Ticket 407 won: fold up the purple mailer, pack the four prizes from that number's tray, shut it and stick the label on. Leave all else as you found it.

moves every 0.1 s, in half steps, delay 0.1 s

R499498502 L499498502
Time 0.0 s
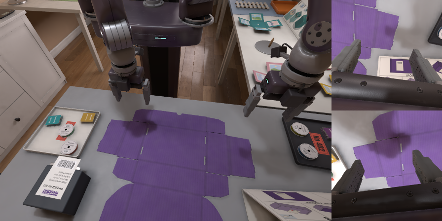C552 R470607351500600500599500484094e457487378 L567592321500600500599500483094e549482363

B497501500
B488505500
B476510500
B464514500
B455518500
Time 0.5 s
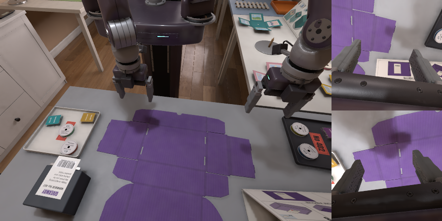C552 R473607356500600501599500484094e460487383 L571592327500600501599500483094e552482368

L501496507 B449521500
B444523500
B442523500
B443523500
B447522500
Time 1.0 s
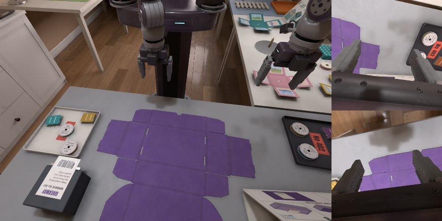C552 R491607384500600501599501484094e476487409 L588592355500600500599500483094e568482394

B452519500
B461515500
B472511500
B483507500
R496502496
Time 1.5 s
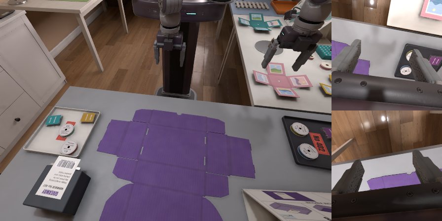C552 R503607405499600500599501484094e489487431 L600592375500600500599500483094e581482416

hold
hold
hold
hold
hold
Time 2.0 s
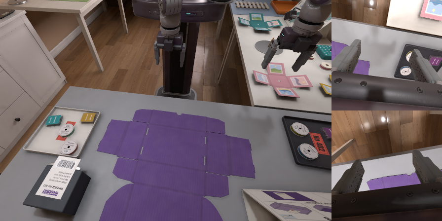C552 R503607404500600501599500484094e490487432 L600592375500600500599500483094e582482417

hold
hold
hold
R499504502 L499504502
R498516504e500518500 L498516504e500518500
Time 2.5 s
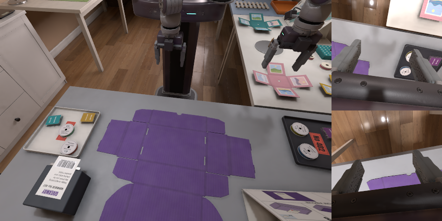C552 R503607405500600501599500484094e490487432 L600592375500600500599500483094e582482417

R499532502e500536500 L498532504e500536500
R499546502e501546498 L499544502e501546498
R499550502e503550495 L499548502e503548495
R499546502e502546496 L499544502e502544496
R499538502e500540500 L499536502e500540500
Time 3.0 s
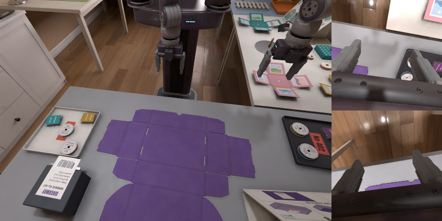C552 R503618405500600501599501484094e491496432 L600604375500600501599500483094e583491416

R499536502e500538500 L498534504e500540500
R498536504e500538500 L498536504e500540500
R498534504e499538502 L497534501e500540500
R497524501e496532507 L497524501e497534505
R497510501 L499508502
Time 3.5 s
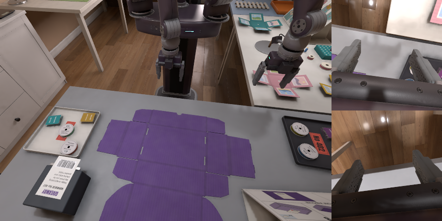C552 R503629405500600501599500484094e490507432 L600614375500600500599500483094e583502417

hold
hold
hold
hold
R497500501497486505500 L464506478494516499491
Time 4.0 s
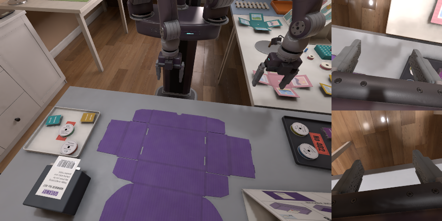C552 R503629405500600501599500484094e490509432 L600614375500600500599500483094e582504417

R494498499496472512500 L430512456490530497483
R492498498495466515500 L417512447488536496500
R492500498495466515500 L416512444486536497491
R495498497495466515500 L417512447486536497500
R495498497495466513500 L419512448486536497492
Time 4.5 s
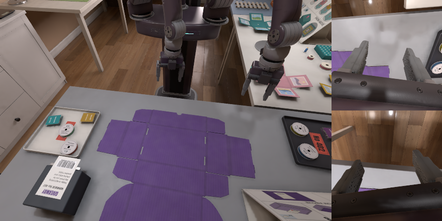C552 R501629404489599496599512510094e493510434 L582618363501600491590495456068e573506412

R494498499495466513500 L418512445486536497500
R492498498495466515500 L414512443487536498491
R493498496495466515500 L413512445487536498500
R495498497495468515500 L417512447486536497492
R495498497495466515500 L415512446486538497500
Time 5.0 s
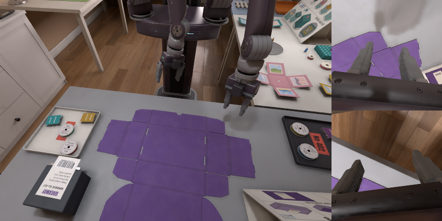C552 R500629403478597486588526541094e496510436 L559622348499598480570486430043e562512406

R494498499495466513500 L415510446486538497491
R494498499497468514500 L415510446486536497500
R495496497495468515500 L413512445486536497492
R496498496495466515500 L415512446486536497500
R496498498495466513500 L413512445485536499491
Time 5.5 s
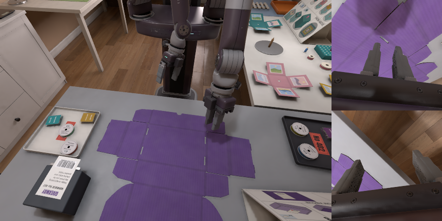C552 R499629402471592474566539564094e499512439 L537626333493595469542475413026e550520401

R496496498495466513500 L413510445485536499500
R496496498495466515500 L415510446486536497492
R497498496495466515500 L415510446486538497500
R496498496495468515500 L412512447486538497492
R497496496495468513500 L412512447486536497500
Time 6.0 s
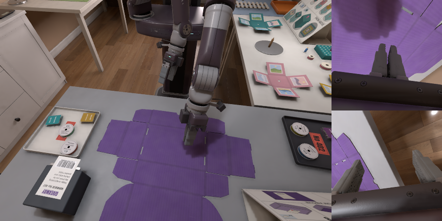C552 R498628400470587460536549579094e500513443 L514629318484591462510464407000e540535395

R497496496495466513500 L420510451487534498500
R497498496495466515500 L450504470491522500500
R498498499495470513500 L482500491
R500496500498482508500
hold
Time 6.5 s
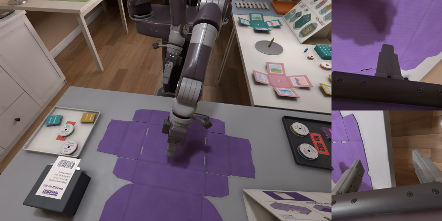C552 R497628399473581448505555584094e500515445 L500632310477589460491457410000e535551393

hold
hold
hold
hold
R500498504 L500494504
hold
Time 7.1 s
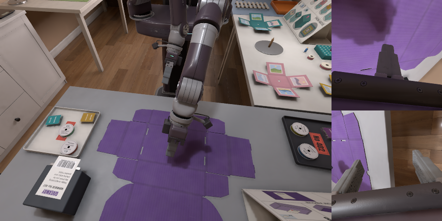C552 R497628399473581448504554584094e499515445 L500632310477589460492457410000e535550393

hold
R499498502
hold
L499504502
L501530503
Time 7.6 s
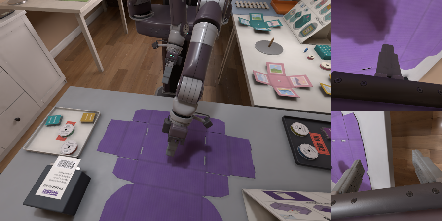C552 R497628399473581448504554584094e499515446 L500631310477589460492457410000e535550393

L501552503
L499544502
L499526502
L499514502
L501512503
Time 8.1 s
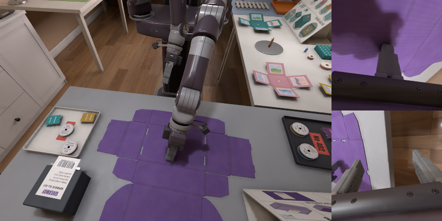C552 R497628399473581448504554584094e499515446 L500641310477589460492457410000e534558392

L501512503
L501512503
hold
hold
L504510531507500499500
L509512558513502497500
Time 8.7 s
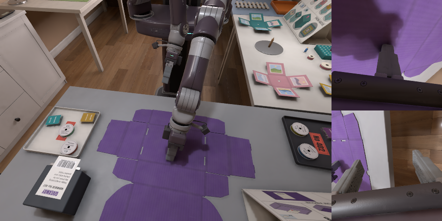C552 R497628399473581448504554584094e499515445 L500641310477588459492456410000e534559392

L511512575515504496500
L511512580517502497500
L512512578519502498500
L512512578519502498500
L512512578517502497500
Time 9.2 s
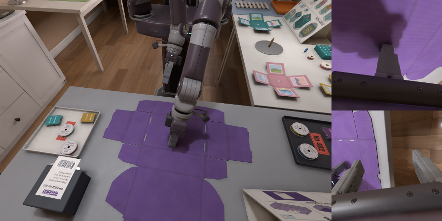C552 R497628399473581448504554584094e499515446 L503641326478592469489466407000e534544395

L512512578518502496500
L512512578520504496500
L512512578519504498500
L512512578517502497500
L512512573517502497500
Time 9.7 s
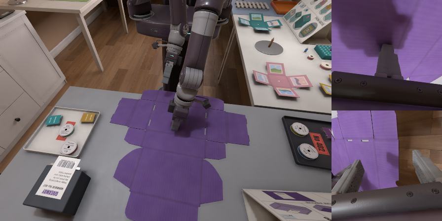C552 R497628399473581448504554584094e499515446 L506641344479596481486478403000e535534399

L508512551514502498500
L504508527
L502492514
L503476508504500500524
L504474496505500503500
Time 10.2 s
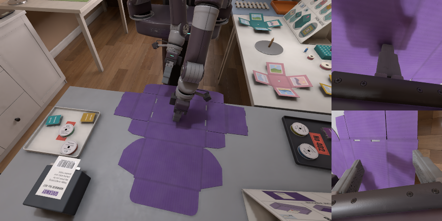C552 R497628399473581448504554584094e499515446 L508641354481597489485486402000e535530401

L508488488510502507538
L512498486511502510500
L513498482510502512523
L513498484511502510500
R501502503 L510498485511502510524
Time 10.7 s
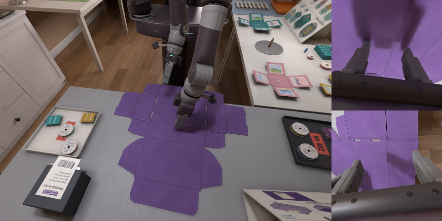C552 R497628399473581448504554584094e499515446 L510638350474597497484493402070e540532398

R515520501 L511496483511502510500
R530540499 L510498485509502509500
R537548498 L507506490504502506500
R535550497498498499500 L503512499
R526550493 L501514503
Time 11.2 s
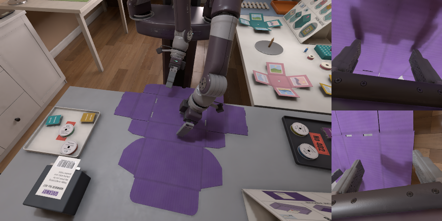C552 R503635399473581449504554584094e505522444 L513638346467594506482500402094e544539394

R517546488 L499514502
R507526490 L499514502
R501508498 L499514502
L499516502500500500500
hold
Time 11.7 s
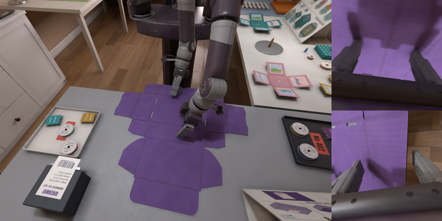C552 R507645397473581448503555583094e509531441 L513641346466594506482500402094e544541393

hold
hold
hold
R500498496
hold
hold
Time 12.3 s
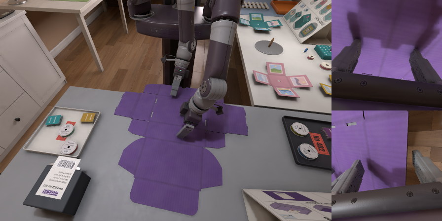C552 R507644396473581448503555583094e509531441 L513641346466594506482500402094e544542393

R500500500
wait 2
R500496487500502500500
R499490479502504501491
R499478488505504498500
R498466499509502496481
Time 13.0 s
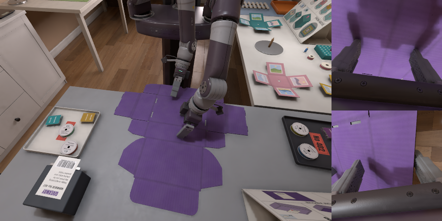C552 R507643394472582449505554584086e509531439 L513641346466594506482500402094e544542393

R498460499510502494500
R497460496512502495487
R496460494512502495500
R497464487513504493487
R496464482514504494500
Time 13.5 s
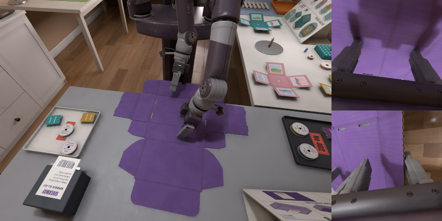C552 R506633394476588458509545589052e504520439 L513641345466594506483500402093e544542393

R496468478514502494497
R494474472513502493500
R491480469513502493500
R490488466513502488500
R491494464511502483495
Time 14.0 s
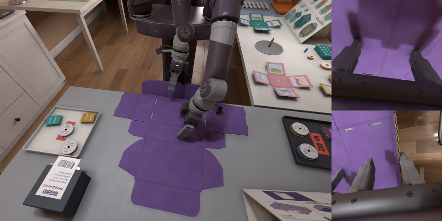C552 R505627387481594471514532594048e499513433 L513641345466594506483500402093e544542393

R489500463507500481500
R490504462505500480500
R490510462505500482500
R490514462502500483500
R491518464502500487500
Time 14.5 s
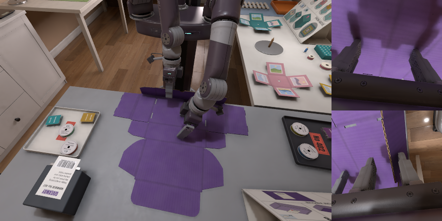C552 R503628378499598478520522596044e491513425 L513641345466594506483500402093e544542393

R492522467503500490500
R492528471503500495500
R492530476503498499500
R495524484500498500497
hold
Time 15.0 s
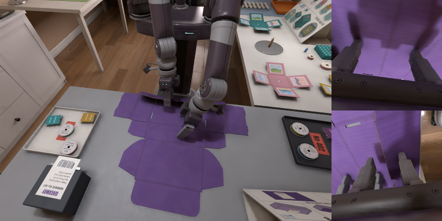C552 R502633371505598483521516597045e487519419 L513641345466594506483500402093e544542393

R495516488
hold
R496514491
hold
hold
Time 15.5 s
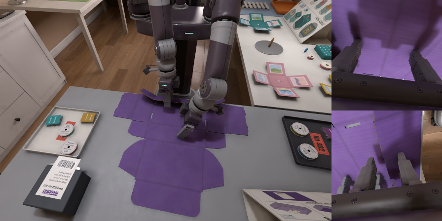C552 R502634371505598483521516596042e487520418 L513641345466594506482500402093e544542393

hold
hold
hold
hold
hold
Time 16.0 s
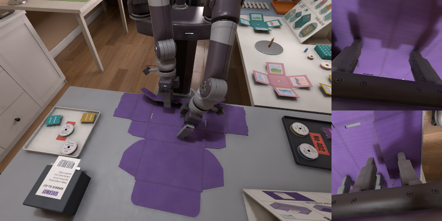C552 R501634371505598482521516596042e487520418 L513641345466594506482500402093e544542393

hold
R496510498 L499516511 B502500500
R496510503 L499516515 B504500500
R498510508 L501516521 B507500500
R500510513 L500516527 B509500500
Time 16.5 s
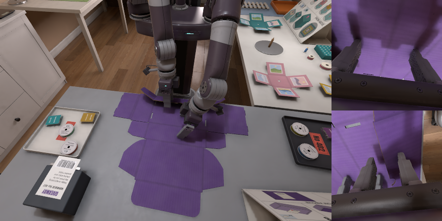C552 R501634371505598482521517596042e487520417 L513641345466594506483500402093e544541392

R500510518 L501516530 B512500500
R501510521 L501516534 B513500500
R500510522 L502516537 B514500500
R502510523 L502516537 B515500500
R502510523 L502516537 B515500500
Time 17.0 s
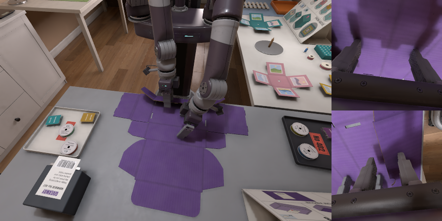C552 R501634371505598482521517596042e487517414 L513641345466594506482500402093e543536388

R500510522 L503516535 B514500500
R501508521 L501516534 B513500500
R500508518 L500516531 B512500500
R500508513 L500516527 B510500500
R500508509 L500516522 B508500500
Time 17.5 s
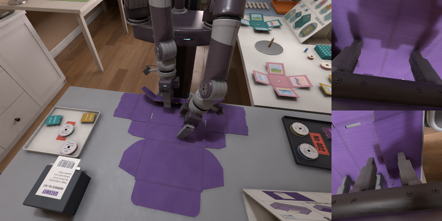C552 R501634371505598482521517596042e488515409 L513641345467594506482500402093e542532383

R498508504 L498516517 B506500500
R498508499 L498516513
hold
hold
R500500500500500500500 L500500500500500500500
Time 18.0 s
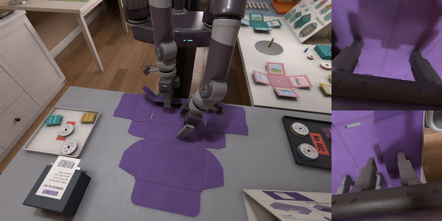C552 R501634371505598482521517596042e488514407 L513641345467594506482500402093e542531381

R499496502
R498484508495498502500
R501470521491496504500
R503468533491498509500 L498500504
R506476537495500513500 L498490504498500499492
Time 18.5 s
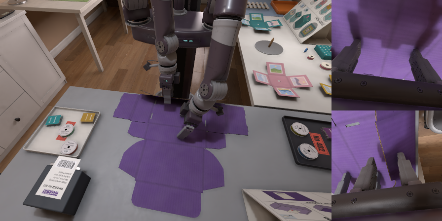C552 R502630374502598479519520596041e488511412 L513641345467594506483500402094e542530382

R510494543507500508500 L501450503498500495500
R512510547517500502500 L504412504498500490484
R514520543521500497500 L512398513499500488500
R512528538521500497497 L524406528499500488492
R512536526520500496500 L543432553499500488500
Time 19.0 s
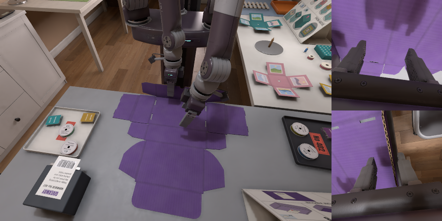C552 R505631384498599490518510598041e492509415 L515623347473596504483500401068e542518388

R511538514518498496500 L562460574499502488491
R507524504 L569482582499502488500
R502506501503500499462 L570492584500500487492
L570496587500500487500
L572496588500500487491
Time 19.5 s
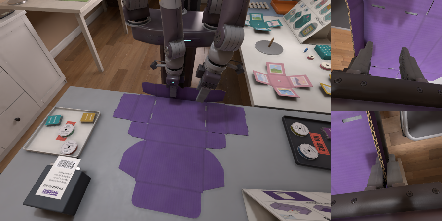C552 R507637387500600500518500598007e494515410 L533615366483599502483499402051e549502403

L573496586500500487500
R499500502 L571500585500500487491
L571516581500502487500
L570536569499502488492
L562564549499500488500
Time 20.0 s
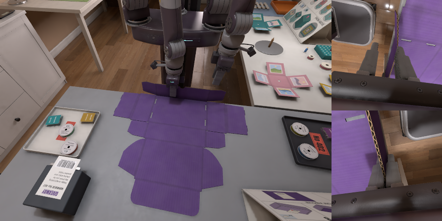C552 R507637387500600500518500598007e494515410 L553617387493600501482499402025e556495414

L550582530500500487500
L527580513500500491500
L506566505
L500536504
hold
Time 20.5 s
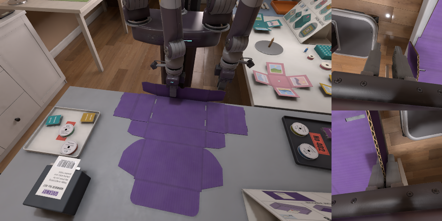C552 R507637387500600500518500598007e494515410 L561636392500600501482501402025e561508401

L498500504
hold
hold
hold
L500498500
L498498499
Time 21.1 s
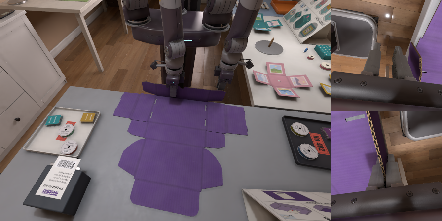C552 R507637387500600500518500598007e494515410 L561636392500600500482500402025e561509399

hold
hold
L499498497500500500510
L499498479
L497500461498500499521
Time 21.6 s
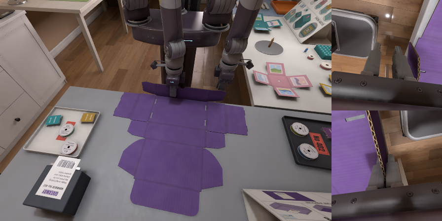C552 R507637387500600500518500598007e494515410 L561636391500600501482501402035e561509399

L495500453
L491498451500500500512
L480496454
L470498462500500500509
L460498473
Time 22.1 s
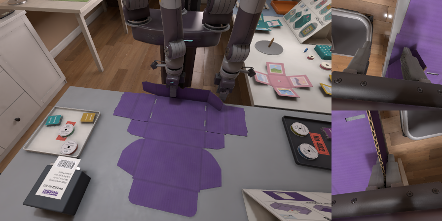C552 R507637387500600500518500598007e494515410 L558636378500600500482500402066e559511396

L453498483
L449498490
L448498496
L447498503
L448498505499500502486
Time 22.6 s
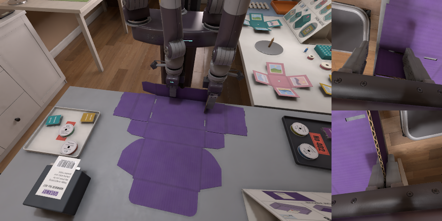C552 R507637387500600500518500598007e494515410 L545636375500600501482501402067e550512395

L456498507
L467498508500502500476
L477498511
L481498511499500502490
L489498517500500500475
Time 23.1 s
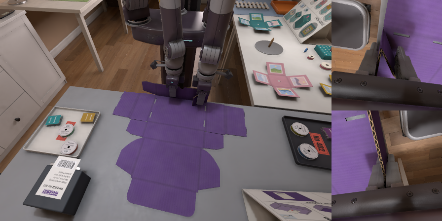C552 R506637387500600500519500598007e494515410 L536637377500600501482501402026e542512396

L495498518
L498498513
hold
L497498501500500500496
L497496501500500500522
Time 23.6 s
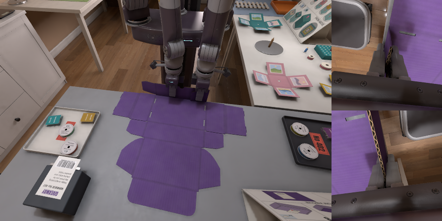C552 R506637387500600501518499598007e494515410 L535637380500600500482500402013e541512398

L499488497
L501472494500500500522
L507440495
L510412498500498500500
L511414496498488504500
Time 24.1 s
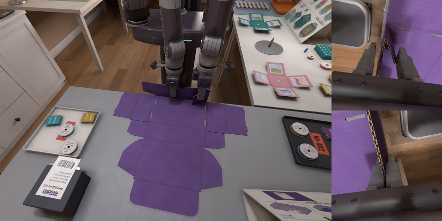C552 R507637387500600500518500598007e494515410 L536627379500600500482500402041e543506401

L512432490497476505504
L513448484498468508500
L514458480497464510500
L515464479497464510500
L516468477498464508504
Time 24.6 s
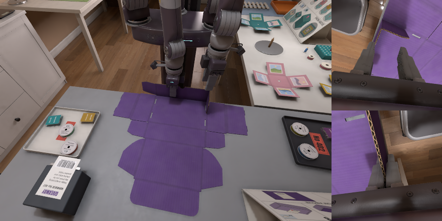C552 R507637387500600500518500598007e494515410 L540611374493600496508497400045e550495412

L519474471498464508500
L520478470499464511500
L518482469501464512500
L521486468501464512503
L522488466501466512500
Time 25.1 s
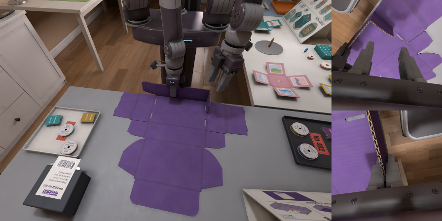C552 R507637387500600500518500598007e494515410 L545605366485599493542500409052e555493413

L522488464501466512500
L521490463500464513500
L521490463500466513504
L521492463502466514500
L522494462502466514500
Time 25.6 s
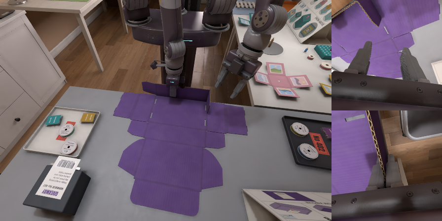C552 R507637387500600500518500598007e494515410 L551603355476596488569508428056e561495410

L519496458503466517500
L515500456502468519505
L514506454502468519500
R497496501 L513512453504468520500
R497476501 L505518454505470521500
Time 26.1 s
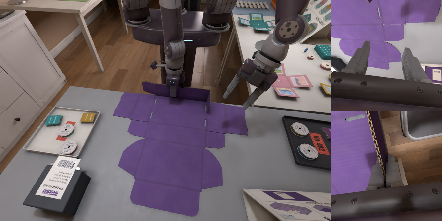C552 R507637387500600500518500598007e494515410 L556604343464592482585524454061e567501403

R497456501 L500524455507472521504
R498446504 L495528457508474524500
R498446504 L491532460507474526503
R499446502 L488536461507474526500
R499446502 L486540461510474525500
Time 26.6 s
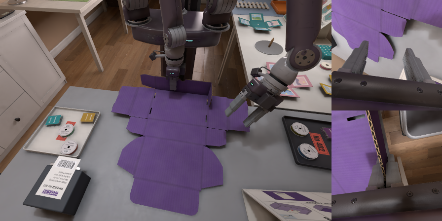C552 R507625387500600500518500598007e491507415 L555612330450584478586547480068e572513392

R499448502 L483540462510476525500
R499450502 L484538465508478524500
R499468502 L490522479504486515500
L496506496499494506503
hold
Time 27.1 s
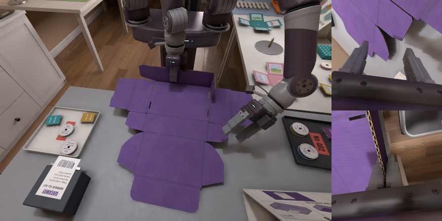C552 R507614387500600500518500598007e488499422 L552621322439575475578563498068e576527383

hold
hold
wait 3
R497498505 L498496504
hold
hold
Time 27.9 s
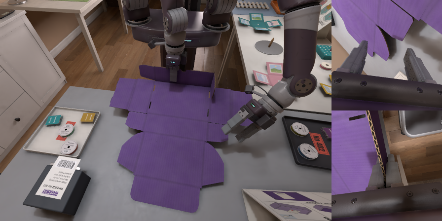C552 R507614387500600500518500598007e488499422 L552621322439575474578563498071e576527384

hold
L497522510
L494546517503500499500
L487548518
L478540516
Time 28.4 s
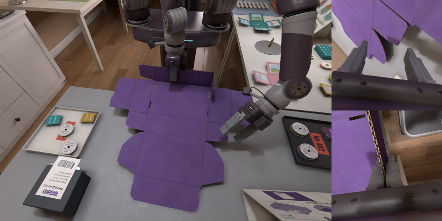C552 R506614387500600500518500598007e488499422 L552626324439575475578563499071e576530383

R497498501 L462524517500502500500
L453510514500502500481
L470508510
R499502502 L493508505500500500482
R502516501 L501506503496500500500
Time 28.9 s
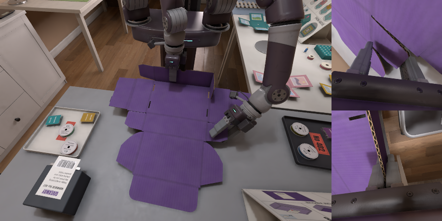C552 R506614387500600500518500598007e488499422 L544633327439575476578563498052e572533381

R502532501 L500504500491498500490
R499538502 L496502498490498502492
R499538502 L495500497490500502494
R499540502 L496500498488500501500
R499540502 L498500499487500503492
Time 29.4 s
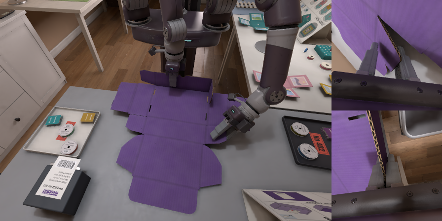C552 R506623387500600500518500598007e490504418 L543635326438573470577564495029e572535381

R498540504 L498502499489500504500
R498540504 L496502498490500502492
R499540502 L496500498488500501500
R496538503 L497498496489500499497
R498522504 L492498503498504486500
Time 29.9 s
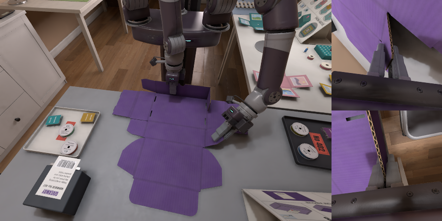C552 R507634387500600500518500598007e493513412 L543636325436568463576564488013e573537382

L490494506505506473500
L487492507507508468500
L487492507511508465500
L489492508511508465500
L490492506508508466503
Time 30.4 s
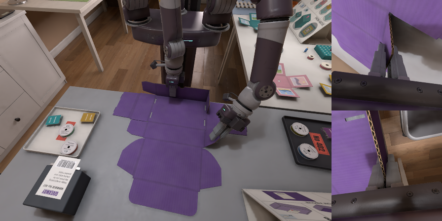C552 R506637387500600500518500598007e494515410 L541635326451582469587546485011e565529383

L489494508509506464500
L489496508511504465500
L487496507511502465500
L487496507511502465500
L489496508509502464500
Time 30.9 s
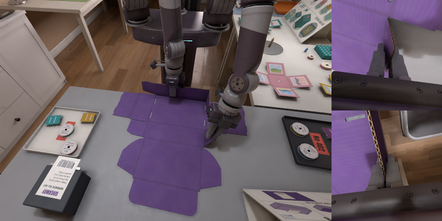C552 R506637387500600500518500598007e494515410 L538634328479595479597518483014e554523382

L489494508508502466509
L480494508508500479500
L470496510511500492510
L464498513512500499500
L462498512511500501509
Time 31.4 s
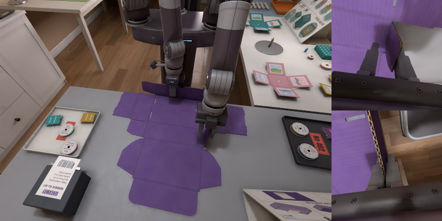C552 R506637387500600500518500598007e494515410 L533633330500599487598497481033e543523382

L463498511510500503500
L463500511508500502506
L464504509
L464510509
L469516509
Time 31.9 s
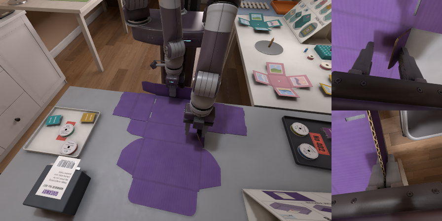C552 R506637387500600500518500598007e494515410 L523634332500600495598499481048e538526382

L474520507
L479524505
L484528505
L490518502
hold
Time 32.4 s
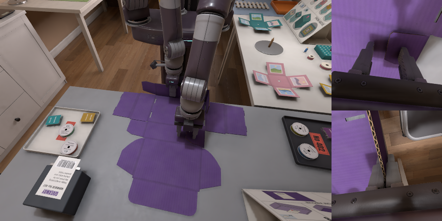C552 R506637387500600500518500598007e494515410 L517640334500600495598499481048e533531381

hold
hold
hold
L504474500500516500506
R499500502500498500523 L511446501500532500510
L513434502502536501500
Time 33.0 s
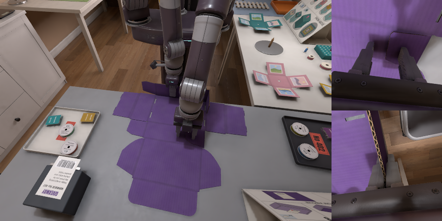C552 R506637387500600500518500598007e494515410 L517638333500600495597499477054e533530381

L513434502502536501504
L513436509501538498500
R499490502 L514438521501538498504
R499458502 L513448536501538498500
R496424503 L511462550501536498505
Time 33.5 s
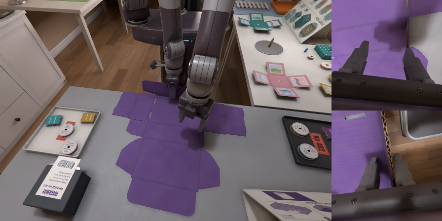C552 R506637387500600500517500598030e494515411 L521621335498600496583499444066e537517387

R486412511 L508476560501536498500
R471418521500502500497 L508486564501536498504
R451440536 L507492566503538499500
R435462548 L504494567503538499500
R428482553 L504496567502536496500
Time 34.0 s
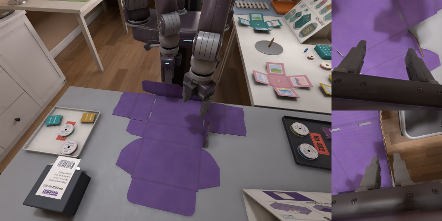C552 R500617391501600499518500598027e485499423 L524615351498600497558499419075e539505396

R423496555 L506496568502536496500
R427516553 L506496568503538499500
R433538549501500503497 L507498566503538499503
R444560539 L505504565501536498500
R459574529 L504514563501536498500
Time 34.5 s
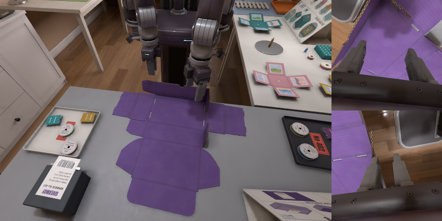C552 R481619405501600500518500598024e475495426 L525615369499600499526499403078e540498405

R478574516e496564460 L501526556503536499500e495498506
R492566507e498564486 L497538550503536499500e481512484
R498538504 L497548541501538498500
R499510502 L495552531501534498483
L495550513500520500500
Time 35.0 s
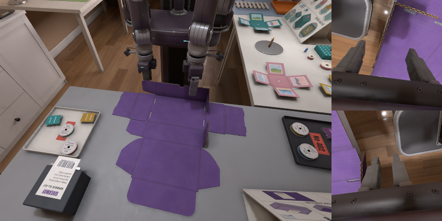C552 R476636409500600500518500598024e474509417 L526623383500600499491499400078e536500405

L496546498500506500466
L499544493
R501500503 L499540493
L500524496499500502500
hold
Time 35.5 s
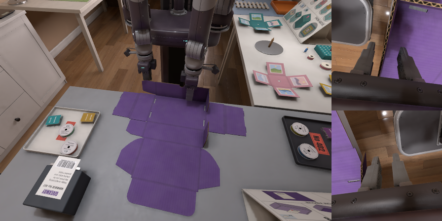C552 R476636409500600500518500598024e474509417 L525637383501600500482500402044e531511396

hold
L499498502500500500460
L499498502500500500460
L500498500500500500467
hold
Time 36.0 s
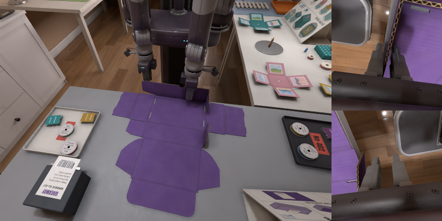C552 R476636409500600500518500598024e474509417 L525637383500600500482500402007e531511395

hold
L501498503
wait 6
R502498501 L502498501
hold
R500498500
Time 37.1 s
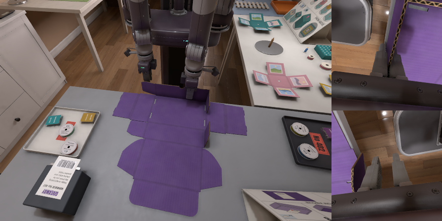C552 R476636409500600500518500598024e474509417 L525637383500600500481500402007e531511395

hold
hold
R494500481500500500511e491504504 Le498500499
R487498460500500500522
R484498452
R489498450500500500513
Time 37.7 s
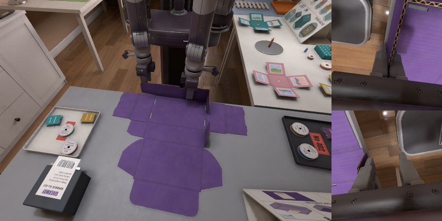C552 R474636403500600500518500598046e472510417 L525637383500600500482500402007e531511395

R501498453
R515498456497500501508
R528498463
R538498465 L501500503
R544498475500500500500
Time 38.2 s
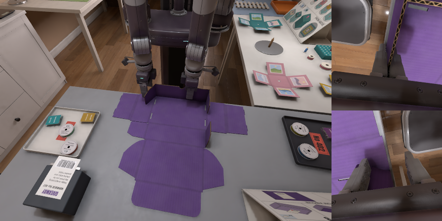C552 R477636391500600500518500598067e473512413 L525637383500600500482500402007e531511395

R546498480
R548498484
R551498488498500499486
R544498493
R532500498501500498482
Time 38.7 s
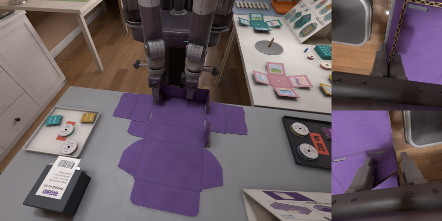C552 R490636385499600499518501598053e481514412 L525638383500600500482500402007e531511395

R524500501
R521498504500500500475
R513498513
R511498514
R508498511
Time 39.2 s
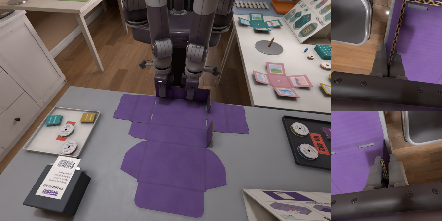C552 R495636387500600500519500598013e485515413 L526638383500600501483500401007e532511395

R506498505498498499496
hold
R503496499500500500523
R502488496
R497474496500498500515
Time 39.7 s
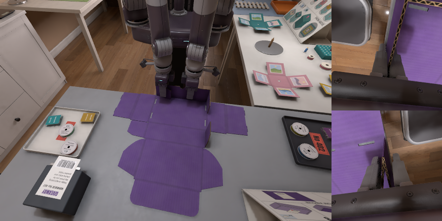C552 R496636388500600500519500598036e485514414 L525638383500600500482500402007e532511395

R492442498
R488414501500502500503
R487414500499512497500
R484428496500522496500
R480444490499530493500
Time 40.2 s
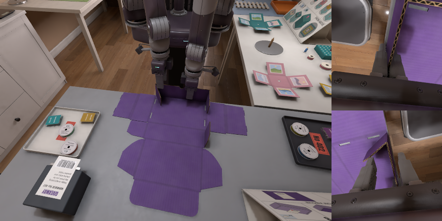C552 R494618387502600499524501597043e480503422 L525638383500600500482500402007e531511395

R479456489500534491504
R476464486501534489500
R475468483501534489500
R471474481500534491500
R470478480502534492503
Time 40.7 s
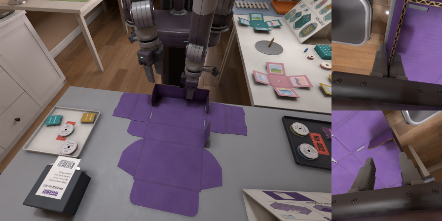C552 R487608382511599497553497585047e473497427 L525638383500600500482500402007e531511395

R471482478503534490500
R469486478503534490500
R469490478503534490500
R468490475504534488504
R467490477504534488500
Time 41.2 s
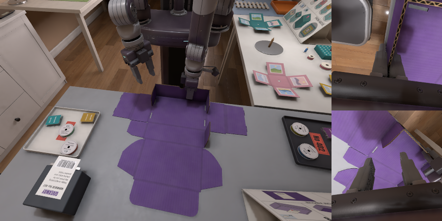C552 R479604376519598495577488563054e466496427 L525638383500600500482500402007e531511395

R467490477504532488500
R468492475504532488500
R470494471503534486504
R470498471503532486500
R469500469503532486500
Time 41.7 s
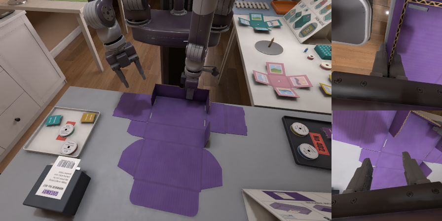C552 R470602368529595491590475535058e459498423 L525638383500600500482500402007e531511395

R471504465504532484500
R472510461505530482504 L502494501
R478518460505530482500 L501476503
R482522460505528480503 L501456503
R488528461506528479500 L501448503
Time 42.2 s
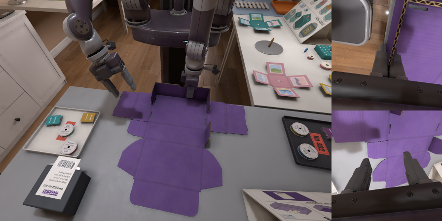C552 R462605358541590486591459507065e451505416 L525634383500600500482500402007e532510397

R493534461506526479500 L501448503
R497538458507526477500 L500446500
R499540457508526475505 L500446500
R501542458506524474500 L501446503
R502540461505522478500 L501450503
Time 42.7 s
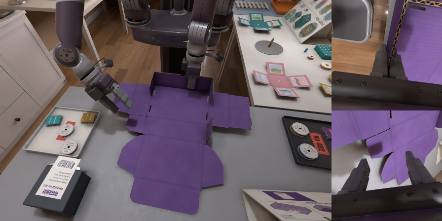C552 R460616346556580481578441481070e444519406 L525620383500600500482500402007e536498406

R503524477503514486500 L501470503
hold
R502500501
hold
hold
hold
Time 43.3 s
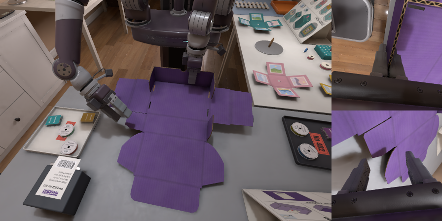C552 R460620341561575477571434474070e441528401 L525615383500600500482500402007e539494411

R503498504
hold
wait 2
R505522507
R510546512
R515550510503500499500
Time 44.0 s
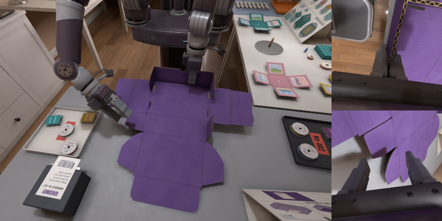C552 R461622342561576477571434474070e441529401 L525615383500600500482500402007e539494411

R523540507
R539524502
R548510497500500500483
R532506498
R508508502497500501486 L502500501
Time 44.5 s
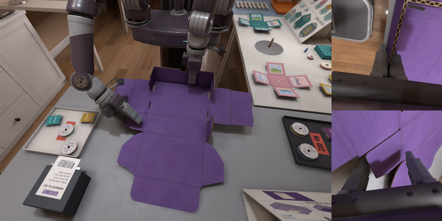C552 R469632343562576478571435473058e445535398 L525615383500600500482500402007e539494411

R499508502496500500500 L498516499
R498506499493502501492 L497532501
R499504497490502502500 L499538502
R501502498487500503492 L501540503
R501502498487500503500 L502540501
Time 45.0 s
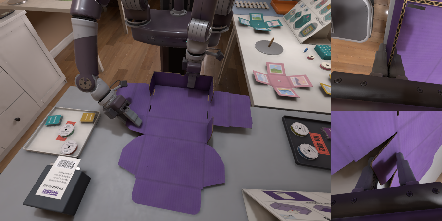C552 R470634342561575474571434476037e445536398 L525621383500600500482500402007e537498407

R501502498487500503492 L502538501
R501504498490500502500 L501540503
R500504496490500502492 L501540503
R500502496487500503500 L501540503
R499500497488500505497 L503536504
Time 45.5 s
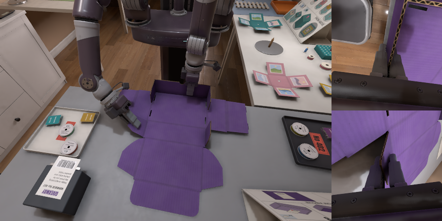C552 R470636341560573467572433483014e445537399 L525632383500600500482500402007e533507399

R506498501499498515500 L502522501
R511494501510496525500
R513492502513496531500
R510490503512496533500
R510490503512496533500 L501498503
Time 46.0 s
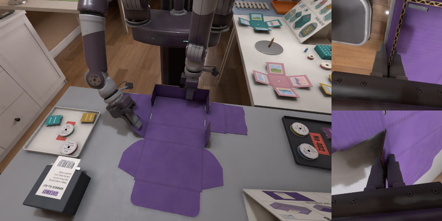C552 R471635341548582469583446485011e451532399 L525638383500600500482500402007e531511395

R510490503513498531503
R513492502513498531500
R513496502514498534500
R513496502514498534500
R513496502514500534500
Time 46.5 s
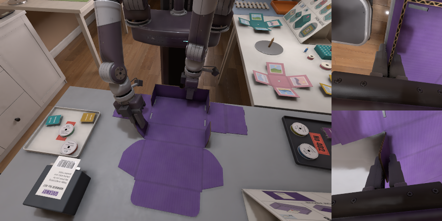C552 R474634341521596481595475483014e462526397 L525637383500600500482500402007e531511396

R511494501513500531500
R511494501512500530509
R521494499505500521500
R532496498497500505510
R535496497494500499500
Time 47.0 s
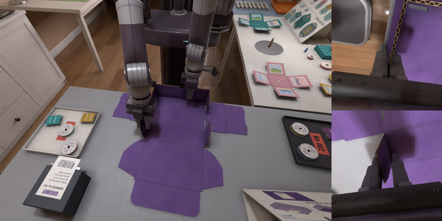C552 R478633340496600492598503482023e473527396 L525638383500600500482500402007e531511396

R537498498495500497508
R537498498495500497500
R535500497495500497506
R535504497
R536510496
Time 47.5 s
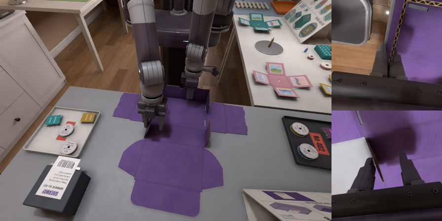C552 R488633339497599486598500482047e479528397 L525637383500600500482500402007e531511396

R530516495
R526520497
R521526499
R516528499500500500503
R509516500
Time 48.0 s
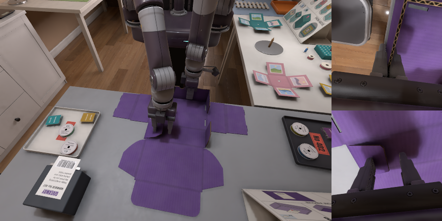C552 R495638338497599486598500482047e483534395 L525637383500600500482500402007e531511396

R502504501498500499500
hold
R497498501498500499494
R487478498
R474458498501500498492
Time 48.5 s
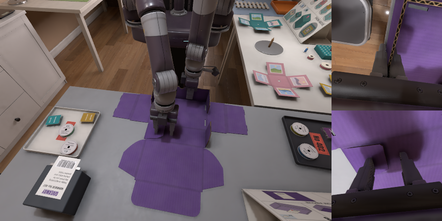C552 R496640338497599486598501482045e484535395 L525638383500600500483500402007e531511395

R458456503
R449466508500500500493
R447486507505500498500
R449506503513500497492
R452524498519500498500
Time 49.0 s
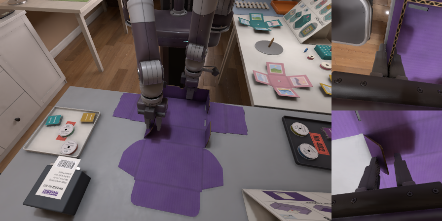C552 R486631338498599487598500483030e477528396 L525637383500600500482500402007e531511395

R455530495519500498500
R471520499512502499500
R490506502
R500498504500500500500
hold
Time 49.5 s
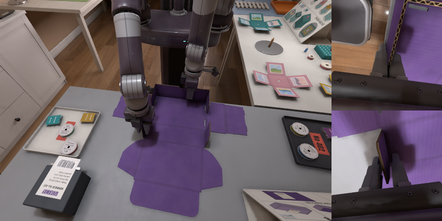C552 R477637337500600500598500482022e471536392 L525637383500600500482500402007e531511396

hold
R500500500
hold
R499498502500500500497
hold
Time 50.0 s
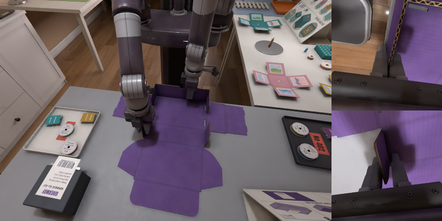C552 R477637337500600500598500482022e471536392 L525638383500600500482500402007e531511396

R501498503500500500497
hold
R499498502500500500497
hold
R499498502498500499497
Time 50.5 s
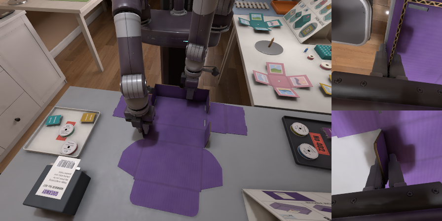C552 R477637338500600500598500482013e471536392 L525637383500600500482500402007e531511396

hold
R502498501500500500497
hold
R499498502
hold
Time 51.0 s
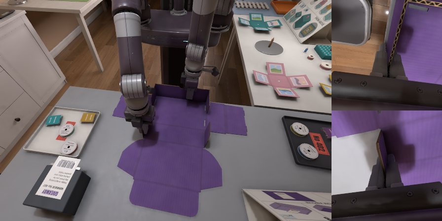C552 R477637337500600500598500482007e471536392 L525637383500600500482500402007e531511396

R499498502500500500497
hold
hold
hold
hold
hold
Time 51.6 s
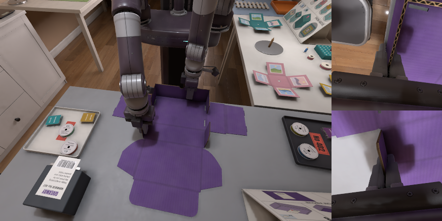C552 R477637337500600500598499482006e471536392 L525637383500600500482500402007e531511396

R500494504492500503500
R501484512479500505500
R502478519472500506500
R504476524472500506500
R506480528478498504500
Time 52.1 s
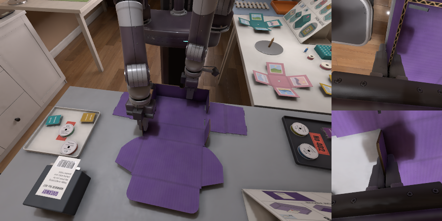C552 R477634340497599484598500482006e472528396 L525638383500600501481501402007e531511395

R508484533487496503500
R510490538496496500500
R510494543502496501506
R511496546
R511500546504496500506
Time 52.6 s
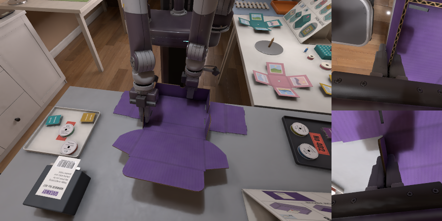C552 R478631347495596473598501483008e474519403 L526638384500600501481501402007e532511396

R508504542
R509508540
R509514540504496502500
R507518539
R505522538503496499506
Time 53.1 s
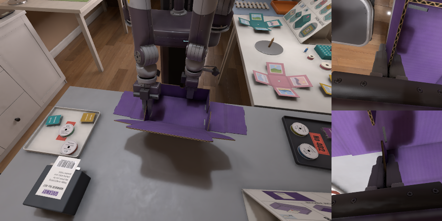C552 R480632356495596473599501484008e476517407 L525638384500600502481502402007e531511395

R504526536
R506530532
R505534530504498502500
R504528522
hold
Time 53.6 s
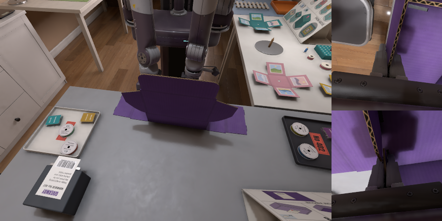C552 R481638363496596473599500485008e477520410 L525638384500600501481501402007e531512395

R501508507
hold
hold
hold
R499506506502498501490 L497498496497500501523
R501508507
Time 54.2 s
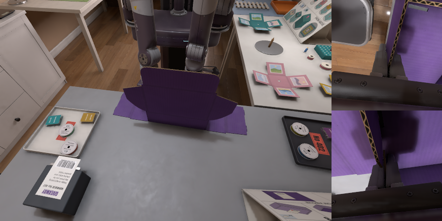C552 R482638364496596473599500485007e477521411 L525638383500600501481501402007e531511395

R501510507
R500512509 L500492500
L502454501
L505414498500498500500
L518406496501494503500
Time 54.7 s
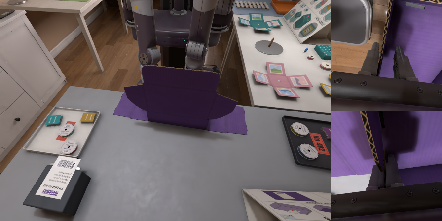C552 R482639364496596472599500485006e477522412 L525633383500600500481500402030e533508398

L530422493504486504500
L534446490507476508500
L530468488507470513500
L530482490507468513500
L532486489507466513500
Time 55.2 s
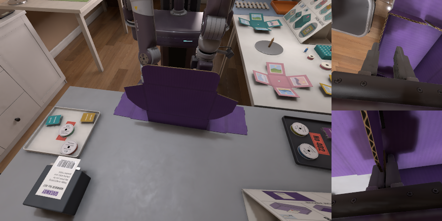C552 R482639365496596472599500485006e477522412 L532616380493600503498503400030e545495408

R498510508504498493500 L535488488509464513500
R498510508502498483500 L534490490509466513495
R496510507499500479500 L532492489507466513500
R496510507501502480500 L533492488507466513496
R497510505502502487500 L535492488507466513500
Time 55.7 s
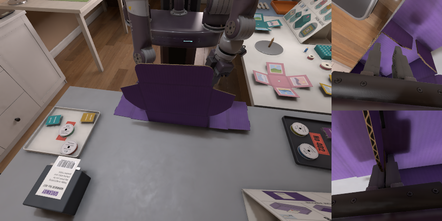C552 R482639365506595470599490486006e473520410 L541613377479597506529512405025e555495406

L533492488507468513496
R499510506503500499500 L533492488507468513500
L533490488507466513496
L534490486507466513500
L533492488507466513497
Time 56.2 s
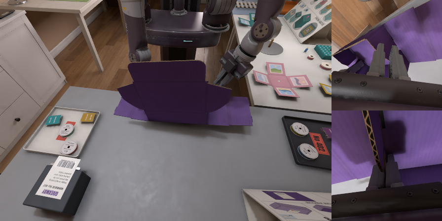C552 R482639365511595470598485486006e472520408 L550611373465593504555524420013e565497405

L533492488509466513500
L534490486509466513500
L534490486507466513500
L534492486507466513496
L533496483507466513500
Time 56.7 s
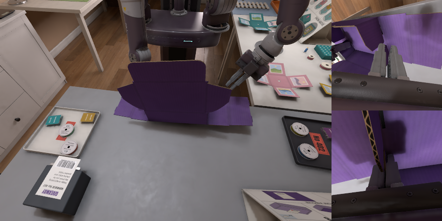C552 R482639365511595470598485486006e472520408 L560609369453588498574538444010e575499405

L535498484507466513495
L534500486507466513500
L532504485507466513500
L530510484507468513500
L530514484507466513500
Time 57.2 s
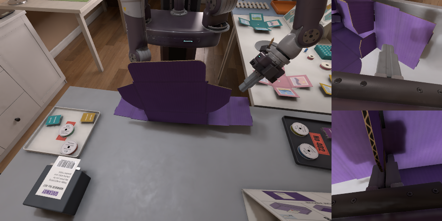C552 R482639365510595470598485486006e472520408 L570609364444582487582551473000e584503404

L530516484507466513500
L529520483507466513500
L526522484507466513500
L525524486507466513500
L523524485507466513500
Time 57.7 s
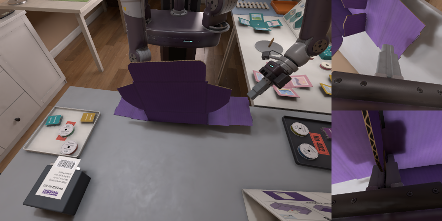C552 R482639365510595470598485486006e472520408 L578614358440576475578562504000e593510402

L523524485507466513500
L523524485505466512500
L525526486505464512500
L525526486507466513500
L525526486507468513500
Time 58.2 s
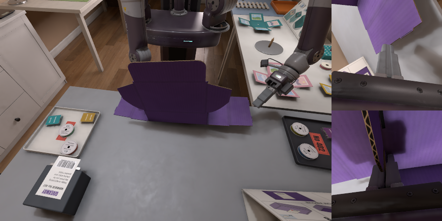C552 R482639365510595470598485486006e472520408 L585622354442571461564570532000e600518400

L513536491502480510500
L501548498496494507500
L496554503493498505500
L496550503493500505500
L496528503496500503500
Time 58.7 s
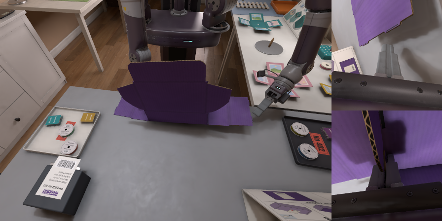C552 R482639365510595470598485486006e472520408 L588634352442566453551575542000e606530398

L496508503
hold
hold
hold
hold
L484500505
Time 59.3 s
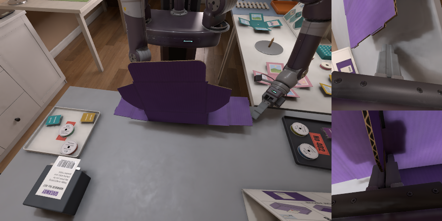C552 R482639365510595470598485486006e472520408 L588638352441564452550577541000e608535397

L470504510
L465504512500498500500
R497510505504500500500 L465500512
R497512505505500507500 L468480511
R500514504506500514500 L471460508
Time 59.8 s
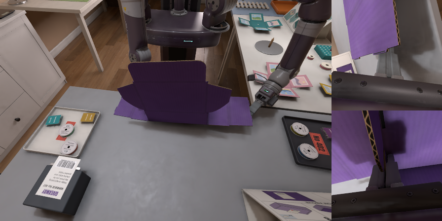C552 R482639365510595470598485486006e472519408 L581638354441564451550576541000e605534396

R500514504505500516500 L470452505e481454502
R500514504507500517500 L469452504
R499514506509500518500 L467454503
R497514505507500517500 L462458505500502500510
R497514505505498512500 L456462507500506500508
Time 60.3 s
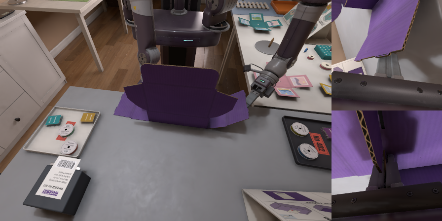C552 R482639365496596472599500485006e477522412 L573627356442565451550576541000e598522397

L452468511499512502522
L450478515499516502500
L449486517500520500537
L444494519502522501500
L442500518500522500511
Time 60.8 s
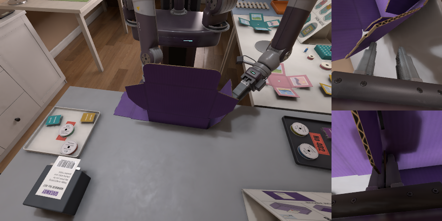C552 R482639365494596472599502485007e477523413 L560619359436564458554576535048e590515397

L443504516500522500500
L444504514501522498500
L445504511503522495500
L448506510505522489513
L456510507506522483500
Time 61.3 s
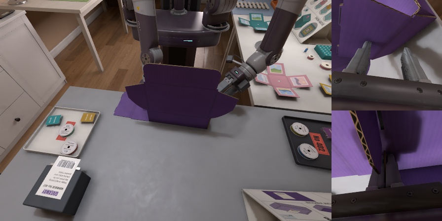C552 R482639365494596472599502485007e478523413 L545620363431566472562575524058e581514393

L467516508507522477508
L476520508507520472500
L482524504506518470500
L488528501506518470500
L492528498505516467491
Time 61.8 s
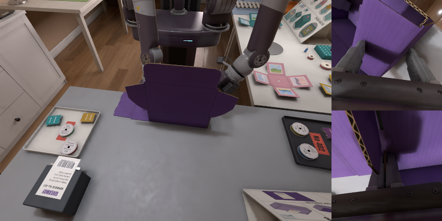C552 R482639365494596472599502485007e478523413 L537625365443582490580558515079e568511391

L495530497503516468500
L496532496502518470487
L499532493502520470500
L500528491502518470490
L504524491499516470500
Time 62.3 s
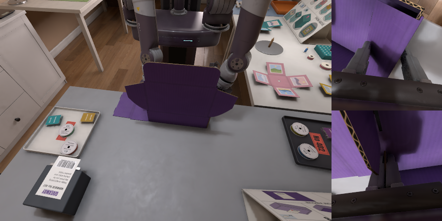C552 R482639365493596472599502484007e478523413 L537633364469595500595531500059e556512388

L504524491497518471490
L506522492496518469491
L504518493496516473500
L503510495496508485500
L502504496498502495490
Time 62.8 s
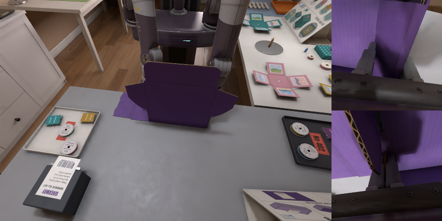C552 R482640365494596473599502485007e478523413 L538638362498600501599502483041e545515386

L505502498
L507502499500500500490
L509502500
L512502499499500497490
L514502498497500496490
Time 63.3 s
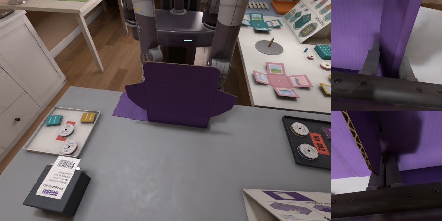C552 R482640365494596473599502484007e478523413 L539639362499600501598501482028e545516385

L514502498497500496490
L512502499497502496490
L508504502498502495490
L505504503500500496491
L505504503500500496491
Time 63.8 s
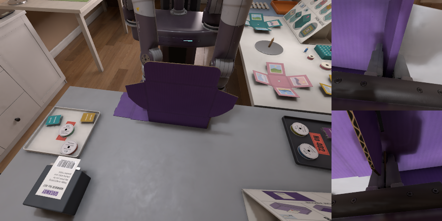C552 R482640365494596473599502485007e478523413 L541639361498600500598502482017e547516385

L504504502500502496492
L504504502499502497492
L504502502499502497492
L506502501
L509500500
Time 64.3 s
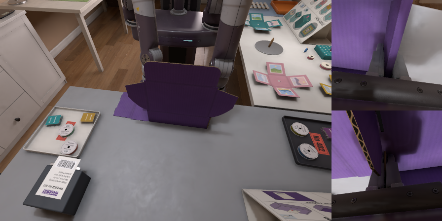C552 R482640365494596473599502485007e478523413 L541639361499600500598501483014e546516385

L511498501500502500493
L513496502500500500494
L510496503500500500494
L504496504
L496496504
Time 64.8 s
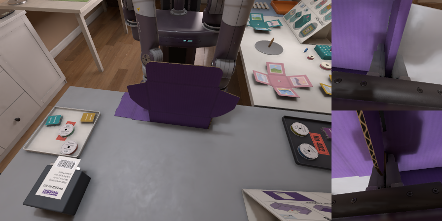C552 R483640365494596473599502487007e478523413 L543639361500600500599500483013e547516385

L488496505
hold
hold
hold
R496508504505500507523
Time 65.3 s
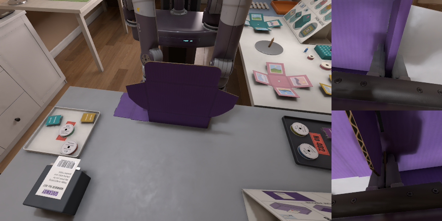C552 R482640365494596473599502485007e478523413 L542639361500600500599500484013e546515385

hold
hold
L499496502
hold
hold
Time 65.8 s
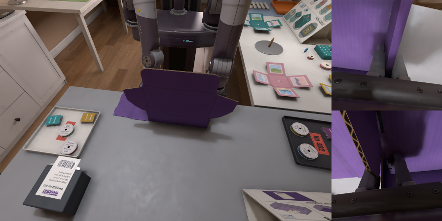C552 R482641365491596475599505485030e478524412 L542638361500600500598500483013e546515386

R499492502
R500458509
R500418518e496426525 Le500500500
R494402526501496503500
R483404529507496504495
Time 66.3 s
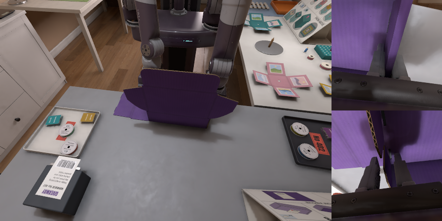C552 R482629368491596475599506486030e478516415 L542638361500600500598500482013e546515386

R460420536516498504500
R436438542525502499490
R427458542528506489500 L497498492
R428472540525510481494 L496498485499498502500
R436482535522514475500 L498498490502498510500
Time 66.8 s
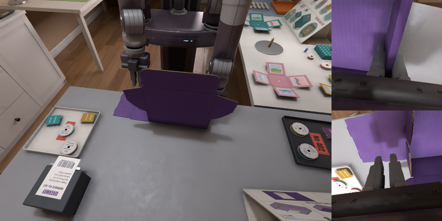C552 R468612378495600492599504486008e469498423 L541638360500600500598500483013e546515386

R443488529516516472492 L501498498502500519500
R450496520511514470500 L502498501503500521500
R453504512506514470500 L502496501503500521500
R457512505502516470500 L503496499
R462518501498516468500 L502498501500500504500
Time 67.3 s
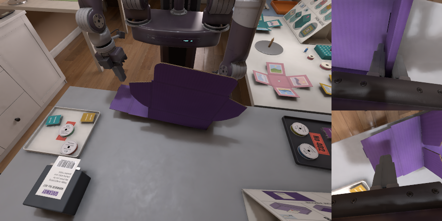C552 R454610383523597502594479472000e453498423 L542638359485599503597516483013e552517384

R466524496494514468500 L499498502
R470526494489512468500
R473528491486512470500
R475528487484514474500
R475526487481516475500
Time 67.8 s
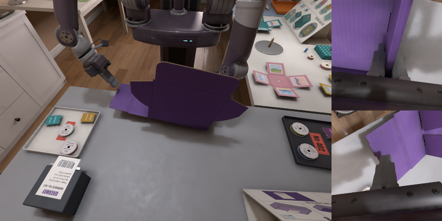C552 R445618381550586490578450464000e436508419 L542638359484599503597516483013e553517384

R475526487479516476500
R475526487477516479500
R475528487475516483500
R486538493482512487500
R498548499491504491500
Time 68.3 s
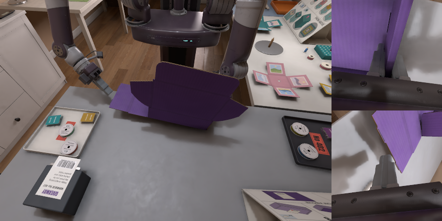C552 R438626377563569465561428466000e422521419 L542638359484599503597516483013e553517384

R504552500495500493500
R506550501496500494500
R504530502
hold
hold
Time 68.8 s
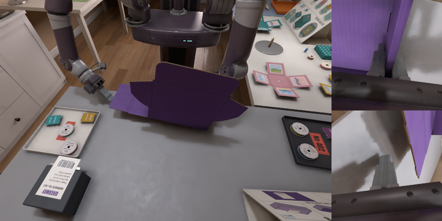C552 R439637376567564463556423468000e416535417 L541638359484599503597516483013e553517384

hold
R518502500
R534504499498500499500
R540502500
R538498499
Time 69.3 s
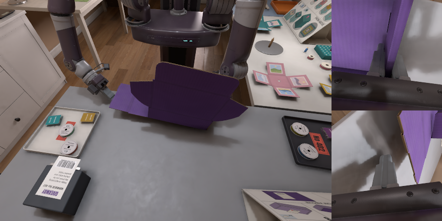C552 R443638376567564462556423469000e418535416 L542638359484599503597516483013e553517384

R534480499 L501498503498500495500
R530460499 L499498502496500489500
R528452498 L497498501497500487500
R530452497 L499498502498500486500
R533452497 L499498502498500486500
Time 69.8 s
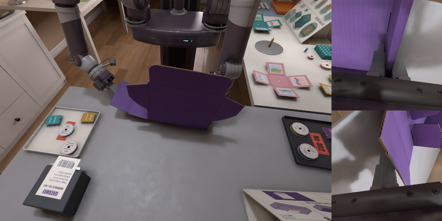C552 R452630375566564462556423469000e425528415 L541638359492600502598508483013e550516385

R535454497500500500510 L499500502498500486500
R539458497500496500500 L499500502
R542464497500494500523 L499498502497500496500
R549476496501492498500
R553488497499492497521
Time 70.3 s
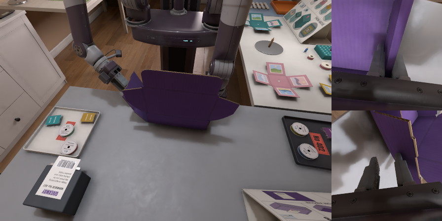C552 R462619374567565464558424470031e434518417 L541638359499600500599501484013e546516385

R553496497498492499500
R555502497500490500506
R556504495502490501500
R555506494501492503500
R553504493503492508500
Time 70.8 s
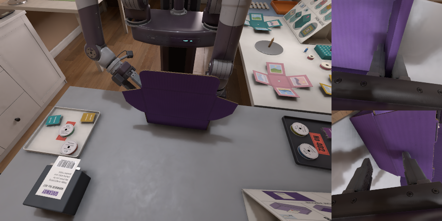C552 R477620372570565470560424474058e443517413 L541638359500600500599500483013e546516385

R550504494504492513511
R543510495507490521500
R532518498510490530505
R521524499511492532500
R513530500510492534497
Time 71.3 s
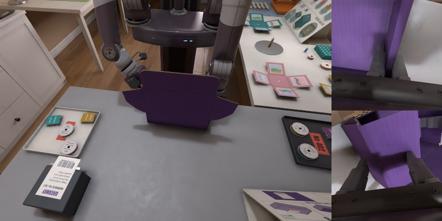C552 R488623371558579481575439475074e456515411 L541638359500600500599500483013e546516385

R507534499510492534500
R503536499510494534489
R498538499509492536500
R498540499508492533490
R496538498506492532490
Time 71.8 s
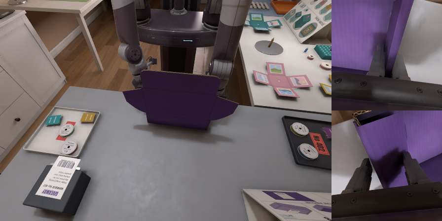C552 R488632370530595493593470478053e467514406 L541638359501600500599499483013e546516385

R496532498506492532489
R494524499506494532500
R497524496503494529500
R496514498500496518500
R498508499499500506490
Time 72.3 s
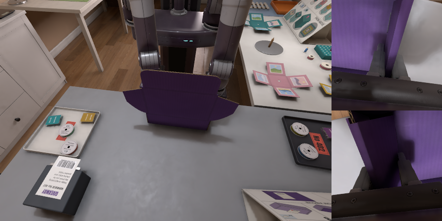C552 R487638370500600500599500484042e478518401 L541638359501600500599499483013e546516385

R496504500
R496504500498500499490
R491504500498500499490
R493504501500502500490
R490504502500502500490
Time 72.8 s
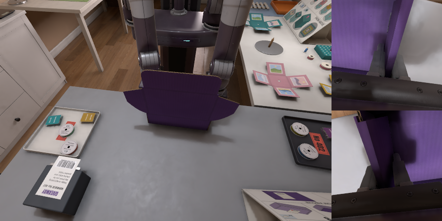C552 R485638370500600500599500484023e478518401 L542638359500600500599500484013e546516385

R490504502499500502490
R492504503501500503490
R496504503501502503492 L496496503
R496504503501502503492
R496504503501502503492
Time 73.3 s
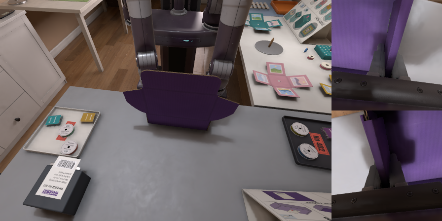C552 R484638370501600499599499484015e477518401 L541638359500600500599500484013e546516385

R498504504501502503493
R499504502501502503493
R496502503502502501493
R492500503500502500493
R489498504
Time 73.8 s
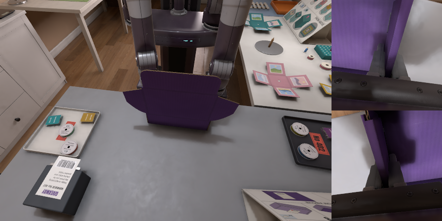C552 R483638370500600499599500484013e477518401 L541638359500600500599500484013e546516385

R487496503
R489496504
R494496504
R501498503
R506498501
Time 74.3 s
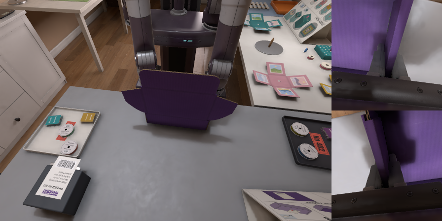C552 R482638370500600499599500484013e476518401 L541638359500600500599500484013e546516385

R506498501
hold
R502498501500500500500
hold
hold
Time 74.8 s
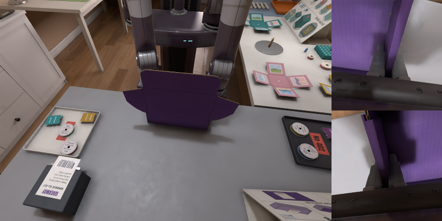C552 R483638370500600499599500484013e477518401 L541638359500600500599500483013e546516385

R481498479500500500508 L478498482500500500508
R461496458 L458498459
R452498449 L449498450
R450498448500502500500 L447498449
R453496452 L450498452
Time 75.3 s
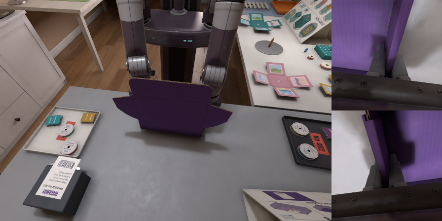C552 R475638362500600500599500484013e472520399 L533638350501600501599499484013e542519384

R455496455 L455498455
R471502472 L471502472
R489506490497502501500 L489506490495502502500
R498506495485502504500 L497506496483500503500
R496506489470500505500 L499506493470500505500
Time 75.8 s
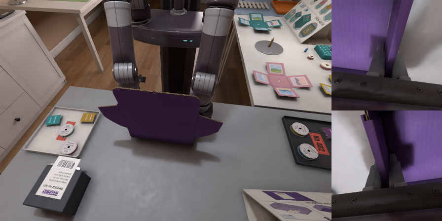C552 R468638354499600498599500483014e466524396 L526639342500600498599500483014e538524382

R496504489469500504508 L499506493469500504500
R495502488475502505500 L504504493472500502508
R496502489478502504500 L503502495475500501500
R498500490480502504500 L501500494479500503500
R498500495481502502500 L498500495482502504500
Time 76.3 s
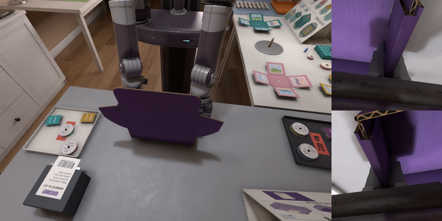C552 R467639350495596474599500484014e468522398 L525639339496596473599499484014e537521384

R498500495483502503500e499514524 L499500497483502503500e510522538
R496498494483502503500 L500500500483500503500
R496500494485502504500 L500502500485500504500
R497502496489502504500 L501504503490502502500
R498506499 L500508504
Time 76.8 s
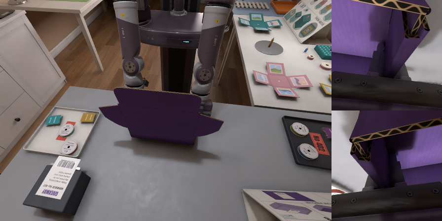C552 R467639349494592461599500484014e468526407 L525639338493592461599500484014e540526395

R498510499 L501512503
R498512499 L501514503
L501514503
R498512499500500500500
hold
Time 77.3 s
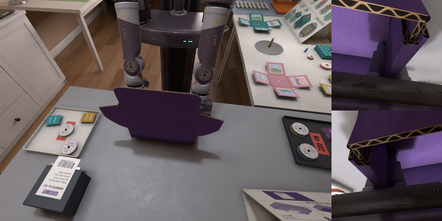C552 R467639349493591460599500483014e468527408 L525639338493591460599500484014e540527396

hold
hold
hold
hold
R500516500 L499516502
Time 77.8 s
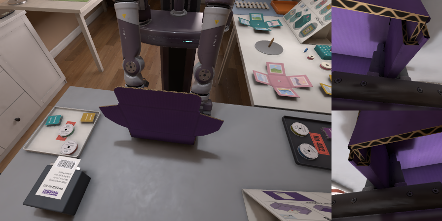C552 R467639349494591460599500484014e468527408 L525639338493592460599500484014e540527396

R500520500 L499520502
R500522500
L500520500
hold
R498518499497500501510 L500518500497502501510
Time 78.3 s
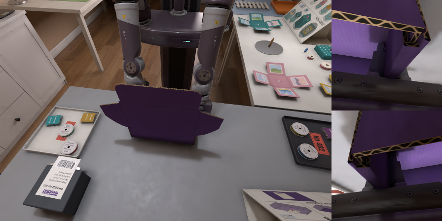C552 R467640349494592461599500483014e468527407 L525640339494592461599500484014e540527395

R498518499497500501508 L500518500497502501508
hold
L501516498496500500500
R501500498500500500500 L501500498500500500500
L497500479
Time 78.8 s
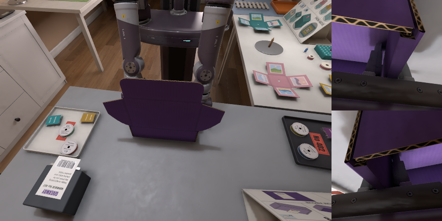C552 R467640350494592462599500483024e468527406 L526641344495595469599501485021e539524391

hold
hold
hold
R498496495497500501508 L500498496497500501508
R498492495 L500492496
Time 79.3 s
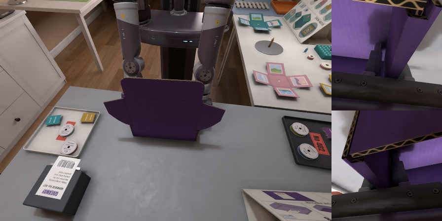C552 R468640350494592462599499484025e468526406 L526640341494593465599500484022e539525393

R499486497 L499488497
R499482502 L500482500
R499486502 L501486503
hold
R499500502
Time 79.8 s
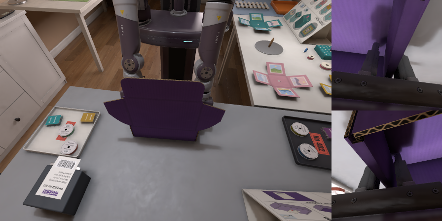C552 R467637349494592461599499484030e468524407 L526637340494593464599501484030e540523394

hold
hold
hold
R501458503 L502464505498506490503
R499416502 L503430508497510483507
R495400502 L504416511497508483500
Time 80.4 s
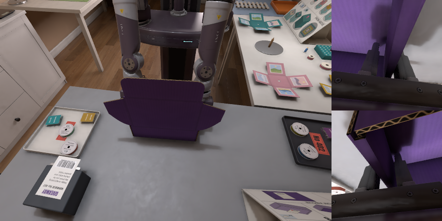C552 R467634349494592462599500484030e468521408 L526635340496593464598498482032e539520394

R484410505501500503500 L508420511501508485503
R455434509504502509500 L519424512505504487500
R425462511507506517506 L531432518508500488503
R406482513512508521500 L551448523515496492500
R398492511513508522519 L568464525520490496504
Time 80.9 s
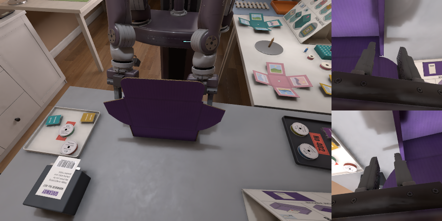C552 R458613350487592464598506482032e465503412 L530613343506593465596485477043e540502401

R395500508517510520500 L575480524523486503500
R398504502520510514515 L577490525525484508503
R400512494521508508500 L577494525524484514500
R403520487519506503514 L570494522521486517500
R409526481514504494500 L542496514513490513500
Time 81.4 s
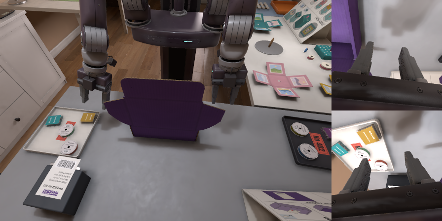C552 R431614351472594481595523477066e454507408 L550608349504599485599494486050e552497402

R412530478511502488503
R414532475505498485500
R415534473499496479500
R418532472492492476500
R424528473488490476500
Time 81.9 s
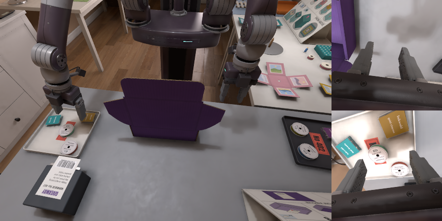C552 R407622344485598489597513479083e437523402 L555608350499600491600500490050e557498402

R453516483489492486500
hold
R500498500
hold
hold
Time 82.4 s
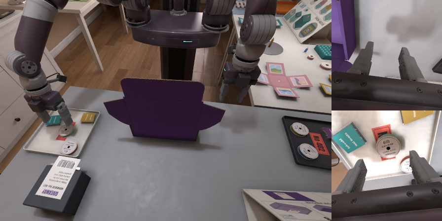C552 R397627341497598483599500483083e427532402 L555607351499600491600500490050e557497402

hold
R503536499
R506568496
R504558496
R503532499
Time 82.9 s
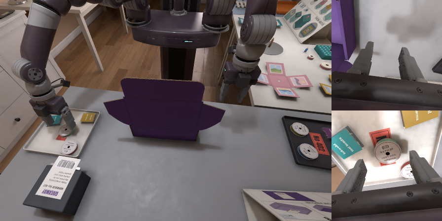C552 R397634340497598483599500483083e426537400 L555607351499600491600500490050e557498402

R503522504
R501518503
hold
hold
R502498501
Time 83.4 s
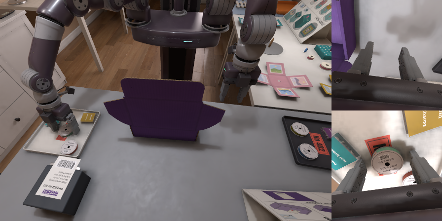C552 R397641340497598483599500483083e426542399 L555607350499600491600500490050e557498402

R501498503500502500497
R501498503
R501498503500500500497
hold
R502498501500500500497
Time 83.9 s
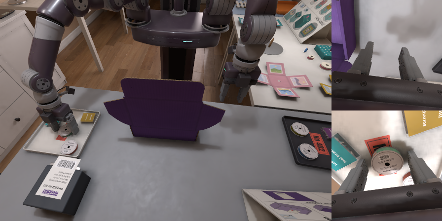C552 R397641340497598483599500483077e426542399 L555608350499600491600500490050e557498402

hold
R501498503500500500497
hold
R499496502500500500497
hold
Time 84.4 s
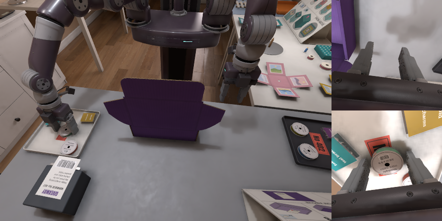C552 R397641340497599483599500483071e426542398 L555608350499600491600500490050e557498402

R502498501500500500497
hold
R501498503500500500497
R501498503
R501498503500500500497
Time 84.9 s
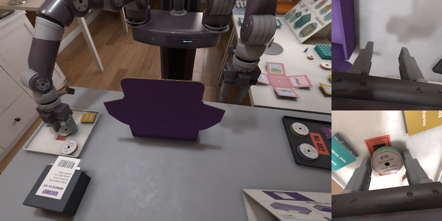C552 R397641340497599483599500483062e426543398 L555608350499600491600500490050e557498402

hold
R502498501498500499497
hold
R501498503500500500497
hold
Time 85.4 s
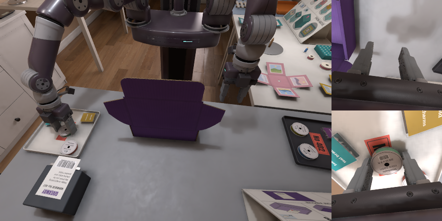C552 R397641340497598483598500483057e426542399 L555608350499600491600500490050e557498402

hold
hold
R502454501
R505412503
R521400508
R541410516500498500500
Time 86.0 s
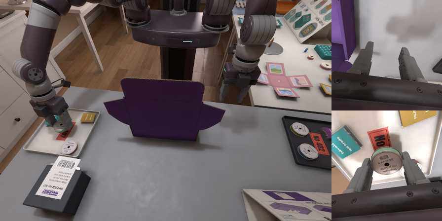C552 R398629340497598483599500483057e427535400 L555608350499600492600500490050e557498402

R564434523
R583456531500496500500
R593470533
R597476535
R597482533503496499500
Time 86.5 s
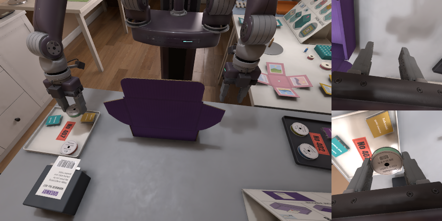C552 R418616347497598482599500485057e438515406 L555608350499600492600500490050e557498402

R598484527
R601490517501498498500
R604494507501496498500
R602498498
R603500491501498498500
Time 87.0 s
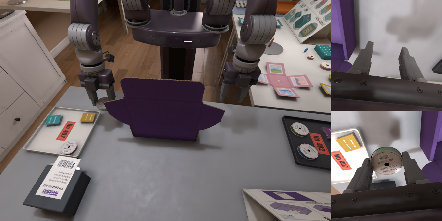C552 R445613351497598483599501488057e453506409 L555608350499600492600500490050e557498402

R604500490501498498500
R604498490499496497500
R604496490
R603496491500498500500
R603496491500498500500
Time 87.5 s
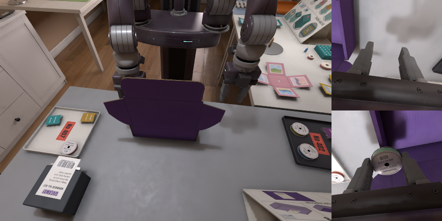C552 R473613347498598483599501490057e468507408 L555608350499600491600500490050e557498402

R601496490
R602504489
R596516488
R572546487
R546574485
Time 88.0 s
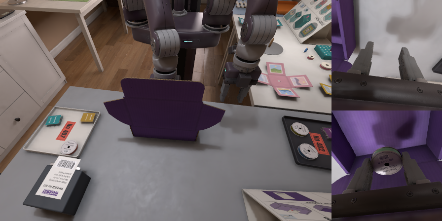C552 R499615344497598483600501490057e483513405 L555608350499600491600500490050e557498402

R522592484
R505592485
R497570492
R497542501
R499530502
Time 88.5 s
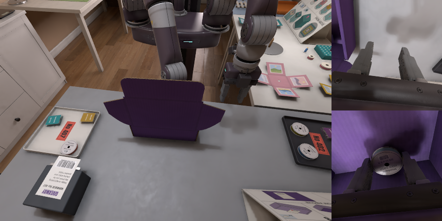C552 R503637340498599483600501490057e488530397 L555608350499600492600500490050e557498402

R499526502
R497516501
hold
hold
R499500502500500500516
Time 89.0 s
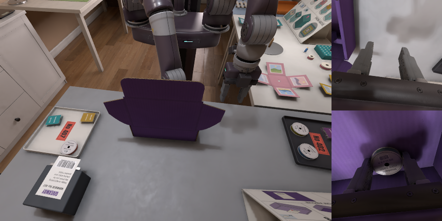C552 R503641340498598483600501490057e489534396 L555608350499600491600500490050e557498402

hold
hold
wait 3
R498492504
R500454509
R499412515
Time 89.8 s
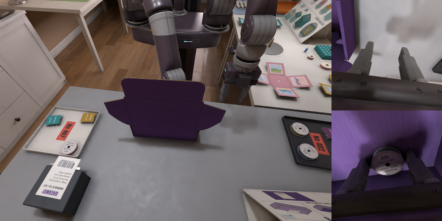C552 R503641340498599483600500490073e489534396 L555608350499600492600500490050e557498402

R496394521
R488396523
R459414524
R428438527501502498500
R407466525501512498500
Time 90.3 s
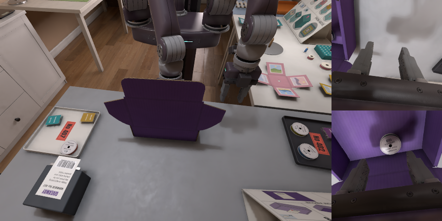C552 R500617345498598482600500491073e484514405 L555608351499600492600500490050e557498402

R396490524502524501500
R393500522501532503500
R391500521502536501500
R391500521500538500500
R390500523499538502500
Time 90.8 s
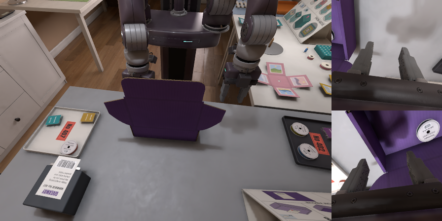C552 R473613351495599483595499469073e470506409 L555608350499600492600500490050e557498402

R391498521501538503500
R393496518502538501500
R392498515502538501500
R392500510499538502500
R390506505499538502500
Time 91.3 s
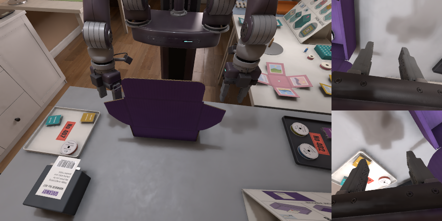C552 R444613356490599487578499438073e456505411 L555608350499600491600500490050e557498402

R392514501501538503500
R392520497501538503500
R395524494499538502503
R395524494499538502500
R395524494499538502500
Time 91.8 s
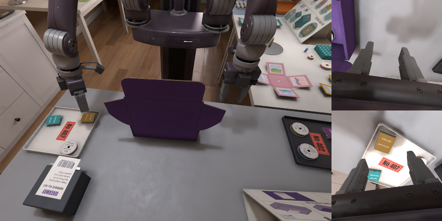C552 R415617355486599491552500415076e441513408 L555608350499600491600500490050e557498402

R395524494499538502500
R397526495499538502500
R395526494499538502500
R403524493499536502500
R438514498499522502500
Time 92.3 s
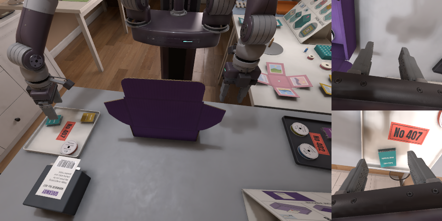C552 R387625353484599497519500402076e426529404 L555608350499600491600500490050e557498402

R479504503499508502500
R499496502
hold
R502504501
R501534498499494502500
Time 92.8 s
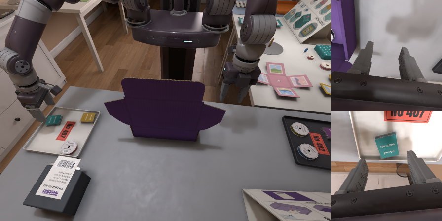C552 R380627353483599499509500400076e422535404 L555607351499600491600500490050e557498402

R503562495499490502500
R504554497500492500500
R504532502
R502518501
R501518503
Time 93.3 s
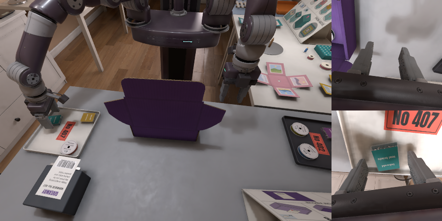C552 R380638352483598498514501401076e421542402 L555608350499600492600500490050e557498402

R501510503
hold
hold
R502498501499500502497
hold
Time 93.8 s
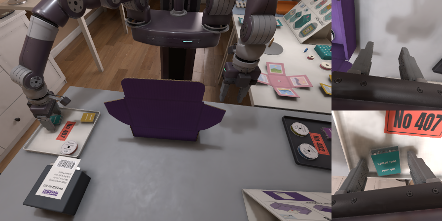C552 R380641352483598498514500401076e421544401 L555608350499600491600500490050e557498402

hold
R501496503500500500497
hold
R501498503498500499497
R502498501
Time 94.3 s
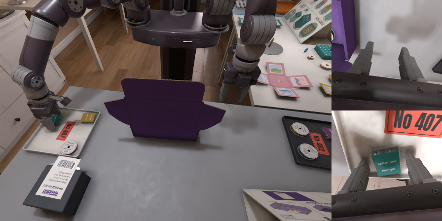C552 R380641352482598498514500401067e421544401 L555608350499600491600500490050e557498402

R502498501500500500497
hold
R502496501500500500497
hold
R499498502500500500497
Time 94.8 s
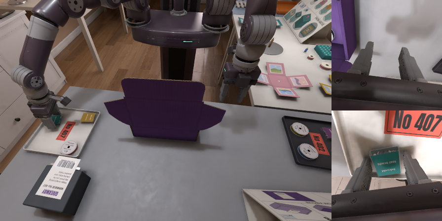C552 R380641352483598497514500401061e421544401 L555608350499600491600500490050e557498402

hold
R501498503500500500497
hold
R502498501500500500497
R502498501
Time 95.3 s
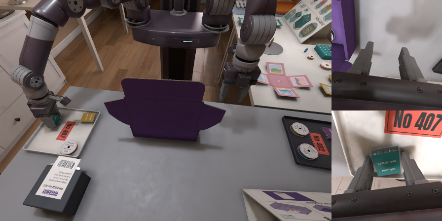C552 R380641352483598497514500401052e421544401 L555608350499600491600500490050e557498402

R502498501500500500497
hold
R501496503500500500497
hold
hold
R502498501
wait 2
R504452502
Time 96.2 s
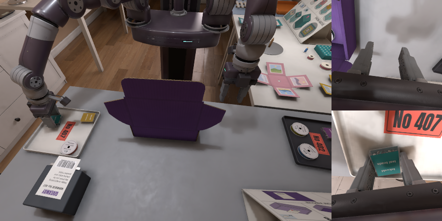C552 R380641352483598498514500401049e421545401 L555608350499600491600500490050e557498402

R507408504499498502500
R521400504499486502500
R538416505500474500500
R557442506501468498500
R572464507501464498500
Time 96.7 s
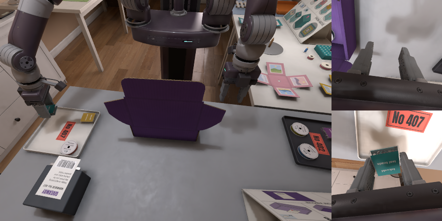C552 R384622352482598495524500403049e425528405 L555608351499600491600500490050e557498402

R580478509502462501500
R583482508502462501500
R585486509501462498500
R585488509501462498500
R584488511501462498500
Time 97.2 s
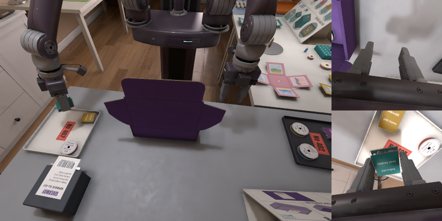C552 R405616354485598490556500417049e437515408 L555608350499600492600500490050e557498402

R585488509501462498500
R585488509500462500500
R588490508500462500500
R586492507501462498500
R585494505501462498500
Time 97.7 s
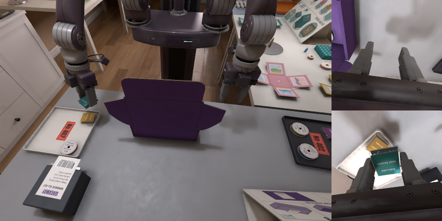C552 R428613356489598485581501442049e448507411 L555608350499600492600500490050e557498402

R586498498501462498500
R587500497501460498500
R585500491500460500500
R587500488500464500500
R591498483501472498500
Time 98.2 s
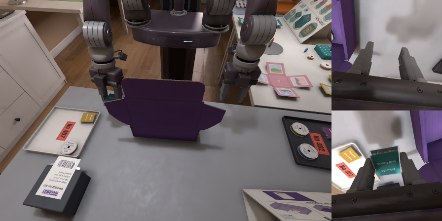C552 R451613354495598483597501475049e459505412 L555608350499600492600500490050e557498402

R595496476501480498500
R598500473498488499500
R597512473
R579540472
R554572473501500498500
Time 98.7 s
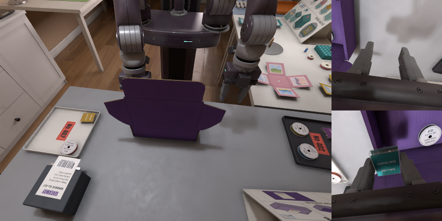C552 R476614348497598482600501491049e472509408 L555608350499600491600500490050e557498402

R528594476
R509598482e511570452 Le503502499
R499572493
R497544501
R499528502
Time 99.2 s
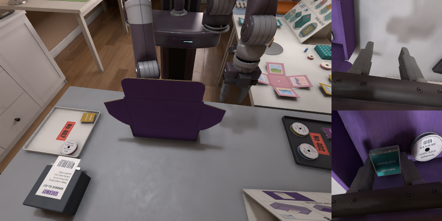C552 R484636342498599484600501491049e477526396 L555608350499600492600500490050e557498402

R499526502
R499516502 L499498502
hold
hold
R499502502498500499515
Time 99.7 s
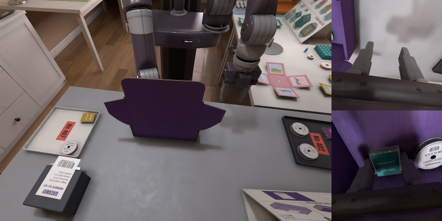C552 R484641342498599483600501491049e477530395 L555608351499600491600500490050e557498402

hold
hold
hold
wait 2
R499476506
R500434513
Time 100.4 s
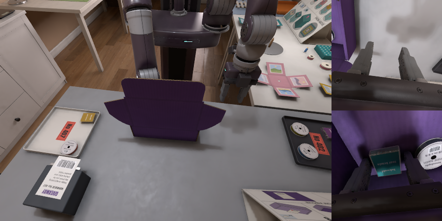C552 R484641342498598482600500491064e477530395 L555608350499600491600500490050e557498402

R500402518
R494394521
R474406520
R444428519500500500500
R416454516499502502500
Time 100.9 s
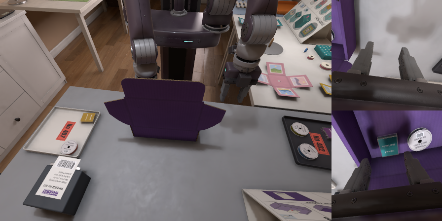C552 R482619346498598482600500491064e474512404 L555608351499600491600500490050e557498402

R400480512497502501500
R394494511495502502503
R393498513495504502500
R391498512495504502504
R391496508495504502500
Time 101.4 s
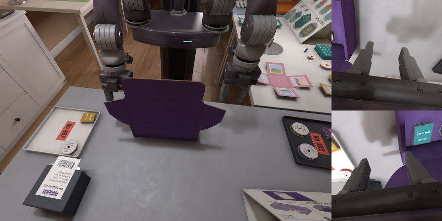C552 R456613349498598478599500489067e460506410 L555608350499600492600500490050e557498402

R395502494495504502500
R403512471495502502500
R411522451495502502505
R420528437495504502500
R428532430494504504500
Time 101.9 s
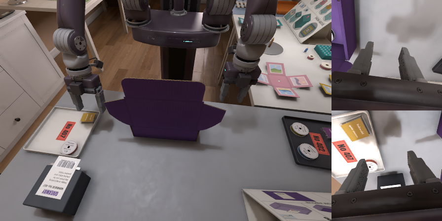C552 R429616344497596474599500487076e445511407 L555607351499600491600500490050e557498402

R430532429494504504500
R430532429492504503500
R430532426492502503500
R446526443495502502500
R475512474
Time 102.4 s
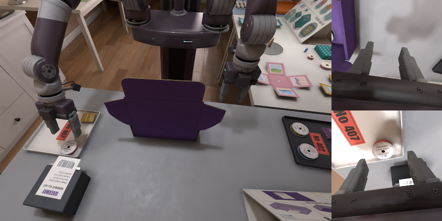C552 R409625324495595469599500484076e435534397 L555607351499600491600500490050e557498402

hold
R500496500497500501500
hold
hold
R501498503
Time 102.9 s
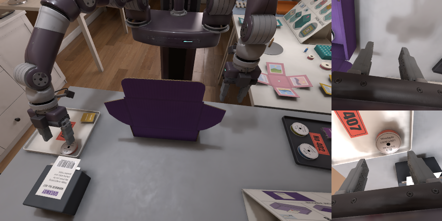C552 R406627321494595468599500483076e433539396 L555607351499600491600500490050e557498402

R501504503
R502532501
R502560501
R502554501
R502530501
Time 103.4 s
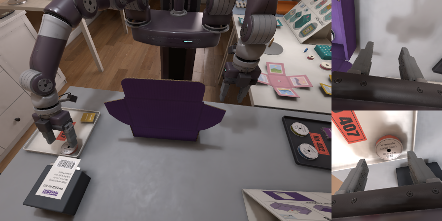C552 R406634321494595468599500483076e433544395 L555607351499600491600500490050e557498402

R501518503
R501516503
R501510503
hold
hold
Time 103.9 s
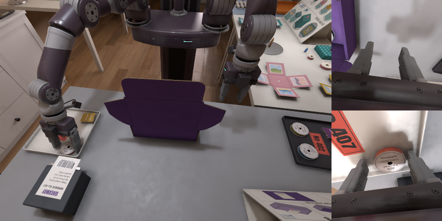C552 R406640321494595468599500483076e433549394 L555607351499600491600500490050e557498402

R501498503500500500497
hold
hold
R502496501500500500497
hold
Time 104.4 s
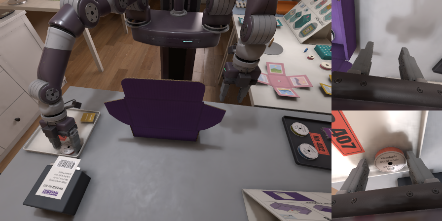C552 R406640321494595468599500483070e433549394 L555608350499600491600500490050e557498402

R501498503498500499497
hold
R499498502499500502497
hold
R501498503500500500497
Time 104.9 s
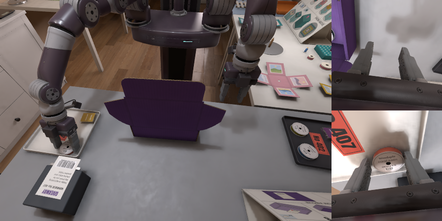C552 R406640321494594468599500483064e433549394 L555607351499600491600500490050e557498402

hold
R501496503500500500497
hold
R502498501500500500497
hold
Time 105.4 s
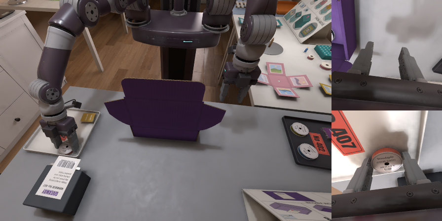C552 R406640321494594468599500483057e433549394 L555608350499600491600500490050e557498402

hold
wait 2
R501454503
R504410506
R517398520502498501500
R533410537504498500500
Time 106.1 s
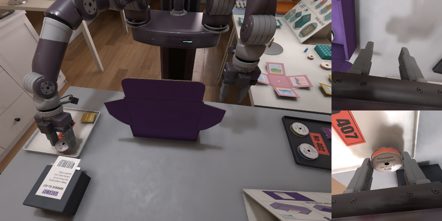C552 R406631321494594467599500483057e433542395 L555608350499600492600500490050e557498402

R551434555505498498500
R566458569505498498500
R571474576507498499500
R575480578507496499500
R575482578507496499500
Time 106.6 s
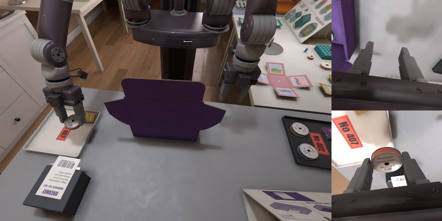C552 R420616335495595471599501485057e442517404 L555608351499600492600500490050e557498402

R577484574508498497500
R582490568508498497500
R588496560
R596500549505496498500
R600502537508496497500
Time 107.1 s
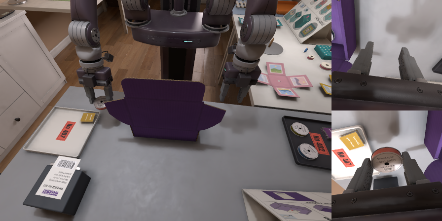C552 R442613354496597475599501487057e453504413 L555608351499600492600500490050e557498402

R605502522508496497500
R606500511507498499500
R606498502505498498500
R605496497505496498500
R606496495504498497500
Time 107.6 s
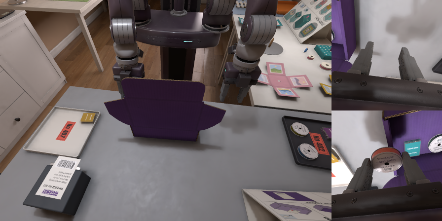C552 R470613358497598481599501490057e468503414 L555608350499600492600500490050e557498402

R608498494
R606502493
R601514495
R580544498
R555574503
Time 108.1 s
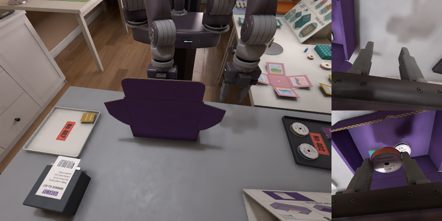C552 R498614356497598482600501490057e483507412 L555608351499600491600500490050e557498402

R527592505
R508596506e522560460 Le503502499
R502570505
R500544504
R500528504
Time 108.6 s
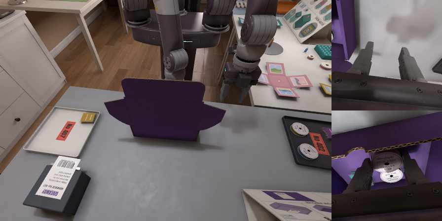C552 R505636356497598483600501490057e491522403 L555608350499600491600500490050e557498402

R498524504
R499514502
hold
R499502502
hold
R499502502500500500516
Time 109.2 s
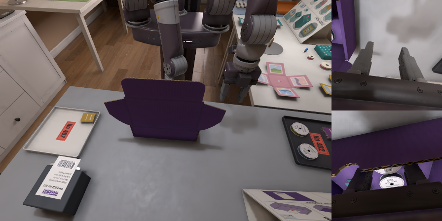C552 R505641357498598482600501490057e492525402 L555608351499600491600500490050e557498402

hold
hold
hold
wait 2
R497490501
R497452501
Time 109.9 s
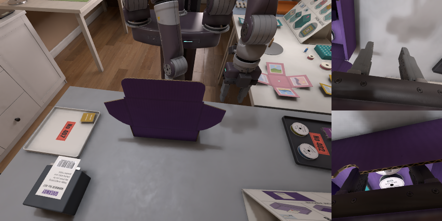C552 R505641357498598482600501490073e492526401 L555608350499600491600500490050e557498402

R498410504
R493392505
R479394505
R450418506
R418446508502498501500
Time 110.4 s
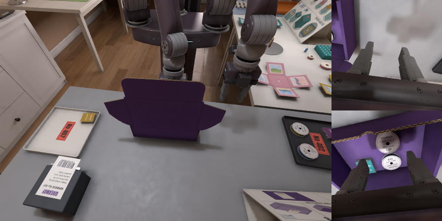C552 R503620357498598482600500491073e487511410 L555608351499600492600500490050e557498402

R399474510
R391492512500498500500
R389500511500496500500
R387500510
R389500511501498503500
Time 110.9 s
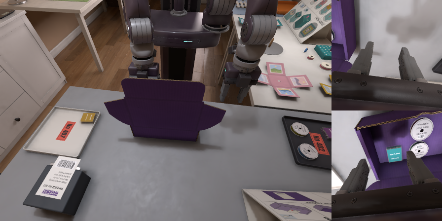C552 R477613359499598482600500493073e472502414 L555608350499600492600500490050e557498402

R388500513501498503500
R389498511
R387498510501498503500
R389506507501496503500
R392516501
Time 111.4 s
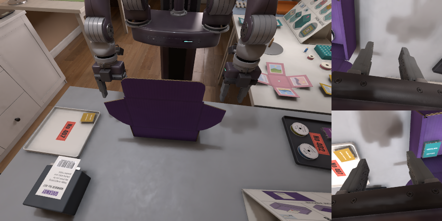C552 R448613362499598482600500495073e455502415 L555608350499600491600500490050e557498402

R395530494499498502500
R401544488499496502500
R403552487
R412550487499498502500
R445532493
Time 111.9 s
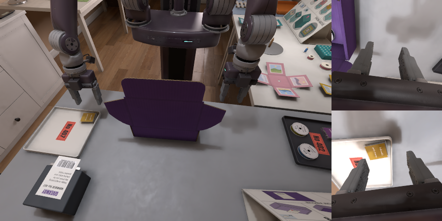C552 R420622360500598483600500499073e438512410 L555608350499600491600500490050e557498402

R481510497
hold
hold
R502534496
R503568495
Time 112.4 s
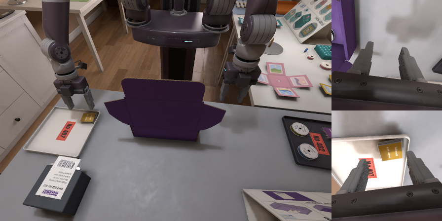C552 R413627358499598482600500499073e434516409 L555607351499600491600500490050e557498402

R502562496
R500536500500500500500
R499520502
R496522503
hold
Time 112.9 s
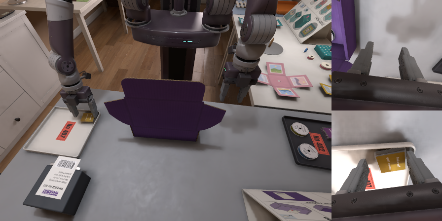C552 R413638357500598482600500499073e432525404 L555607351499600491600500490050e557498402

R496522503501500503497
hold
R496520503500500504497
hold
R494520504499500506497
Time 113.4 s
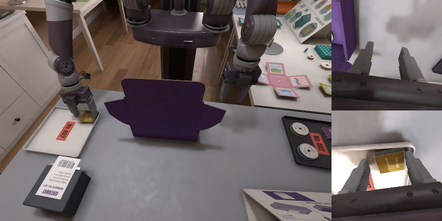C552 R414638357502598482600498499069e431526404 L555608351499600491600500490050e557498402

hold
R496520504500500504497
hold
R496520504501500507497
hold
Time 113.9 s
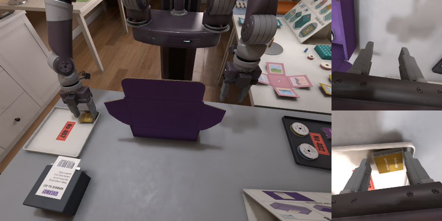C552 R414638357503598482600497500064e431526404 L555608351499600491600500490050e557498402

R496520504500500504497
R496522504500500504500
R496520504502500505497
hold
R496520504499500506497
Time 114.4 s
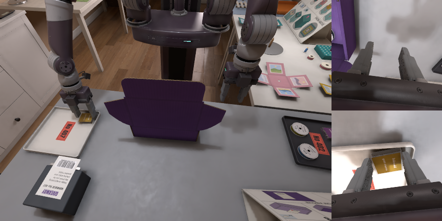C552 R414638357502598483600498499057e431526404 L555608351499600491600500490050e557498402

hold
hold
hold
hold
hold
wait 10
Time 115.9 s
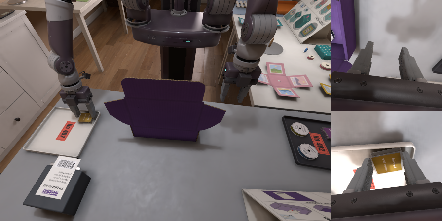C552 R413638357501598482600499499057e431526404 L555607351499600491600500490050e557498402

hold
hold
hold
hold
hold
hold
hold
R498522504
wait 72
R499518506
R499514506
R499510506
R499508506501500503510
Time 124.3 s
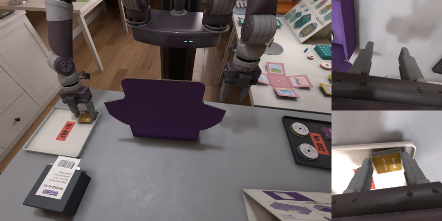C552 R413638357501598482600499499057e431525404 L555608351499600491600500490050e557498402

R499504506
R499498502
R499492502
R501496503
R501508503
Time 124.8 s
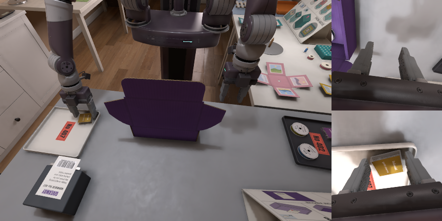C552 R413638357500598483600500499067e431525404 L555607350499600491600500490050e557498402

R500518500
R500514500
hold
hold
hold
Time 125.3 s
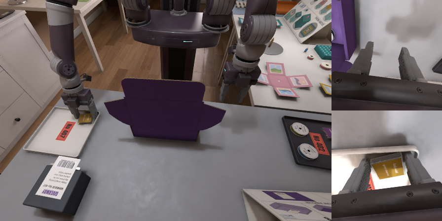C552 R413641357500598483600500499067e431527403 L555607350499600491600500490050e557498402

R501498503500500500497
hold
R499500502500500500497
hold
R502498501500500500497
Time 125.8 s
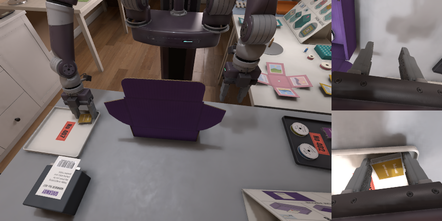C552 R413641357500598483600500499061e431527403 L555607350499600491600500490050e557498402

R502498501
R501498503499500502497
R499498502
R502498501500500500500
hold
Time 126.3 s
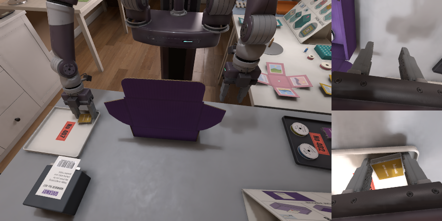C552 R413641357499598482600501499059e431527403 L555607351499600491600500490050e557498402

hold
R499498502
hold
hold
hold
R502456501
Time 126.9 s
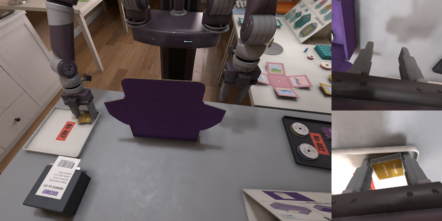C552 R413641357499598483600500499059e431527403 L555607350499600491600500490050e557498402

R505414503
R521404504500502500500
R540412505
R566434506500504500500
R586458507
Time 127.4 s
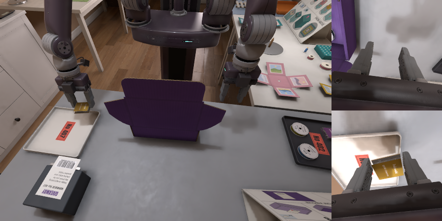C552 R419621358499598482600501498059e437513410 L555607351499600491600500490050e557498402

R597474508501502498500
R599482507501504498500
R599484507
R602484507501504498500
R599486503
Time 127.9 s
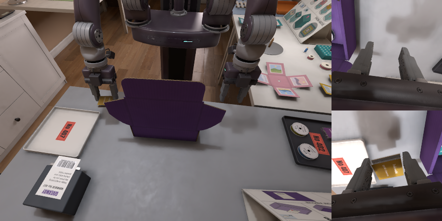C552 R445615359498598482600501494059e452505413 L555608350499600492600500490050e557498402

R600490501500504500500
R602490498
R600494497499502497500
R600504497
R593518498
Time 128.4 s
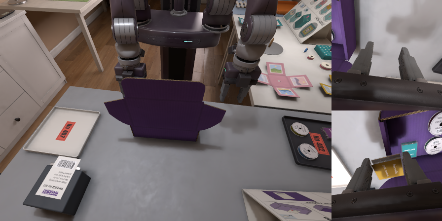C552 R472613358497598482600501491059e467503414 L555608350499600491600500490050e557498402

R572546505
R546572510
R524590514e525552454 Le501504498
R508590515
R500570513
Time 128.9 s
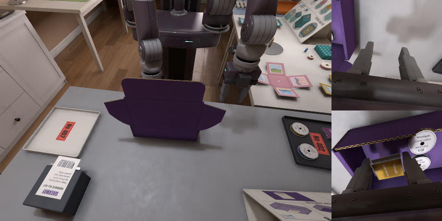C552 R486630360498599483600501491059e478512406 L555608350499600491600500490050e557498402

R499544506
R500530504
R499526502
R499516502
hold
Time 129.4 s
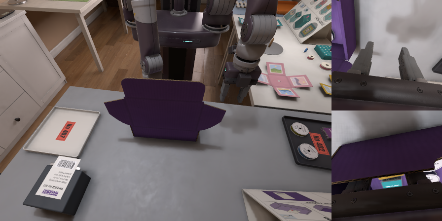C552 R486641361498598483600500491059e480521401 L555608351499600491600500490050e557498402

hold
R499500502500500500514 L493492496483500498503
L486484493467500499505
L483480494462500501500
R499492502 L484480492462502501503
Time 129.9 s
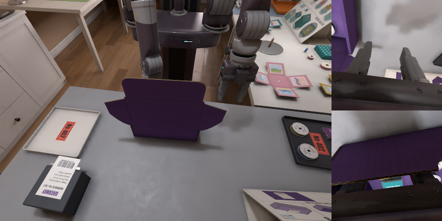C552 R486641361498598483600500491073e480522400 L553606349499597476600498491055e556495406

R499456502 L482480491462502503500
R500418500 L484480492462500503503
R500404504502500496500 L486478493462500503500
R501406503499500493500 L485478495462500503503
R496420498488498492500 L481478493462500505500
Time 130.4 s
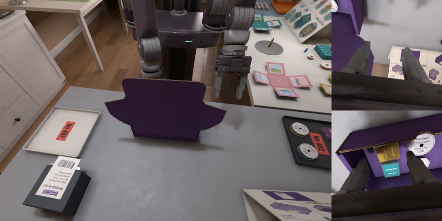C552 R486624361500598482600498491073e478511407 L549601347496582443600498491064e554492413

R487434494475496492500 L484478492461502507500
R478444491469494495500 L483478494461502507500
R471448490468496497500 L482478495463502506506
R471458490472500497500 L487480495471500503500
R474472494476500499500 L488482496477498502500
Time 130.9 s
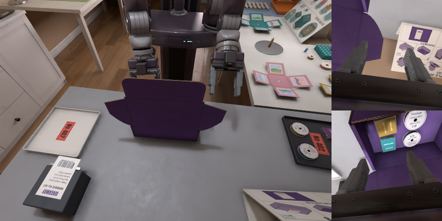C552 R481608359506591459600491496073e472498419 L545595345491558419599501490070e553495412

R474480494479502503500 L488484496480498499500
R478484495485502504500 L492488498485500499500
R488492501493500501500e486550576 L497494501
Re490554573 Le500504504
hold
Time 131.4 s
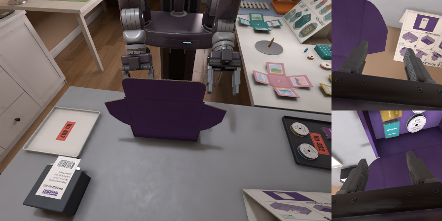C552 R476605356506585447600491497073e469499427 L543593344492547412600500490070e550498410

hold
hold
hold
hold
R487492500492502503500 L500496500500508500500
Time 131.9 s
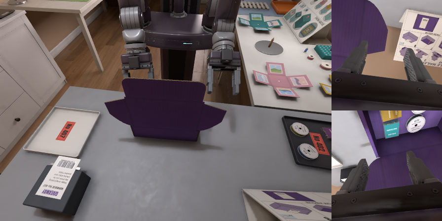C552 R476604357506585447600491497073e468502433 L543593344492547412600500490070e550498410

R472482493477502502500 L500496491500522500500
R455474491469504504497 L501496485500530500497
R446472491466506505497 L501496485501534498500
R445472490465508507500 L501496485501534498500
R445470490464508509500 L501498485502534501500
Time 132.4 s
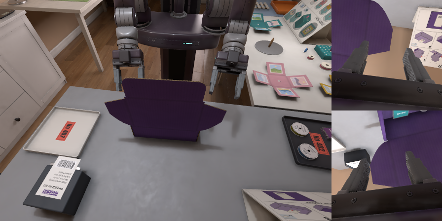C552 R466599355501570428600493496070e465502436 L543592340472548417595499467067e558498409

R446470491466506510500 L500498487502536501500
R448470492467506512500 L502498487501536498500
R458476490473498509500 L502496487500534500500
R478486487487482504500 L501496489500534500497
R492496485499472502497 L501496489501534498500
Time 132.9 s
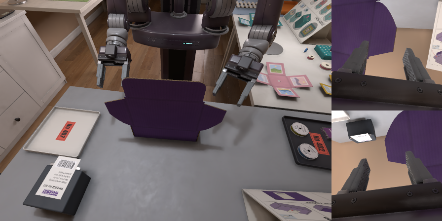C552 R454592352497547412600500496070e461505438 L543592336447549431579500439066e568500405

R494498486502468501500 L502498487501536498500
R494498486502466501500 L502498487502536501500
R496498487502464501500 L503498490502534501500e523516467
R497498487500464500500 L504496491501534498497e521518468
R496498489500466500500 L503498490501534498500e517524471
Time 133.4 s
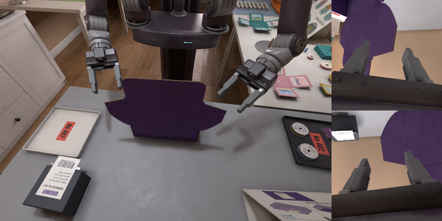C552 R452591347524548416596501528067e452505432 L544591332427550453555501416061e574505398

R496500489502466501500 L503498490500534500500e514532471
R496496489502466501497 L504496491500534500500e514534471
R495498488502464501500 L505498494500526500500e509530478
R494498490502464501500 L501498498500512500500e503516490
R494498490500466500500
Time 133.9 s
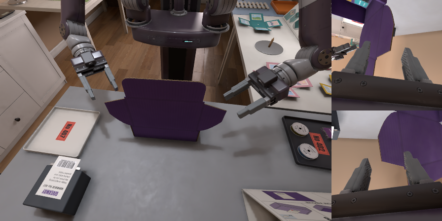C552 R451592343550550429582500557064e442508424 L545592329417551475529501404061e578513391

R494496490500466500500
R496496491502466501497
R494498490502466501500
R494498490500466500500
R493498492500466500500
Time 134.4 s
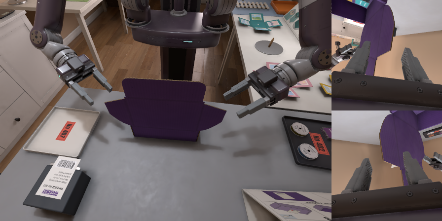C552 R450591340570551449559499581061e435515415 L545591329417551475529501404061e578513391

R494498495500474500500
L501498503
R501496503500498500500
hold
hold
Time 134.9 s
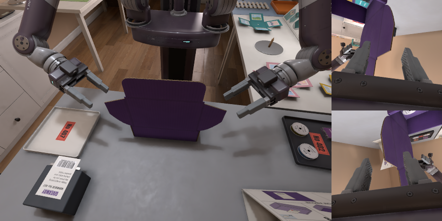C552 R449591339577551461546499589061e431521410 L545591330417551475529501404061e578513391

R517508493500502500496 L484508496500500500496
R533518488 L467518490
R539522486500502500494 L461522489500500500496
R539520486500504500494 L462522490
R538518488500504500495 L463520493500498500497
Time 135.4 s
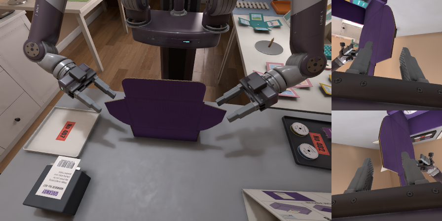C552 R455595335576551460547499588051e434523408 L538595327417551476529501404053e575515388

R537516489 L466518492
R523510494 L478510495500500500500
hold
hold
R498496504500500500494 L501498503500500500494
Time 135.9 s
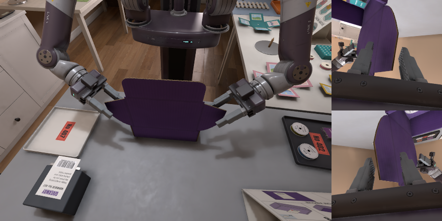C552 R462598333576551459548499588050e438524406 L532599326417551475529502404050e572518386

hold
R499498502498500499494 L501498503500500500494
hold
R499498502500500500500
hold
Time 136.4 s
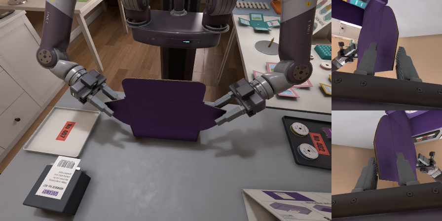C552 R461598333576551459548499588038e438524406 L532599326417551475529502404038e572518386

R501498503500500500494 L499498502500500500494
hold
R501498503500500500494 L501498503500500500494
hold
R499498502500500500495 L501498503498500499495
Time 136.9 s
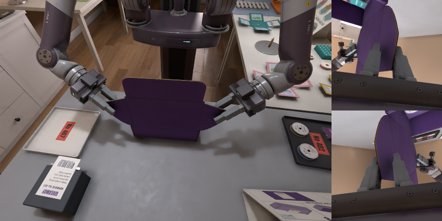C552 R461598333576551459548499588026e438524406 L532599326417551476529502404026e572518386

hold
R501498507500500500494 L498498508500500500494
R502498514 L499498515
R504498520500500500494 L497498519500500500494
R505498521 L498498521
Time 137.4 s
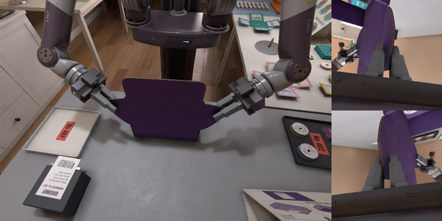C552 R462598335576551459548499588011e438523407 L532599328417551475529501404011e572517386

R505498516500500500497 L498498517500500500497
R504498509 L497498510
R503498504500500500497 L498498504500500500497
hold
R502498501500510500500 L497498501500492500500
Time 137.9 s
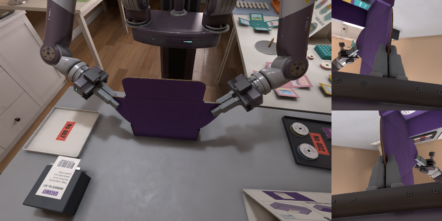C552 R462598338576551459548499588007e438522408 L532599330417551476529502404007e572515388

R504498502500524500500 L494498499500478500500
R503498504500532500500 L491498500500470500500
R503498504500536500500 L491498500498468499500
R504498502500536500500 L489498499498466499500
R506498501500536500500 L490498497500466500500
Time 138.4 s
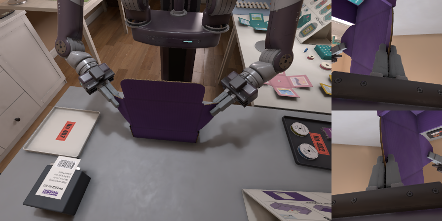C552 R463598338563551441568499573007e441516413 L531599330425551457550501413007e569511391

R506498501500536500500 L488498496501468498500
R506498501499536502500e536488527 L487500498501468498500e483490507
R506498501499536502500e523496516 L487500498500468500500e466488514
R507498499500536500500e538494522 L487498498499466497500e480496508
R508498497500536500500 L486498497499466497500
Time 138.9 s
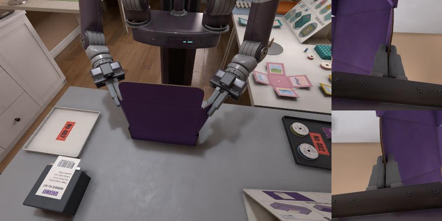C552 R464598337540551423589499546007e450512419 L528599329442551437574501433007e562507395

R508498497500536500500 L486498497501468498500
R506498496500536500500 L487500495500468500500
R506498496500536500500 L487500495500468500500
R509498496500536500500 L485498495501468498500
R509498496500536500500 L486498493501468498500
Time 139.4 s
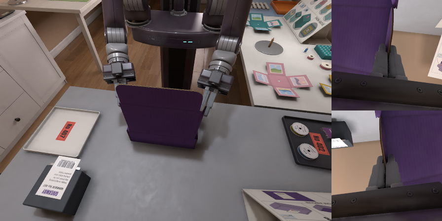C552 R465598336511551415599500512007e460511424 L525599327465551422591501459007e551504397

R508498493500534500500 L486500493498468499500
R508498493500534500500 L486500493498468499500
R508498493500536500500 L484500492500468500500
R509498491500536500500 L484500492500468500500
R507498495500528500500 L488500496500476500500
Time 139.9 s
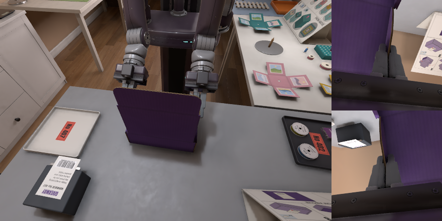C552 R467598334482551416598500479007e470512423 L521599325490551415599500489007e538505400

L494500499500488500500
R502498501
hold
hold
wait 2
R500498500
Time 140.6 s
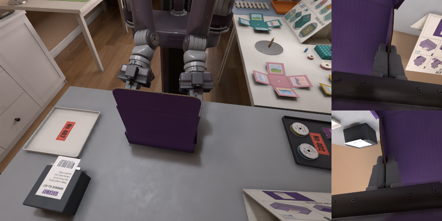C552 R468598333474551418595501470006e474513421 L520599324498551414600500497006e534506400

hold
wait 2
R500504513486502502500 L503506513486500502500
R502508523471502503500 L504510524471500503500
R505512530466500505500 L503514529468500506500
R506514528466500505500 L504514527468500506500
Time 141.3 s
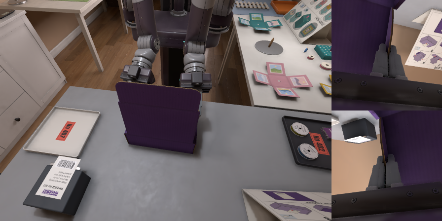C552 R468599336473539412595499470006e475516421 L520600327497539408600501497006e532510399

R506516528471500503500 L504518527473500504500
R504518527479500503500 L504520527479500503500
R503524526487500503500 L504524527488500501500
R504528524495500502500 L503530526496500500500
R504534524500500500500 L504534524
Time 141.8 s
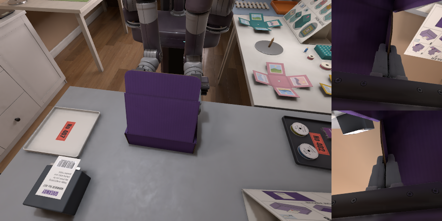C552 R469604343472518406596496471007e479527419 L522605334495519402600504496007e526524393

R503536521503498499500 L504538522503502499500
R502538519504494502500 L504538520504506497500
R501540516504492504500 L504540518503508495500
R499540515506490505500 L504540513503512495500
R498538513506488505500 L504536511504514493500
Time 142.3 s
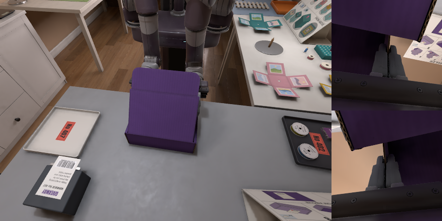C552 R470613348476517404597496475007e480535417 L523614339491518402600504491007e524534389

R499524506 L504524506
R499510502505496503500
hold
hold
R499502502503502499500
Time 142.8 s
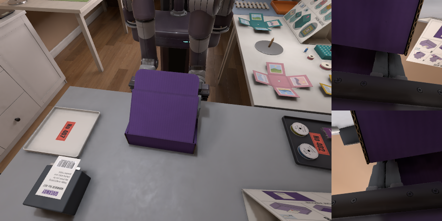C552 R470617349481518403598499481006e478539416 L523618340486519403599501486006e527539387

L501500503501500498520
hold
hold
hold
hold
hold
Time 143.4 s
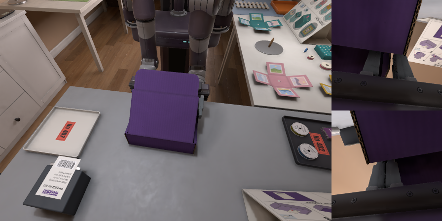C552 R470617349481518404598499480006e478539416 L524618340486519403599501486026e527539387

L500498504
L503494529
L506488555
L507486566
R499500502 L514486561500502500500
L540488531500514500500
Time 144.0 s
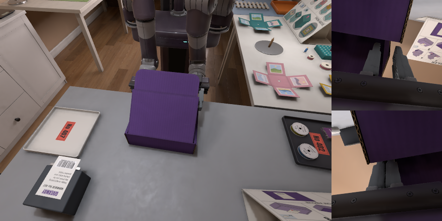C552 R470617349481518404598499480006e478539416 L525616350486519403599501486026e524539390

L567486500500526500503
L577478481503528499500
L569466474504526496507
L542464483507528490500
L518468491511532488506
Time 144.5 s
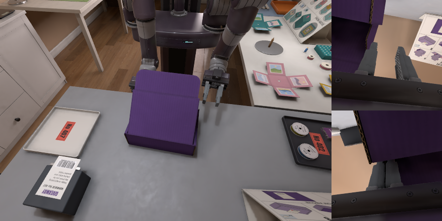C552 R470617349481519404598499480006e478538416 L540611350468523408595500468036e559532384

L507470495512536486500
L505472498512536486506
L503472499514534485500
L503472499514534485506
L502474501513534484500
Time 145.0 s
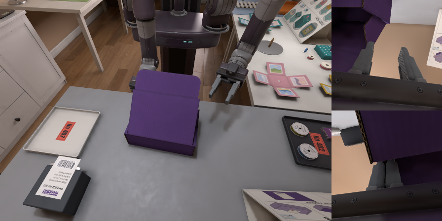C552 R470617349481519404598499480006e478538416 L543603348446537425580494440048e574513395

L499476502513532484507
L496478503513532484500
L493480501512532481506
L489484504511530479500
L488484505511528479506
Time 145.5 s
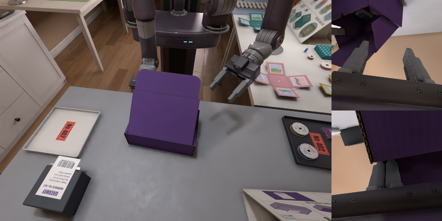C552 R470617349481519404598499480006e478538416 L542598348433554449556492418067e574502403

L486486506509528478500
L483488507510528476506
L481488506508528475500
L481490506508528475506
L479490507508526475500
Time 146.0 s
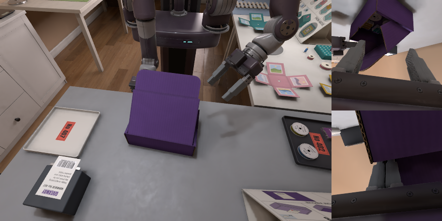C552 R470617349481519404598499480006e478538416 L539594349437573472530490405079e567497406

L479492507509526473506
L473492509509528473500
L466490510508526475503
L445492512507524477500
L424494518505522480500
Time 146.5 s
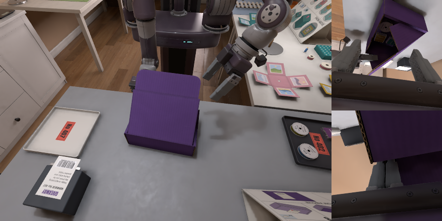C552 R470617349481519404598499480006e478538416 L532592351453588493503493400094e558495407

L407496520505518485500
L398498520505514487500
L396500519504512488500
L402500520503510490500
L439500514502506496500
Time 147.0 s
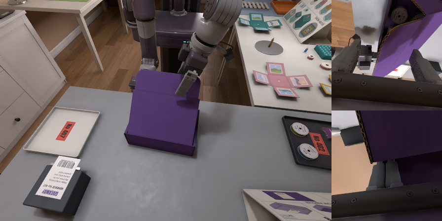C552 R470617349481519404598499480006e478538416 L507592355468595503486499401094e543496407

L481498506502502501500
hold
hold
hold
hold
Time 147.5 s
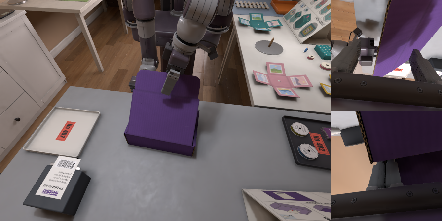C552 R470617349481519404598499480006e478538416 L499592357470595505483500401094e539497407

L502514501500502500500
R499500502500500500520 L503528499500504500500
L505532498500506500500
L505528498500506500500
R502496501 L502518501
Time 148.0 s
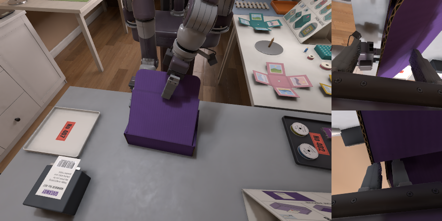C552 R470617349481519404598499480026e478538416 L500597357470595506480500402094e539499404

R502496505 L501506503
R505492530
R511488555 L501500503500500500500
R514484565
R507486562500498500497
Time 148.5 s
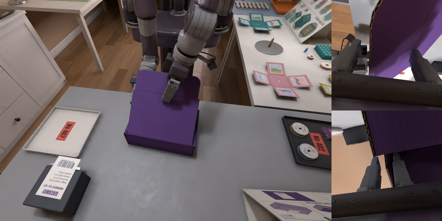C552 R471616355481520404598499480026e480536419 L500599356470595507479500402094e538500403

R473486540501486498500
R441486515504476493492
R432484493511482483500
R440480477519492476493 L498500504
R446476469523498471500 L503506508498500499500
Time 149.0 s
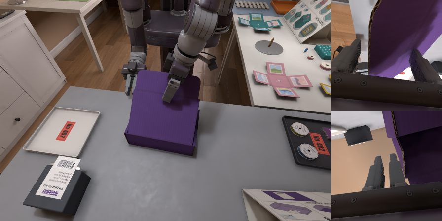C552 R462613363494525403599493492015e466530421 L500599356470595506479500402094e538500402

R452474467523500471494 L504514513497500501500
R459478461526498475500 L504518515497500501500
R468482453528494480500 L504518515496500500500
R482488446529488488500 L503518513496500500500
R497494443530480495500 L503518513497500501500
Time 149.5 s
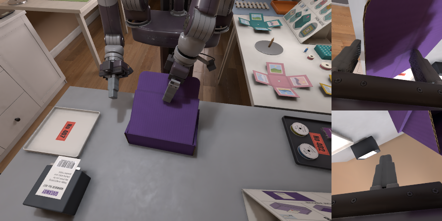C552 R450607352505547412595471490000e453515425 L501603359469595503479497402094e538500403

R506496440530478499500 L503520513497500501500
R507498441529476501500 L503520513497500501500
R509498442529476501500 L503520513497500501500
R509498442529476501500 L503520513497500501500
R518498442529476501500 L504518511497500501500
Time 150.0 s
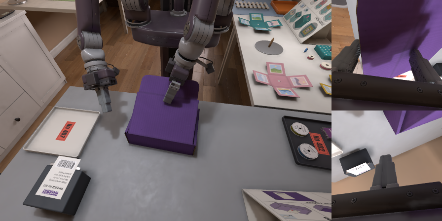C552 R450607335523569431595470502000e448511415 L501609362469595500479493402094e538500403

R531502444526476502500 L504520509497500501500
R546506445525474504500 L503520508497500501500
R556512447526474506500 L503520508497500501500
R565518452524476505500 L503522508496500500500
R573524458522480505500 L503522508496500500500
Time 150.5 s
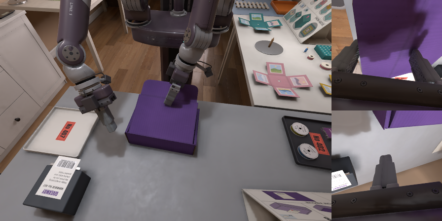C552 R460609319534584458594470517000e450520399 L502614364468595496479489403094e537502402

R583534473519484503500 L503520508497500501500
R590544485513490502500 L502520505497500501500
R595546490511492501500 L502522505497500501500
R589542491510494498500 L502522505497500501500
R554526496505496498500
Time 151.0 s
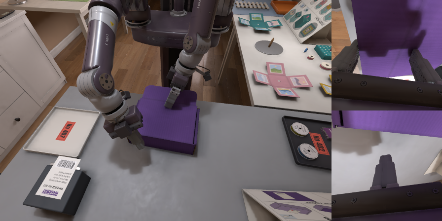C552 R482619311536591479592469525000e462542389 L502620365467594493479485403094e536505401

R519508498 L501504503
hold
hold
hold
hold
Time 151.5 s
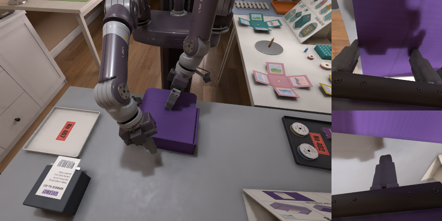C552 R489623310537591482591468525000e466550387 L502622365467594492479484404094e535506400

R500498504
hold
hold
R500498504
hold
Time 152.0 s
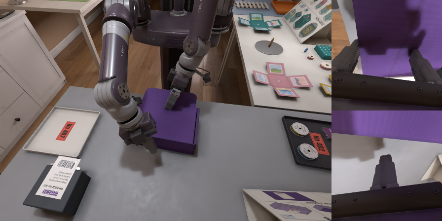C552 R489623310537591481591468525000e466550387 L502622365467594492479484404094e535506400

hold
R502500510 L501500503
R504504520 L503500504503498499500
R504504522 L502500505
R504504522 L502500505504500500500
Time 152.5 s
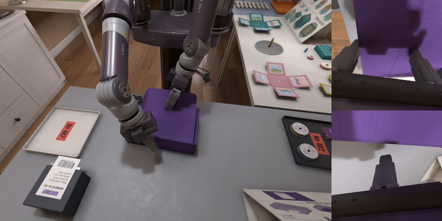C552 R490624313537591481591468526000e466546388 L502622365467594493480485403094e535506400

R504502522 L500502504505500498500
R504504520
R503502513 L498502495500500500500
L496504485495500502500
L496508482485500504500
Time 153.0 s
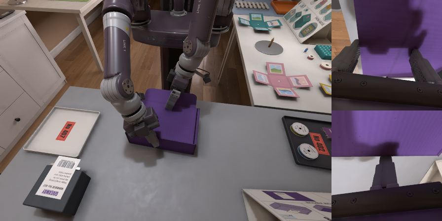C552 R491625317537591481591468526000e467540389 L502623365467594494479487403094e535507399

L496508482478500504500
L497508483479498505500
L497506483483498503500
L498506481483498503500
L496506480483498503500e501518512
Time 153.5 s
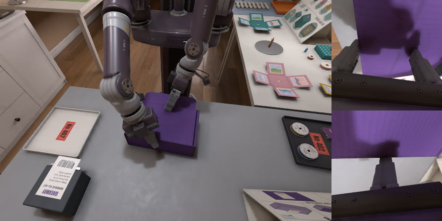C552 R490624316537591479592469525000e466541389 L502624362464591480480471406094e536509402

Re498500499 L496504480485498504500e504520513
Re501500498 L496504482485498504500e506526523
L496504482483498503500
L496502482482498504500
L494500481482498504500
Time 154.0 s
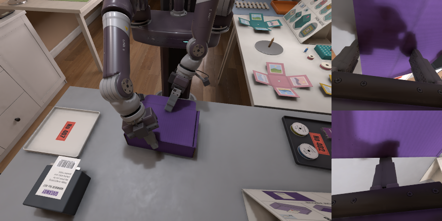C552 R490624315536591479592469525000e466540389 L502626361462587468481459411094e538514409

L494496481482498504500
L494494481482498504500
R504504518 L494492481482498504500
Re500502500 L492486480479498505500e510526530
Re500502500 L492484480479498505500e511524528
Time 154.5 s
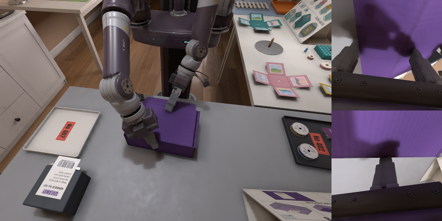C552 R490624315536591479592469525000e466540389 L502627360459580457482446418094e542521419

L493482483482498504500e506518519
L493482483487498504500e503506508
Re500502500 L495480484e497492492
L494476486502500501500
L495478488
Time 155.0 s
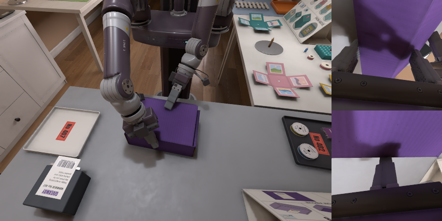C552 R490625316537591480592469525000e467540389 L501623358458575449483438423094e544523424

L495482488
Re501504498 L496484489502498501500e495484484
Re498504499 L497482492e492480480
L496482489502500501500
L496482487502500501500
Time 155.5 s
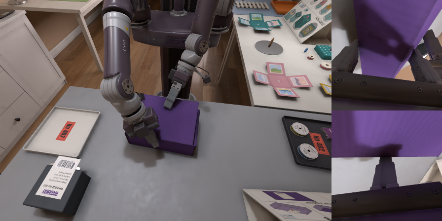C552 R491625317537591481591468525000e467540389 L501619356458577451483441421094e542517420

L496482485503500499500
L496482485503500499500
L496486485504500500500
L496490482505500498500
L494492481507498499500
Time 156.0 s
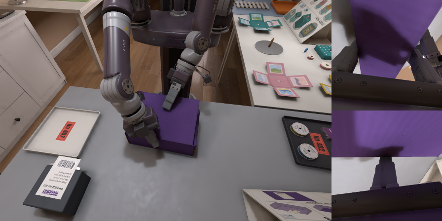C552 R491625317537591481591468525000e467540389 L500615352459579455482445419094e541512415

L494492481507498499500
L496494482507500499500
L496498482510500498500
L496502482512500499500
L496500485507500499500
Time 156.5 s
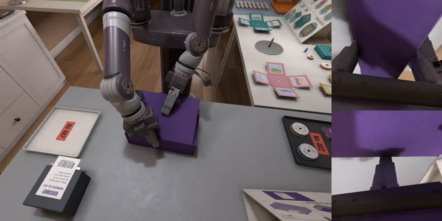C552 R491625317537591481591468525000e467540389 L499615348461584463482453414094e538508406

L500480500490500502500
Re498504499 L504456515477500506500e520492559
L505446530489500504500
L505448534510500498500
L502456528520500496500
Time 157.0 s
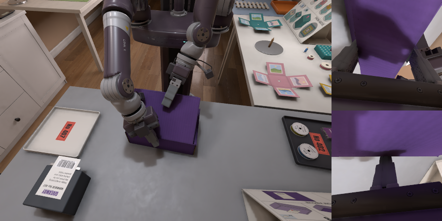C552 R491625317537591481591468526000e467540389 L499606351460582459483449416094e539504411

L501464525524500496500
L503464526524500496500
L506456528520500496500
L505452521518500496496
L501464494515500496500
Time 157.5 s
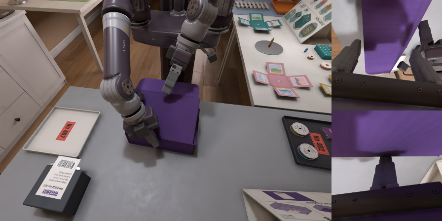C552 R491625317537591481591468525000e467540389 L500595357463589476481467408094e541492414

L497478474511500496500
L498490481505500498500
hold
hold
hold
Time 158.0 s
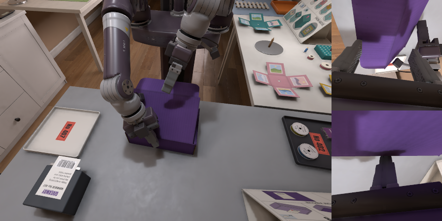C552 R491625317537591481591468525000e467540389 L500591354465592482480474405090e541492413

L499498502
hold
hold
hold
L496504480
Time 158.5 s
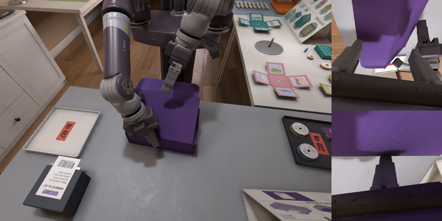C552 R491625317537591481591468525000e467540389 L500591354465592482480474406090e541492413

L494512463
L495522475
L499524497
L502524510496500500500
L503526513
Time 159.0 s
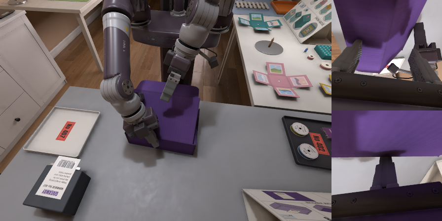C552 R491625317537591481591468525000e467540389 L499596349465592482480474406090e540496408

L500526504497500501500
L499528497496500500495
L499528493493500501500
L497524487490500502487
L496522487485500504500
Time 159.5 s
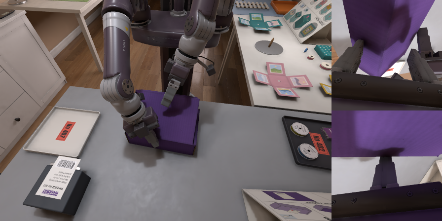C552 R491625317537591481591468525000e467540389 L499604349464591478480470407074e538498405

L496522487482500504492
L499522493482500504500
L500524500485500504496
L502524505488500501500e493514492
L501522507491500500496e491512491
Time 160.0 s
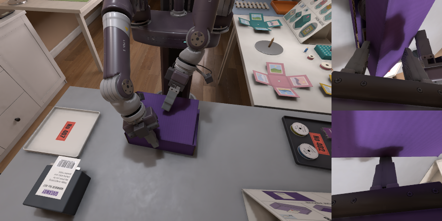C552 R490625317537591481591468525000e466540389 L499611348461586467482457412062e537502402

L502524510493500501500e492514489
L500522509
L500514509504500500500
L498504508514500498500
L498500508519500498500
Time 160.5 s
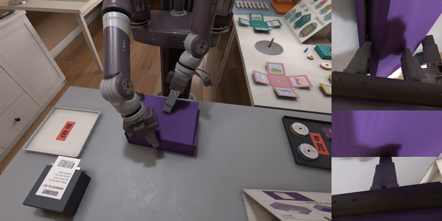C552 R491625317537591481591468525000e467540389 L499617351462586467481458411058e535505400

L498502508519500498503
L498506508521500497500
R498496504 L500506509524500496506
R481482497 L504506511525500495500
R463468493 L503506513525500495503
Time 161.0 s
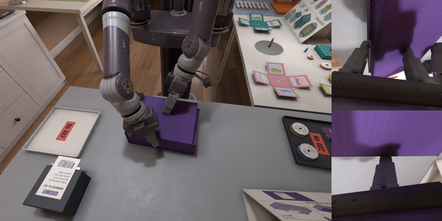C552 R490624317537591482591468525000e466540389 L499618352465592485480477405066e535506397

R453462499 L502508510520500496500
R451464504 L501510507515500496500
R451466509 L500510509515500496500
R449470512 L500510509514500498504
R448468514 L501512507510500498500
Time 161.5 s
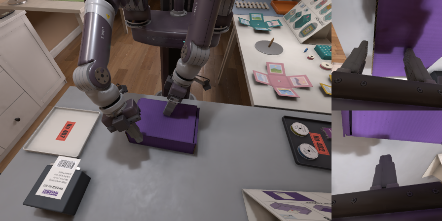C552 R477615317537591481591468526000e460535391 L500620354469595501480495402073e535509394

R448470514 L502512505507500499500
R451468513 L502512505
R455472513 L501512503504500500500
R470482510
hold
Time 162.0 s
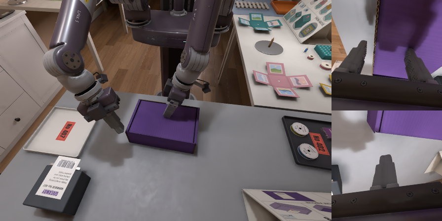C552 R464607320537591481591468526000e452529394 L500622355470595505480499402073e534512391

hold
hold
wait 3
L500508504504500500500
R503498499
hold
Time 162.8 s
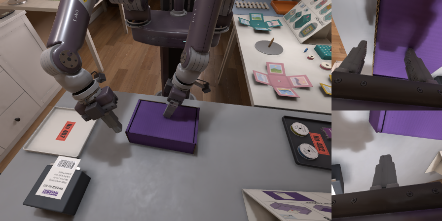C552 R463607320537591481591468526000e452529394 L500622355470595505480499402073e534513391

hold
hold
R487492498493494492510 L500480504
R478486495484486483507 L503454499503500499483
R479486498477484479500 L508450475499498502500
R485488499474486480500 L516466454496498504475
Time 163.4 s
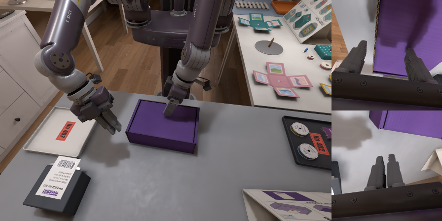C552 R461606319544587478588464532006e448529395 L500618354470595506480500402062e535510393

R487488495472488479504 L520476443495498506500
R487490495470488480500 L522478439494496508482
R485490495466490483500 L520478438492496507500
R484490496464494486503 L519478440493498505481
R483490498463498488500 L521478441493496505500
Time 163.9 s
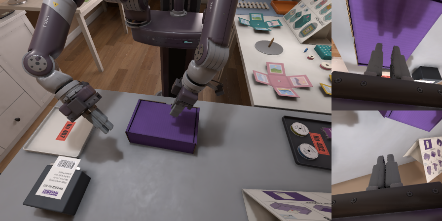C552 R457604318562569463576461552006e440530397 L505611339464593501483494402019e541512390

R481492497462500490500 L521480445493496505500
R481494497463502493500 L513488466
R479496498463506497503 L504494488
R478498500463510502500
R479500503464512504500
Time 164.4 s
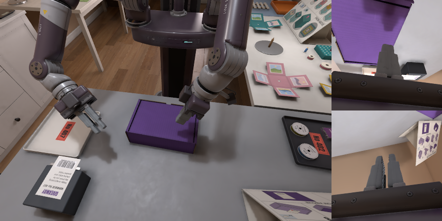C552 R451602316566548441574475563011e434530400 L508607328462592497485490402000e544515386

R480502504467514508500
R479502503467516512504
R479506503471516517500
R480506504474518520500
R482508504477518524500
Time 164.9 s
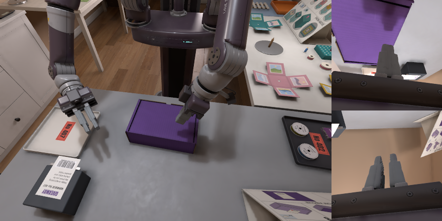C552 R445603317552532421583502556015e432530401 L508607328462592497485490402000e544515387

R481508506478518527500
R483508507481518529500
R484508505485518530504
R485510504486518531500
R486510502488516532500e520510501 Le499504497
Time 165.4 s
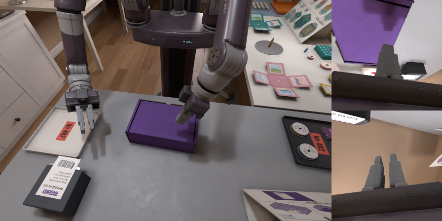C552 R439606318531526408587532538019e435530402 L508607328462592497485490402000e544515387

R484510501492514534500
R486510502494514535500
R487512500494514535500
R487510498494514535503
R489510499495514536500
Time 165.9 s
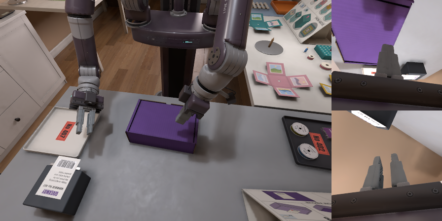C552 R435610318509525404575561523019e439532401 L508607328462592496485490402000e544515387

R487510498497514537500
R489510499500512536500
R489510499500512536500
R490510497502512537500
R488510496502512537503
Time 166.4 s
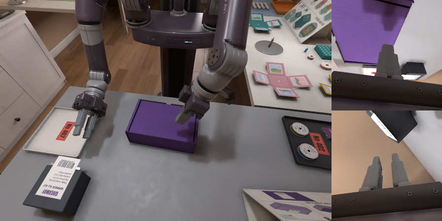C552 R432613317490523403552584514022e445536399 L508607328462592496485490402000e544515387

R491508496503512535500
R491508496504512536500 L501498503
R493510496504512536500
R491510496505512534505
R488520487505512530500
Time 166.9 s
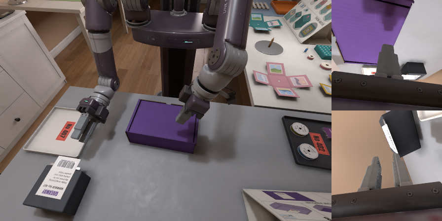C552 R429616315472520406522597514025e450541396 L508607328462592496485490402000e544515387

R486528479504510522500
R491520487503504513500
hold
R501498503
hold
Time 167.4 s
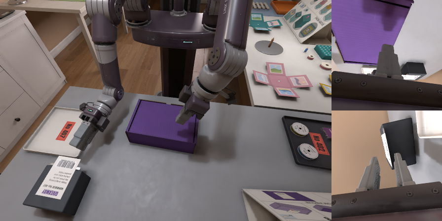C552 R426621312463517409506598516030e452548393 L508607328462592497485490402000e544515387

R499500497
R492504480
R484508465
R486506466
R490502475
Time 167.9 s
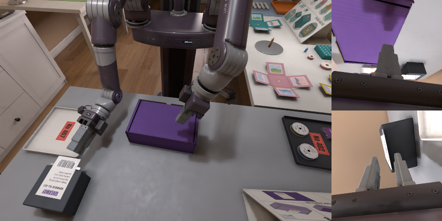C552 R424623307463517409506598516030e451551392 L508607328462592496485490402000e544515387

R492500480
R493500483
R496500489
hold
hold
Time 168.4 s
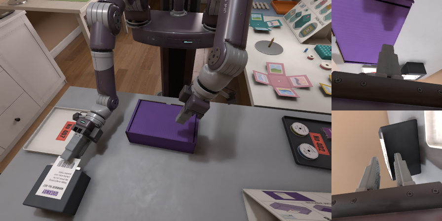C552 R422624302463518409506598516030e450555391 L508607328462592496485490402000e544515387

R499496502500500500470
hold
hold
R501502503
hold
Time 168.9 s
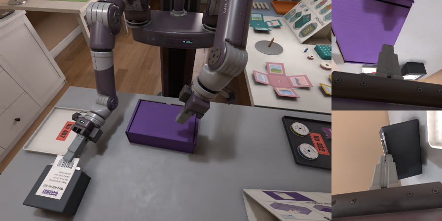C552 R422623301463517409506599516000e450555391 L508607328462592496485490402000e544515387

hold
hold
hold
R501502503501500498500
R502494505
R502484505
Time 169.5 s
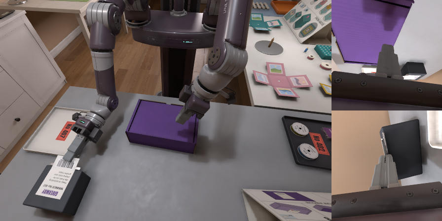C552 R422623301463516409506599515000e450555391 L508607328462592496485490402000e544515387

R503476508
R505470512
R509460518
R512450526
R513442531
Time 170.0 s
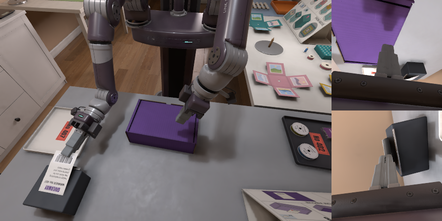C552 R423617304463517409506598516000e451547393 L508607328462592496485490402000e544515387

R512442533
R512442533
R512446530
R507466517
hold
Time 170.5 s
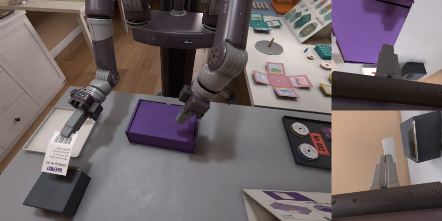C552 R426602312463517409507598516000e453531399 L508607328462592497485490402000e544515387

R499498502
hold
R506496505
R538498523
R571502540
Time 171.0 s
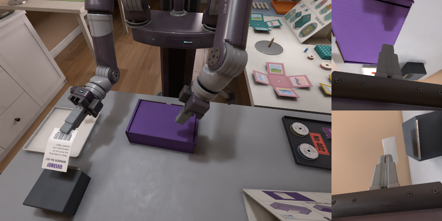C552 R427600313463517409507598516000e454529399 L508607328462592497485490402000e544515387

R588504549
R591504550500502500500
R588504551
R587506550 L496498503
R588506551 L481498506
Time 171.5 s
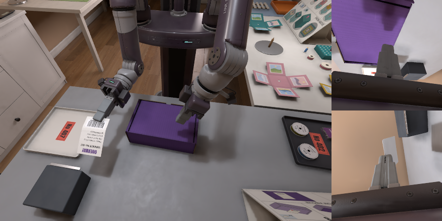C552 R449602325462518409507598516000e469526402 L508607328462592497485490402000e544515387

R589504549 L467498508497500501500
R587504550 L475498505
R587504550 L491498504
R588506551
R590506552500502500500
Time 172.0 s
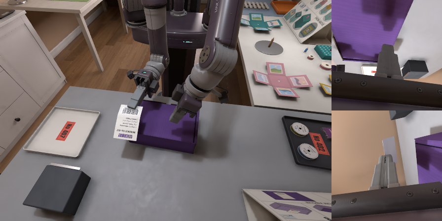C552 R473603339462517409506598516000e489526408 L504607329461592496485489402000e541515387

R588506551
R584504547
R552502531
hold
hold
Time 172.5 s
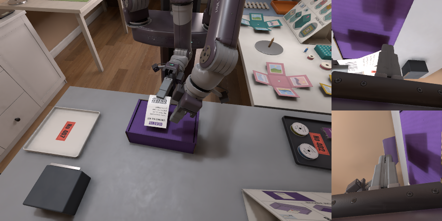C552 R494605351461517409506598516000e506528417 L504607329461592496485489402000e541515387

hold
hold
hold
hold
R499496502
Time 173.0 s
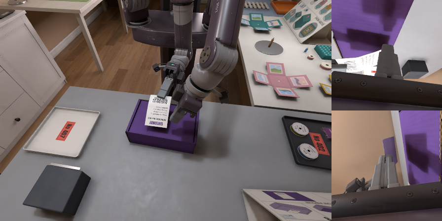C552 R494605351461517409506598516000e506528417 L504607329461592496485489402000e541515387

hold
hold
hold
R498512504
R498528504
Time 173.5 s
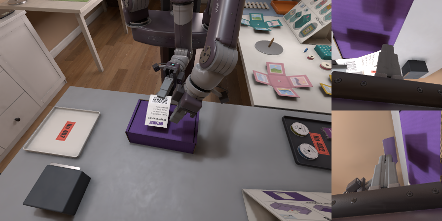C552 R494605350461517409506598516000e506528417 L504607329461592496485489402000e541515387

R499532502
R497530501 L496498503
R498526504 L479504507
R499522506 L460512513
R499520506 L449516517
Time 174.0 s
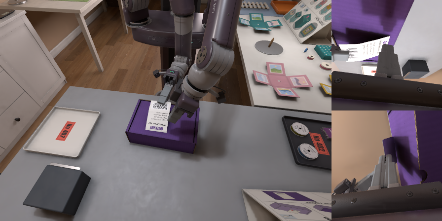C552 R494613351461517409506598516000e508535414 L501608329461592496485489402000e540515387

R500520504 L449518517
R500522504 L450520515
R501518503 L454522515500500500500
R501510503 L470532512
L486542506
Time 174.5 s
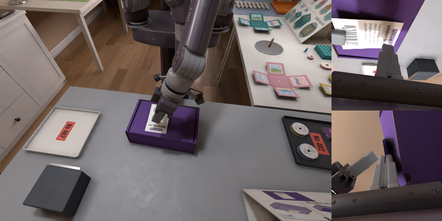C552 R494619351461517409506599516000e509541413 L488614333462592496485489402000e532519388

L494534504
L497522501
L499514502
L501512503
L501512503
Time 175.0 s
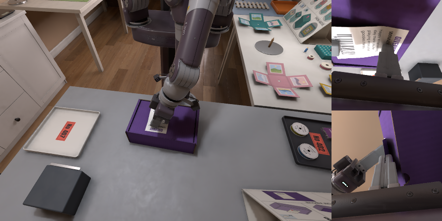C552 R494619351461517409506598516000e509541413 L487621334461592495485489402000e530523385

R498500504498500499510
R498500504498500499509
hold
hold
R500498500
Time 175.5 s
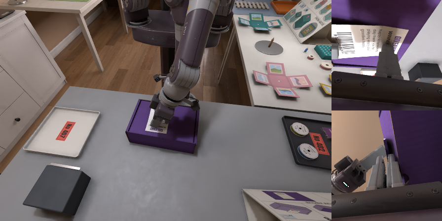C552 R494619352462517409506599515008e509542413 L487621334461592495485489402000e530524385

hold
R501498503
R499498515
R497498528
R497498532
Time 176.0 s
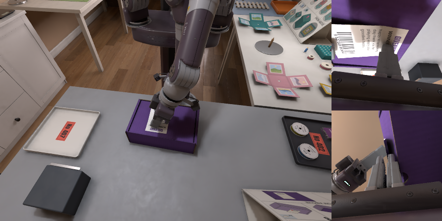C552 R494619354462517409506599515008e510541414 L487621334461592495485489402000e530524385

R491496531500500500508 L500508504
R464484527 L501494507
R436470520500502500511 L502478514
R422462517 L505478538
R421460519500500500509 L509492558
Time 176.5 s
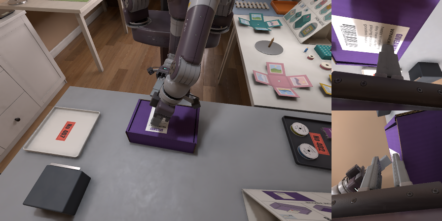C552 R485615360462517409507598516024e507537416 L487619335461592496485489402000e531522386

R421462519 L507508544
R427466517 L503514517
R455478509 L501512503
hold
hold
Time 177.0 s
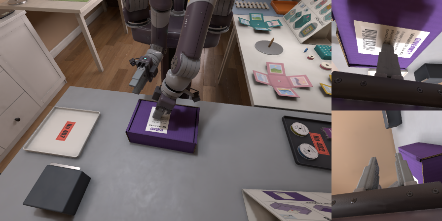C552 R468607364462518409507598517033e493528413 L488621343461592496485489402000e531517389

hold
hold
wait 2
R500500500
hold
hold
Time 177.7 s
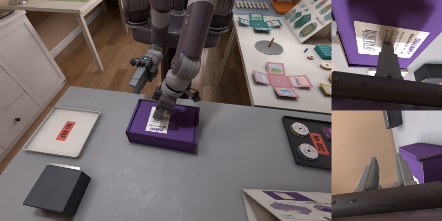C552 R468607364462517409507598516033e493529412 L489621343461592496485489402000e531517389

R499498502
hold
R481490506500500500508 L499502502
R452476511 L499510502
R429466516500500500515e434472485 L499512502e500508496
R422464517 L499512502
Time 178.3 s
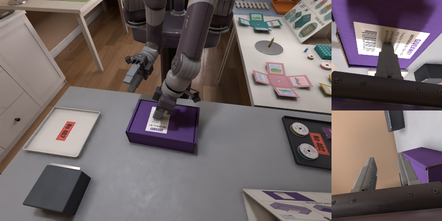C552 R461604365462518409507598516050e489526412 L489622343461592495485489402000e531518389

R440472512
R470486505
R495496502 L500502504
L501486507
L504478527
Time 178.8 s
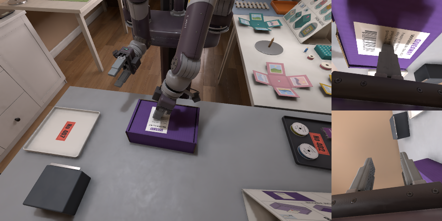C552 R451599367462518409507598516050e476521410 L489622343462592496485489402000e531518389

L509484554
L510500556
L505512530
L501520507
L500520500
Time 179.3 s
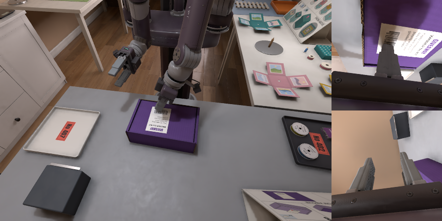C552 R451599368462518409507598516050e476521410 L490621352461592495485489402000e531512393

L502514501
L501512503
hold
hold
L504494502
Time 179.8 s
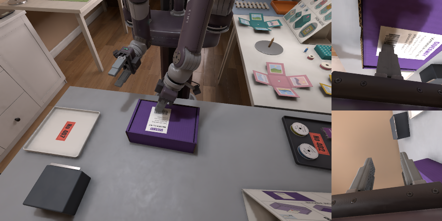C552 R451599368462518409507598516050e476521410 L490622352461592495485489402000e531513392

L508460502
L524434496500500500512
L550436494
L570452490500500500521
L578464488
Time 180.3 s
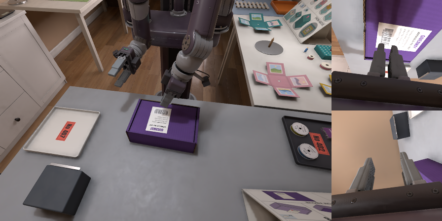C552 R451599368462518409507598516050e476521410 L498610350461592495485489402023e536506396

L581470487500500500512
L582472488
L582472488501500498512
L582470488
L581470487501500498512
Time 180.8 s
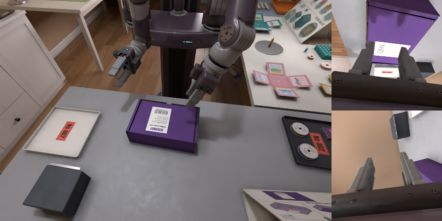C552 R451599367462518409507598516050e476521410 L520603346461592496485489402048e549501398

L581472487
L564478489
L531488496
hold
hold
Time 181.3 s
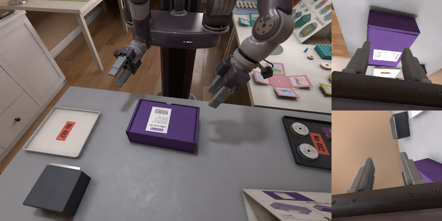C552 R452599367462518409507598516050e476521410 L535598343461592496485490402060e557500399

hold
R499498502
hold
hold
hold
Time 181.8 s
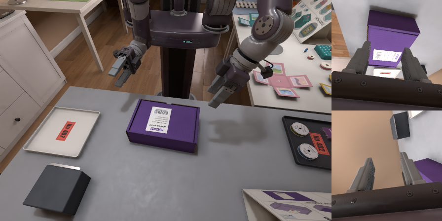C552 R451599367462518409507598516050e476521410 L534598343461592496485490402060e557500399

hold
hold
hold
hold
hold
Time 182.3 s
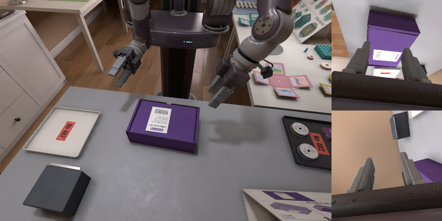C552 R451599367462518409507598516050e476521410 L534598343461592496485490402060e557500399

done
